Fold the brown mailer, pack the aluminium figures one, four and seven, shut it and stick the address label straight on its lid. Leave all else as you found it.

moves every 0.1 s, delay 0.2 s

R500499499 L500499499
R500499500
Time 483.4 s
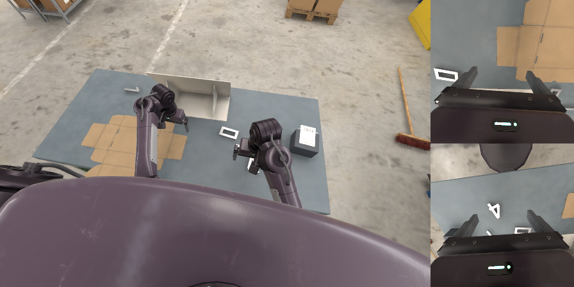C562 R532650309500600500402500520110e556620225 L451668356500600500402500520110e450617271 E513563

R500500503502498499500
R499499510505495498500
R497498518507493498500
R494497525510490497500
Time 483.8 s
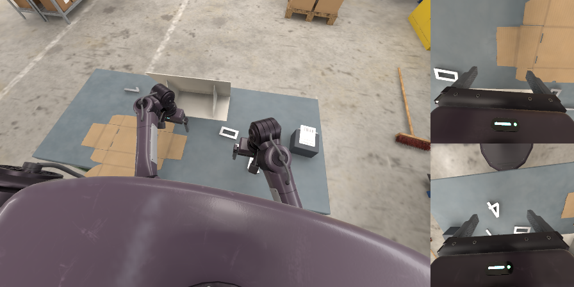C562 R532650311502600503401501517110e557620226 L451668356500600500402500520110e451617271 E513563

R491496531513486495500
R489495537515483494500
R487494540516481494500
R484493542517478494500
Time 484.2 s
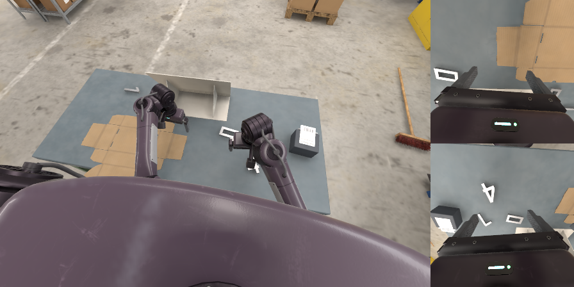C562 R528648325506597522400507497110e563619235 L451668356500600500402500520110e451617271 E513563

R481493543517475493500
R480494542517472492500
R480496538516470492500e524485533
R481499533514469491500e526480535
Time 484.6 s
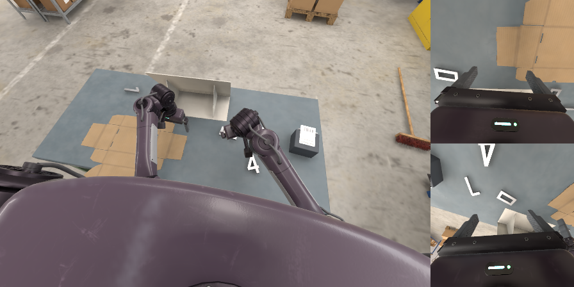C562 R518646347501586550412525460110e571616248 L451668356500600500402500520110e451617270 E513563

R485501528512467490500e526477534
R488503522510465489500e526473532
R492503514507464487500e525470531
R497502507505463485500e524466529
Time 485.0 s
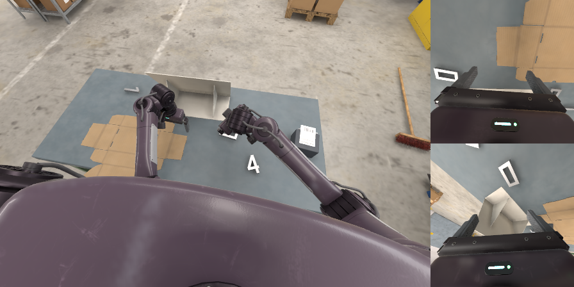C563 R512646357488578561441544432110e583605262 L451668356500600500402500520110e451617270 E513563

R501502500504461483500e523464527
R506502493503460482500e522462524
R512503486501460480500e520461521
R519503482500461480500e518460517
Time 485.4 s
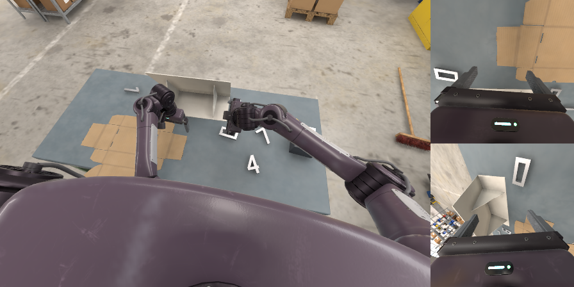C563 R512648358474579555501557418110e593590274 L451668356500600500402500520110e451617270 E513563

R526504479498463480500e516460514
R533504477496466481500e514461511
R539503477495469483500e513462508
R543501477493473484500e512464505
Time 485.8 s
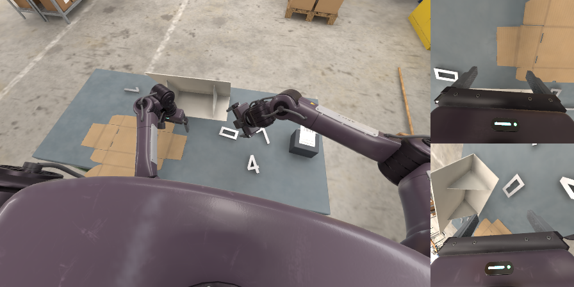C563 R523650350473589538561546435110e601572280 L451668356500600500402500520110e450617270 E513563

R545499477492477486500e510466503
R544497477492480488500e508470501
R542495478492483490500e507474499
R538493480492486492500e505477499
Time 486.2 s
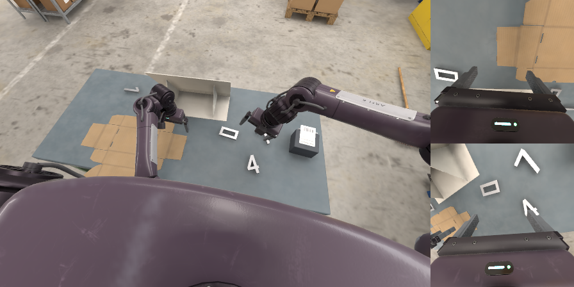C563 R542650341482597519589524460110e607557280 L451667356500600500402500520110e450617270 E513563

R533493482492489493500e504480498
R528493484493491495500e502484500
R521494487495493496500e502487498
R515495490496496497500e500491501 L500499499
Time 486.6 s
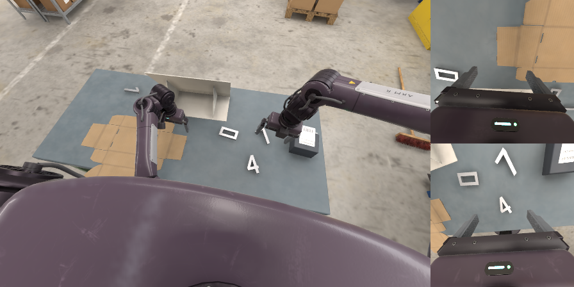C563 R558647333490599506596511475110e610548279 L450668356500600500402500520110e450617270 E513563

R510496494497498498500
R504498497499499499500
hold
hold
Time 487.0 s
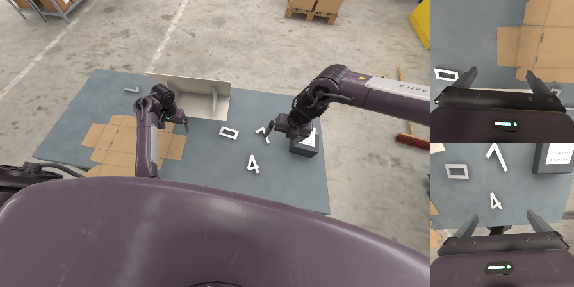C563 R563646331493600501598507479110e610545278 L451667356500600500402500520110e450617270 E513563

hold
hold
hold
R499499498
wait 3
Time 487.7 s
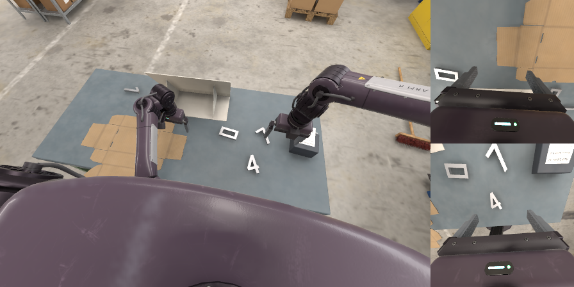C563 R562646330493600501598507479110e610545278 L451667356500600500402500520110e450617270 E513563

L501499500
L504497502502501500500
L510493507504503499500
L517489512506506498500
L524484517508508498500
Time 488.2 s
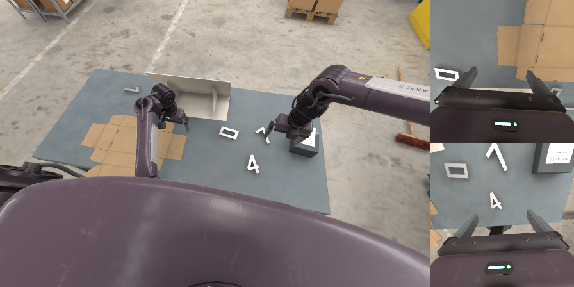C563 R563646330493600501598507479110e610545278 L452667357500600502402500522110e450617270 E513563

R500499499 L527481520510510498500
L527479522512512498500
L526479523513514500500
L525478523515517501500
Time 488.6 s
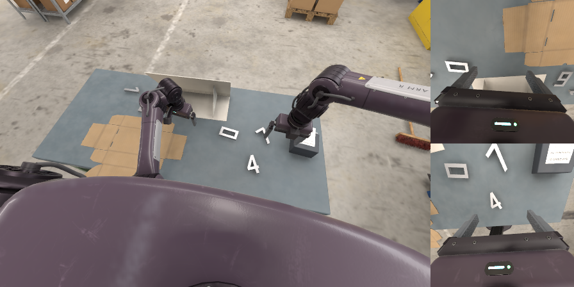C563 R562646330493600501598507479110e610545278 L463660365504599515406499535110e450616273 E513563

L527478521516519501500e482497509
L531479517516522501500e482497508
L535480512516524502500e479495510
L531486507516526504500e472493511
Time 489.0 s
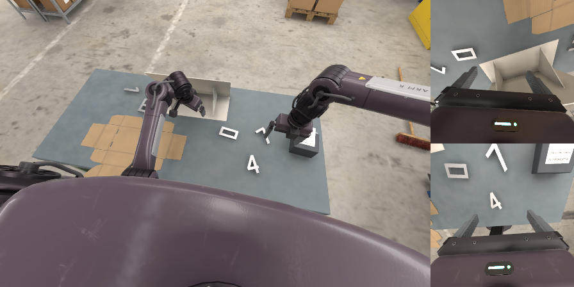C563 R563646330493600501598507479110e611545278 L475650376509593535419486557110e442615276 E513563

L513499502513525508500e464492508
L488513499510521512500e459490504
L479516498509521513500e457486504
L502502500511528512500e467481515
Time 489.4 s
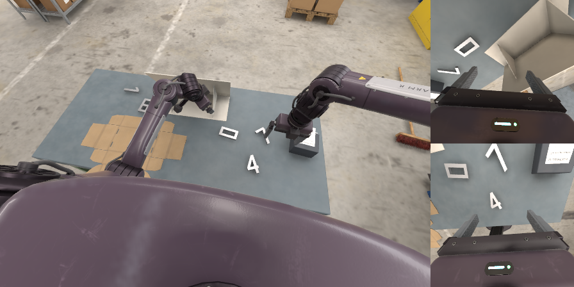C563 R562646330493600501598507479110e610545278 L482649379515585550452462579110e427612279 E513563

L537482502513536510500e483477530
L555473499513540509500e494475538
L554475492511540510500e497472538
L543482485510539511500e497470535
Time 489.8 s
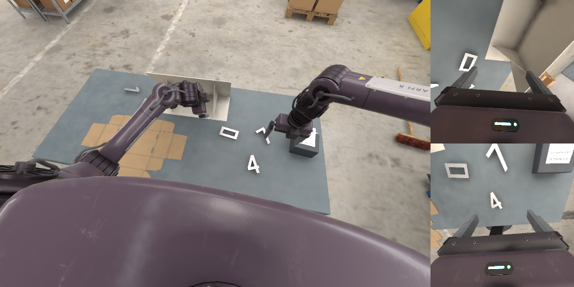C563 R563646330493600501598507479110e611545278 L495644379528579554503443582110e417602289 E513563

L531488481509538512500e496468531
L519494478507536513500e497467528
L509499477506534514500e497466525
L498504478504531515500e497466522
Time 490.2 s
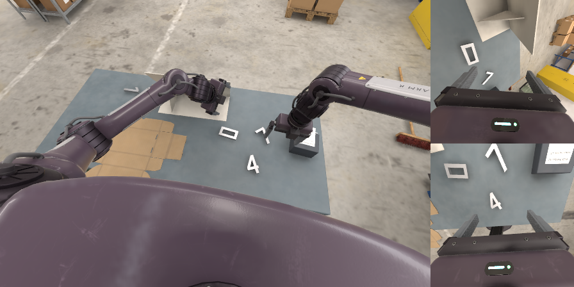C563 R562646330493600501598507479110e610545278 L509639372542579544556439556110e414589302 E513563

L487507480502529515500e496466519
L478509482500526515500e496467516
L471509484499523515500e496468513
L465508487498520515500e496469510
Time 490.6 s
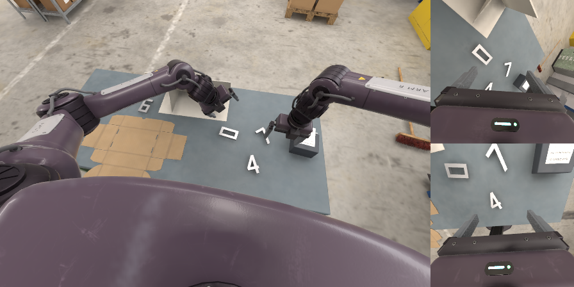C563 R563646330493600501598507479110e610545278 L506642364540587531584452525110e410574310 E513563

L461507488497518514500e495471507
L459505489496515512500e495473505
L458503490495512511500e495475503
L460501491495511510500e498478503
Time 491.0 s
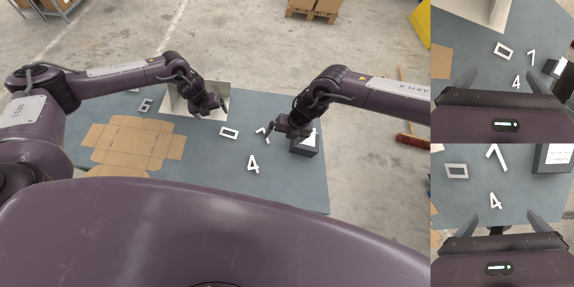C563 R563646330493600501598507479110e611545278 L490646358527595517596473499110e407560313 E513563

L463500492495509509500e497481501
L466499492495507508500e497484500
L470498492496505506500e498486500
L475498493496504505500e499488500
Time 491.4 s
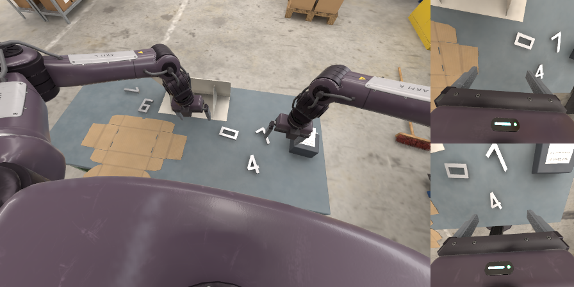C563 R563646330493600501598507479110e611545278 L473647355515599506598486485110e404551312 E513563

L480498494497503504500e501491502
L484498495497502503500e500494500
L490498496498501502500e501496500
L495498498
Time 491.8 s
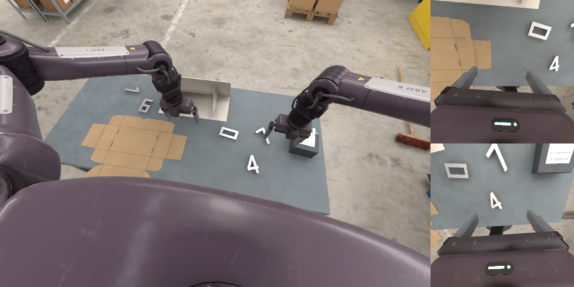C563 R563646330493600501598507479110e611545278 L463646352508600500598492480110e402547311 E513563

hold
hold
hold
hold
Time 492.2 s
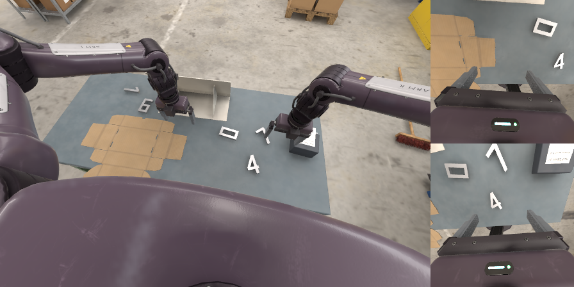C563 R563646330493600501598507479110e611545278 L461646352507600499598493480110e402546311 E513563

hold
L501499497
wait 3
L500499499 B500501500
B501505500
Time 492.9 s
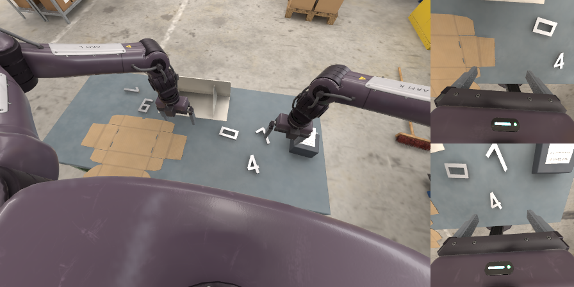C563 R563646330493600501598507479110e611545278 L461646351507600499598493480110e402546311 E513563

B502512501
B503520502
B504527502
B505534503
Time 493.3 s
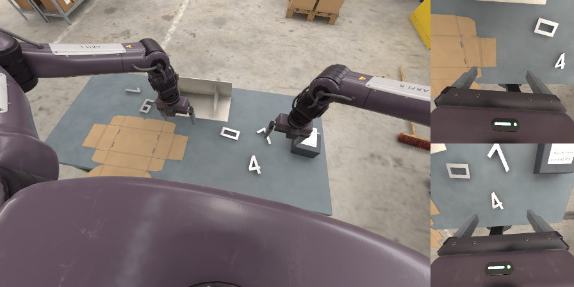C562 R562646331493600501598507479110e609545278 L460645352507600499598493480110e400546312 E512563

B506540504
B506545504
B507550504
B508553504
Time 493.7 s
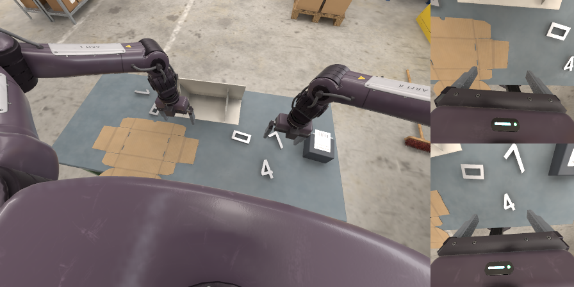C563 R562646330493600501598507479110e613545277 L461646352507600499598493480110e404546310 E513563

B508556504
B508559505
B508561505
B509561505
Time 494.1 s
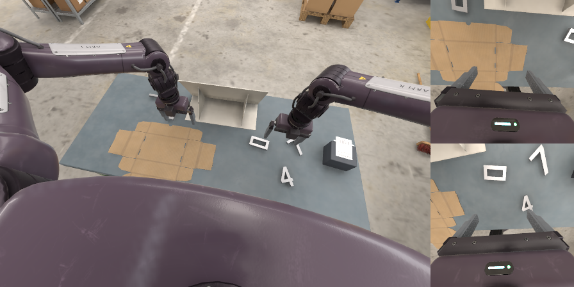C563 R562646330493600501598507479110e610545278 L461646352507600499598493480110e401546311 E513563

B509561505
B509560505
B508558504
B508555504
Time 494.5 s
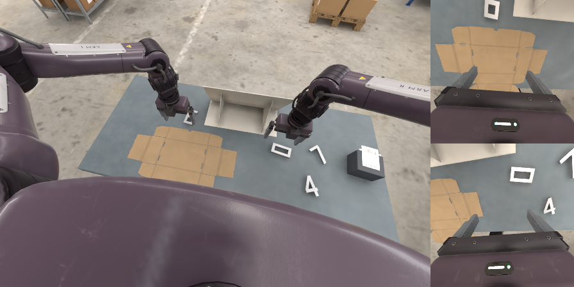C563 R563646330493600501598507479110e611545278 L461646351507600499598493480110e402546311 E513563

B507552504
B507547504
B506542504
B505537503
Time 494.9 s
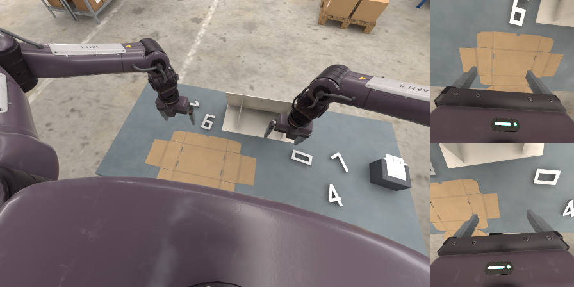C563 R563646330494600501598507479110e612545277 L461646351507600499598492480110e403546311 E513563

B504530502
B504523502
B503517502
B501510501
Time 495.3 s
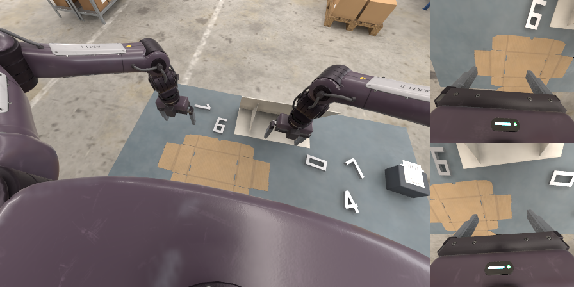C563 R563646330494600501598507479110e612545277 L462646351507600499598492480110e403546311 E513563

hold
hold
hold
hold
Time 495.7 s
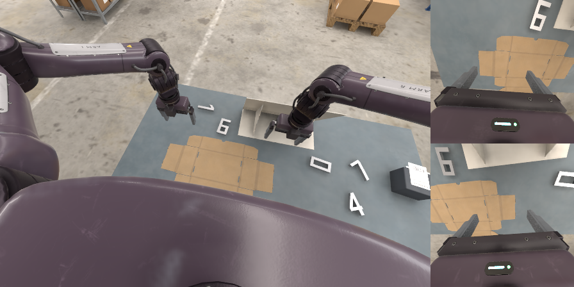C563 R563646330493600501598507479110e611545277 L461646351507600499598493480110e402546311 E513563

hold
hold
hold
hold
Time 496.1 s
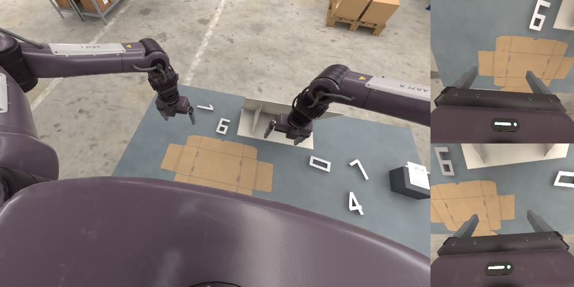C563 R563646330493600501598507479110e611545278 L461646352507600499598493480110e402546311 E513563

hold
hold
R500500499 L500500499
R500504499e498506502 L500504499e503506502
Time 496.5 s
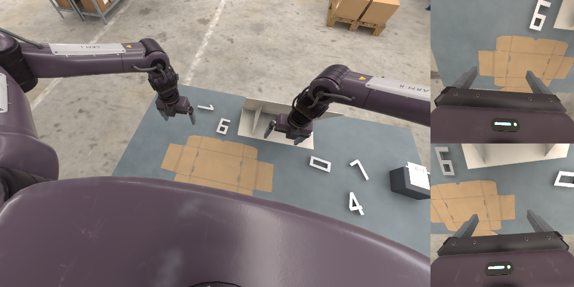C563 R563646330493600501598507479110e611545278 L461646351507600499598493480110e402546311 E513563

R500511499e498513502 L500511499e503512502
R500517499e498519502 L500517498e502518501
R500522499e498523502 L500522499e503523502
R500526498e498525502 L500526499e503525502
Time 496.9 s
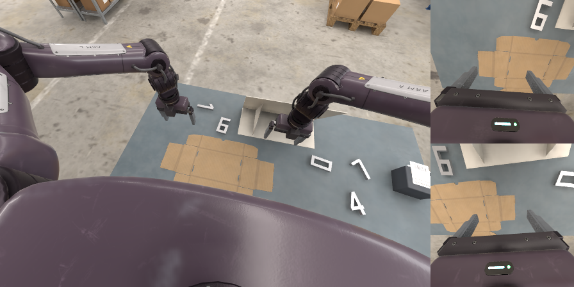C563 R563646330493600501598507479110e611545278 L461646351507600499598493480110e402546311 E513563

R500527498e498525503 L500526499e504525502
R500523499e498523502 L500522498e503523502
R500520499e498522502 L500520498e502522501
R500519498e498521502 L500520499e503522502
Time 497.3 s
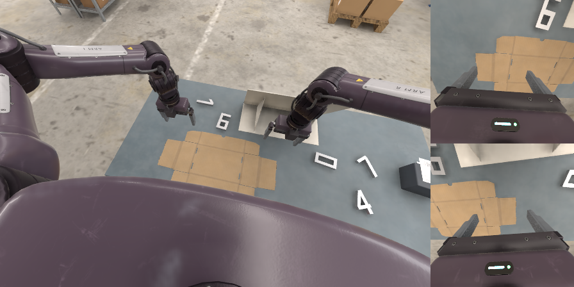C563 R562648330493600501598507479110e610546278 L461647351507600498598493480110e402547311 E513563

R501516498e498518502 L500516499e503519503
R501517499e498518502 L500517499e503517503
R500519499e498521502 L500519499e503520502
R500518499e498520502 L501517499e503520502
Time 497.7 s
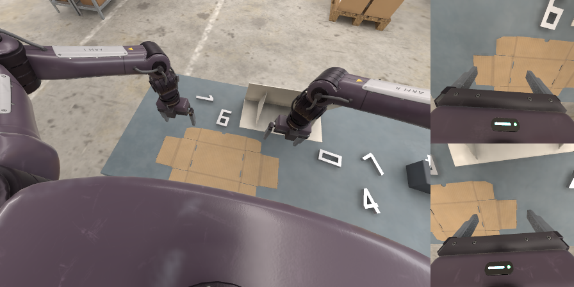C563 R563647330493600501598507479110e610544278 L461648352507600499598493480110e402545312 E513563

R500515499e498517502 L500515499e502517502
R500516499e498518502 L500516498e502518502
R500515498e499519501 L500515498e501520501
R500510498e499515501 L500510499e501515501
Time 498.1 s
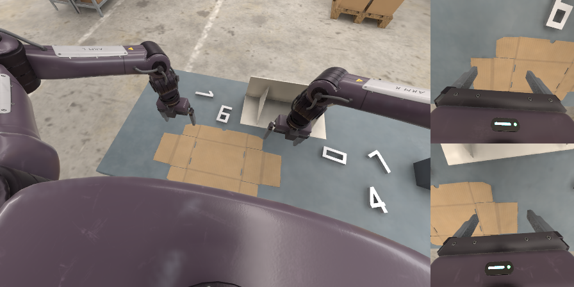C563 R563647330493600501598507479110e610545278 L461647352507600499598493480110e402546312 E513563

R500504499
L500500499
hold
hold
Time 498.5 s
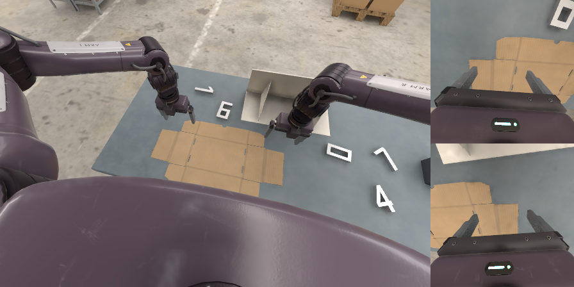C563 R563645330493600501598507479110e611544278 L461645352507600499598493480110e402545311 E513563

hold
E498499
E481494
E452484
E423475
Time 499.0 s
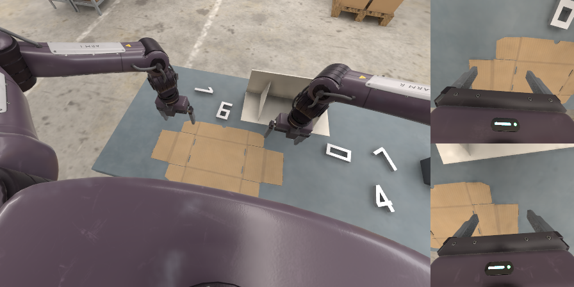C562 R561645331493600501598507481110e610544280 L459645351507600499598493482110e400545309 E511563

E408470
E414472
E441480
hold
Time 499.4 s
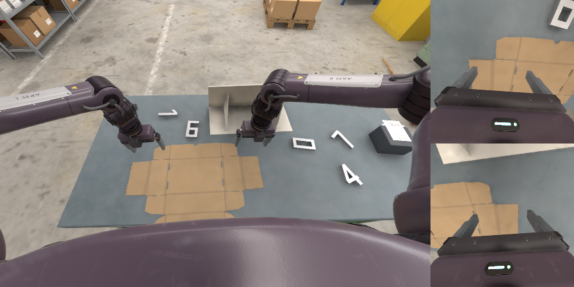C555 R519647345493600498598507520110e584546316 L418647324507600502598493521110e380547264 E489555

hold
hold
hold
hold
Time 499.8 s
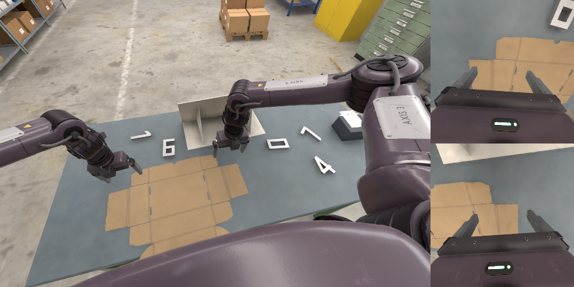C553 R512648346493600498596507527110e578547321 L412648318507600502596493527110e378548255 E485554

hold
R490509501500500500460 L500514505500500500460
R479519502500500500460 L500529511500500500460
R474524503500500500460 L499535514500500500460
R474523503500500500460 L499532514
R476522502501500500470 L500519507
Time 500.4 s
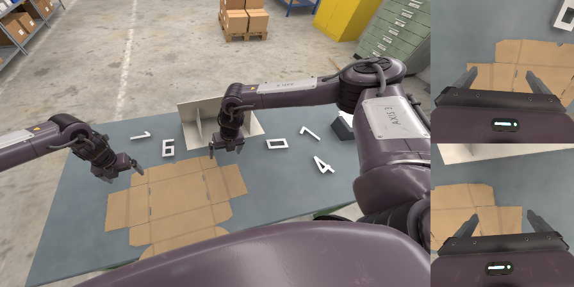C553 R505653347494600498596507527098e570551324 L411656321507600502596493527110e381553261 E485554

R478520501 L501505500501500501460
R487511499 L501498498
R497503499
L501499500500500500500
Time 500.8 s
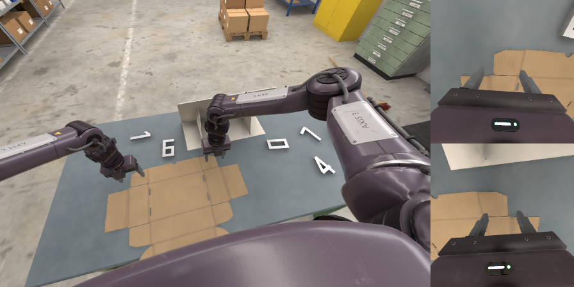C553 R495663347494600498596507527060e560557325 L412663324507600502596493527065e383555262 E485554

L501499500
hold
hold
hold
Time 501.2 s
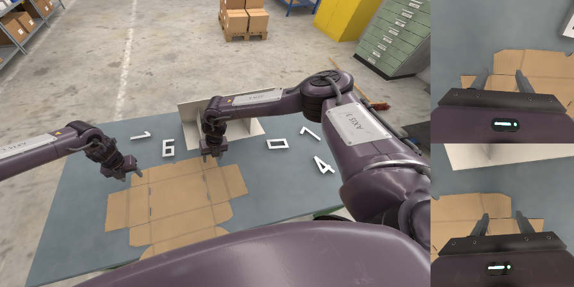C553 R495663348494600498596507527060e560557325 L411663324507600502596493527061e383555263 E485554

hold
hold
R502499500
hold
R501499499
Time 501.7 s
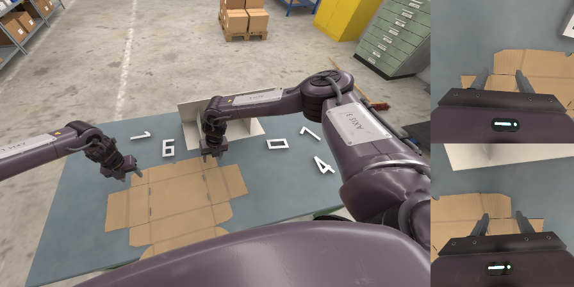C553 R495663348494600498596507527060e560557325 L411663324507600502596493527061e383555263 E485554

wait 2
R499511498500499501500 L503511500
R497522498 L504522501
R499521499 L503521500
R499513499500500500500 L502513500
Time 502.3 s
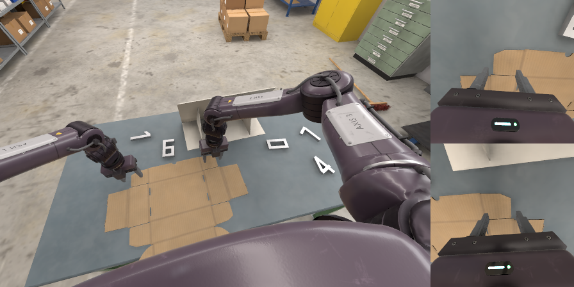C553 R494668348493600498596507527060e558560325 L412668325507600502596493527061e385558265 E485554

R497506497 L504506499
R495501496 L507501500
R495501497 L507501500
R496500498 L506500500
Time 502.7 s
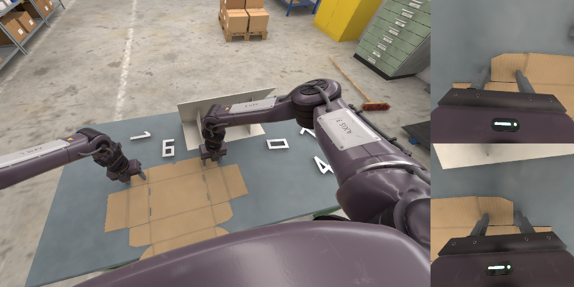C553 R493672348494600499596506527061e556562325 L413672325506600502596494527061e386560266 E485554

R497497498 L505497500
R498493498 L503494500
R498488498 L504489500
R497486498 L505485499
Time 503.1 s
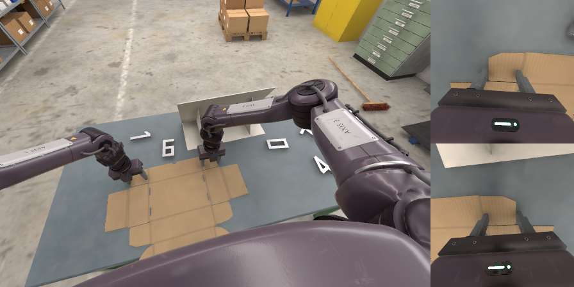C553 R493671347494600498596506527061e556561324 L414671325506600502596494527061e386560266 E485554

R495484498 L506484500
R495486497 L506486501
R501496499 L500495499
R508506501 L494506498
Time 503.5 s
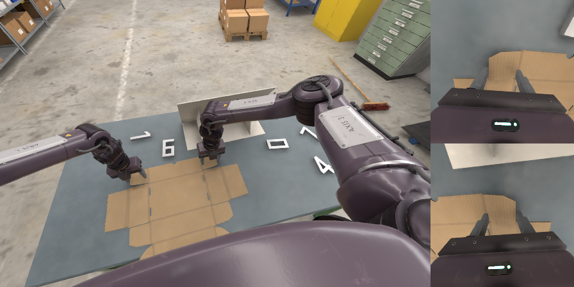C553 R491665347494600498596506527061e556559325 L415665325506600502596494527061e385557265 E485554

R509514501 L493514497
R504516501 L497515498
R499510499 L502510499
R497502498 L504502500
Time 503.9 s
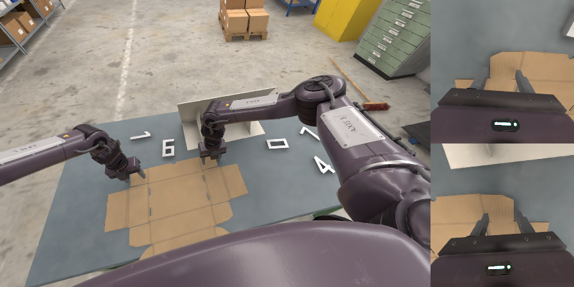C553 R494669347493600498596507527060e557561324 L412669325507600502596493527061e385560265 E485554

R496495497 L506495500
R497490497e495493501 L506490500e503494505
R496486498 L506486500
R493485497 L508484501500501500500
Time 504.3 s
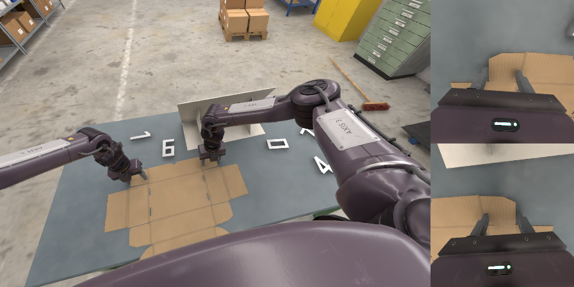C553 R492670347493600498596507527061e556561324 L414670325506600502596493527061e386559266 E485554

R490484496 L511484502
R486482495 L515483504
R481483494 L521484505
R475486492 L527485507501500498500
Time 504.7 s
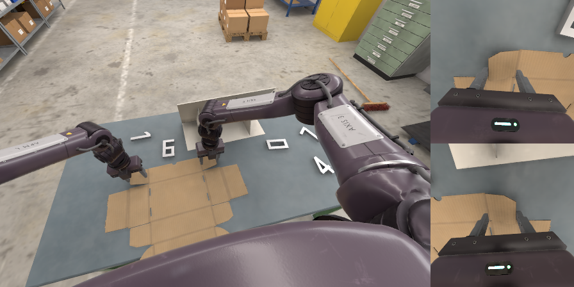C553 R490664346494600499596506527062e555557325 L416664326505600501596495527062e386556266 E485554

R472488492498500505500 L530487507502500495500
R471488492497500509500 L531489507502500491500
R473495491497500511500 L529496506503500488500
R476505491497500513500 L526505506504500487500
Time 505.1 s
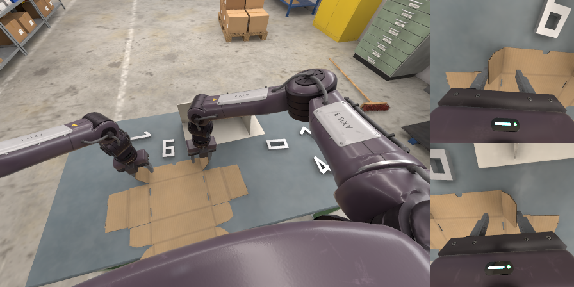C553 R479658343490599497596511527060e551557325 L427658329510599503596490527061e388555268 E485554

R480512493497500514500 L522511504504500487500
R484515495497500513500 L518514504504500487500
R489515496497500512500 L513515503503500488500
R492515497497500511500 L509515501503500489500
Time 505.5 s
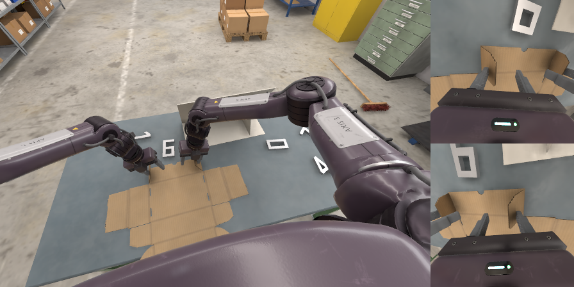C553 R469661340471595492592530526060e554563324 L437661332528596508592470526061e387561266 E485554

R496513498498500507500 L505513500502500493500
R498510498 L503511500
R500506498 L502506500
hold
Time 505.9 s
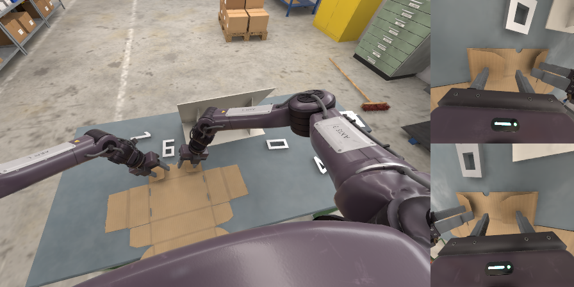C553 R466667340459591488587542525060e556568323 L440667333541591511587458524060e387566265 E485554

hold
R500501498 L501501499500500500500
R503485496501500496500 L501485496499500504500
R506467494502500491500 L499468492498500509500
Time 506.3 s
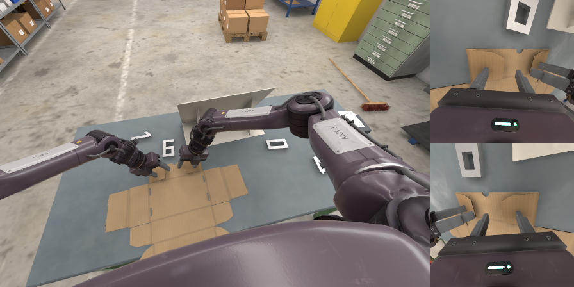C553 R465667340460591489587542525060e555569324 L440667333540591511588459525060e387566266 E485554

R509458492503500490500 L497458489498500510500e496472503
R515461490503500490500 L493460484497500510500
R529473489502500491500 L482473476497500509500
R542487487502500492500e522484500 L471488469498500508500
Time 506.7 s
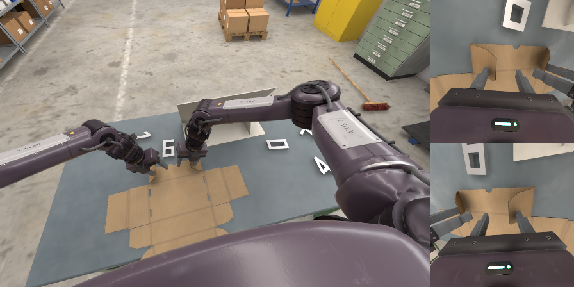C553 R469654337471595492592530526060e556558325 L439654329528596508592470526061e384555264 E485554

R549498488502500493500 L465498466498500507500
R550504488501500494500 L464504465498501506500
R550511490501500495500 L463511467498501505500
R550517493501500495500 L462517469499500504500
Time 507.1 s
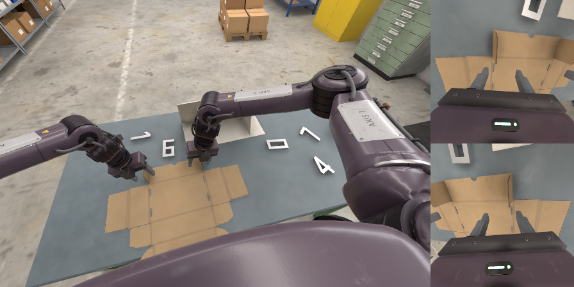C553 R487649333482598495595519527060e569553324 L426649316517598505595482526061e377552253 E485554

R549521494501500496500 L462520470499500504500
R548521494501500496500 L461520470499500504500
R549520493501500496500e526501488 L462520470499500504500e494500477
R546518494501500496500 L464518472499500504500
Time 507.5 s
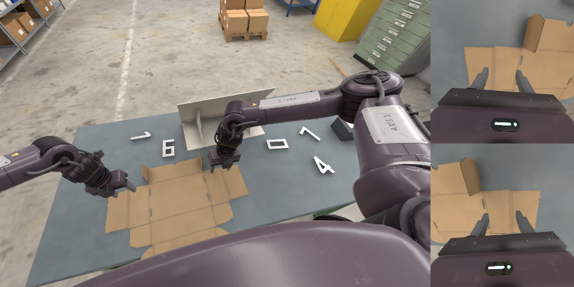C553 R511658330489599497596511527060e583555319 L407658300510599503596489526061e372553239 E485554

R528511496 L478510483
R510504498 L493503494
hold
L501500500
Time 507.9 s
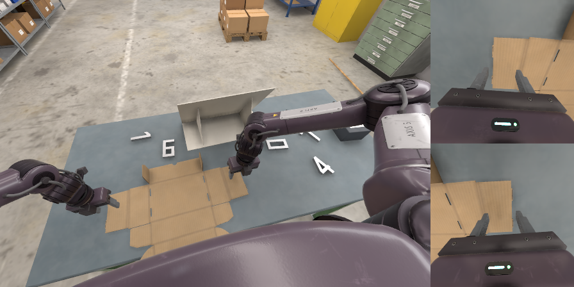C553 R524664329493600498596507527060e590556316 L397664293507600502596493526061e370553233 E485554

hold
hold
R500511498 L503511498500499501500
R499522497 L504522497
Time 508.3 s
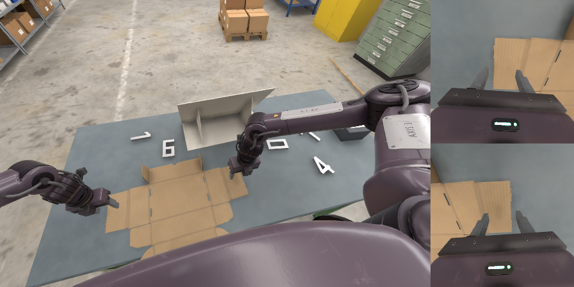C553 R524664328493600498596507527060e591556315 L397664293507600502596493526061e371553233 E485554

R499521497 L503520498
R499513499 L502513500500500500500
R497506498 L504506500
R495502497 L507501501
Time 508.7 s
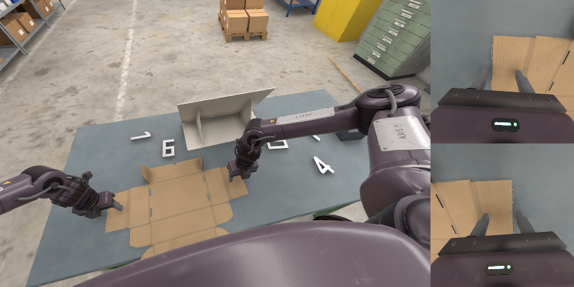C553 R523672328493600498596507527060e588560316 L398672292506600502596494527061e372557236 E485554

R494501497 L507500501
R495500497
R497498498 L503498501
R498496498 L503495500
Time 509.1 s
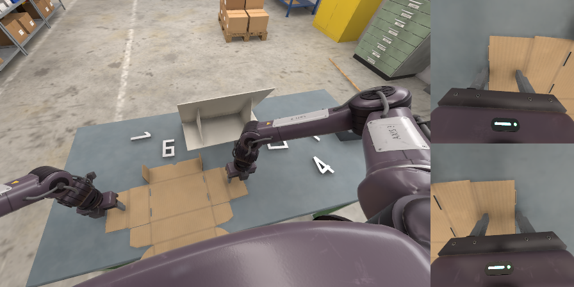C553 R521672328494600498596506527061e586560317 L399672293505600501596494527061e372557238 E485554

R497491498500500499500 L503491500500500501500
R497487498501500497500 L504487501499500503500
R495485498502500495500 L506485502499500505500
R493485498502500493500 L508485502499500507500
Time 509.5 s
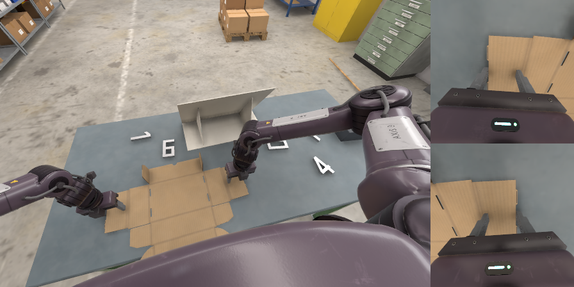C553 R521670327496600499596504527061e585559318 L400670293503600501596496527062e372556238 E485554

R491486497502500493500 L510486502498500507500
R489486497502500495500 L511487503498500506500
R488486496501499497500 L513487503499500504500
R488487496500499499500e484492506 L514487503
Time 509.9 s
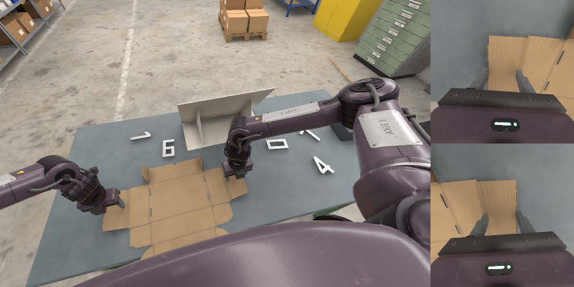C553 R519664327507600502596492527062e577557322 L402664294492600497596508528062e373555244 E485554

R486489495499500503500e493494503 L516488504501501497500e501494505
R483491495499500506500 L518491504502501493500
R481494494498500508500 L521494505503500492500
R479496493497500509500 L523496506503500491500
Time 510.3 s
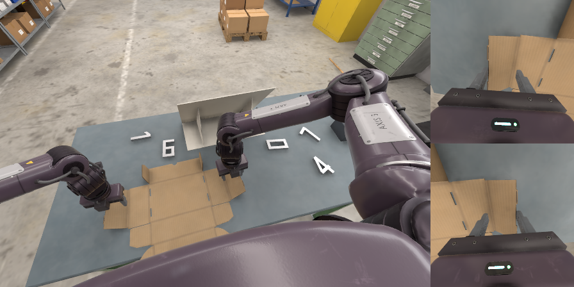C553 R515659326509600502596491527062e573554323 L406659295491600497596510527063e374553246 E485554

R478499493497500509500 L523499506502501491500
R480499493498500508500 L521500504502501492500
R491491490498499506500 L513492497
R503485485498499505500 L505486486501500495500
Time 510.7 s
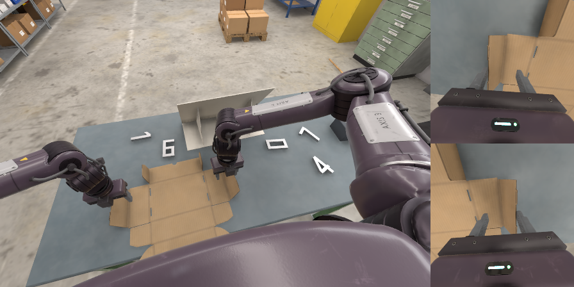C553 R507655325501600501596499527062e572554324 L412655298498600500596502528062e373552247 E485554

R506498471499500504500 L510498472501500496500
R504518455499500503500 L520517460501500497500
R502530450499500503500 L524529456501500497500
R501529456e496520498 L522529462e498510493
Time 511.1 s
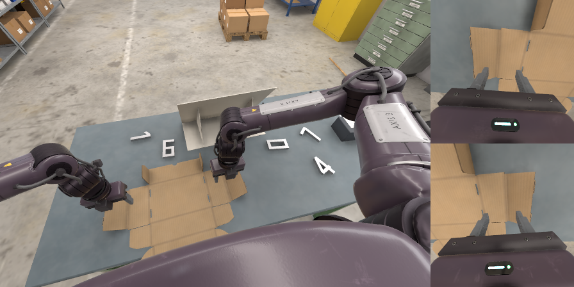C553 R508655311496600498596505528060e578556321 L419655286504600501596496527061e371553237 E485554

R501518474e496512500 L513518477
R500506492500500501500e499503500 L505505493500500499500
L501500499
R501499499
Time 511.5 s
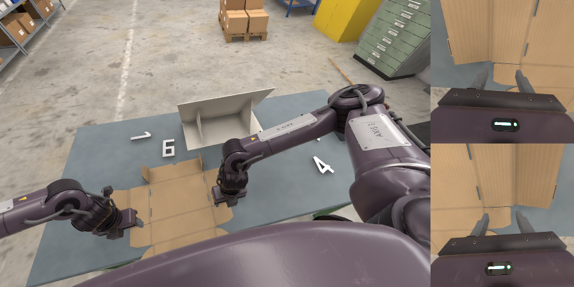C553 R508664300494600498596506527060e577562321 L425664276506600502596494527061e371556235 E485554

hold
hold
R500512497500501500500 L502512498
R500524495 L504523496501501500500
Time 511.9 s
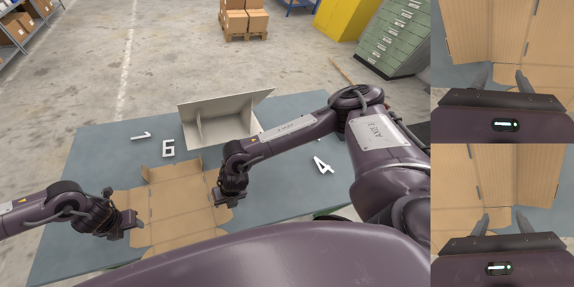C553 R508664299493600498596507527060e577562321 L425664276506600502596493527061e371556234 E485554

R500522495 L503521497
R500513498 L502513499
R498506498 L504506500
R495502497 L506502500
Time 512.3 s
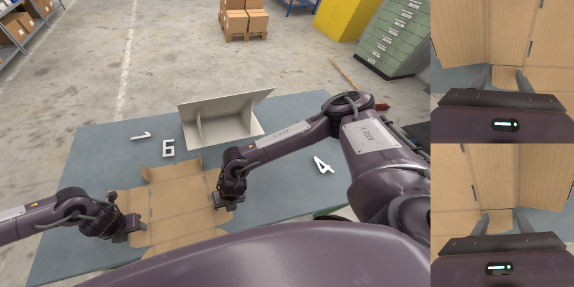C553 R508672298494600498596507527060e575567320 L426672275506600502596493526061e372560237 E485554

R494501497 L507501500500500499500
L507500501
R497497498 L505498500
R497494498 L504494500
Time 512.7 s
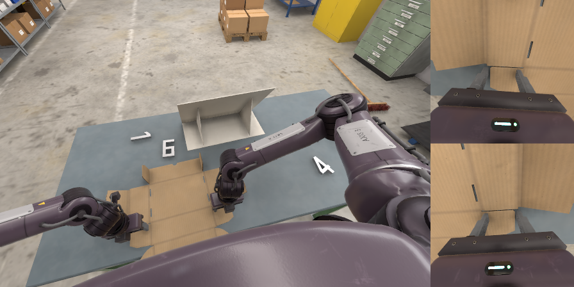C553 R507672298495600498596505527061e573568321 L427672276505600502596494526061e373561239 E485554

R498490499 L503489500
R497486498 L504486500
R495484498 L506485501
R495486498 L506486501
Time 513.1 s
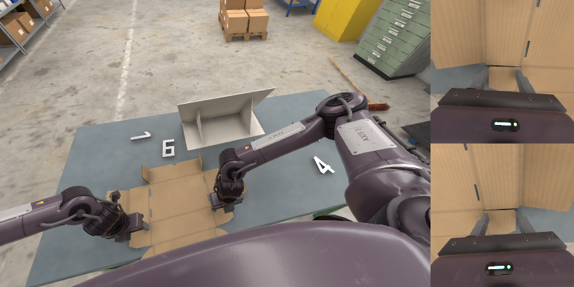C553 R507670297494600498596506527061e573566321 L428670275506600502596494526061e372559237 E485554

R502496500 L500495499
R508507501 L493506497
R508514501 L493514497
R504516500 L498516498
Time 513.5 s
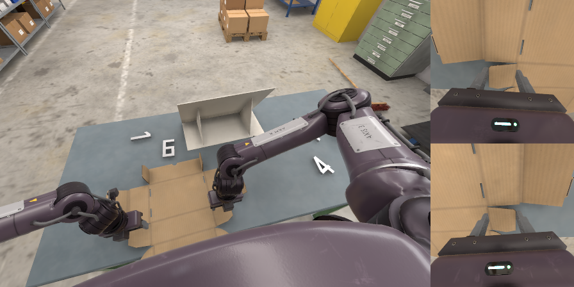C553 R506667297494600498596506527060e575566321 L428666276506600502596493526061e372559236 E485554

R499510499 L502510500
R497503499 L505503501
R496496498 L505495501e501497507
R497490498 L505490501
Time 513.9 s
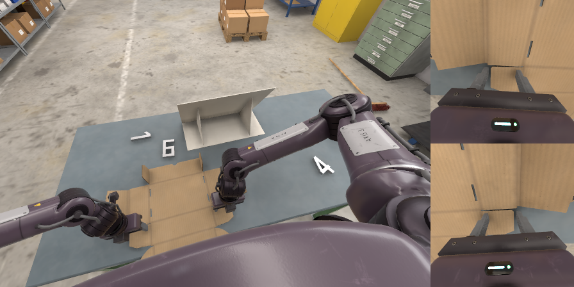C553 R507672297494600498596507527060e574568320 L427672275507600502596493526061e372561237 E485554

R496486498 L506487501
R494485498e493491504 L508485501
R490484496 L511483502
R486483495 L515483503
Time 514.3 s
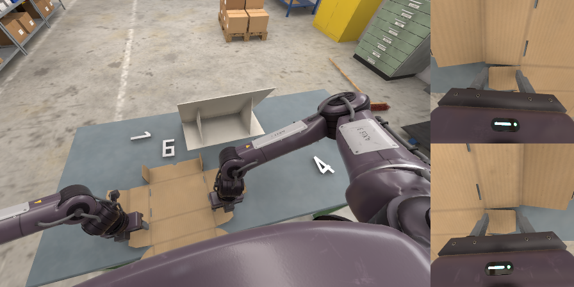C553 R506668297494600498596506526061e573565321 L428668276506600502596494527062e372558238 E485554

R481484494 L521484504
R475486493500500503500 L526486506
R473487492499500505500 L529488507501500495500
R471488492498500508500 L532489507502500491500
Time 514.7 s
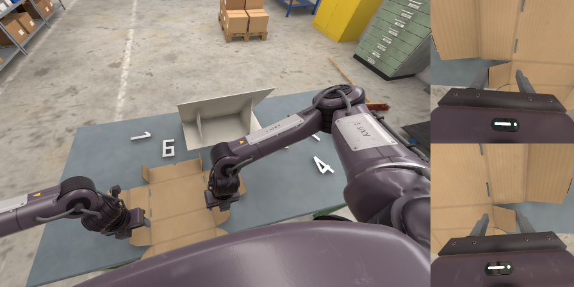C553 R500661296494600498596506526061e566564324 L434661278506600502596494527061e374558244 E485554

R472497491497500511500 L530496506503500488500
R476506491496500513500 L526505505504500487500
R480511493496500514500 L522511505504500487500
R484514495497500514500 L518514504503500487500
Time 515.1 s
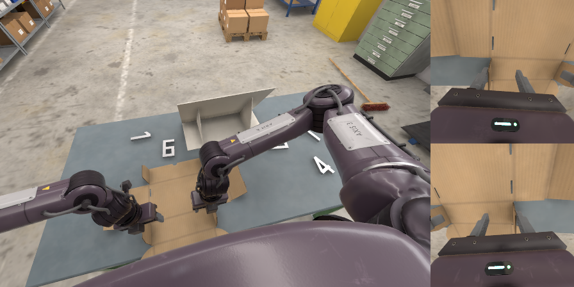C553 R487658292482598495595519526060e566566323 L447658281519598505594480526061e374560244 E485554

R488516497497500513500 L513515503503500487500
R492515498497500511500 L509515502503500489500
R496513498498500507500 L505513501503500494500
R499511499 L503511499
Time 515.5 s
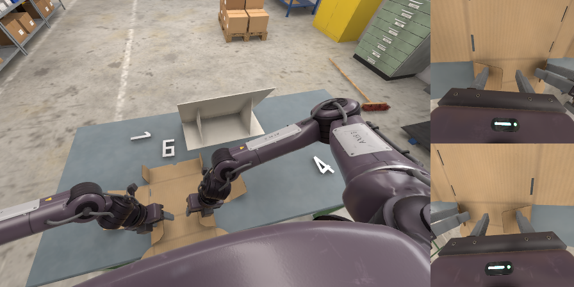C553 R480664290463592490589538524060e573573319 L454664283537592510589461525060e373564239 E485554

R500507499 L502507499e502501506
hold
L501504499499500499500
R501501499500500500500 L501501499499500499500
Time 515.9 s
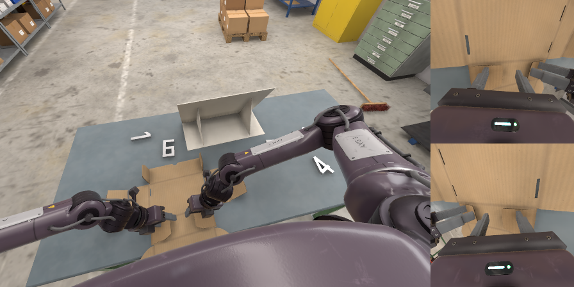C553 R479668291459591489587542524060e574574319 L454668284540591512588459524060e373564241 E485554

R502484499501500495500e490490507 L500484499498500504500
R504465501502500490480e481477514 L497465499497500509480
R505458506502499489500e478471514 L494458502498500510500
R507464513500499488500 L490464508498500510500
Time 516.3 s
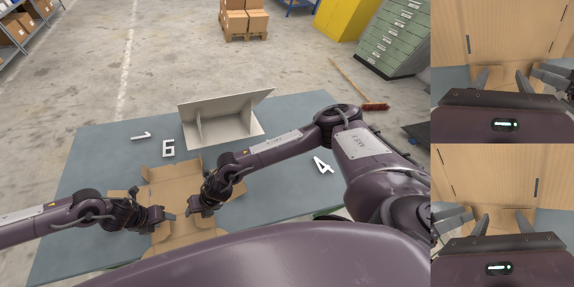C553 R480662290465593490590537525060e570569321 L454662283536593510590463525061e373561241 E485554

R508480531496498487500 L482479523498500507500
R510496548492496486500 L474495537498500504500
R509503556489495486500 L469509542496500505500
R509504556489495487500e463484506 L467516540494500508500
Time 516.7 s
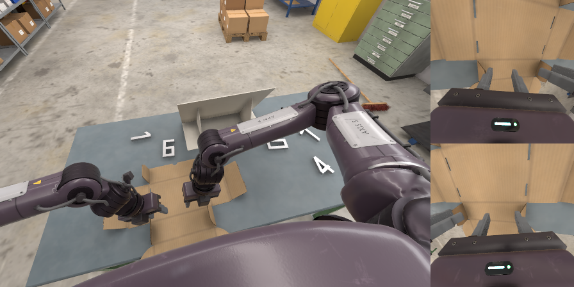C553 R482651301483598486594521527041e562560325 L447651291525597507593474525040e374556247 E485554

R509505553490496487500e453480503 L467519538494501510500
R507507549491497489500e445484498 L469519536494501510500
R502516540495498494500e451500494 L477516536496500507500
R498522530499499498500e461514492 L485512537
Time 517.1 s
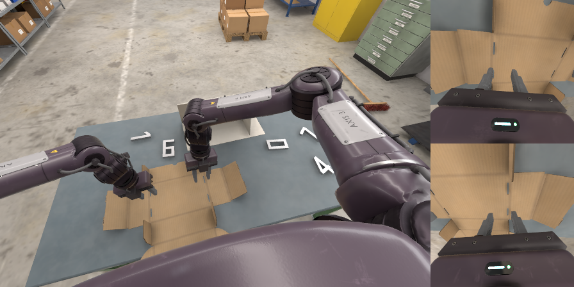C553 R486654324504595469595506531040e544553325 L433658308513599498596488526040e382557260 E485554

R499516515e476512494 L489510536500500502500
L491509534
R502500499 L495505520
L499500506
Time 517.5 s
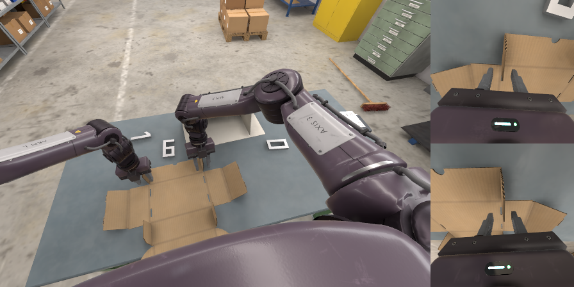C553 R485661335508594466594504533040e534556323 L425665326509599495596493527040e391559271 E485554

hold
hold
R501500499
hold
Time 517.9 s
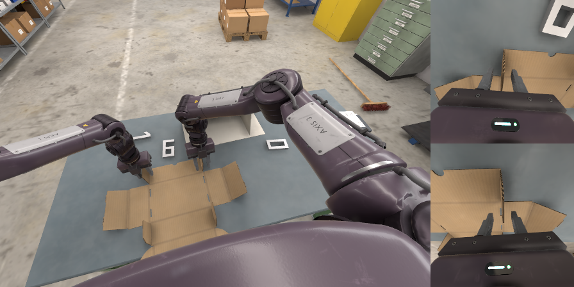C553 R485661335508594467594504532040e534556323 L424665328508600495596493527040e392559272 E485554

L501500499500500500460
hold
hold
hold
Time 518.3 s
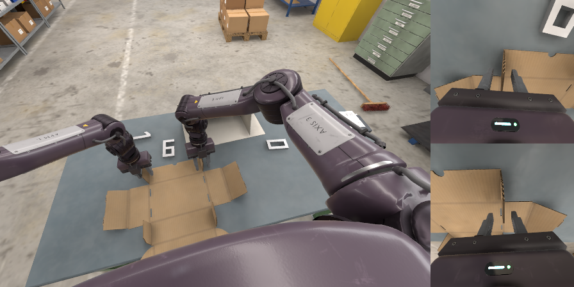C553 R485661335508594467595504532040e534556323 L424665328508600495596493527040e392559272 E485554

hold
hold
hold
hold
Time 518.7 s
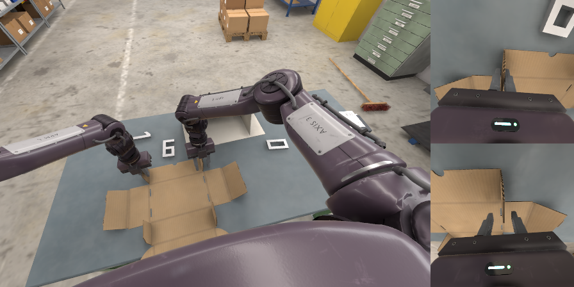C553 R485661335508594467595504532040e534556323 L424665328509600495596493527003e392559272 E485554

L501499499501500500500
L501498497507500502500
L501496496514500504500
L501495494516500504500e482494480
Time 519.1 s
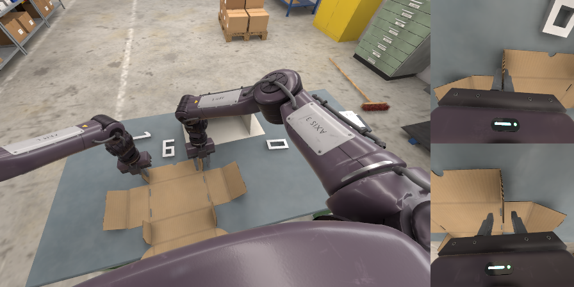C553 R485661335508594467595504532040e534556323 L424665327507600499596493526002e389559270 E485554

L502496494516500504500e484497480
L503496494517501504500e485502478
L503496494518501504500e486501478
L503497494518500505500e488502480
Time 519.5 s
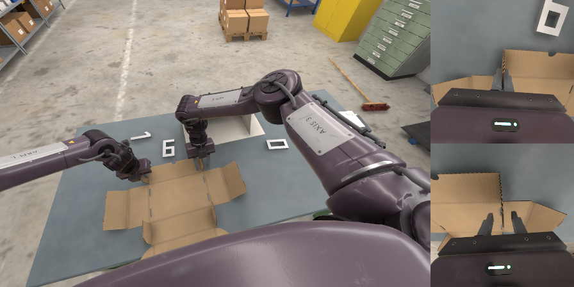C553 R485661336508594467595504532040e534556323 L425663326501597523597493524002e382558260 E485554

L503497494517500505500
L503497493517500504500
L503498493518500504500
L503499493518500504500
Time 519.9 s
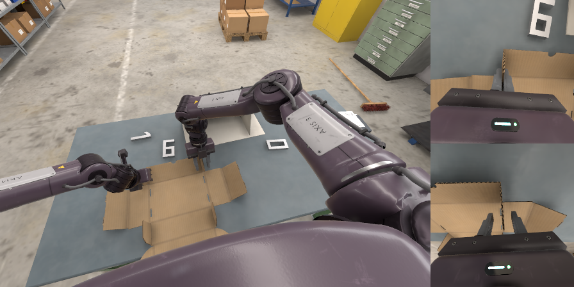C553 R485661336508594467595504532040e534556323 L426662323495588547597494523002e377559251 E485554

R501499499500500500482 L503498493517500504500
L503499493517500505500e499514491
L503500494516500505500e503520496
L502500493516500504500e507523502
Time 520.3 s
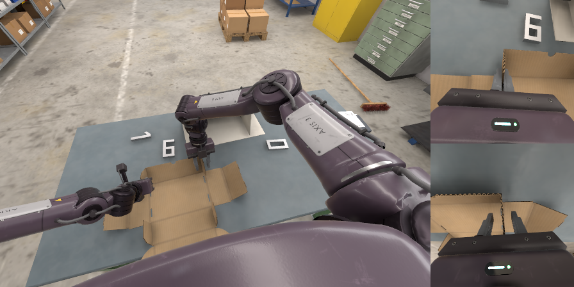C553 R485661336508594467595504532040e534556323 L427661321489573567598495522002e375563245 E485554

L501500493516500504500e512526509
L501500494513500504500e511522509
hold
hold
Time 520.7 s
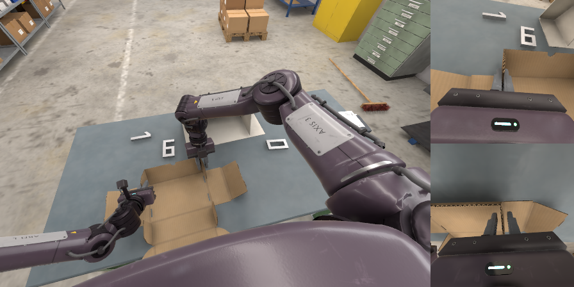C553 R485661336508594467595504532022e533556323 L427662318485557581598496521002e379572247 E485554

R502499499500500500478
hold
hold
hold
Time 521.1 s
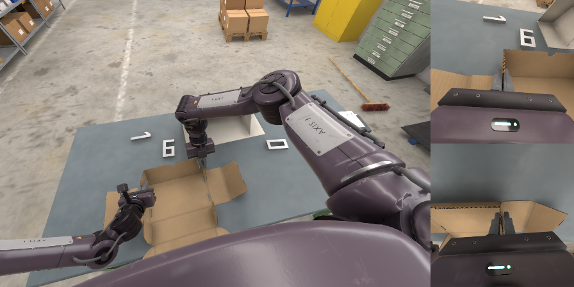C553 R485661336508594467594504533002e533556323 L427662318485556581598496521002e379573247 E485554

L500499500501500501538
hold
hold
hold
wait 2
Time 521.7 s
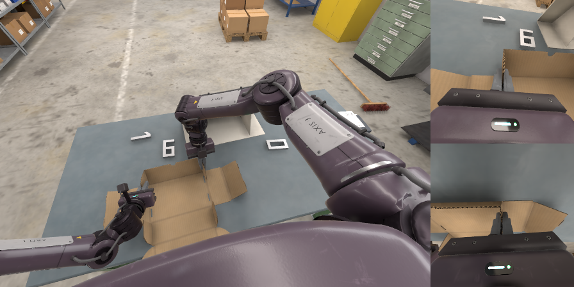C553 R485661336508594466595504532002e533556323 L427662318485556581598496521016e379573247 E485554

hold
L502499499500500500500
hold
R502501497506500501500 L503491491e496500491
R503502495513500503500 L505479479e491500477
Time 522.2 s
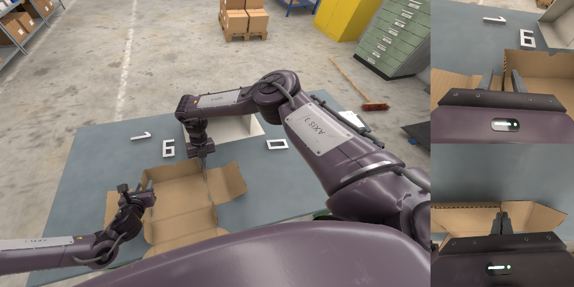C553 R485661336508594466595503532002e533556323 L427662318485556581598496521040e379573247 E485554

R504501493516500504500 L507478468500499500500e493506472
R504502492517500505500 L510486462500498499500e498514474
R503502493517500505500 L511494459500498498500e503520473
R502502494516500504500 L512498457501497498488e506525471
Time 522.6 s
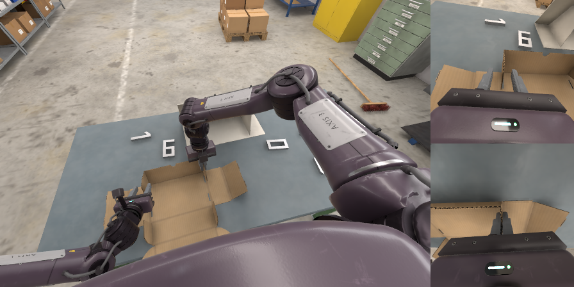C553 R486661334504599484594502533002e546553326 L429654308484557581598496522040e377576236 E485554

R502503494516500504500 L512503457501497499500e510527473
R502503493517500504500 L511509460500497499500e512525474
R502503495512500503500 L511516465e512522474
R502503498 L511522470e513520476
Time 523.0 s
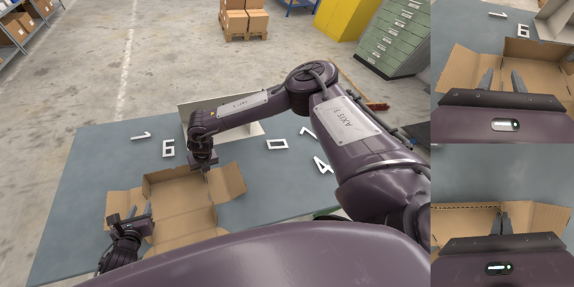C553 R486662331496600509594500533002e552553326 L434655290483557580596493525032e381587224 E485554

L507517481e509513484
R501502500 L503507493
hold
L501500500500500500472
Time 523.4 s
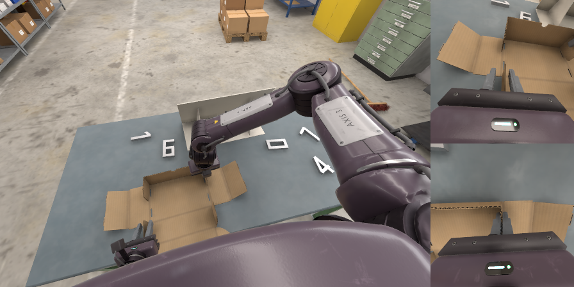C553 R486663331494599516594500533002e552553327 L437662280482557580596493527028e384592217 E485554

hold
hold
hold
hold
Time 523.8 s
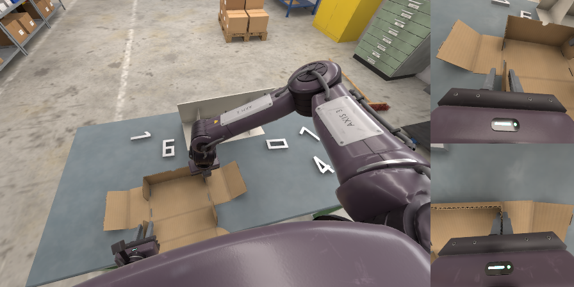C553 R486663331494599516594500533002e552553327 L437662279482557580596493527026e384593217 E485554

hold
hold
L500499501494500500500e496493496
L500499504486500499500
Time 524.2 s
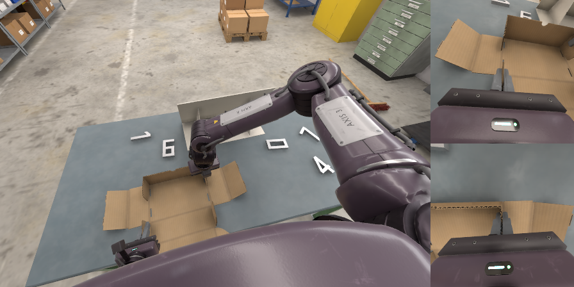C553 R486663331494599516594500533002e552553326 L437662280482557580596492527003e384593217 E485554

L500499506482501499500
L501499506481501499500
L501500505484501499500
L501500504488501499500
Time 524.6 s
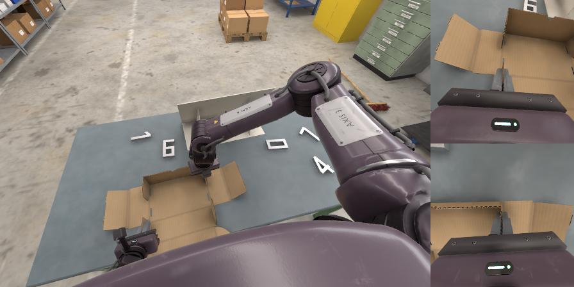C553 R486663331494599516594500533002e552553327 L437662282484572567596496527003e379585218 E485554

R502502500 L501500502491501499500
L502500502491501498500
L503500502491501498500
L503501501492501498500
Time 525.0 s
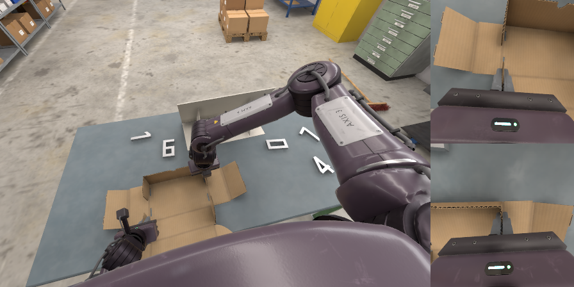C553 R486663331494599516594500533002e552553327 L437662284486583554596500526003e376577217 E485554

L504501501492500498500
L503501500492500499500
L502501501493501499500
L501502501492501498500
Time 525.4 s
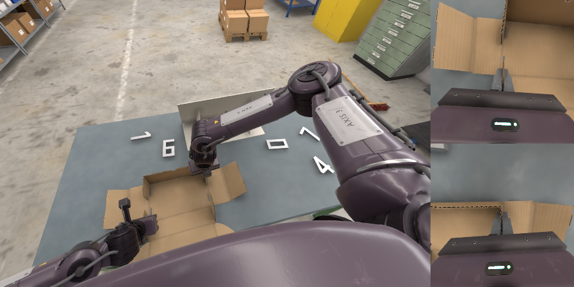C553 R487663331494598516595500533002e552553327 L437662285487589544597502526003e376578216 E485554

L501503501490500498500
L501503502488500498500e514527524
L501503503487501498500e513519532
L502503503485501497500e510509539
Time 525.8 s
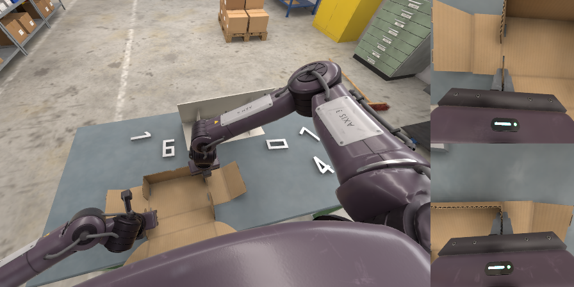C553 R486663331494598516594500533002e552553326 L437662286489594533597503524003e381587222 E485554

L503504503483501497500e504494548
L503504504483502497500e501478553
L502505504482503497500e502473550
L502506504481503497500e506475545
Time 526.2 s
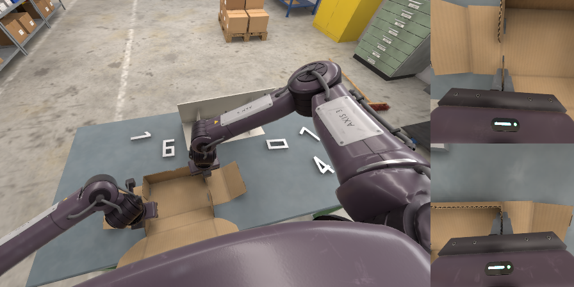C553 R486663331494599516594500533002e552553326 L436663289493599508598505520003e382584242 E485554

L502506504481503497500e511479542
L501507503482503496500e515483538
L501507503482503496500e518485536
L502508502482504496500e523487536
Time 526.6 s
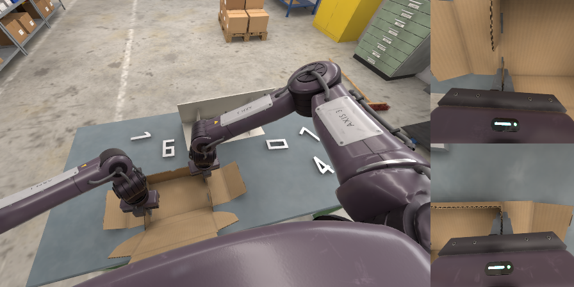C553 R486663330494599516594500533002e552553326 L436665290497599483599506515003e386575260 E485554

L502508502482504496500e528489536
L502509501483504496500e533491536
L502509501483504496500e539493534
L502508501487503497500e535496525
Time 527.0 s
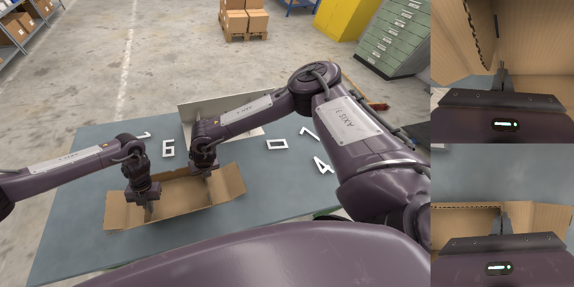C553 R486663330494599516594500533002e552553326 L436668292502588453600502509003e397569275 E485554

L501507500e520498513
L501507498e512501507
hold
hold
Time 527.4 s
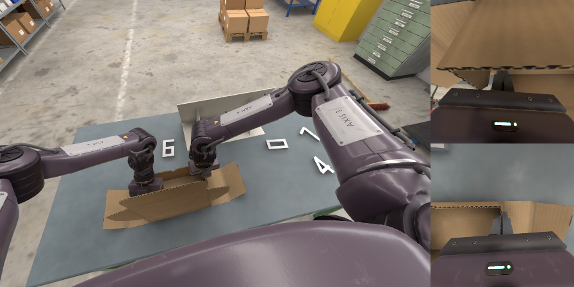C553 R486663331494598516594500533002e551553326 L436669293503583444600501507003e405567282 E485554

R501500499500500499520
R501498499
hold
R501495499
R501479497
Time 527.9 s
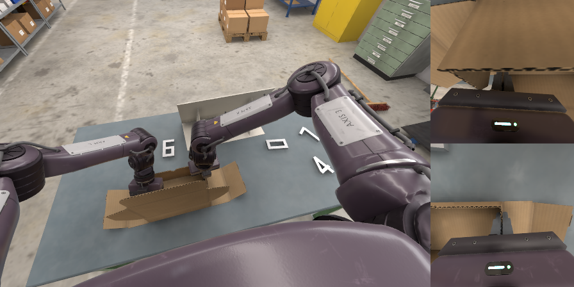C553 R486663331494598517594500533002e551553326 L436669293503583444600501507003e405566282 E485554

R503465494499500501487
R516470493496500506500
R531483494492500511500
R543493495490500515500e580495479
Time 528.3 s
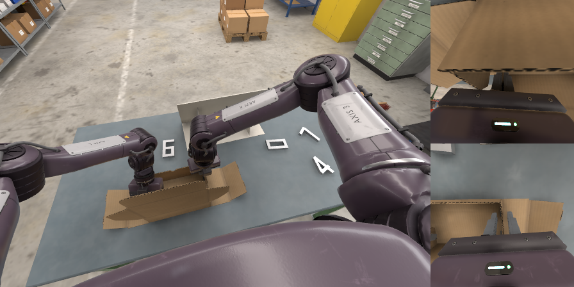C553 R488653329492598515594502533022e560547326 L436669293503583444600501507003e405566283 E485554

R548499496489501518500e583499467
R551501495488501520500e582505454
R552501495487500520500e571511447
R550505495488500520500e554514448
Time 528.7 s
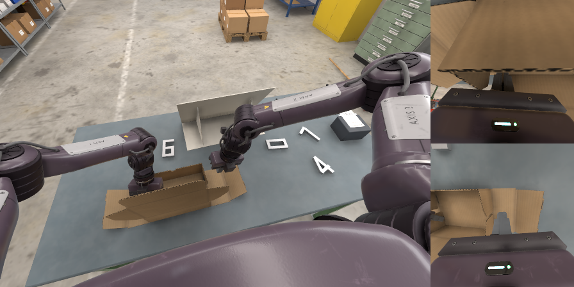C553 R507650327469595501591529530000e596546312 L435669293503583444600501507003e404566282 E485554

R546510496489500519500e536515456
R535519499492500516500e516512478
R521529502495500513500
R510523502497500507500
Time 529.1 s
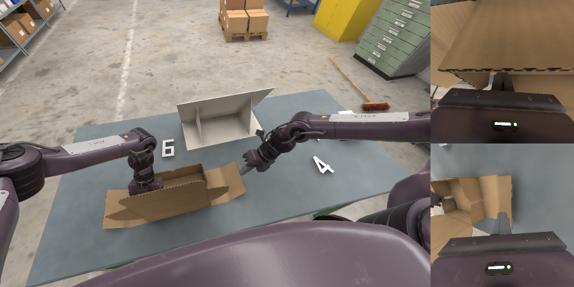C553 R528653326443581485578559522000e613552295 L435669294503583444600501507003e404566282 E485554

hold
R499500499
hold
hold
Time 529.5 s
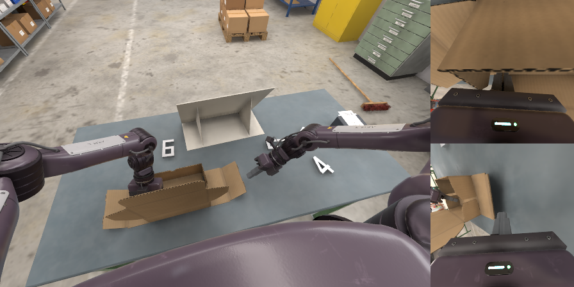C553 R533661326436574482572567520000e612555296 L435669293503583444600501507003e404566282 E485554

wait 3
R498500500
R497500500
R497500500
hold
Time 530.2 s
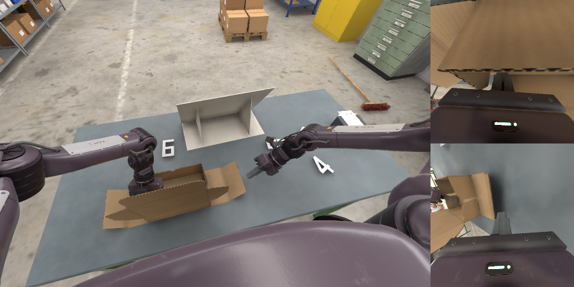C553 R532661327436575482572566520000e612555296 L435669293503583444600501507003e404566282 E485554

hold
hold
R495513498499500504500
R488525497499500507500
R478522494499500507500
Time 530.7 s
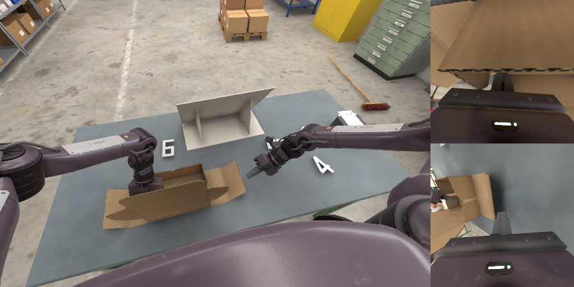C553 R531663326434573482570568519000e611556298 L435669294503583444600501507003e404566283 E485554

R469511492499501506500
R467504491
R470501492500500501500
R476497494
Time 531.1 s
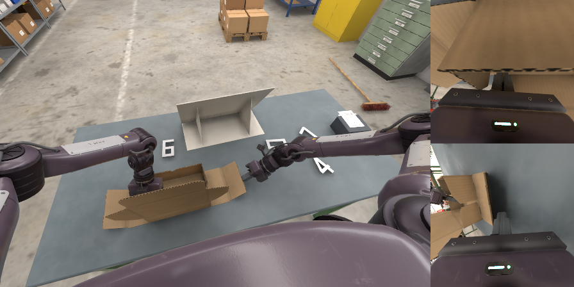C553 R520670323428567481564574518000e605563302 L435669293503583444600501507003e404566282 E485554

R481493495500500500510
R485485496500500500507
R484477495500500500514
R480476494
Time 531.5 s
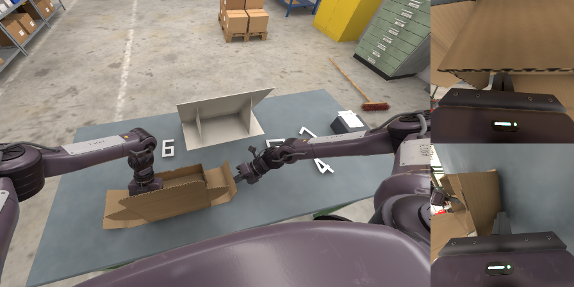C553 R512667321428567480564575518000e604563303 L435669293503583444600501507003e404566282 E485554

R476478493500499501523e497493505
R472481492
R468484491500500500538
R467489491500500498500
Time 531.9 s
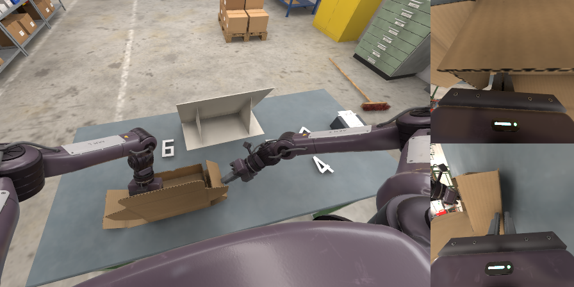C553 R503657319428566480564575518025e603560304 L435669294503583444600501507003e404566282 E485554

R468490491501500497500
R472492492502500495500
R477498493502500492496
R485503496503500488500
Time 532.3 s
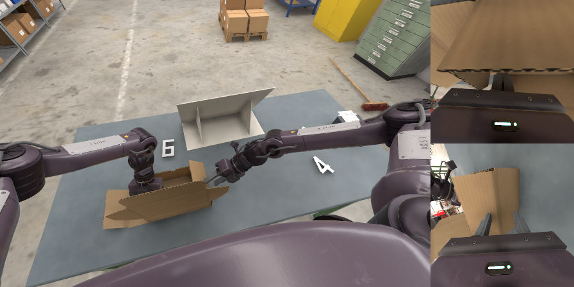C553 R489652315432571482568571519048e598561309 L435669293502583444600501506003e404566282 E485554

R493506498504499484492
R497507499505500482500e470490520
R498508499505500482495e466490520
R499508499504500482500e464493518
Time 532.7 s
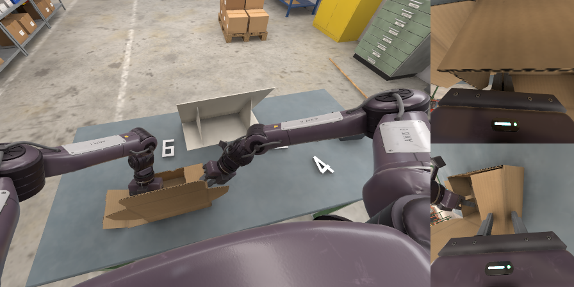C553 R486654314448584486581554522040e587558317 L435669293502583444600501507003e404566282 E485554

R499509499504500482493e462497516
R500510500505500482500e460498514
R499510500505500483496e456498512
R499511500504500483500
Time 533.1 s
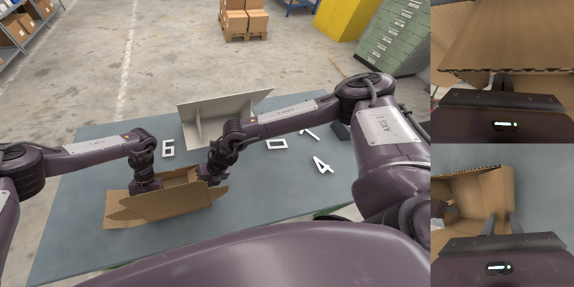C553 R487657314473596493593528525030e571556324 L435669293502583444600501507003e405567282 E485554

R499512500503500483500
R499512500496499485500
R500512499488499488500
R500511499484500492500
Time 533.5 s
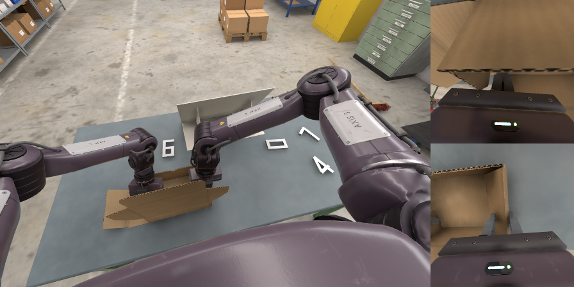C553 R488661315498600495596504526028e553556326 L436669294502583444600501506003e405566283 E485554

R500510499482500495500
R500511499482500496500
R500512499482500495500
R501514499483500495496
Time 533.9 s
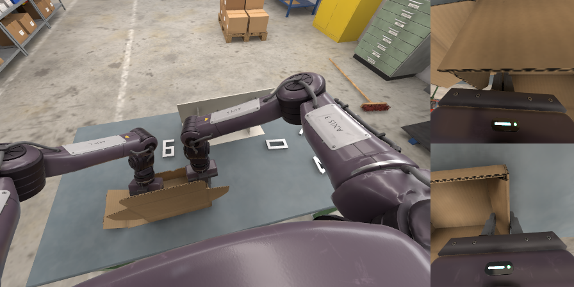C553 R487665315508595470596501526029e544560325 L436669294503583444600501506003e405566283 E485554

R500517499486500497509
R500517499492500499500
R500516499497500500490
R502515499
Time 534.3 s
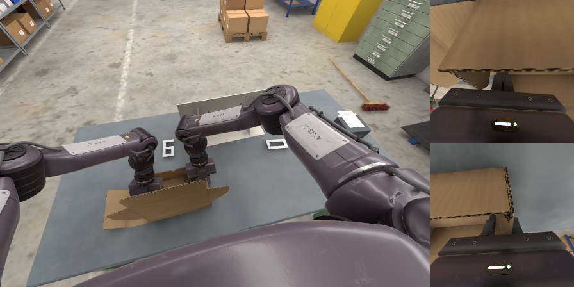C553 R487668315512588455597500526029e535565323 L436669294503583444600501507003e405567283 E485554

R504512498
R506510498494500500490
R508508498493501500490
R508506498493501499490
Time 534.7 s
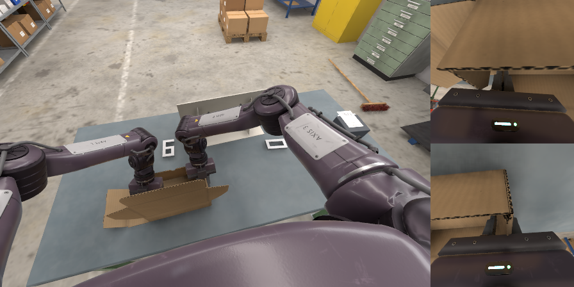C553 R487669316513589457596500527024e535565324 L435669295502583444600501506003e405567284 E485554

R507505498494501499490
R506503498
R506502498494502499500
R505500498494502499490
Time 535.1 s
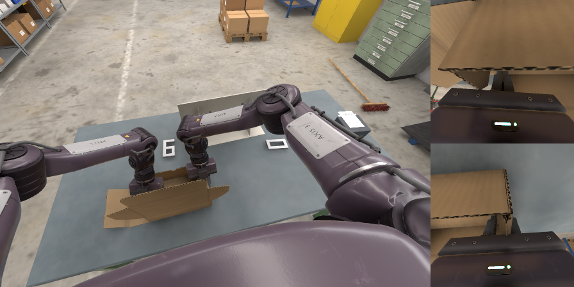C553 R489669316513589457596500528019e536564324 L436669294503583444600501507003e405566283 E485554

R504498498495501499491
R502499498495501499493
R502501498496501499500
R501507498
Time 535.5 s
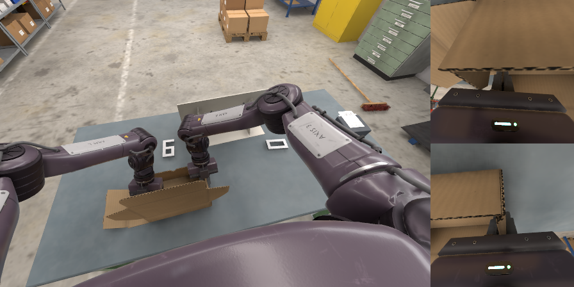C553 R489668315513588455596500527011e537564323 L436669293503583444600501507003e405566282 E485554

R501514498
R501516498497500500497
R501515497497500500497
R501510497
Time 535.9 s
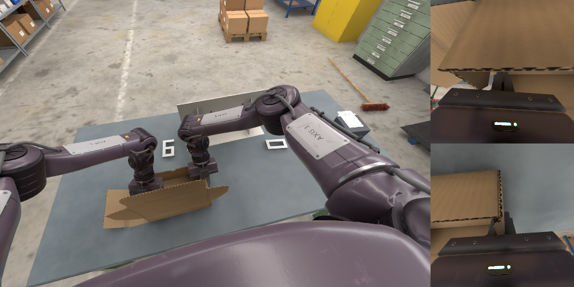C553 R489669317512588455596500527009e536565324 L435669295503583444600501507003e405567284 E485554

R501505496496500499504
R501503496
hold
hold
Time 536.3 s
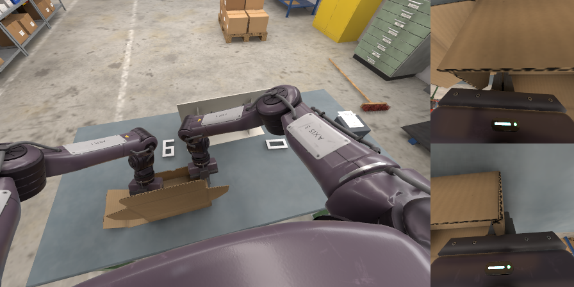C553 R489669316512589455596500527009e537565323 L436669294503583444600501507003e405566283 E485554

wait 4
L502505497498501498520
L502503497e506500504
hold
L501500499499500499500
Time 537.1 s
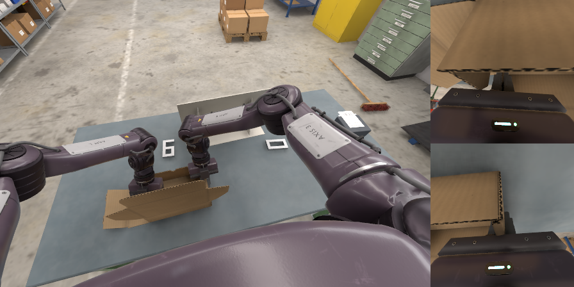C553 R490669316512589455596500527009e537565323 L436669293503583444600501506003e405565283 E485554

L500485505505495500500e488481497
L498469511511490500500e475460492
L497460513514489501500e471455484
L494461512514489500478
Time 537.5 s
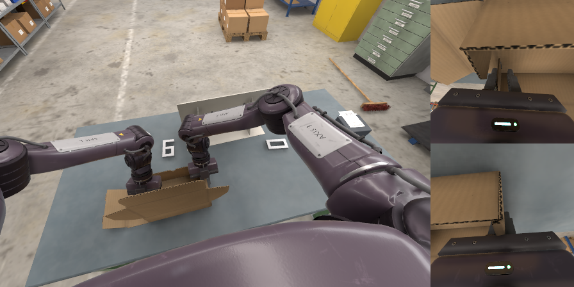C553 R490669315512588455597500526009e537564323 L435662296506588452599501514023e399556280 E485554

L481474504515490494500
L466487495516492488500
L455497488517495484500
L450501484517496482500
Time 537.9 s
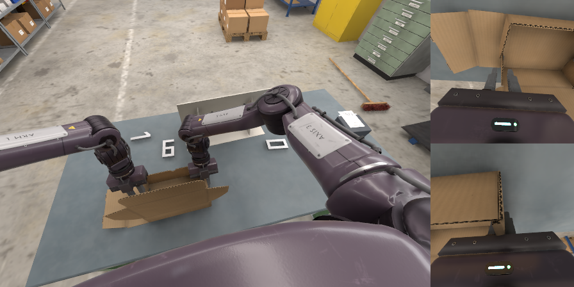C553 R490669315512588455597500526009e537565323 L424650297522595479595484528013e380546260 E485554

L450502483517496481500
L451503484518496481500
L454506486516496482500
L460511487513497484500
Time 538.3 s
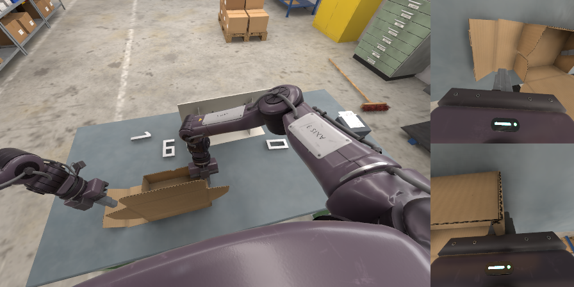C553 R490669316512588455597500526009e538565323 L405651291546589503585455526000e370549225 E485554

L471522491509498486500
L482529494505499489500
L492519498503500494500
L498506499
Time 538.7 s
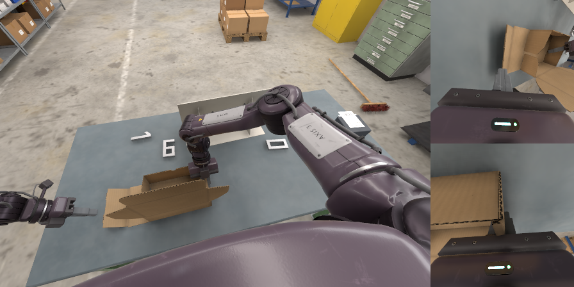C553 R490669316512588455597500526009e538565323 L391661287565574517572433520000e370553222 E485554

hold
hold
hold
hold
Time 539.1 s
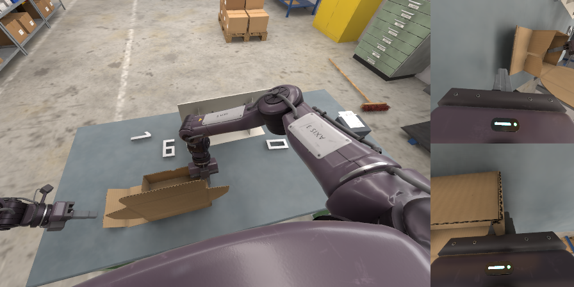C553 R490669316512588455597500526009e538565323 L390661287565574518571433519000e370554223 E485554

hold
hold
L501500501
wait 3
L506512500500499497500
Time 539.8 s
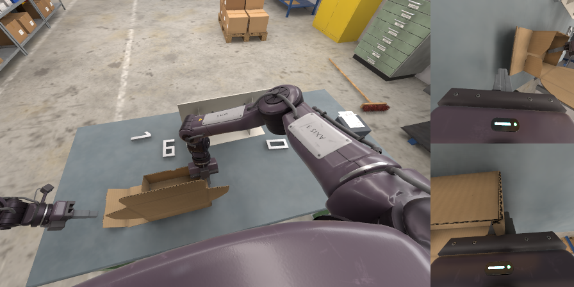C553 R490669316512588455597500526009e538565323 L390661287565574518571433519000e370554223 E485554

L513524502501499495500
L522521505501500494500
L530511508502500494500
L533505508
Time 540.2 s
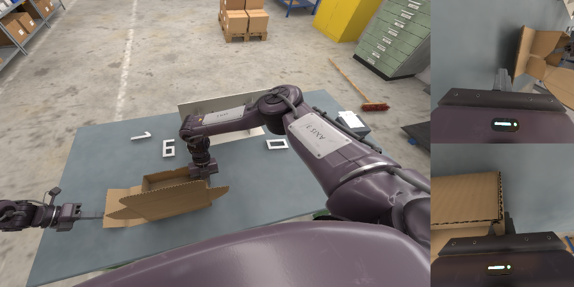C553 R490669316512588455597500526009e538565323 L397669289570568519566427519000e371559228 E485554

L531501507
L524496506
L518492505500500500510
L516485504500500499507
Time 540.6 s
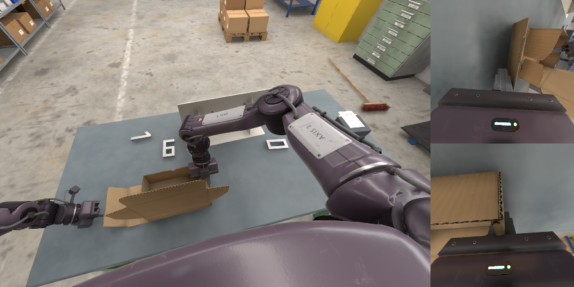C553 R490669316512588455597500526009e538565323 L408670292571567520565426518000e371560229 E485554

L517478504500500499514
L520476506
L525477507500500500529
L528481508
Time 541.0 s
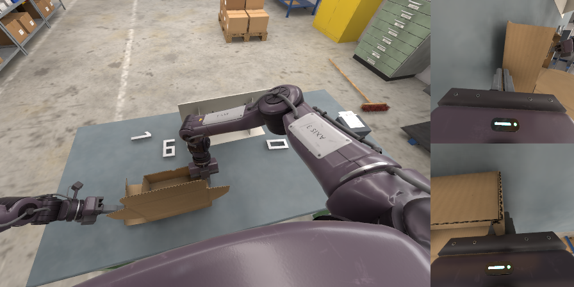C553 R490669316512589455597500526009e538565323 L414662294572567520564426519004e371557225 E485554

L532485509501500500540
L534489510500500501500
L532491510499500502500
L528493507499500505500
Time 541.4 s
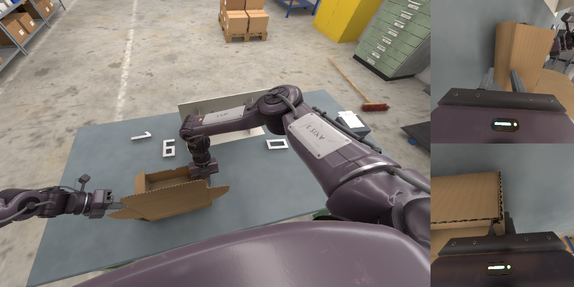C553 R490669316512588455597500526009e538565323 L426654297571568520565426519047e370556225 E485554

L524497505498500508497
L516502503497500512500e502498519
L507507501496500516493e502495520
L502508500495500518500
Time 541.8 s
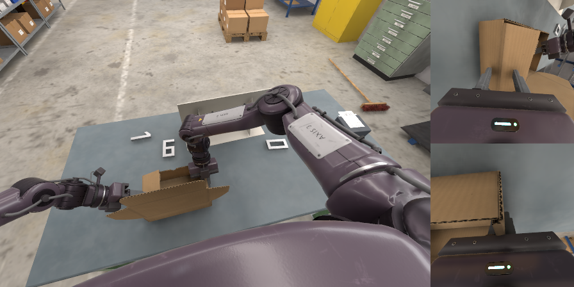C553 R490670316512588455597500526009e538565323 L436654300562576517573435521047e370556229 E485554

L502507500495500518495
L502507500495500517500
L502508499495500517493
L501509499495500517500
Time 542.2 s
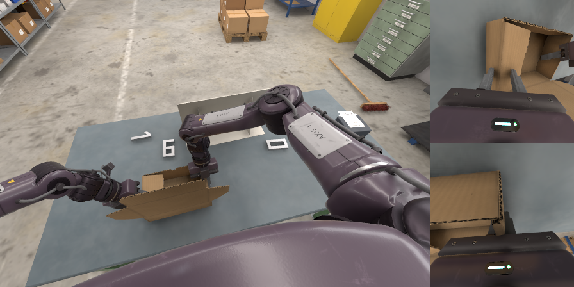C553 R490669316512588455597500526009e538565323 L435656300536593510589463526033e372554239 E485554

L502510499495500517495
L502511499495500517500
L502512500495500516500
L502512500490501510500
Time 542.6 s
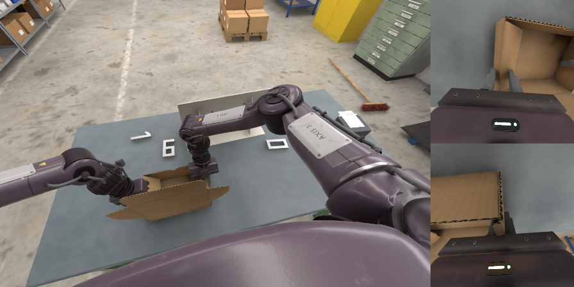C553 R490669316512588455597500526009e538565323 L435659300513599503595486527028e377554254 E485554

L502512499484501504500
L502512499482500499500
L502510499482499496500
L501510499482499495500
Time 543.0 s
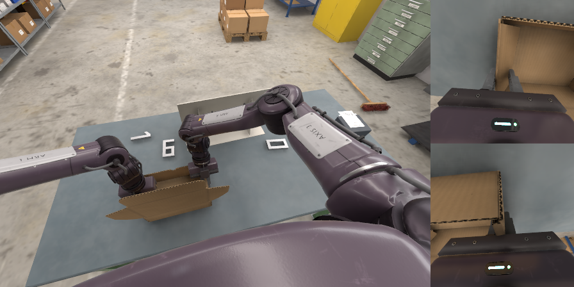C553 R490669316512588455597500526009e537564323 L435663299504598483596501526028e386557268 E485554

L501512499482500495500
L501515499484500495490e529513523
L501517499487499496490e530511521
L502517499493499497500e522509515
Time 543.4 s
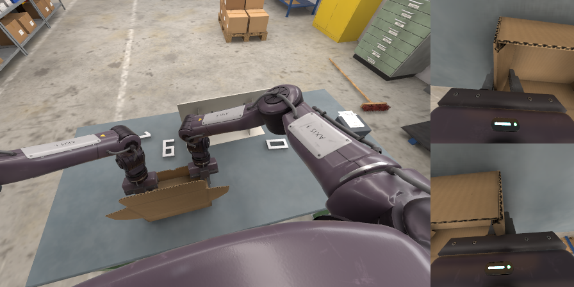C553 R490669316512588455597500526009e537565323 L434667299511590457596501526028e397561277 E485554

L501517500e513508508
L501516499497499498490
R500501502500500500500 L500501502500500500490
L500500501499500500490
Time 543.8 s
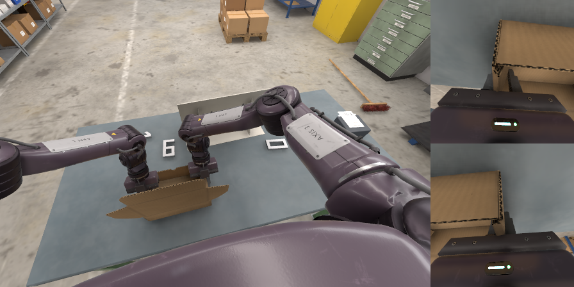C553 R489669317512588455597500526009e536565324 L434668301511589455597501525025e400561282 E485554

L502500499497499499490
L503500496497499499490
L503500497497499499490
L503500497497500499491
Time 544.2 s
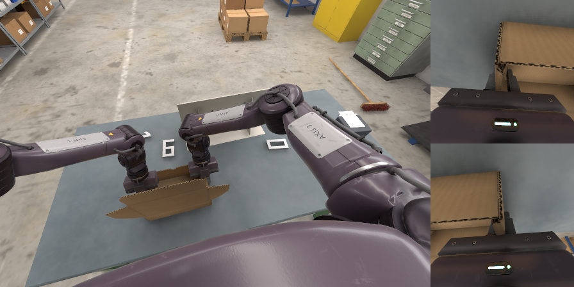C553 R490669317512589455597500526009e538564323 L434668300511589457597501525018e399559279 E485554

L504500498497500500492
hold
hold
hold
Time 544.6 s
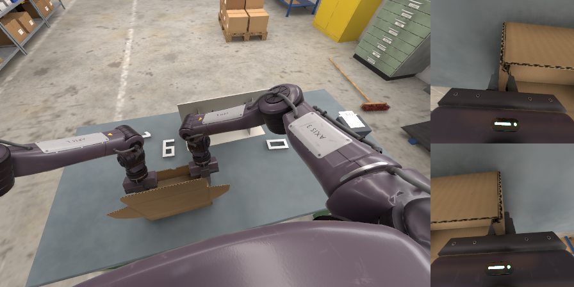C553 R491669317512589455597500526009e538564323 L433668300511589456597501526012e399559279 E485554

hold
hold
L505500498497500500492
hold
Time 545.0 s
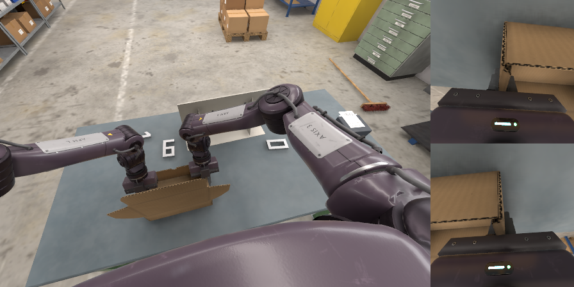C553 R491669317512589456597499526009e538564323 L433668300511589456597501526011e399560279 E485554

hold
hold
hold
L506500499498501499497
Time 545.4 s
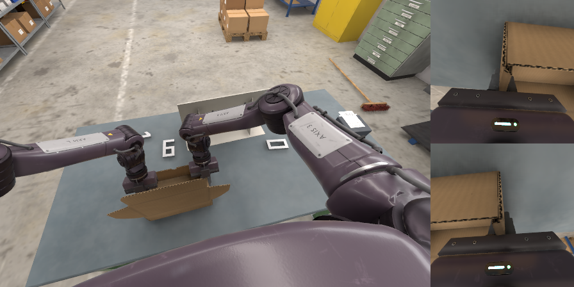C553 R491669317512589456597499526009e538564323 L433668300511589456597501526009e399560279 E485554

hold
hold
hold
hold
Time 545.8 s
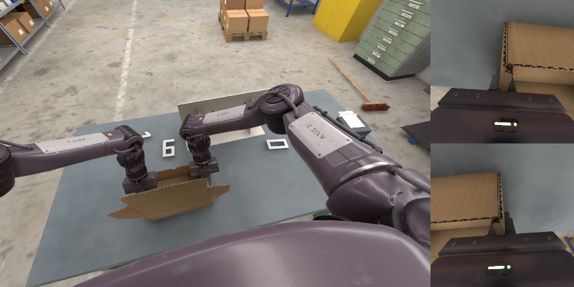C553 R491669317512589456597499526009e538564323 L433668300511589456597501526009e399560279 E485554

R499503495496500500500 L503500499495500499500
R499504494494500500500 L501499499492499498500
R499505493 L500500499493499498500
hold
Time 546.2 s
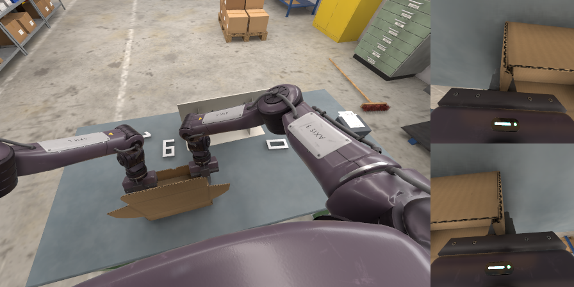C553 R490669317513588454597500526009e536565323 L433668300512587453597501526009e400560281 E485554

hold
hold
R501505494496499500513 L502502498496499499513
R502504494496499499500 L502503498
R504504495497500495500 L500504498495499503500
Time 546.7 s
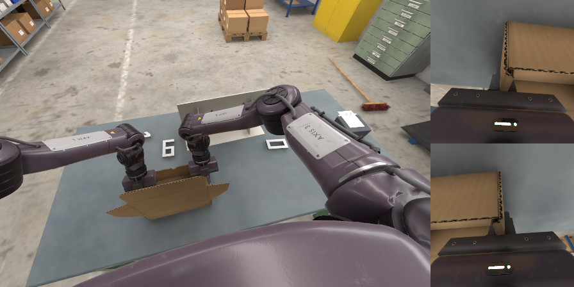C553 R490669317512588454597500526009e536565323 L432668301512587452597501526009e401560281 E485554

R506503495498500490500e473501493 L498504497494500508500e524503513
R508502496499499487500e466498491 L496504496493500511500e529501517
R509502498500498487500e465501489 L495504495493500512500e529503518
R506506497500498491500 L496507496494501508500
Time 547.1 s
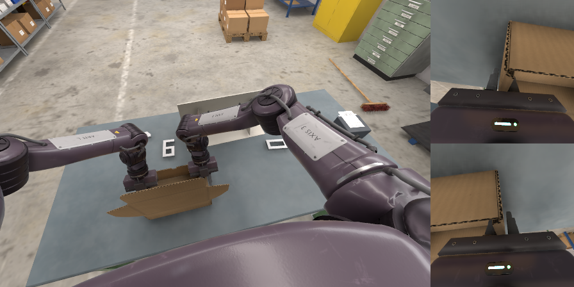C553 R492669317522587455596488525023e531563322 L431668300503586449595512527023e405560284 E485554

R505510497499499494500 L496511496495501505503
R506512497498499495500 L496514496496501504500
R507513497498498495500 L497514495
R507513497 L497514495
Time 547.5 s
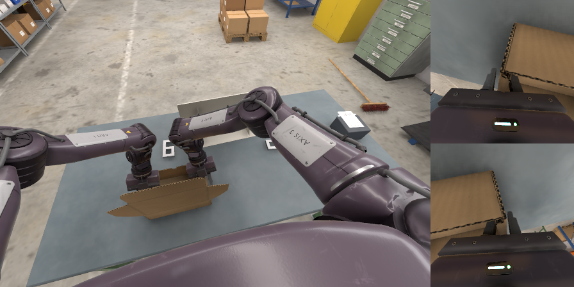C553 R491670318526586457596483524024e525564321 L430669302498586449594519527028e409560288 E485554

R506513497497499496503 L497514494
L497514494493501501500
hold
hold
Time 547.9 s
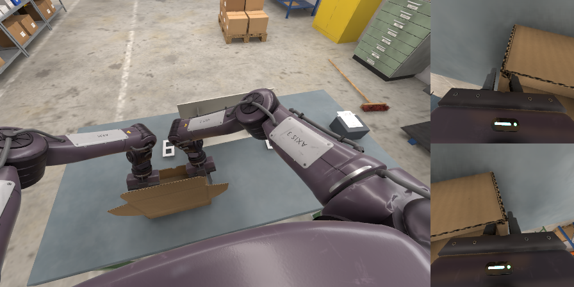C553 R491670319526587458596483523023e524565321 L430669303497587450594519528027e408560288 E485554

hold
hold
hold
R506510495494498497500 L499505494493501499491
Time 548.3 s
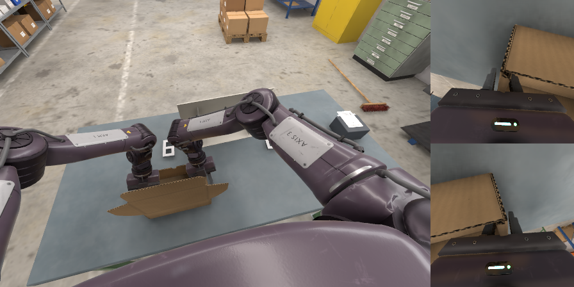C553 R491670320527587460595481523027e524565321 L430669303497587451594519528027e408560288 E485554

L499499494493502497500
L499498494
hold
L498504496497500501500
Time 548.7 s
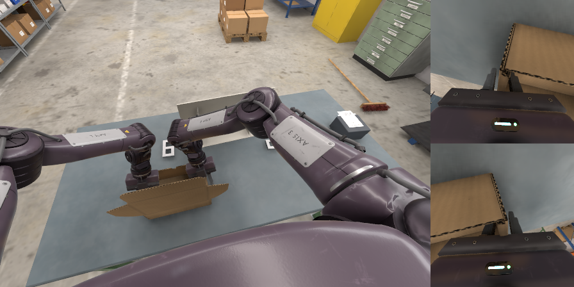C553 R491670318527587460595481524027e525564320 L431668301499585448595517526021e409560287 E485554

R507510495 L497508496
L497511496497500501500
L497514496497500501506
L496514496497500502500
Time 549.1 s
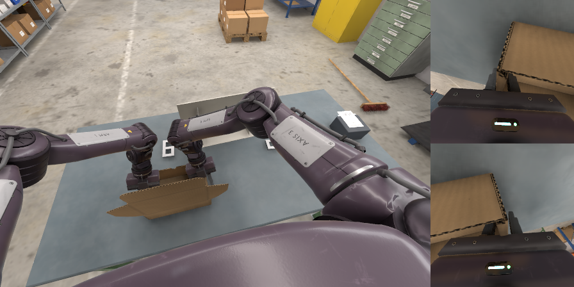C553 R491670319527588460595481524027e524564321 L430668301498585447595518526021e410561288 E485554

L496513495
L496513495
hold
L497512494
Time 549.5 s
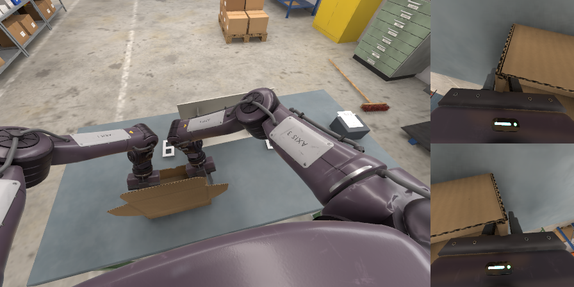C553 R491670319528587460595481524027e524564321 L430670302496586449595520526026e410561288 E485554

L498511494494499500500
hold
hold
hold
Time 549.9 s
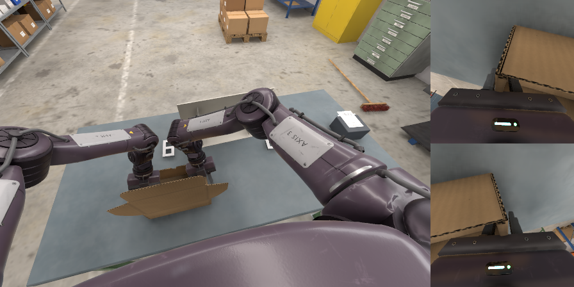C553 R491670319528587460595481524027e524564321 L430670302495586449594521526026e410561288 E485554

hold
R504508495493499500517 L499509494494500496518
R503505494493499503500 L501505494495500493500
R502498494493499503500 L502499495495500492500
R502490496494499504500 L501491497497500493500
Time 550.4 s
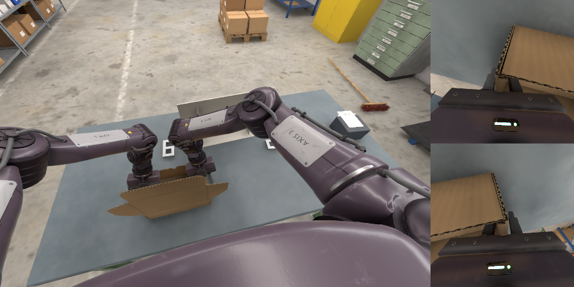C553 R491670318524588458596485525028e527564321 L431669302499587450595517526026e408560287 E485554

R500478502503499507500 L499478503506500495500
R496465509513499510500 L500464510516500497500
R495459511518499511500 L501459513521501499500
R495459512519499511500 L500459514521501500500
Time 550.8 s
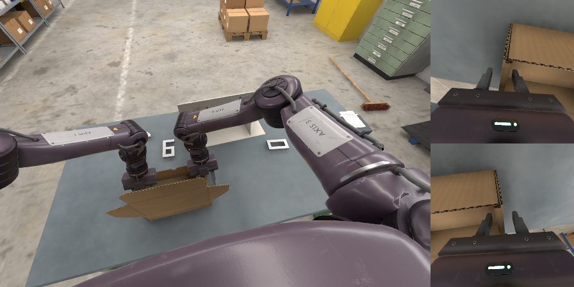C554 R490658319513594468596495526044e541555324 L431658303504593464596506527044e398552278 E485554

R497458514521500509500 L497459515522501501500
R499460515521500508500e525470499 L494460514522500503500e478475471
R501475508513500505500 L496475508514500502500
R501492502
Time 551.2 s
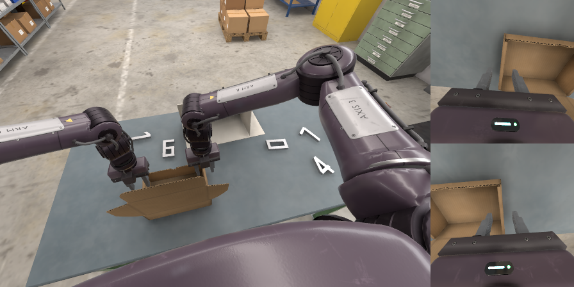C553 R489642325501600496597500526044e555541326 L429642310501600493596501527044e384539265 E485554

L501501500
hold
hold
hold
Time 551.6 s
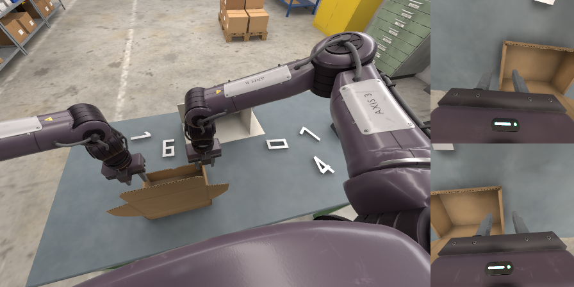C553 R489640326500600499597501526044e556540325 L429640310501600497596500526044e384538263 E485554

hold
hold
R502500499 L500500499
R503501499 L499501498
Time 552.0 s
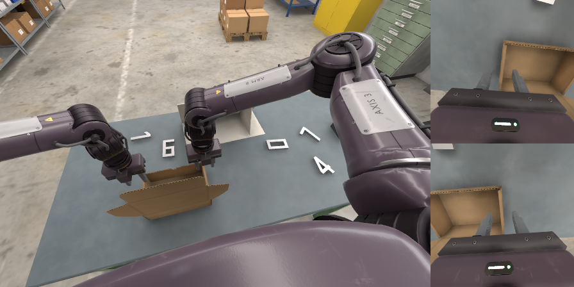C553 R489639326500600499597501526044e556540326 L429640310501600497596500526044e383538263 E485554

hold
hold
hold
R525501509500497500500 L482502510500516500500
R549503519500494500500 L463504520501532500500
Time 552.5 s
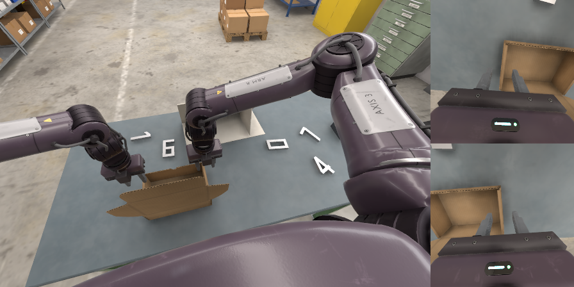C553 R489640326500600499597501526044e557540325 L429640310501600497596500526044e383538263 E485554

R558504523500493500500 L457505524501538500500
R557503522500493500500e542496488 L457505525501538500500
R556503521500493500500e540495485 L456505524501538500500e504499506
R556503521501494500500e537497483 L455505523501539500500e504507508
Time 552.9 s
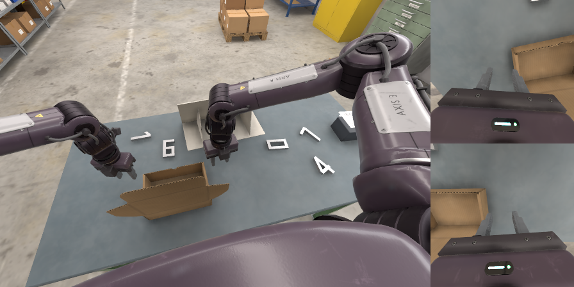C553 R512642335500600499594501535044e576539321 L410643320500600498596499474044e383537262 E485554

R556503521501494500500 L455505523501539500500e504512508
R555503522500493500500 L456505524501538500500e506514511
R556503522500493499500e528509483 L456506523501538500500e511514515
R556503522500494499500 L460505522501536500500e515513519
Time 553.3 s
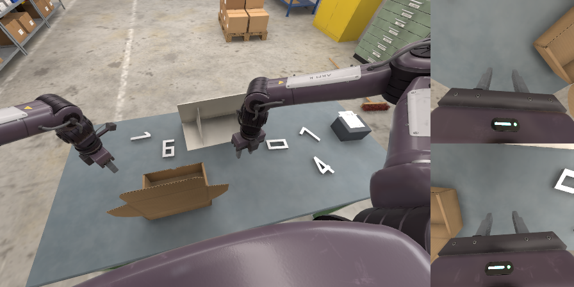C553 R537643346499600499589501545044e593538313 L390645331500600499566499424044e384541265 E485554

R556504521500494500500 L476502513501522500500e509510513
R555502522501493500500e517508486 L493499503501508500500
R556502521501493500500e513510489 L499499498
R556503520500493499500
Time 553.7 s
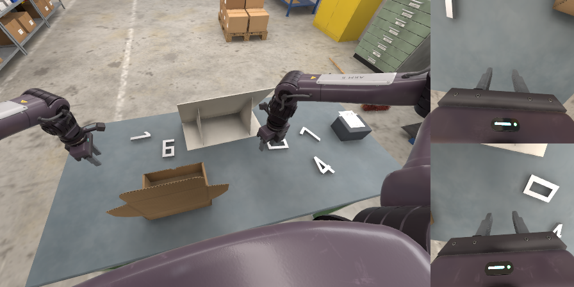C553 R558644355500600499585501552044e604541305 L379646337500600500536500407044e387544268 E485554

R554503522500493499500
R554503523501493500500e500507501
R554503522501493500500
R551502519500494499500
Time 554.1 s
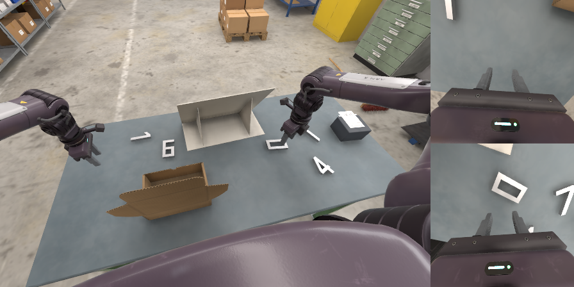C553 R586646367499600500578501562044e607544303 L378647337500600500536500407044e387544269 E485554

R531500511501496499500
R510499503
hold
R498498498
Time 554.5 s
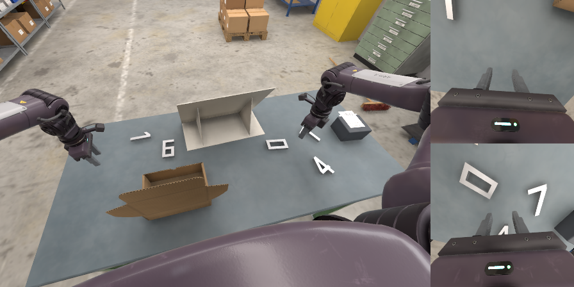C553 R600647372500600500574500567044e605546304 L378646337500600500536500407044e387544268 E485554

hold
hold
R498499499
R497498499
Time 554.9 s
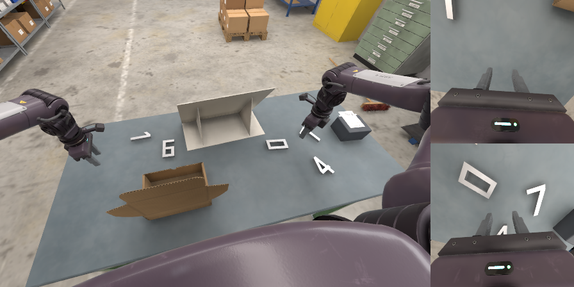C553 R600647373500600500574500567044e605545304 L378647337500600500536500407044e387544269 E485554

hold
hold
hold
B502499500
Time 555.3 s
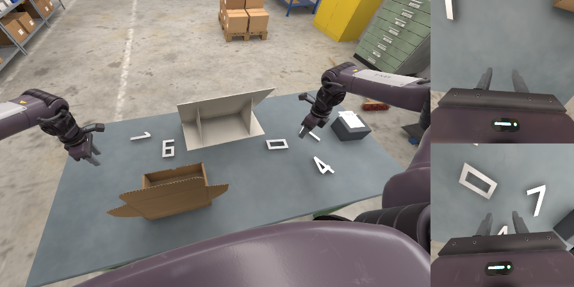C553 R599647373500600501574499567044e605545304 L378647337500600500536500407044e387544269 E485554

B509496496
B519492490
B528487484
B535484481
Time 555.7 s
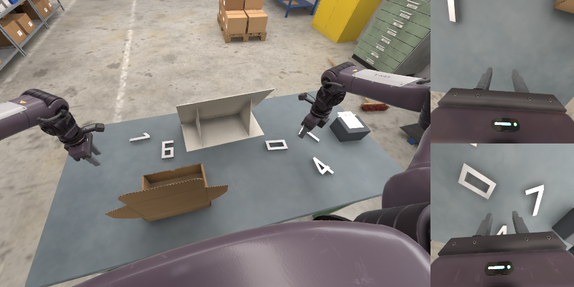C553 R599646374500600501574499567044e605546307 L379646338500600501536501407044e388545271 E485554

L502500501 B538482480
B539482479
B535484480
B529487484
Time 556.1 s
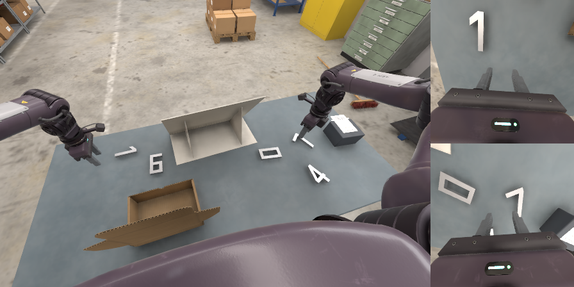C554 R599647373500600500574500567044e605545304 L378647336500600500536500407044e387544268 E485554

R498497496500500500500 B521490489
B512494494
hold
hold
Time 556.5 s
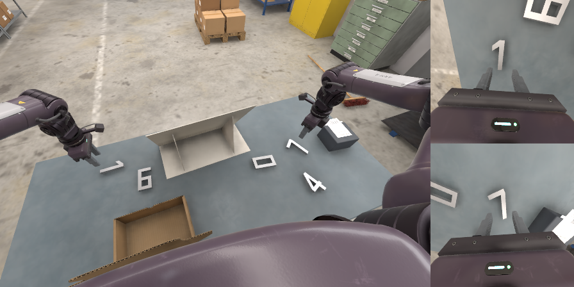C554 R599647372500600500574500567044e605545303 L378647335500600500536500407044e386544267 E485554

hold
R500499499
hold
hold
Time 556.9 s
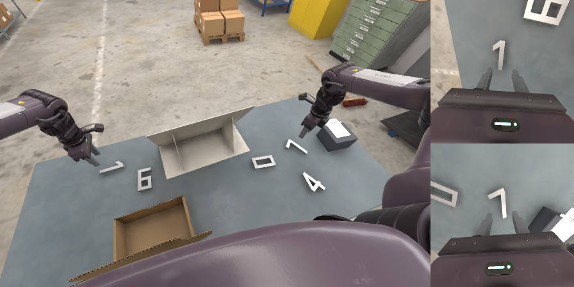C553 R599646373500600500575500567044e605545305 L378646337500600500536500407044e387544269 E485554

hold
hold
hold
hold
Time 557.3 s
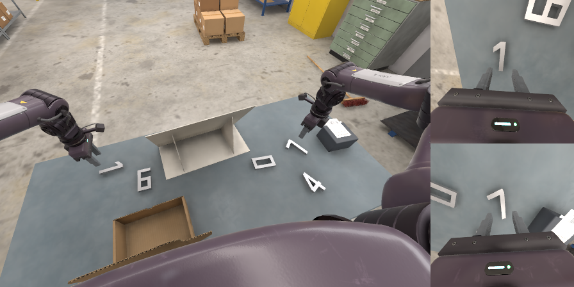C553 R599647373500600500574500567044e605545304 L378647336500600500536500407044e387544268 E485554

R500516499 L500517499
R501533499e490521511 L500534500
R501539499 L500540501
R501536499 L500537501
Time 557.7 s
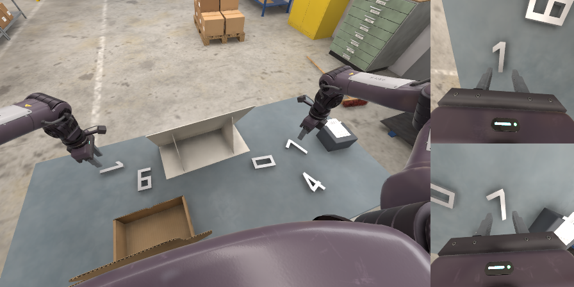C553 R600654373500600500575500567044e603550307 L378654337500600500536500407044e389549271 E485554

R501531498 L501532498
R500526497 L500527497
R499518498501501500500 L500519498
R499510498 L500511499
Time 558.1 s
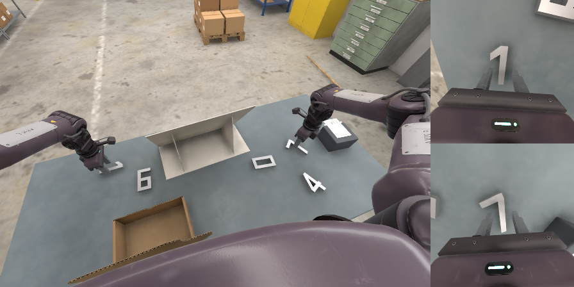C553 R600670373500600500575500567044e598557309 L378670337500600500536500407044e393558274 E485554

R499504499 L500504499
L500501498
hold
R500498498500500500460 L500499498500500500460
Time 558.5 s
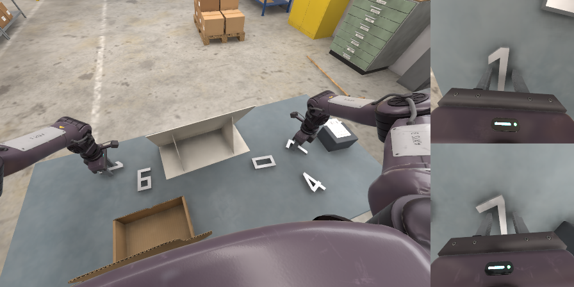C553 R600672373500600500575500566044e597559310 L379672337500600500536500407044e395561275 E485554

R500498498500500500460 L500499498500500500460
R499499498500500500460 L500499498500500500460
R499499498500500500460
R499498499500500500472
R500498499 L500499498500500499466
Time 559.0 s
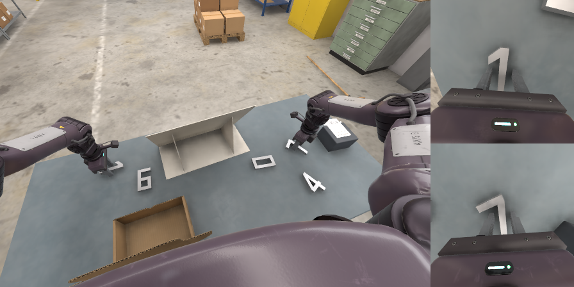C553 R600672373500600500575500566020e597559310 L379672337500600500536500407042e395561275 E485554

hold
hold
hold
hold
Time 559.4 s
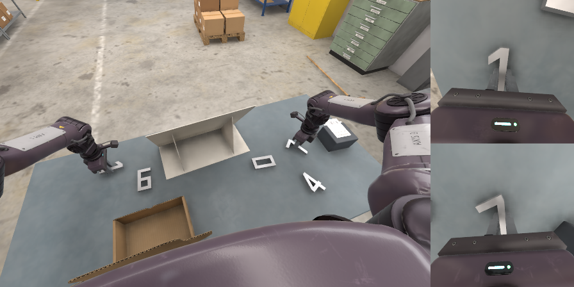C553 R600672373500600500575500566013e597559310 L379672337500600500536500407014e395561275 E485554

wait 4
R500498498
hold
R500498498
hold
hold
R498477496 L501477498
R494458493500501500500 L503456496500497500500
R484459481500503500500 L509456491501489500500
R474471470500506500500 L517469484500480500500
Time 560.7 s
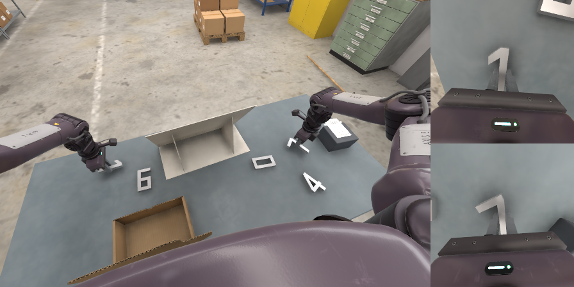C554 R599663371500600500575500566013e602554306 L379663337500600500537500407014e391554272 E485554

R467478465500507500500 L523478482500473500500
R464482463500507500500 L527484481500469500500
R463485462500508500500 L529487480499467499500
R462485463499508500500 L529487479500467499500
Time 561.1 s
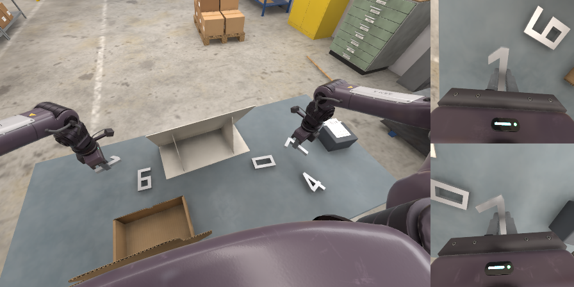C553 R586653357500600501582499558013e612549296 L389652330500600501570501428014e383549264 E485554

R460486466499507501500 L529487479500467500500
R457488470500507501500 L529487479500466500500
R454491476500507500500e491496515 L529487479499466499500
R451494480499506500500e484496524 L529487479499467499500
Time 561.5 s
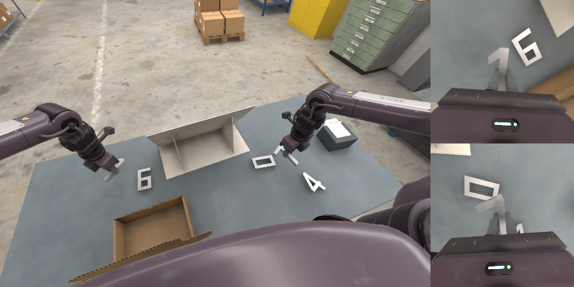C553 R566647341500600501588499547013e615549292 L404646321500600501598500478014e378549257 E485554

R448496484499506500500e478498528 L529487480500467500500e498498498
R447496486500506500500e474500531 L527487481500469500500e499491500
R447496486500505500500e469500531 L516491488500481500500e502490502
R447496485500505501500e465501531 L505497494
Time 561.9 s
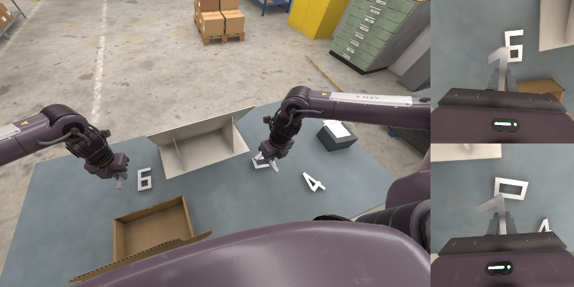C553 R546645335501600500592499539013e606548303 L415641313500600500598500521014e377547255 E485554

R446497486500506501500
R447497487500506500500
R447496486500505500500e455501526
R451496487500505501500e454494523
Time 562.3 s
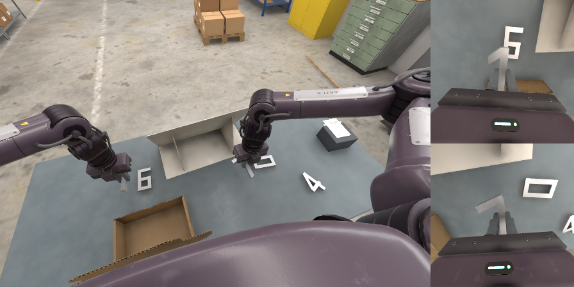C553 R523644329500600500595500532013e590549316 L417640312500600500596500526014e378546255 E485554

R470497491e469492513 L501499499500499500500e501500502
Le500502502
L502498499500500500500
hold
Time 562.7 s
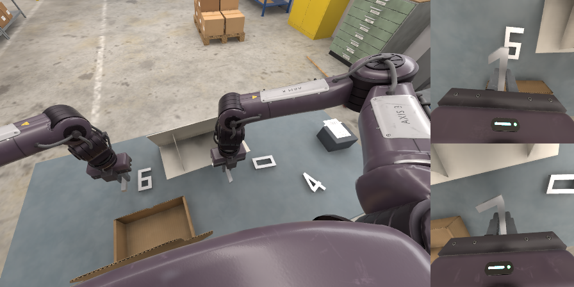C553 R509643325500600500596500527013e578546322 L417641312500600500596500527014e378546255 E485554

hold
hold
R500500500 L500500499
R501501501 L501500500
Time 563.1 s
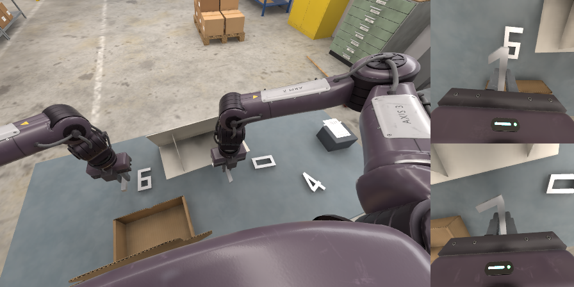C553 R509643325500600500596500527013e577546322 L417640312500600500596500527014e378546255 E485554

R502500500
hold
hold
hold
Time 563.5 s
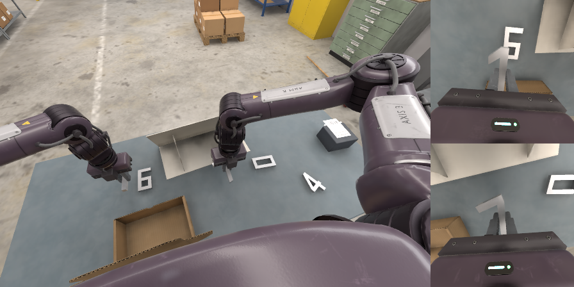C553 R509644326500600500596500527013e578547322 L417641312500600500596500527014e378547255 E485554

B497502501
L500499499 B489507504
B476515508
R499497495501501499500 B464522512
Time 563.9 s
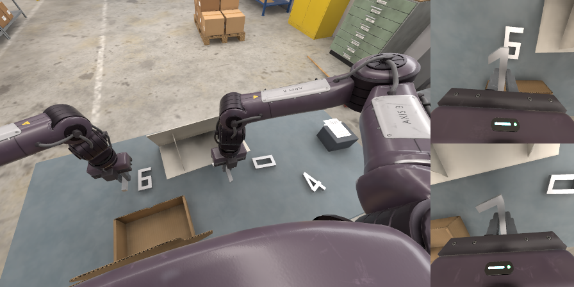C554 R509644325499600499596501527013e578546321 L417641311500600499596500527014e378546255 E485554

B456528515
B454530517
B456528516
B462524514
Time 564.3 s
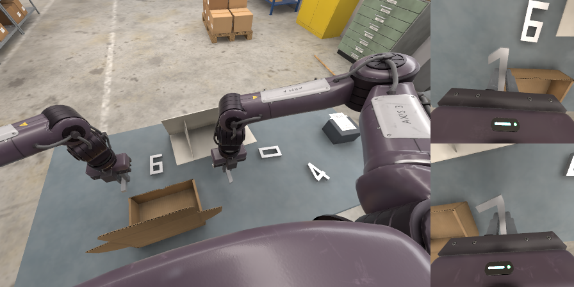C553 R510643325500600501596499527013e577546322 L417640312500600500596500527014e378547255 E485554

B471518510
B484510505
hold
hold
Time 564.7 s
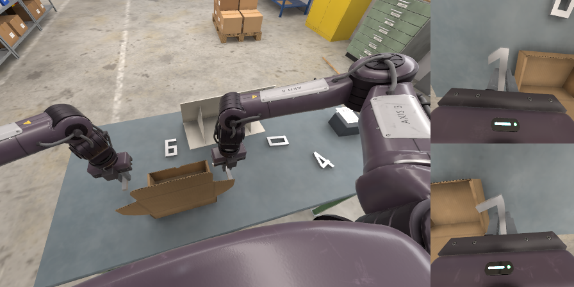C553 R510644327501600501596499526013e578547324 L418641314500600500596500527014e379547258 E485554

hold
hold
hold
hold
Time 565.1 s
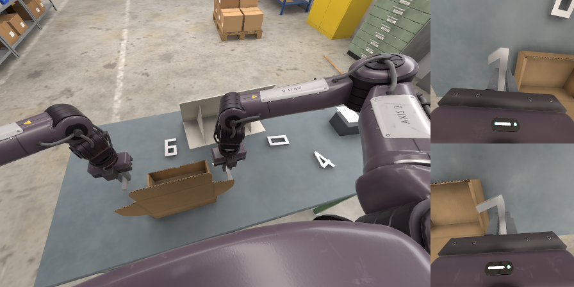C554 R509644325500600500596500526013e577546321 L417641312500600499596500527014e378547254 E485554

hold
hold
hold
hold
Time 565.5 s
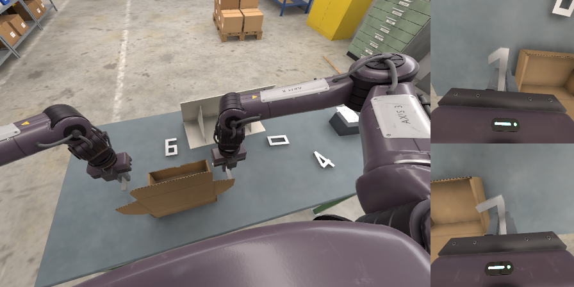C553 R509644326500600500596499526013e577547322 L417641313500600500596500527014e378547255 E485554

R480500496
R459500493
R451501492500499500500
R453503492
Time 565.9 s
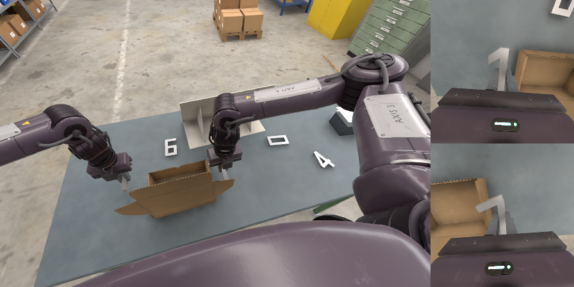C553 R500644325500600500596500526013e568548324 L417641312500600500596500527014e377547255 E485554

R462508493
R473516494500499501500
R487527495
R499537496e490519498
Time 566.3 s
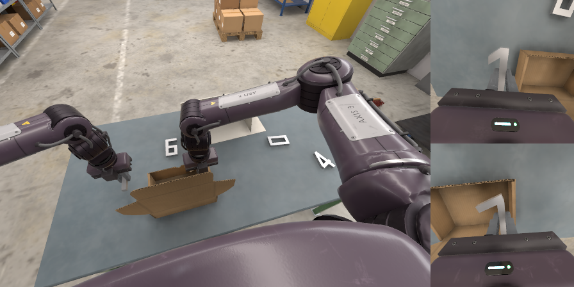C553 R484648322501600500596500528013e552552326 L417641312500600500596500527014e379547255 E485554

R504542498e492521497
R503541500e492522496
R501531499e493516497
R501519499501500500512e495510498
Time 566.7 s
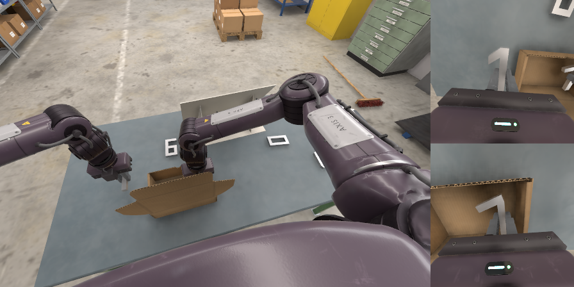C553 R483667321500600499596500528013e547561324 L417641312500600500596500527014e378547255 E485554

R501508499
R501502499
hold
hold
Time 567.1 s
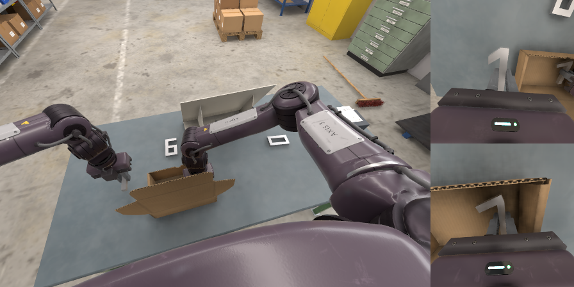C553 R483671321500600500596500528013e546563324 L417640312500600500596500527014e378546255 E485554

hold
hold
hold
hold
hold
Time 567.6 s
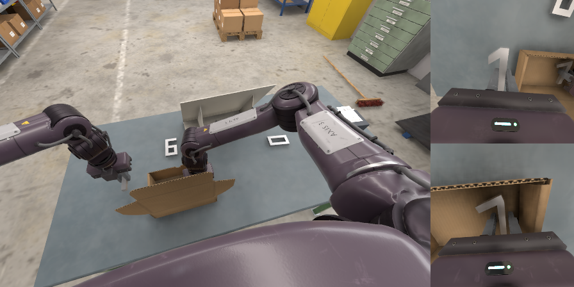C553 R483672321500600500596500528025e546564324 L417640312500600500596500527014e378546255 E485554

R502498499
hold
R502499499
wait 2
R501475499 L520503499
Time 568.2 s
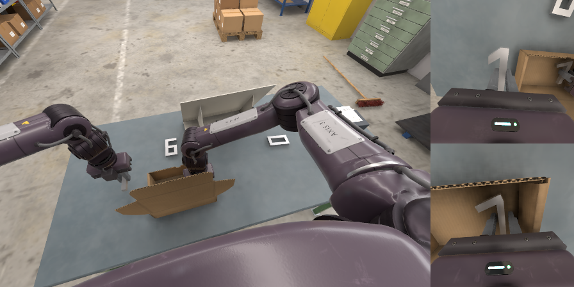C553 R483671321500600500596500528025e546563324 L417640312500600500596500527014e378546255 E485554

R501450499 L540507499
R502441500 L548508499
R508447501500500500540 L547508499
R525464503499498500540 L546508498501499500500
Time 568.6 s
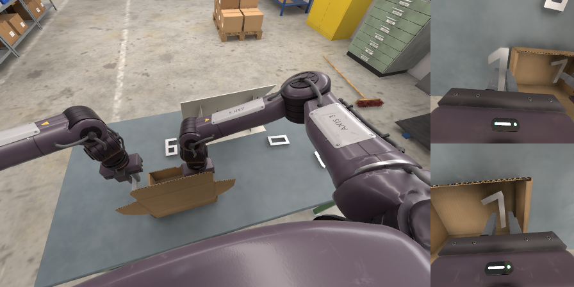C553 R484654321500600500596500528025e550555326 L431643313500600500596500527014e383549263 E485554

R544484506499497500540 L542508498e524506526
R556496509500496500540 L526504499
R561499510500495500540 L510500500500500500500
R560500509500495500539
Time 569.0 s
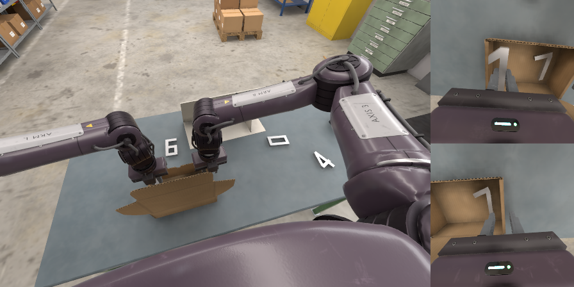C553 R500646324500600500595500532046e568549324 L447648313500600500596500528014e391552273 E485554

R559500509500496500500
R559500509500496500500e548494474
R559501509500495499500
R559500509500495499500
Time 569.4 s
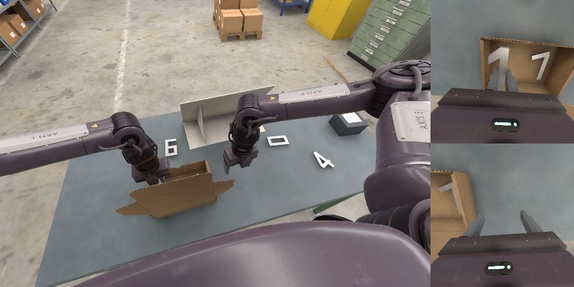C553 R527646329499600500592501539085e593546314 L447647313500600500596500528014e391552273 E485554

R559500509500496500500
R559500509500496500500
R559500509500495499500
R559500509500495499500
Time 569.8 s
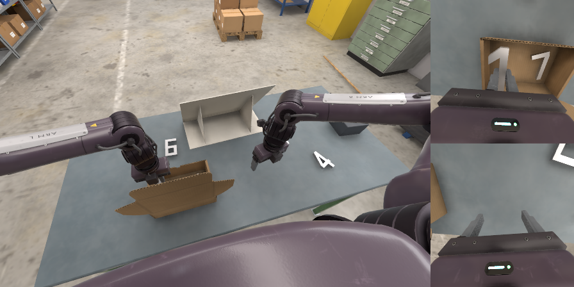C553 R553646334499600500589501545085e610546298 L447647313500600500596500528014e390552273 E485554

R559500509500495500500
R559500510500495500500
R558500509500495499500
R558500509500496499500
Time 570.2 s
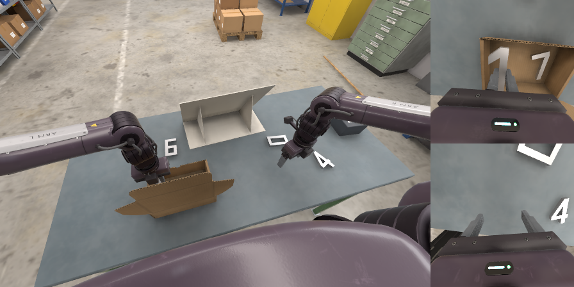C553 R579647339499600500585501552085e620548284 L447647313500600500596500528014e390552273 E485554

R558500509500496500500
R558500509501495500500
R559500509501495499500
R558500509500495499500
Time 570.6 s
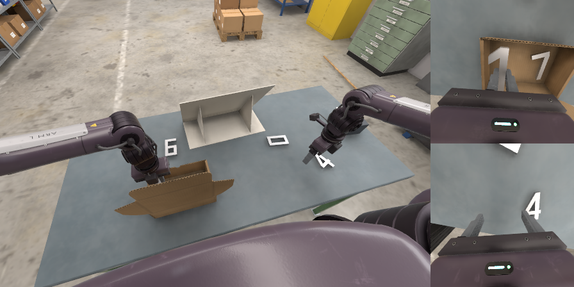C553 R606647344499600500582501558085e622549277 L446647313500600500596500528014e390552273 E485554

R554499509500496499500
R532498506
hold
R499498499
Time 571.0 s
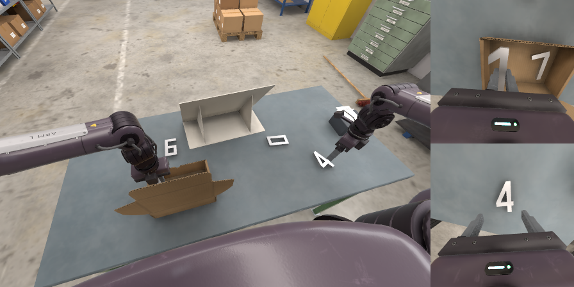C553 R627647348500600500578501562085e621549280 L446647313500600500596500528014e390552273 E485554

hold
hold
R500499499500499500500
hold
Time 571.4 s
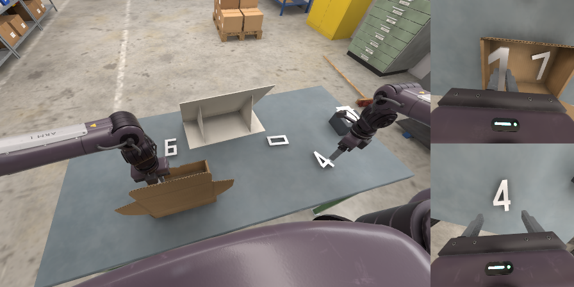C553 R627647348500600500578500562085e621549280 L446647313500600500596500528014e390552273 E485554

R499499498
hold
hold
R498499498 L498499498
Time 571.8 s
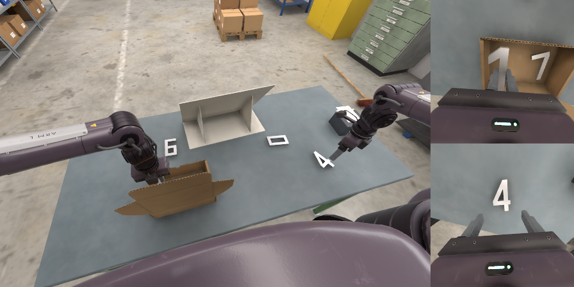C553 R627647348500600500578500563085e621549280 L446647313500600500596500528014e390552273 E485554

R497499498
hold
hold
R499501499 L499502498
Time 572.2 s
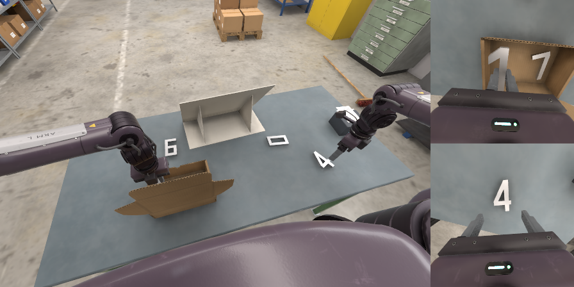C553 R627647348500600500578500563085e621549279 L446647313500600500596500528014e390552273 E485554

R499515499 L499514495
R498531499 L499527492
R498537499501501500500 L500533494
R499536499 L499534497
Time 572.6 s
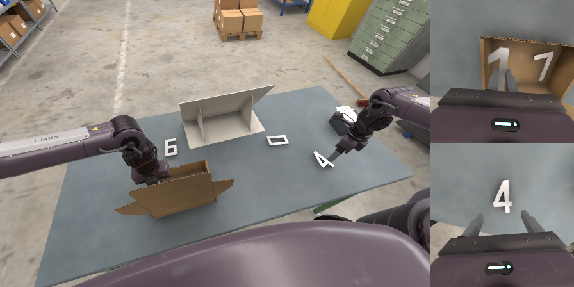C553 R626657348500600499578500563085e620550283 L446655311500600500596500528014e390556273 E485554

R499531499 L499534498
R499526499 L500531498
R500518499 L500522498
R499511498 L499512499
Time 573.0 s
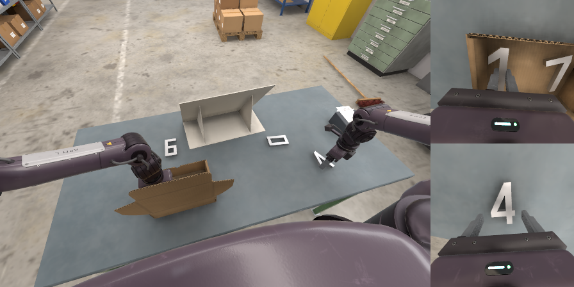C553 R626669348500600500578500562085e617554288 L446669310500600500596500528014e393563273 E485554

L499504499
L500500498
hold
R500499499500499500460 L500500498500500500512
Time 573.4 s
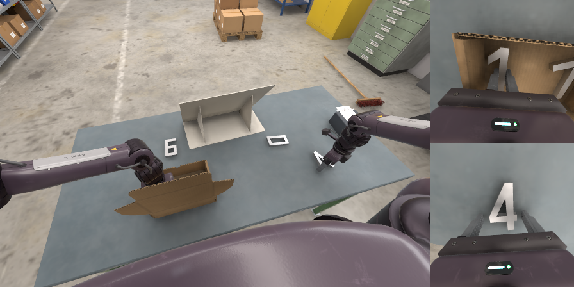C553 R626673348500600500578500562085e616555290 L446672310500600500596500528014e393565273 E485554

R500499499500499500460
R499499499500500500460
hold
R499498499500500500467
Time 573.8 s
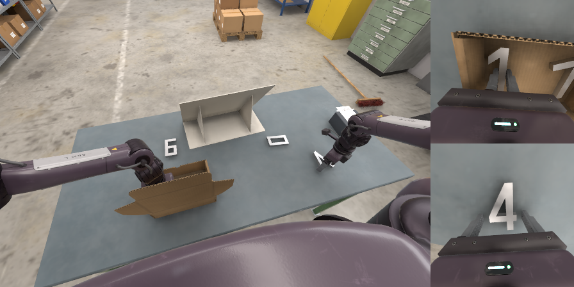C553 R626673348500600500578500563076e616555290 L446672310500600500596500528026e393565273 E485554

hold
hold
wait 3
R496477498 L499476499
R490457498500501500500 L499452499e492475499
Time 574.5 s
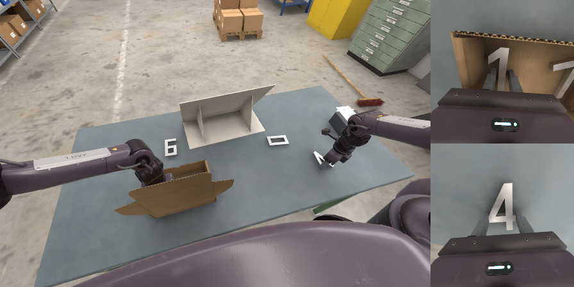C553 R626673348500600500578500563057e616555290 L446672310500600500596500528026e393565273 E485554

R473462496500502500500 L499444499e491471498
R455478495500503500500 L495448498e490473495
R444486497500504500500 L479462499
R441489497500504500500 L461477500
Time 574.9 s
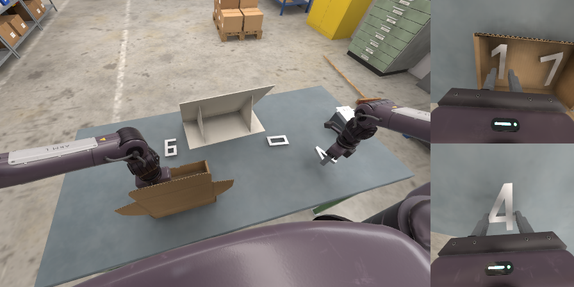C553 R618660347500600500579500561057e620551283 L446653310500600501596500528026e388554271 E485554

R440490496500504500500 L449487499
R440490496500504500500 L445491497
R441491495500504500500e490496521 L443493497500501500500
R442491495500504501500 L444493498
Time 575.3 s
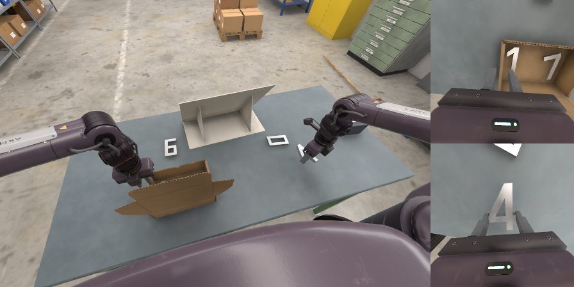C553 R592655346500600500583499556057e618551286 L428643310500600500596500528026e379549258 E485554

R442490497500504501500 L444493498
R442491496500503500500 L447493498e490494477
R442491496500503500500 L467496498e496495489
R441490495500504500500
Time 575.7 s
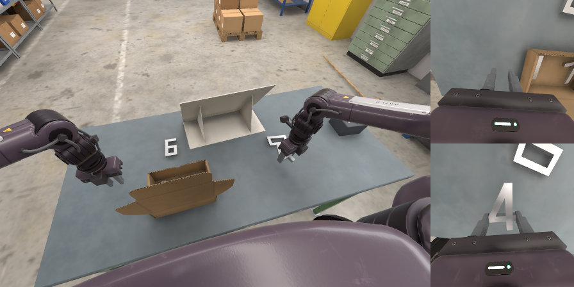C553 R563651344500600501587500550057e611550297 L401640309500600500596500527026e373547245 E485554

R442491496500504501500
R443491496500504501500
R442491495500504500500 L501499499
R442493492500504500500
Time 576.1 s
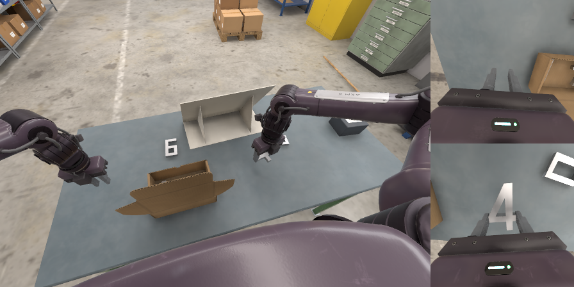C553 R541648342500600500589500546057e598550310 L399640309500600500596500527026e373546244 E485554

R443495487500504500500e455501525
R445497482500504500500e453496522
R446499479501504501500e450495519
R447501477501504501500e452501514
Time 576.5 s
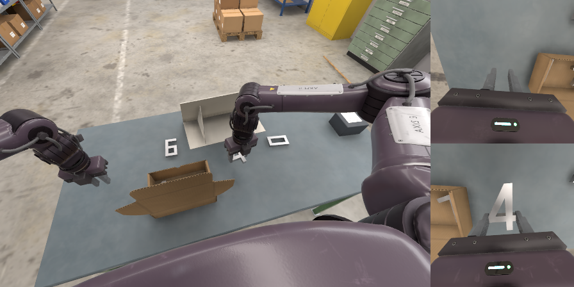C553 R515645338500600500592500540057e579550321 L399640309500600500596500527026e373546244 E485554

R447500477500504501500e448502511
R446500476500504500500e445498507
R447501477500503500500e442499503
R447501477500503501500
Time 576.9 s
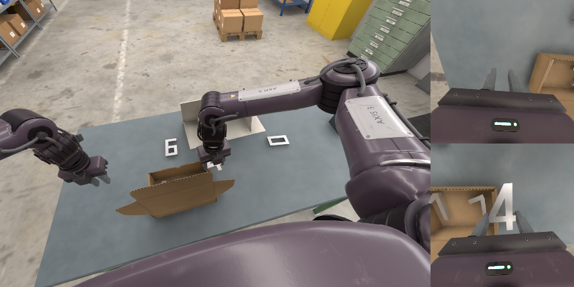C553 R491646328500600500594500534057e556550326 L399640309500600500596500527026e373546244 E485554

R447501476500504501500e444504494
R451500477501504501500e446496490
R471499486
R492499496
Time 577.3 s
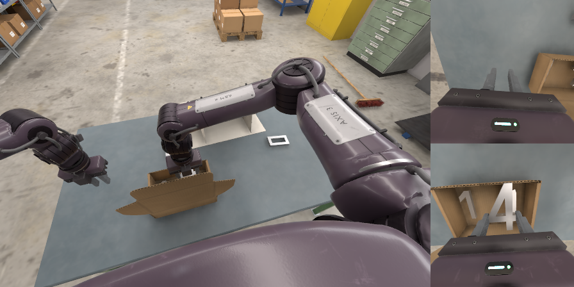C553 R467646317500600500596500529057e532549323 L399639309500600500596500527026e374546244 E485554

hold
hold
hold
hold
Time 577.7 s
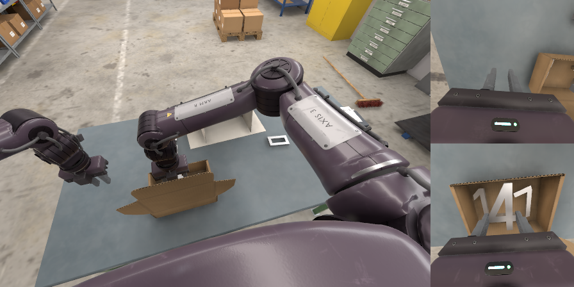C553 R462647315499600501596500528057e531549323 L399640309500600500596500527026e374546244 E485554

hold
R501499499500501499500
L503499499
R502499499500500500500
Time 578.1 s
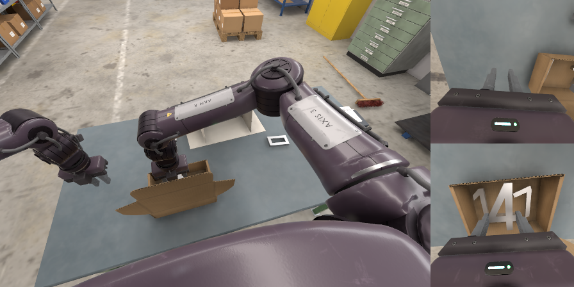C553 R462647315500600501596500527057e530550322 L399640309500600500596500527026e374546244 E485554

hold
hold
hold
R504512493
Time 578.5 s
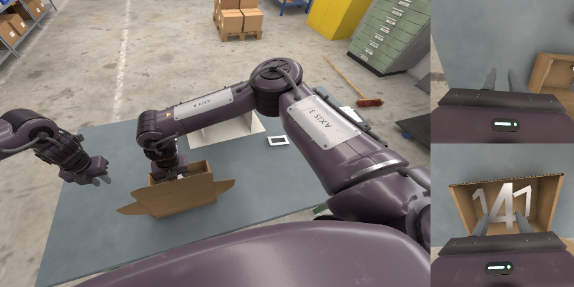C553 R462647315500600500596500527057e530550322 L399640309500600500596500527026e374546244 E485554

R507526487500499500500
R506533489
R504534495
R502535498
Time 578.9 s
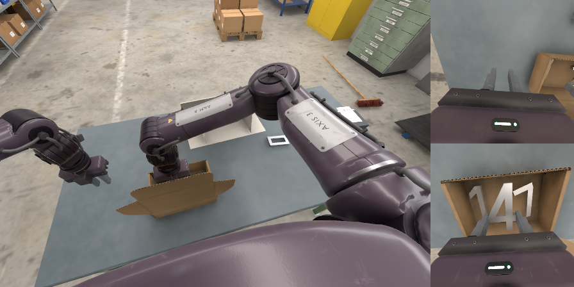C553 R464655312500600500596499528057e529555322 L399640309500600500596500527026e374546244 E485554

R501532499500500501500
R501523500
R502513500500500500512
hold
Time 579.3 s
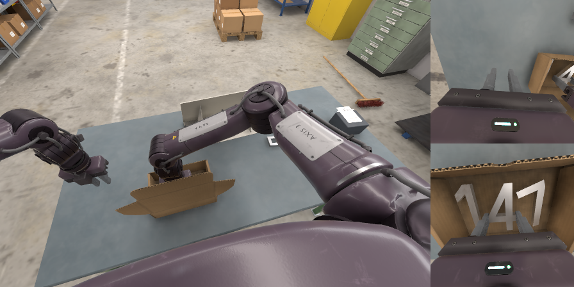C553 R464670311500600500596500528057e527563320 L399640309500600500596500527026e374546244 E485554

hold
R501499499
hold
L502499500
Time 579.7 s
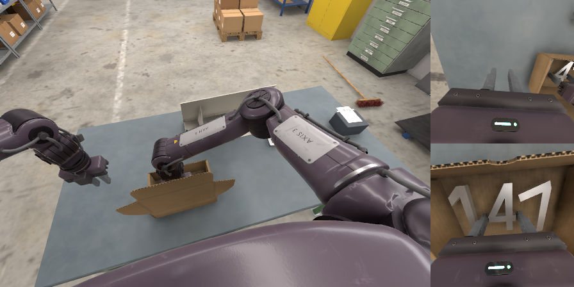C553 R464672311500600500596500528069e527564319 L399640309500600500596500527026e374546244 E485554

hold
hold
hold
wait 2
R503500500
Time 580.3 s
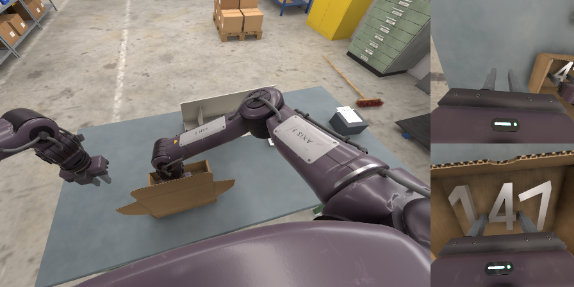C553 R464672311500600500596500528069e527564319 L400640309500600500596500527026e374546245 E485554

hold
hold
R502476499 L508497500491487492500e506492517
R502451499 L513494501483474484500e512487529
R502443501 L515492503481469482500e515490530
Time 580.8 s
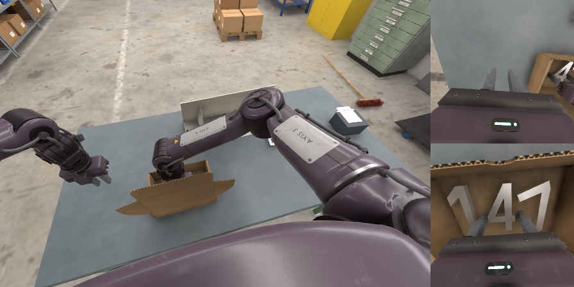C553 R465671311501600500596500528069e528562320 L400640309502600498595499530026e375545247 E485554

R505447502499501501500 L516493502480469481500e514497527
R520460509496505502500 L516492501480469481500e512503523
R536474517493509504500 L516492501481469482500e509507517
R546483523490511505500 L517493502481469482500e508512512
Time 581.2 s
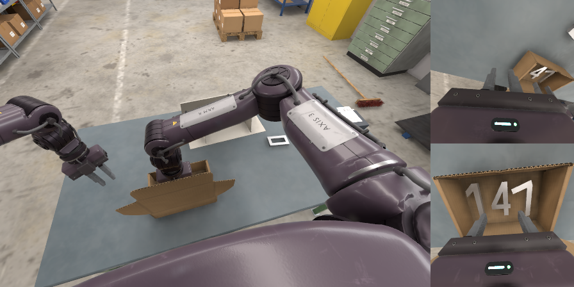C553 R466648312499600499596502527069e538550324 L406637310536591478569490572026e380543258 E485554

R550486525489511506500 L518493502480469481500e504515509
R551488525489512506500 L517493501481469481500e498519498
R550488524489513506471 L515494500481469481500e492526488
R544484516487514507500 L515494500481469481500
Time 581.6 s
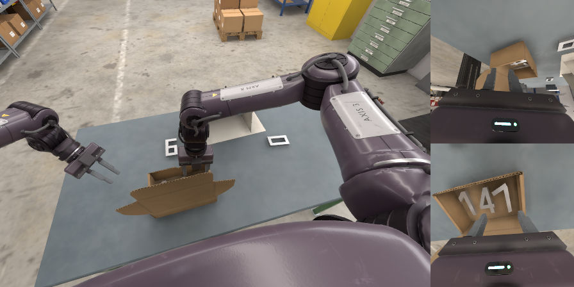C553 R486640323489598485599512509069e566548324 L413635311570568480526502597026e380549258 E485554

R536479507484517508500 L516494499481470481540
R524471493480523510500 L514492492483472481540
R513466479477527513500e545505473 L511490483485474482540e486521436
R507463472476528514500 L507487471489478484540e488503430
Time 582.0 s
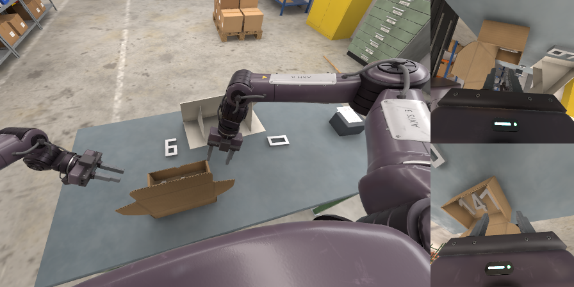C553 R503632329472591469595522480047e590549316 L419632312591541502485530594026e374563241 E485554

R504462471475528514500 L505485462493482485540e493488433
R503465472476526513500 L504485459495484486538
R503467475477525512500 L504485459495486487500
R502468476478524512500 L503486460496487487500
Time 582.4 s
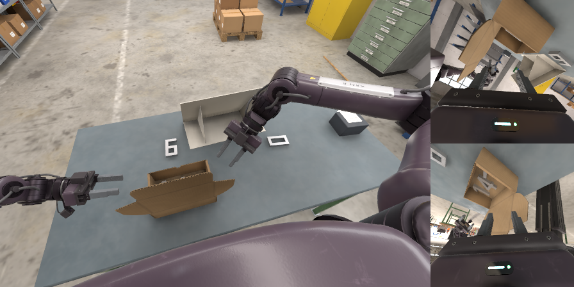C553 R506614317436565458568522430040e610552300 L422626297594518529466552579072e371559212 E485554

R501470476480523512500 L503486460496487487500
R499473477481522511500 L504486460496487487500
R489483480486516508500 L512488466498490490500
R477497484492509505500 L522492474499493493500
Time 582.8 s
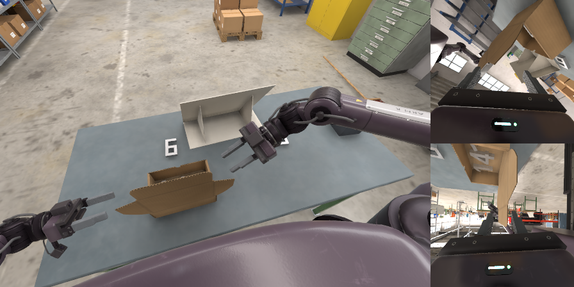C553 R507601307414541469536505407040e623549277 L423621280589504546463564567095e372547201 E485554

R469507488496504503500 L518497487499496496500
R467511490 L507499497
R478508493
hold
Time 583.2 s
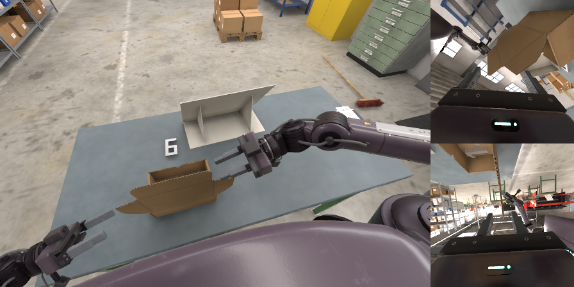C553 R496602302410534473528499404040e621552283 L429619273586499552462568563095e372544201 E485554

R501500497
L502499497
hold
hold
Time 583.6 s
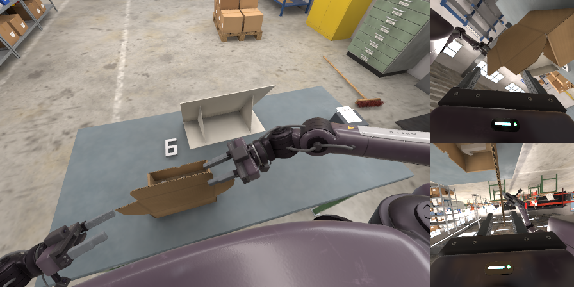C553 R493603300410534474528499404040e620553284 L429619273586499551463567564095e372544200 E485554

hold
hold
R499499498502500501500
R498498498504501501460
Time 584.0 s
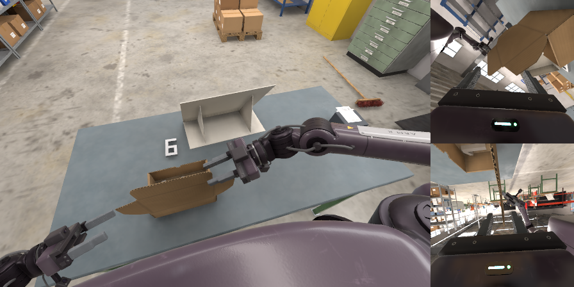C553 R493603301410534473528499404040e620553284 L429619273586499551463567564095e372544200 E485554

hold
hold
hold
hold
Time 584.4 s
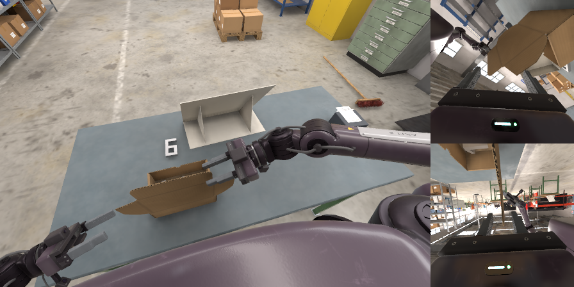C553 R492603300409534475527503404038e620553284 L429619273586499551463567564095e372544200 E485554

hold
hold
hold
R500500500499500500500
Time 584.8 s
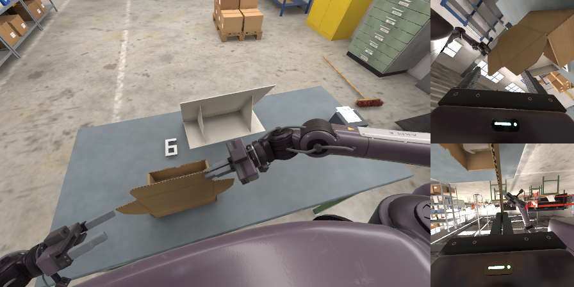C553 R492603300409534475527503404002e620553284 L429619273586499551463567564095e372544200 E485554

R499500504489500497500
R498501510477500494500
R496504516465500491500e482508531
R495508519456500488500
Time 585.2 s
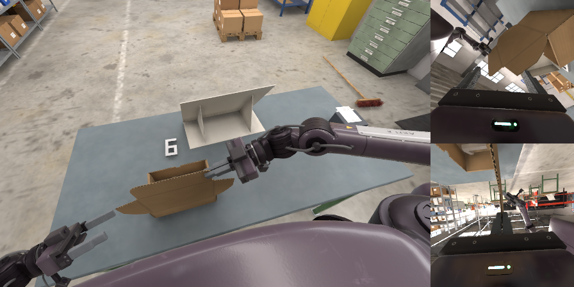C553 R491603302411534471527490404002e618555288 L429619273586499551463567564095e372544200 E485554

R495513519451500487500
R496517516449500486500
R497520512449499485500
R498522509450499486500
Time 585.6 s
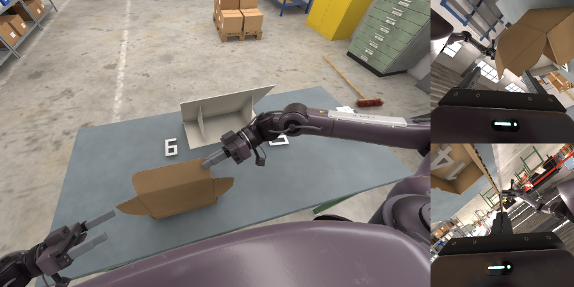C553 R489607311416523451520429432002e607562301 L429619273586499551463567564095e372544200 E485554

R499524504450500486500
R499524501451500486500
R500521497457500487500
R501517494464500490500 L501499499
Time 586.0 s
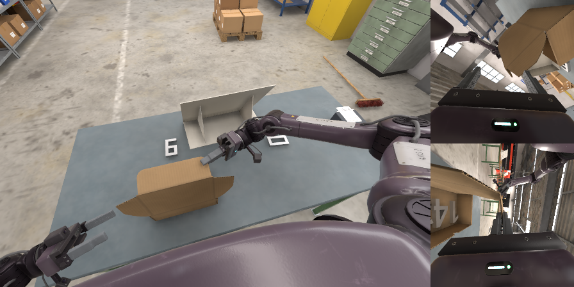C553 R488615315419498441500400503002e597576305 L429619272586499551463567564095e372544200 E485554

R502513493473500492500
R502509494483500495500
R501502496499500499500
R501496498515500504500e503486508
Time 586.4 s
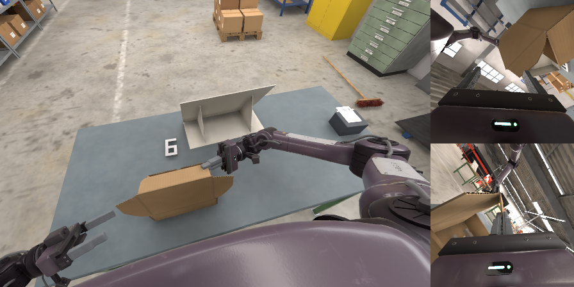C553 R488621314418482446486415551002e595586300 L429619272586499551463567564095e372544200 E485554

R500488499532500509500
R501482498545500512500
R502479494550500513500
R503479491549500513534
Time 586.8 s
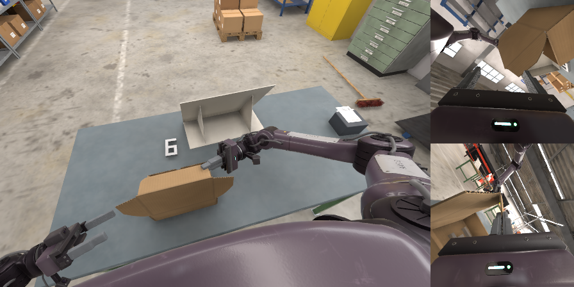C553 R488616313419495442497401512002e598575304 L429619272586499551463567564095e372544200 E485554

R503482491542500512500
R503487493532500509500
R502492497518500505500
R503496500506500502528
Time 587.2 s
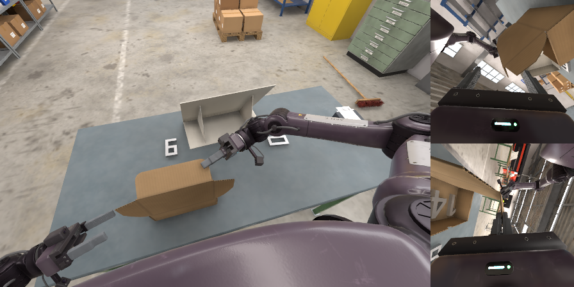C553 R489610310418516445513412455014e606564302 L429619273586499551463567564095e372544200 E485554

R514496508
R526494514499500501540
R533496512500503502540e514489486
R534500506501508504532e520488476
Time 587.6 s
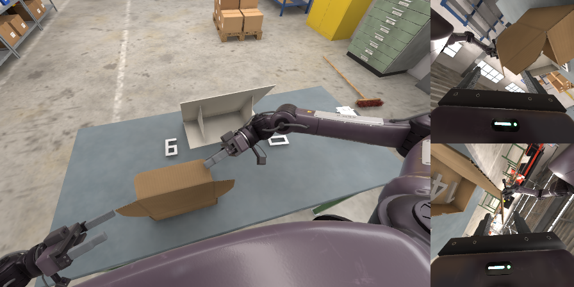C553 R493607313417519447515417446056e609561299 L429619273586499551463567564095e373544200 E485554

R535510492503516507500
R537518479505524511500
R537520473505527513500
R533519473506526512500
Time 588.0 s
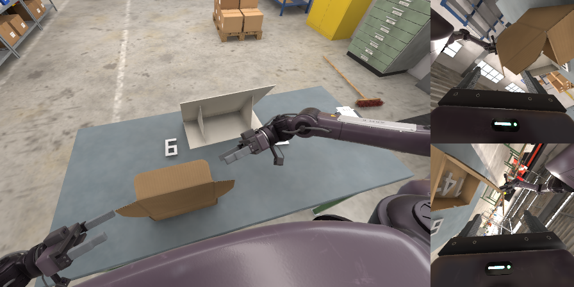C553 R508610313408513464512420441095e621555281 L429619272586499551463567564095e372544199 E485554

R516515473508519509500
R498510473510510505500
R493505483507504502500
R497501494
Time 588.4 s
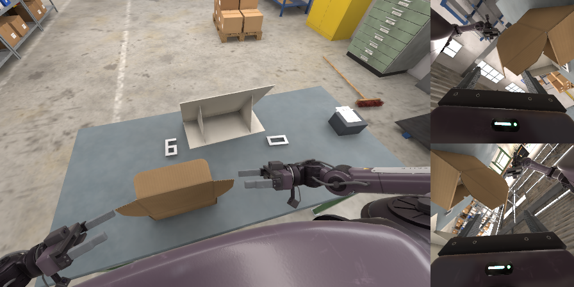C553 R518618302400500496503428430095e624551274 L429619273586499551463567564095e372544201 E485554

hold
hold
hold
hold
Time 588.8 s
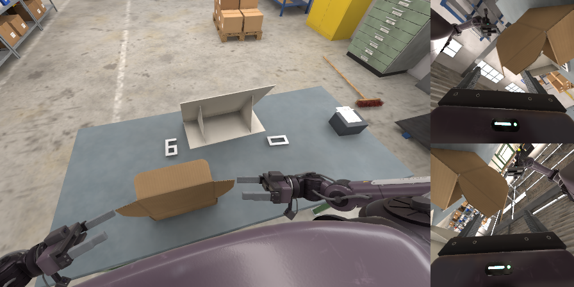C553 R517618298400499499502431427095e624551273 L429619273586499551463567564095e372544200 E485554

hold
R499501499
hold
hold
R501499499
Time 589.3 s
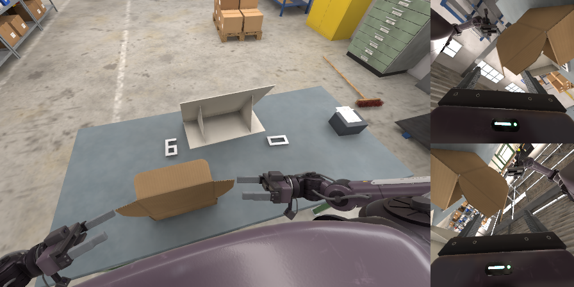C553 R517619298400499498502431427095e624552274 L429619273586499551463567564095e372544200 E485554

hold
R499499498499500500500 L503499500498500499500
R496498495496500499500 L507498501494500498500
R493497495495500499500 L508498503494500499500
R492498499 L507499505
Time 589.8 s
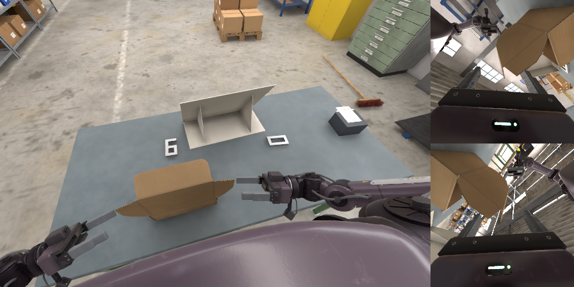C553 R516618298400500498501429429095e624551273 L431618273586500551464571561095e372544200 E485554

R492499505 L505499508
R492499508500500500500 L503499511500501499500
R490501509503500500500 L504500513503501500500
R489503509508499501500 L506502513508501503500
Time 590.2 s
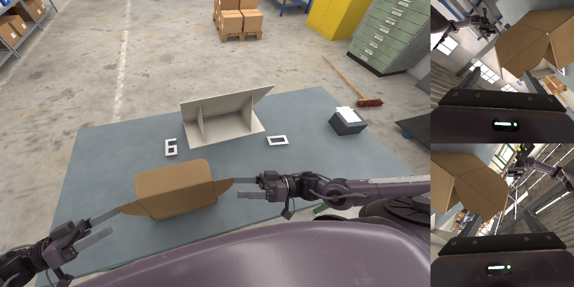C553 R513618301400501500499429430095e624552275 L431618278585501552463572559096e372544201 E485554

R487504507512498501500 L509504513512501505500
R485505506514498501500 L511505514513502506500
R483506505516499501500 L513506513514502507500
R481506503517499500500 L516506511515501508500
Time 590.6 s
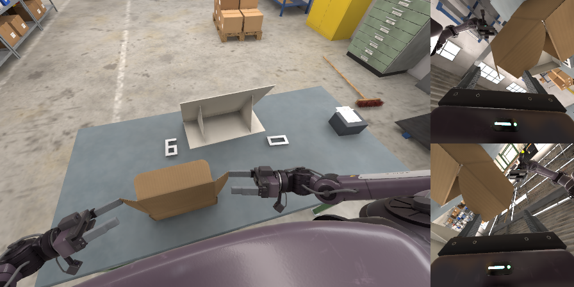C553 R508620304400501500500441419096e622557278 L433620283585501552458559569095e372549202 E485554

R480505501513499500500 L518505511512501507500
R478502500506499500500 L520502512
R477500499e490512515 L521500511
R479499497 L520499508500500500500
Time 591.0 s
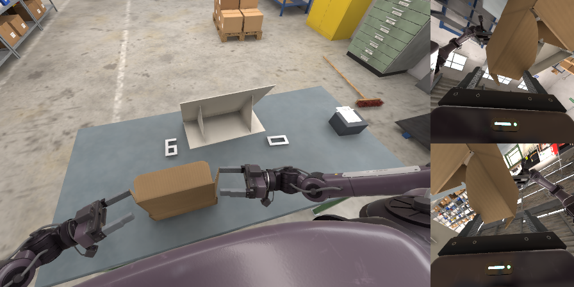C553 R500622305400501499500457410096e619563283 L440622289586500551454543578096e371556205 E485554

R484501502496499499480 L512501510496500499481
R490505513489500498500 L502505516489500497500
R494509520485500496500 L496508520485500496500
R495509519484500495500 L495509519483500496500
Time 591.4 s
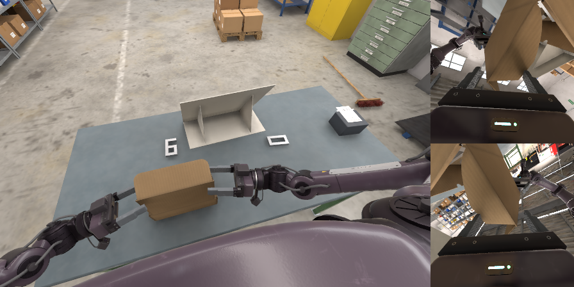C553 R492624309400503499499447415092e615567288 L445624296586503551455552572095e371560207 E485554

R496508517483500495500 L495508517483500495500
R497509516483500496500 L496508515483500495500
R496510514483500496500 L496510514483500496500
R496511513483500495500 L497511514483500496500
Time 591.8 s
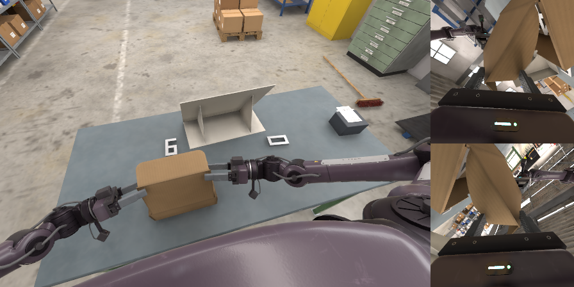C553 R490627316400509497495430429076e613569291 L443627302586509550459571558077e372564210 E485554

R496512513483500495500 L497512513483500496500
R496512513484500496500 L497513513484500496500e502510515
R498513511484500496500 L497514511484500495500
R499514510483500495500 L496515510483500495500
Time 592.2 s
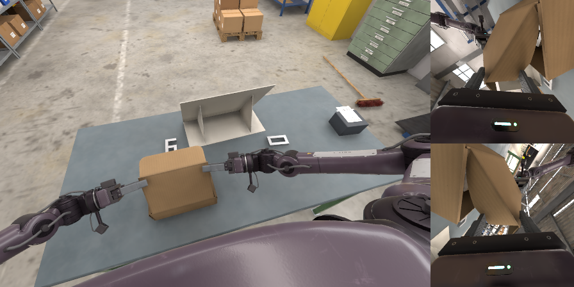C553 R489633322401516494490414450076e609571295 L441633309587516546465586538077e372568215 E485554

R500516510483500495500 L496516508483500496500
R500516509484500496500 L496516508483500496500
R508508507488500497529 L496513505487500497500
R522494505495499497500 L497508502
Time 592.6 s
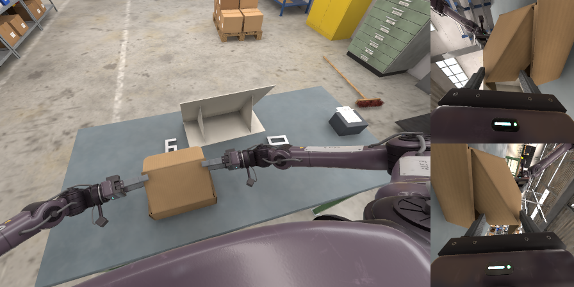C553 R488640327403521489483405474076e605575298 L439640313589520541472595513077e374573221 E485554

R525484505505492494500 L498505498499499500500
R516479507515481488500
R506478510520474484500e485467530
R501479510521471482500 L499503498
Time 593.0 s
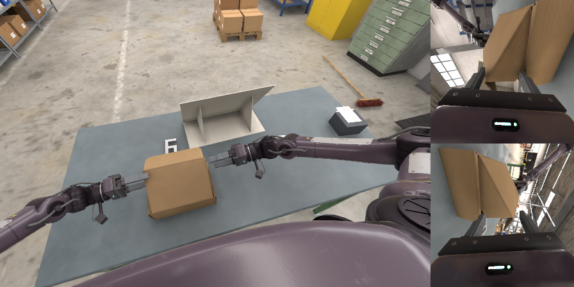C553 R496635330408532478477409465090e607567299 L437642314589521541473596509076e373575222 E485554

R498481508522471480500
R495484503523470480500
R489488499523470480500
R482493496522470480500
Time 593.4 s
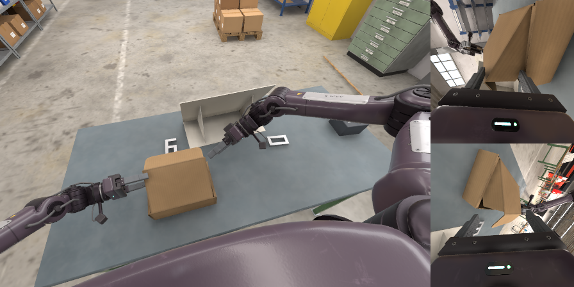C553 R496627333436565459478433429105e595551313 L438642313589520540474596509076e374574222 E485554

R478498492522470480500e434462526
R475500490523470481500e428462518
R474501489523471481487
R474503489524474482500
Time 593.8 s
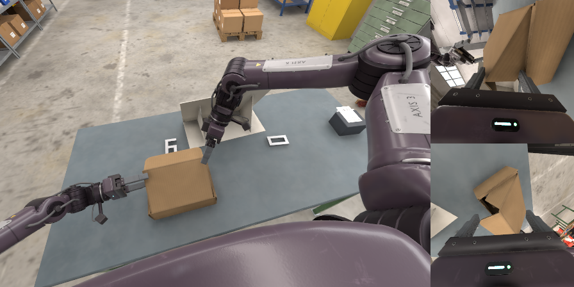C553 R487626330476591466502466406105e568535324 L438642313589520540474596509076e374575222 E485554

R477509491527481488500
R481516494533490498500
R487515496528496504500e481497497
R495506497513499504500
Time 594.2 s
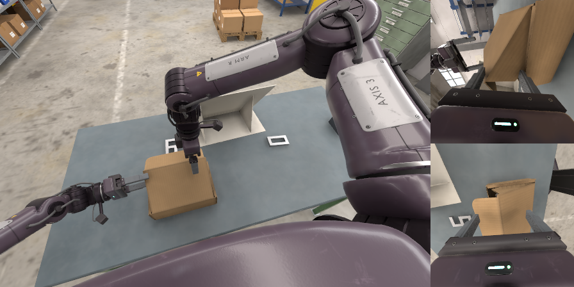C553 R477630327499600505526505404097e545527323 L439642314589520540475596509076e375575222 E485554

R500501499503500502500
hold
hold
hold
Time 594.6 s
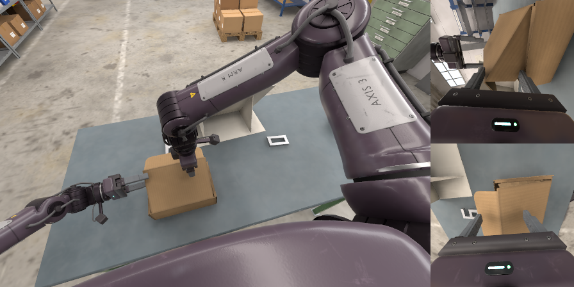C553 R475632326495598517527518405092e542526323 L438642314589520540474596509076e374575222 E485554

R500507502499501500497
R499513504
R499511503
R500506501499500500500
R501504498495500499489
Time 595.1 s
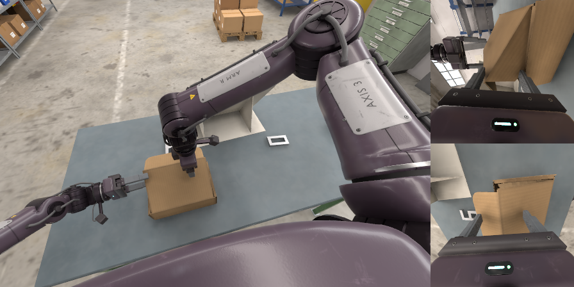C553 R474636328496599516526517405089e541529323 L438642313589520540474596509076e375575222 E485554

R502504498491500498481
R502504499489500497500
R502505498488500497491
R502504496487500497500
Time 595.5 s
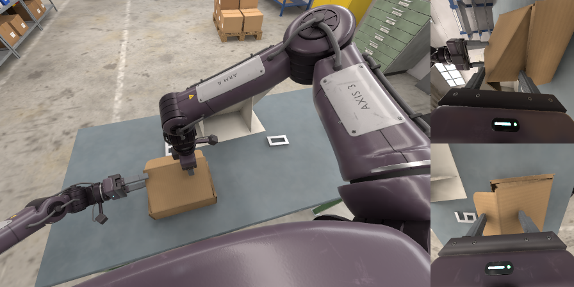C553 R474637328498600506526507404070e540532324 L438642314589520541474596509075e374575222 E485554

R502503497488500497491
R502503496488500497500
R502503496488500497490
R502502496489500497489
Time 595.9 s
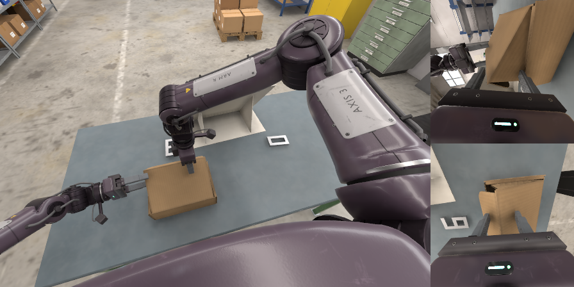C553 R475639327503599488526487404053e538535324 L438642313589520541474596509075e375575222 E485554

R502502497489500497494
R501505498491500497500
R501508501494500498500
R501510501496500499500
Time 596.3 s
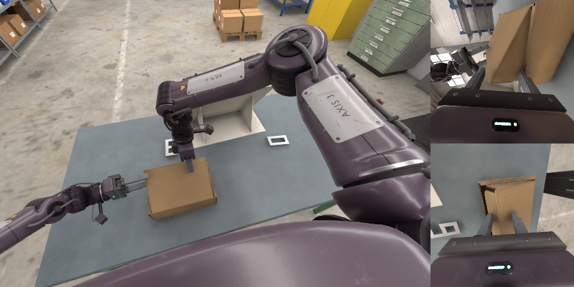C553 R475639326507596471525470408040e532538323 L438642313589520540474596509075e375574222 E485554

R501510501497500499500
R501510501
R500510502501500500517
R499510505506500502500e500501500
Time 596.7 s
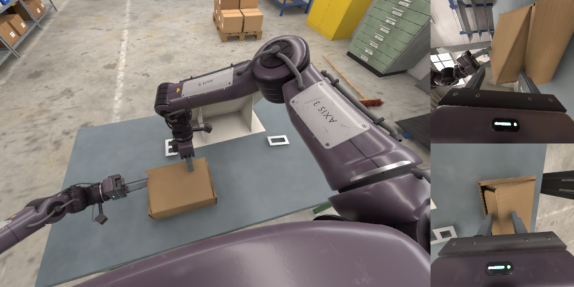C553 R474643328509593466525464410041e528542322 L438642313589520540474596509075e375574222 E485554

R499512509511500503527 L499502498
R499512510514500503500 L491498494
R499512508515500504509 L481493490
R501511506516500504500 L475490488
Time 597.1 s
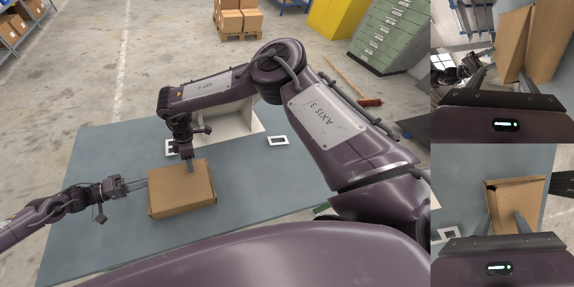C553 R473648331506597478526477406069e530541322 L437641313589520540474596509076e374574221 E485554

R500510503514500504500 L480488489
R500510502510500503500 L489493493
R501511501506500502500 L498497498
R501508500503500501500
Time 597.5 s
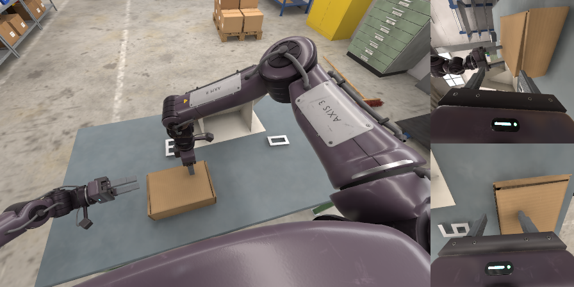C553 R473652333501600496526496404070e534542324 L428638309589521541473596509077e373568217 E485554

hold
hold
hold
hold
L501500500
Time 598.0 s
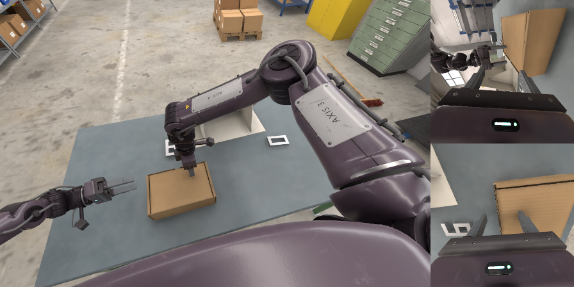C553 R473654333500600499526499404070e534543324 L428638309589521541473596509077e373568217 E485554

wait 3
R504483500501501501500 L506499497512510513460
R509466500500504502464e519479502 L511498494525521526460
R526469501497512507500e544481504 L514497492529524530460
R545483501494521512500 L514498491529524530500
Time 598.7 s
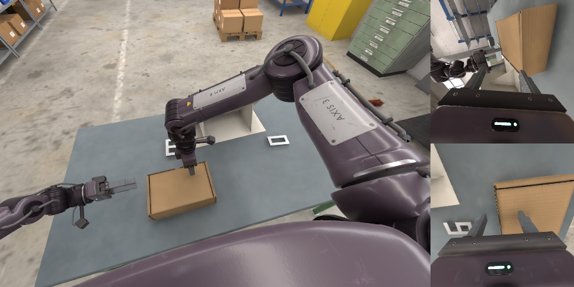C553 R475647334499600499524500403070e539538324 L431638308589532532459586531077e373566220 E485554

R555491500493525515500 L514498492528524529460
R558494500492527516500 L514498493528524529460
R558496501492528516500e588513470 L512499492528523529468
R557496501492528515500e580513459 L510499492528523528500
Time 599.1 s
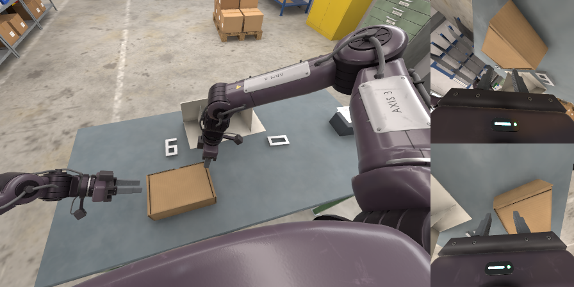C553 R499641334473596494483489402034e576539321 L436637304575563521451532581037e370560221 E485554

R557496501492528516500e575515447 L511498492525527526500
R559496501492528516500 L511498492521531524500e500496517
R560496501487526516500 L512499493516536522500
R561497502482523516500 L512499494510540521500
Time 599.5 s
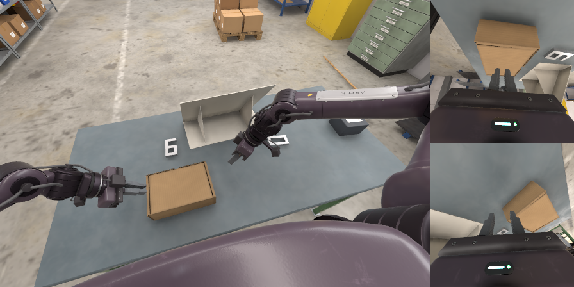C553 R521640336452588498452472417034e611545299 L440637302557579520481489598011e370557223 E485554

R561497503479522516500 L512499494507542520500
R559496502478521517500 L512499493507543520500
R559495501478521517500 L512499492508543520500
R559495500478520516500 L513498491508542520500e521482553
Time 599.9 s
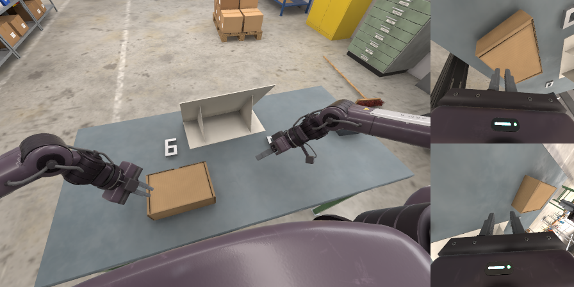C553 R548638337430571494440437450034e622549278 L445636299536593501548480585011e373558243 E485554

R558495500478520516500 L513499491507542520500e528461558
R557495501479520516500 L511499493507541520500e536451556
R538497500486513511500 L505499495505527514500e529464536
R513498499495505504500 L500499497502510505500e513484513
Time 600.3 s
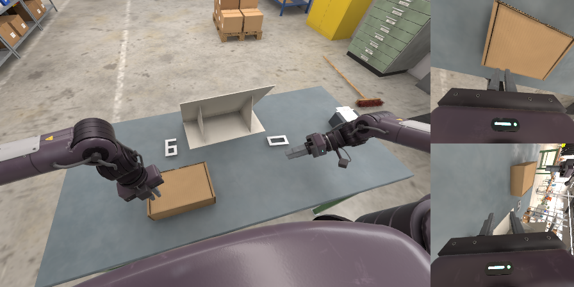C553 R574636338414550499450414494034e624550274 L451636296505600499593496535011e384544267 E485554

hold
L497500498
hold
hold
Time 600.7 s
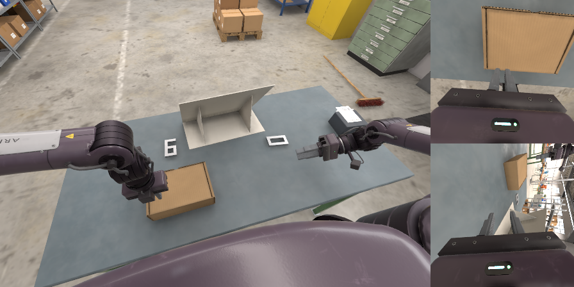C553 R577636338412547500453412500034e624551274 L450637295500600500596500527011e387540269 E485554

hold
L501499499
L500499498
hold
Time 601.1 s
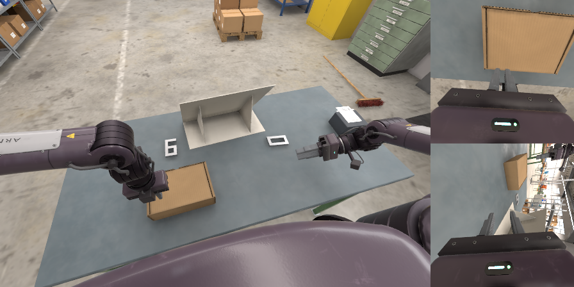C553 R577637338412547500453412500034e623551274 L451636295500600500596500527011e387540269 E485554

hold
hold
hold
B501496501
B502491502
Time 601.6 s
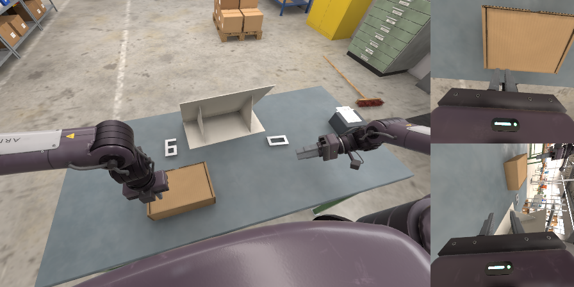C553 R578636338412547500453412500034e624551274 L451636295500600500596500527011e387540270 E485554

B502485502
B503480503
B505475504
B506470504
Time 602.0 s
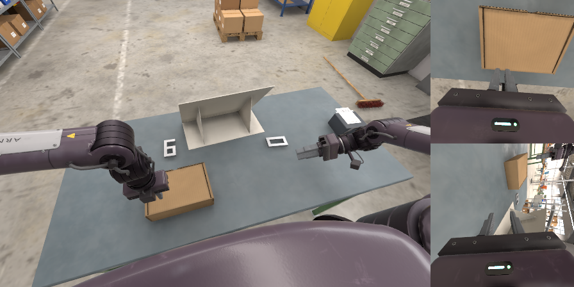C553 R578636339412547500453412500034e626551275 L451636296501600500596499527011e389540270 E485554

B506466505
B507462506
B508458507
B509454507
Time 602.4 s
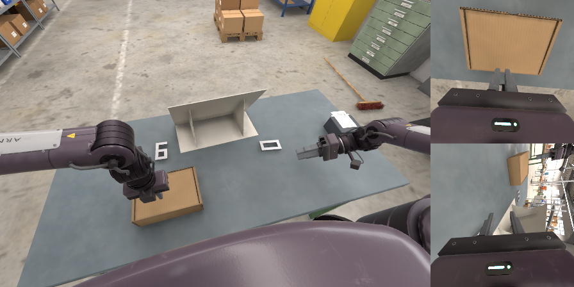C553 R578637339412547500453412500034e626551275 L451636295500600500596500527011e390540271 E485554

B510451508
B510448508
B510445509
B511443509
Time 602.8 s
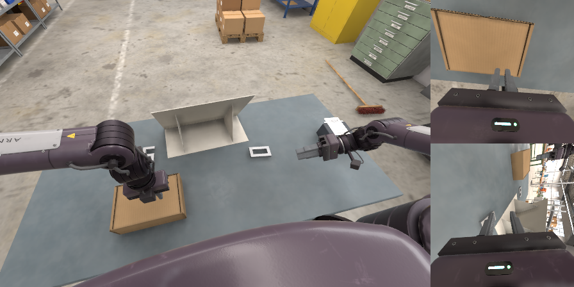C553 R578637339412547500453412500034e624551274 L451636295500600500596500527011e388540270 E485554

B511442509
B511441509
L499500499 B512440510
B512439510
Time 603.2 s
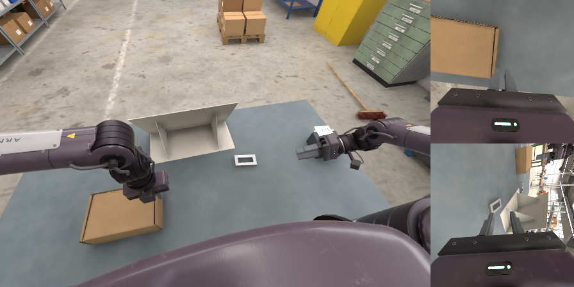C553 R578637338412547500453412500034e623551274 L451636295500600500596500527011e387540270 E485554

B511440509
B511441509
B511441509
B511443509
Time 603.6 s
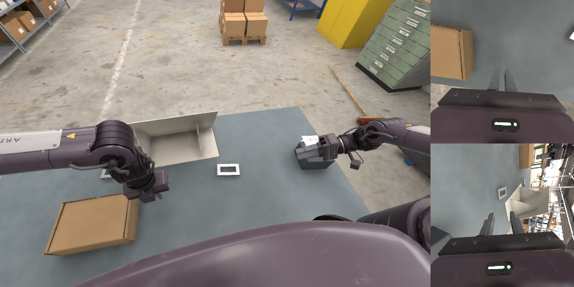C553 R577637338412547500453412500034e626551276 L451636295500600500596500527011e390540270 E485554

B511446509
B510448508
B509450508
B509454507
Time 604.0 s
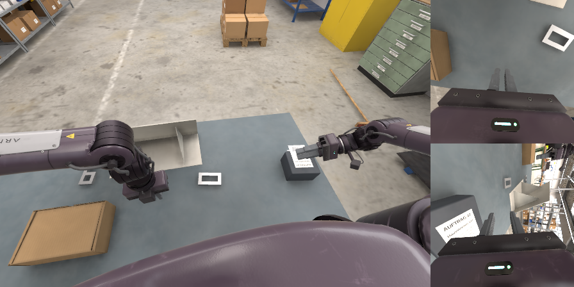C553 R577637338412547500453412500034e626551275 L451636295500600500596500527011e389540270 E485554

B508458507
B507462506
B507466506
B506470505
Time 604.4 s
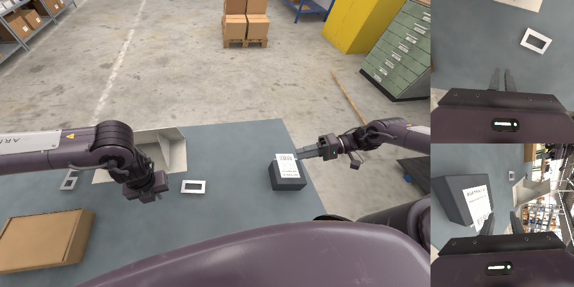C553 R577637338412547500453412500034e625551275 L450636295500600500596500527011e388540270 E485554

B504475504
B503480503
B503486502
B502491501
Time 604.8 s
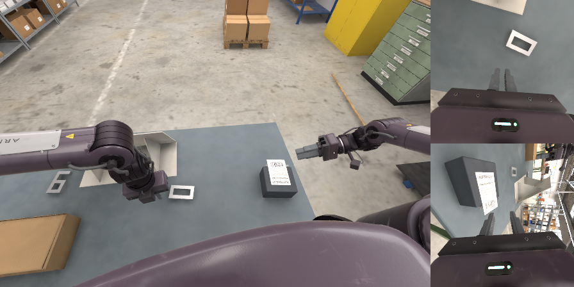C553 R577637338412547500453412500034e623551273 L450636295500600500596500527011e386540269 E485554

B501496501
hold
hold
hold
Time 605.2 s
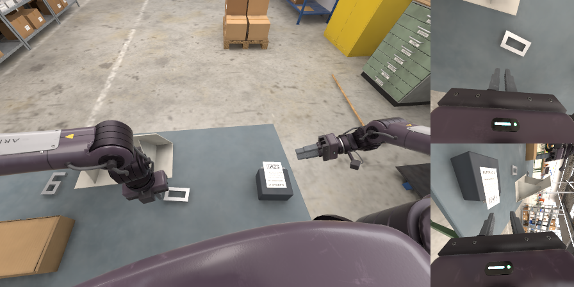C553 R577637338412547500453412500034e623551273 L450636295500600500596500527011e386540269 E485554

hold
R500503500500500502500
R499505500500500504500
R498506499500500505500
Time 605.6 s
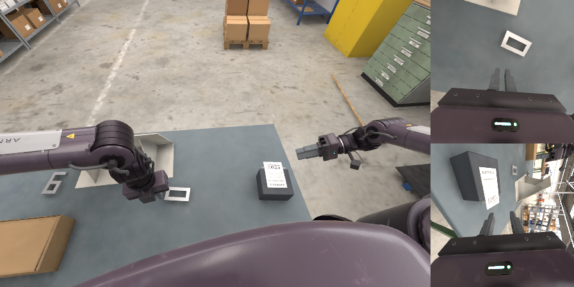C553 R578637339412547500453412500034e623551275 L451636295500600500596500527011e387540270 E485554

R498506500501501505500
R499506499501501505500
R499504498500500505500
R498504501501500505500
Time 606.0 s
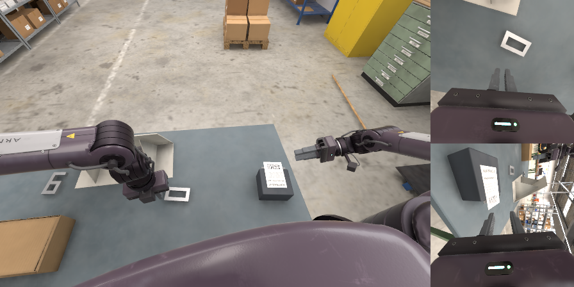C553 R577640339408540501460408500034e622552278 L451636295500600500596500527011e387540270 E485554

R498505500501501505500
R497505495500500505500
R496504496500500506500
R496504498501500506500e494527502
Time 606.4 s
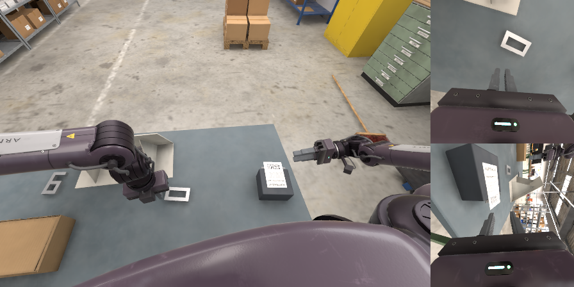C553 R577643339406533500467406500034e620558281 L451636295500600500596500527011e387540269 E485554

R498507497500500506500e493530499
R497511498500501508500e490538495
R497515498500501510500e487543493
R497516497500501511500
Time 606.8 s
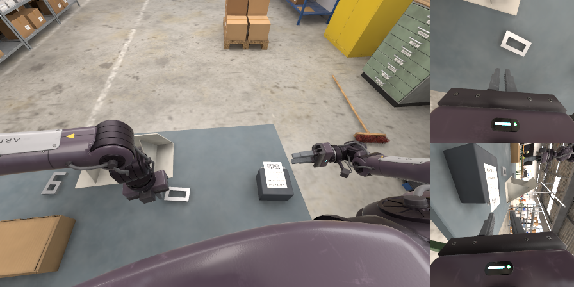C553 R576646339403524500476403500034e617571280 L451636295500600500596500527011e387540270 E485554

R497514498501501511500
R495512499501501510500
R487507499500500506500e488515503
R480502499500500502500e499498503
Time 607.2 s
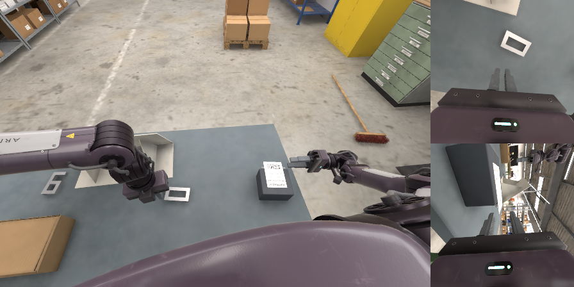C553 R575653338400507501493400500034e609588278 L451636295500600500596500527011e387540270 E485554

R478499500e504493503
R480499499500500500466e503494503
R489498499
hold
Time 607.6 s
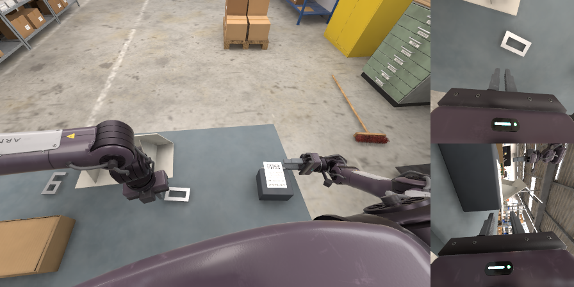C553 R567655338400503501497400500034e610586279 L451636295500600500596500527011e387540270 E485554

hold
hold
R499499499
hold
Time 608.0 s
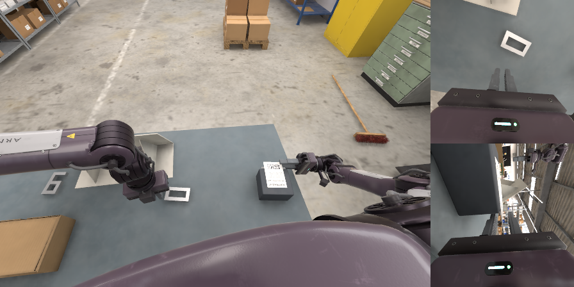C553 R565655338400503501497400500011e610586279 L451636295500600500596500527011e387540270 E485554

hold
hold
hold
R499490501
R499479502
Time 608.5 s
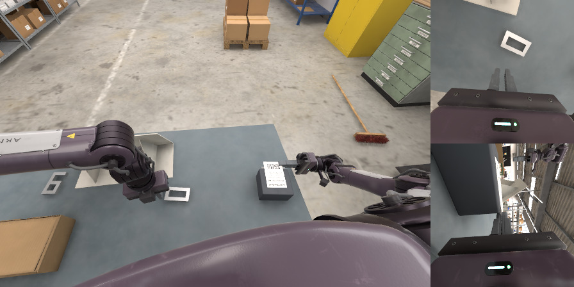C553 R565655338400503501497400500000e610586279 L451636295500600500596500527011e387540270 E485554

R500466503
R499458500 L497499498500501500500
R492458497 L487495493500508500500
R482465495 L476491487500515500500
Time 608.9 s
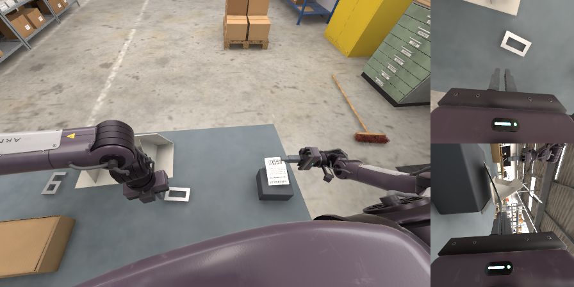C553 R565642340400504501496400500000e617575276 L451636295500600500596500526011e387540269 E485554

R465479491 L470490485500517500500
R449492487 L471491487500516500500
R443499485 L483495492500510500500
R443500485
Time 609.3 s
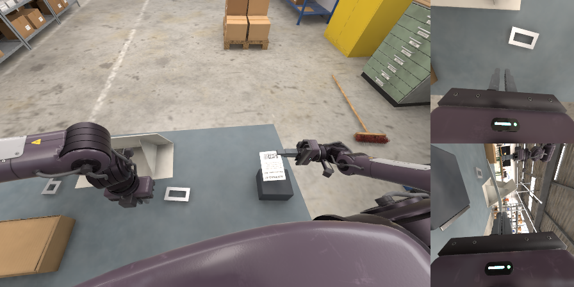C553 R550632336400503501497400500000e621565276 L439632290500600500600500503011e379538257 E485554

R444500485
R444500485
R444500484
R442499484
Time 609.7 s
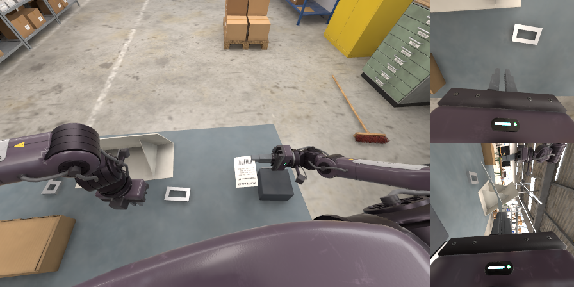C553 R522632329400503501497400500000e620568277 L438632289500600500600500500011e378537256 E485554

R442499485
R443499485
R444500485
R443500485
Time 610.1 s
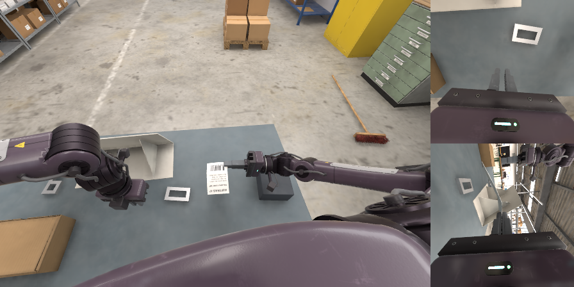C553 R500632323400503501497400500000e615578280 L439632290500600500600500500011e379537256 E485554

R443499485500499499500
R444499485e472528513
R444499485e469528513
R444499485e465528511
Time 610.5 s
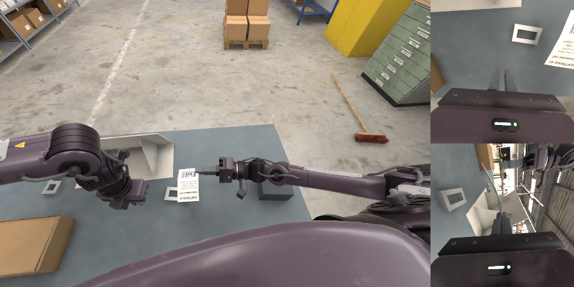C553 R475632316400503500497400500000e604591284 L439632290500600500600500500011e379537256 E485554

R444499485e461527509
R448500486e461524507
R468500491e475514505
hold
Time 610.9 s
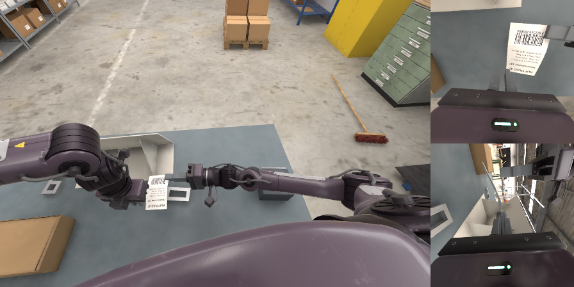C553 R450632310400503500497400500000e588603288 L439632290500600500600500500011e379537256 E485554

L501499499
hold
hold
hold
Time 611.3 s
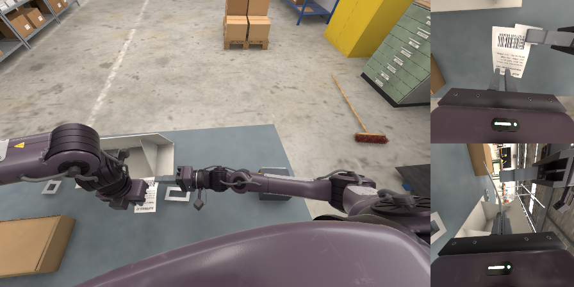C553 R447632309400504500496400500000e586603288 L438632289500600500600500500011e379537256 E485554

L499500499
L498500499
hold
hold
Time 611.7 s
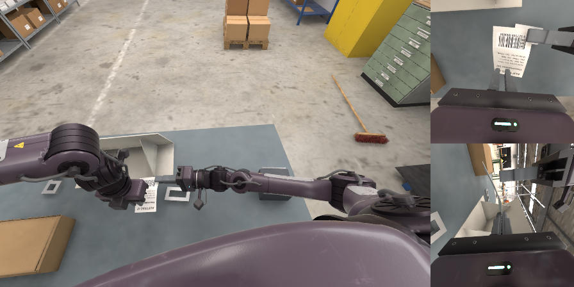C553 R448632309400504500496400500000e587603288 L438632289500600500600500500011e379538255 E485554

hold
B500502500
B500508501
B500517503
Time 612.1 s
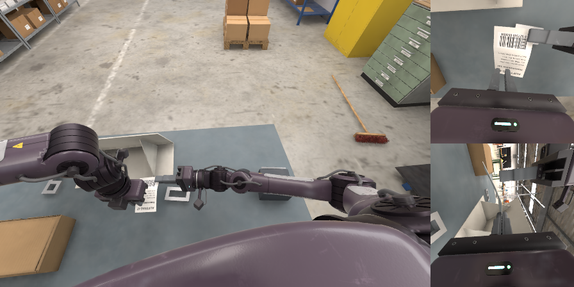C553 R447632309400504500496400500000e586603288 L438632289500600500600500500011e378538255 E485554

R497499498501500500500 B500526504
L496500498 B500534506
R497500498 B500541507
R499500499 B501547508
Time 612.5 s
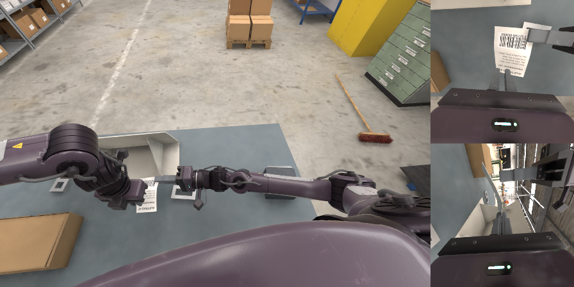C553 R447632309400503500497400500000e585604288 L437632289500600500600500500011e377538255 E485554

B501552508
B500557509
B500560510
B500561510
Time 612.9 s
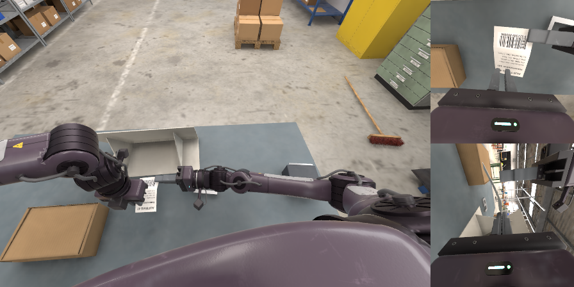C553 R447632309400503500497400500000e586603288 L438632289500600500600500500011e378537255 E485554

B500562510
B500562510
B500559510
B500556509
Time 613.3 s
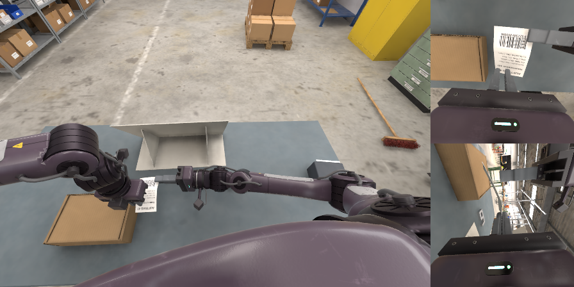C553 R448632309400504500496400500000e587604288 L438632289500600500600500500011e379538255 E485554

B500552508
B500546507
B500539506
B500532505
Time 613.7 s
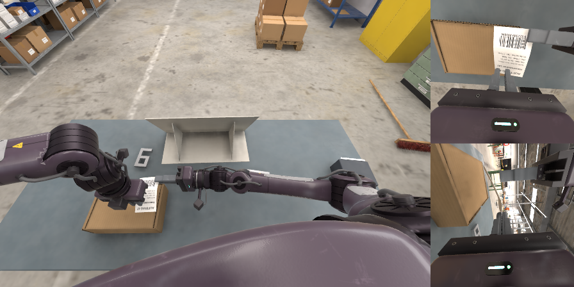C553 R448632309400504500496400500000e588604288 L438632290501600500600499500011e379538256 E485554

B501524504
B501515503
B500507501
hold
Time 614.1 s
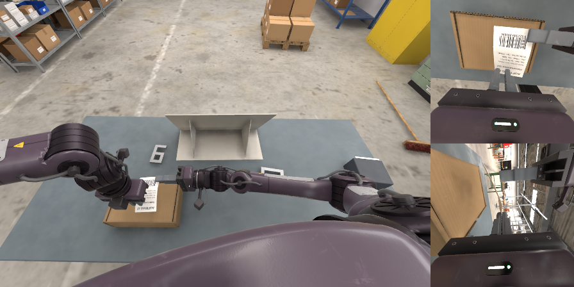C553 R448632310400504500496400500000e588603289 L439632290501600500600499500011e380538256 E485554

hold
hold
hold
hold
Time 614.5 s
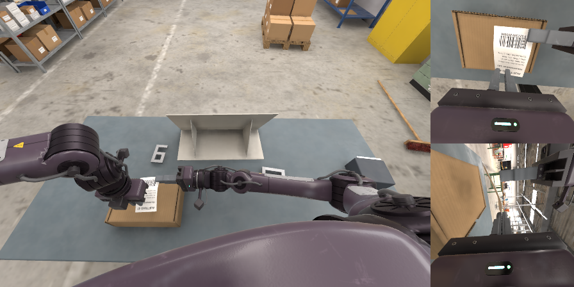C553 R447632309400503500497400500000e586604288 L438632289500600500600500500011e378538255 E485554

hold
hold
hold
R499515498 L504512498
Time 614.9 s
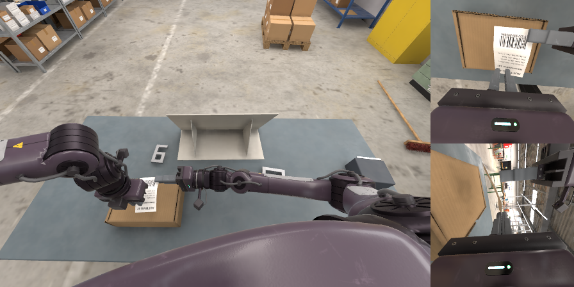C553 R448632309400504500496400500000e587604288 L438632290500600500600500500011e379538255 E485554

R497529497 L506525497
R498528498 L506531497
R500521502 L505530497
R501518504 L504528497
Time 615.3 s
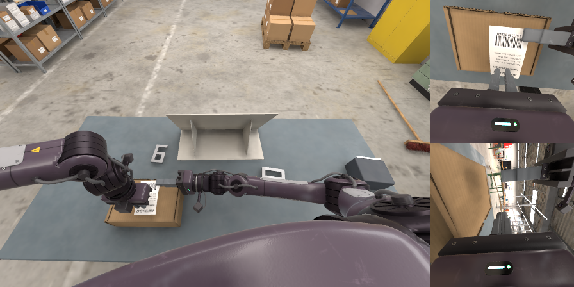C553 R447642309400503500497400500000e583607287 L440641289500600500600500500011e380542259 E485554

R501515503 L502526499
R501509502 L501520499
L501513499
L501506499
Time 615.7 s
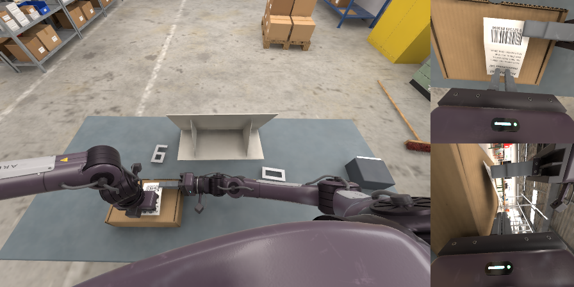C553 R447648311400504500496400500000e580608286 L441653288500600500600500500010e381549262 E485554

hold
hold
hold
R500499500 L500504498500500500500
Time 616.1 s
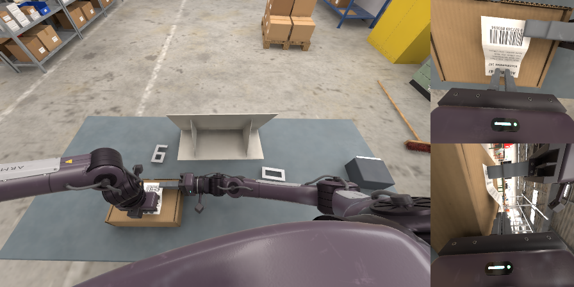C553 R447649311400504500496400500000e580608287 L440654289500600500600500500010e381549262 E485554

R500499500500500500514
hold
hold
hold
hold
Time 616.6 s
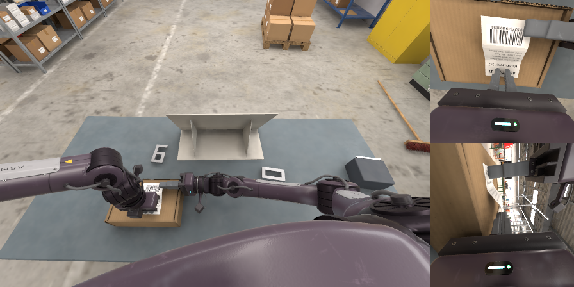C553 R446648311400504500496400500011e580608287 L440654289500600500600500500010e381549262 E485554

hold
hold
hold
R507499499
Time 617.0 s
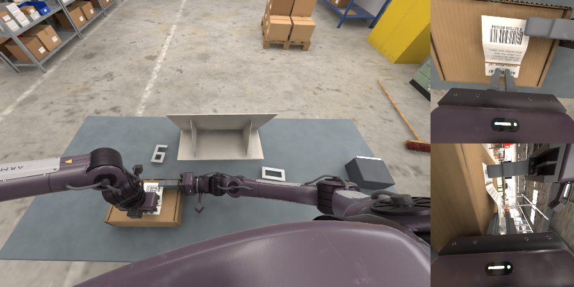C553 R446648311400504500496400500014e580608287 L440654289500600500600500500010e381549262 E485554

R518499499
R526499499
R527498499e520489499
R527493499500500501540 L501501498
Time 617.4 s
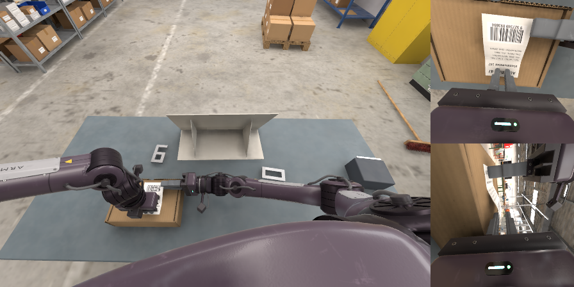C553 R452648311400504500496400500014e585606286 L440654289500600500600500500010e381549262 E485554

R528485499500500501540 L501496498e501495502
R529479499500500500540 L501494506
R530475498500500500540 L501495520
R523481498500500500535 L501500522
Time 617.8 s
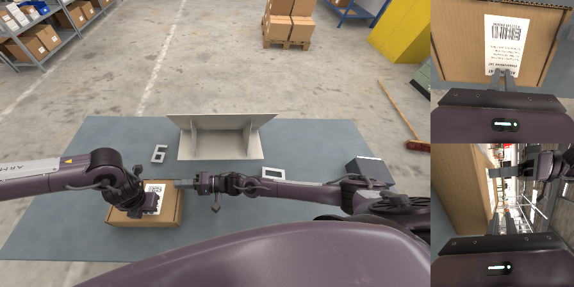C553 R466642311400504500496400500025e597598284 L441652290500600500600500500011e382547263 E485554

R510491500 L500506511
R501498500 L499507502
L499504499
L499500498
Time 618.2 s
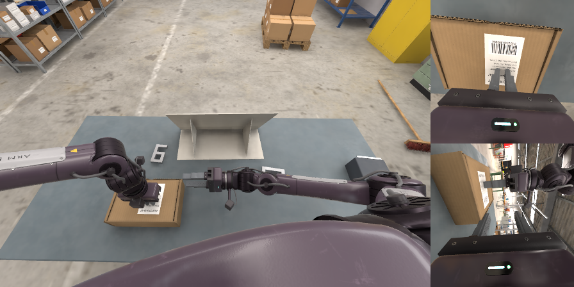C553 R471637311400504500496400500060e602594283 L440653296500600500600500500011e383548265 E485554

L499495498
L500493506
L501495520
L501501521
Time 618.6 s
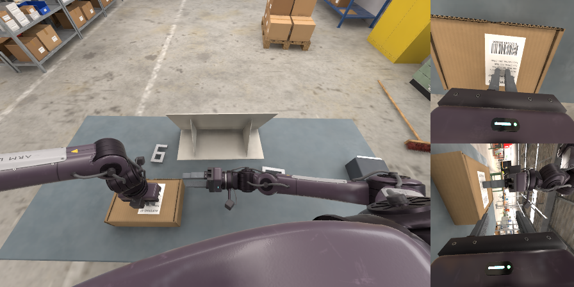C553 R471637311400504500496400500060e602594283 L440652296500600500600500500011e384547265 E485554

L500507510
L500507501
hold
L500499498
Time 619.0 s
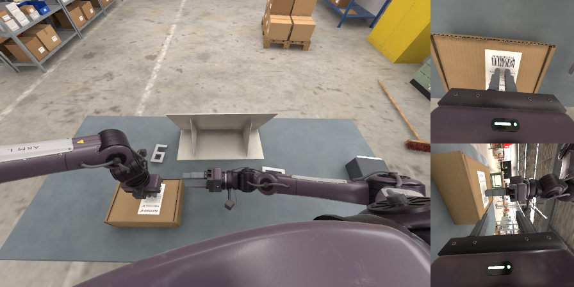C553 R471637311400504500496400500060e602594283 L440653303500600500600500500011e386548268 E485554

L500495498
L500492507
L501495519
L501501520
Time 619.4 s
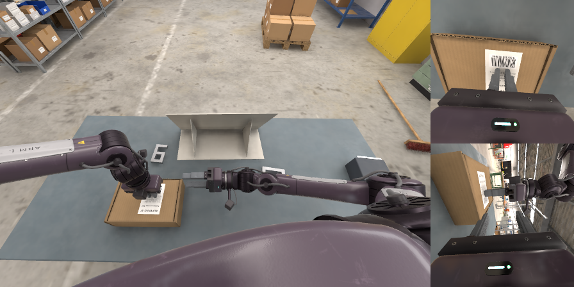C553 R471637311400504500496400500060e602594283 L440652303500600500600500500011e386547268 E485554

L500507510
L500507501e504502504
Le503499503
L498490497501500500540
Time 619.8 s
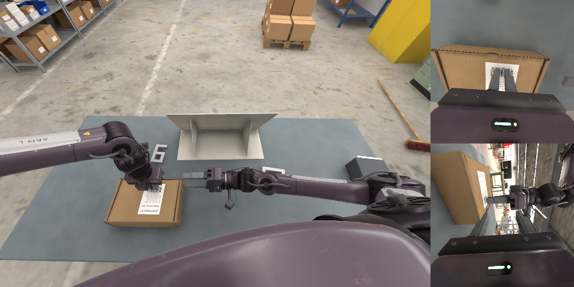C553 R471637311400504500496400500060e602594283 L440653309500600500600500500011e389548271 E485554

L494471496500500500540
L488458494500500500540
L481458490500500500540
L477460488500500500540
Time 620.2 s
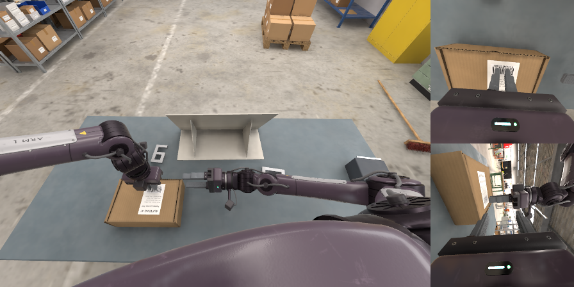C553 R471637311400504500496400500060e602594283 L438643308500600500600500500011e385542267 E485554

L476462488500500500540e487477474
L482471491499500500528e493476481
L492486495e499487493
hold
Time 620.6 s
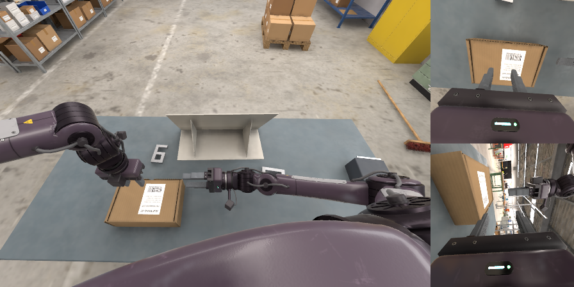C553 R472638311400504500496400500060e602594283 L429629304500600501600500500051e379533255 E485554

hold
hold
hold
hold
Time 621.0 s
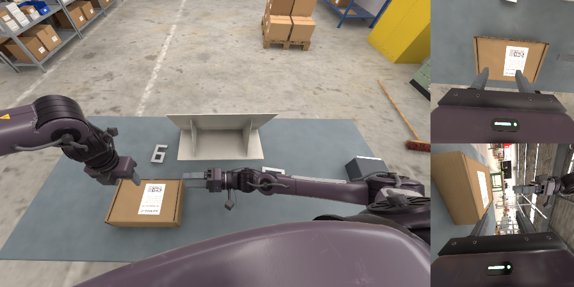C553 R471637311400504500496400500060e602594283 L428627304500600500600500500060e379532255 E485554

hold
R515490494
R530480489
R535477487
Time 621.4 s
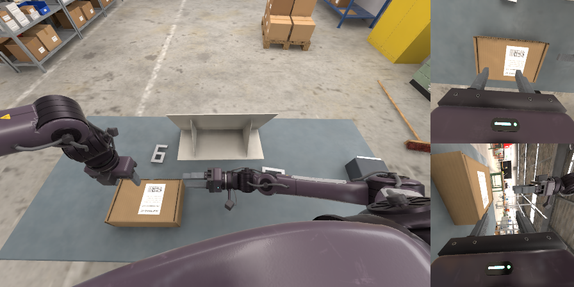C553 R472637310400504500496400500060e605592282 L428627304500600500600500500060e379532255 E485554

R531478488
R519486493
hold
hold
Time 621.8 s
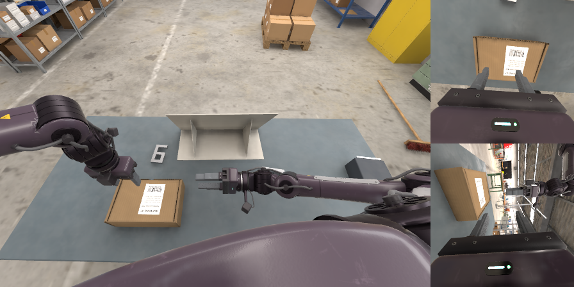C553 R486628306400504500496400500060e614580279 L428627304500600500600500500060e379532255 E485554

hold
hold
hold
hold
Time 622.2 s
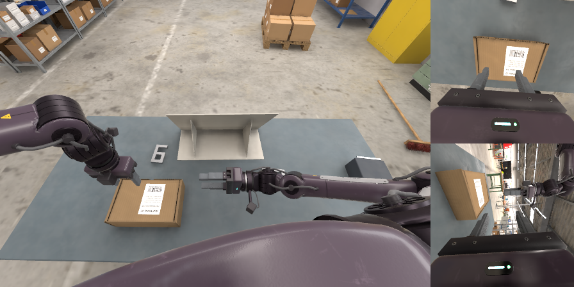C553 R486627306400504500496400500060e615580278 L428627304500600500600500500060e379532255 E485554

hold
hold
hold
hold
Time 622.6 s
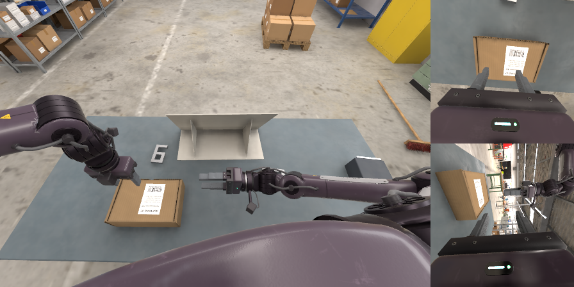C553 R486627306400504500496400500060e615580278 L428627304500600500600500500060e379532255 E485554

hold
hold
hold
hold
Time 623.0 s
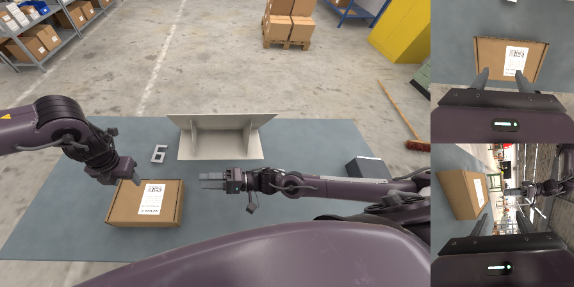C553 R486627306400504500496400500060e615580278 L428627304500600500600500500060e379532255 E485554

hold
hold
hold
hold
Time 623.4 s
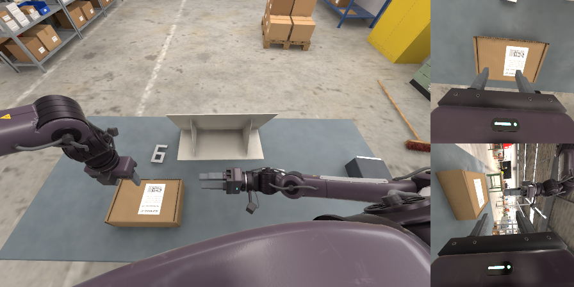C553 R486627306400504500496400500060e615580278 L428627304500600500600500500060e379532255 E485554

done
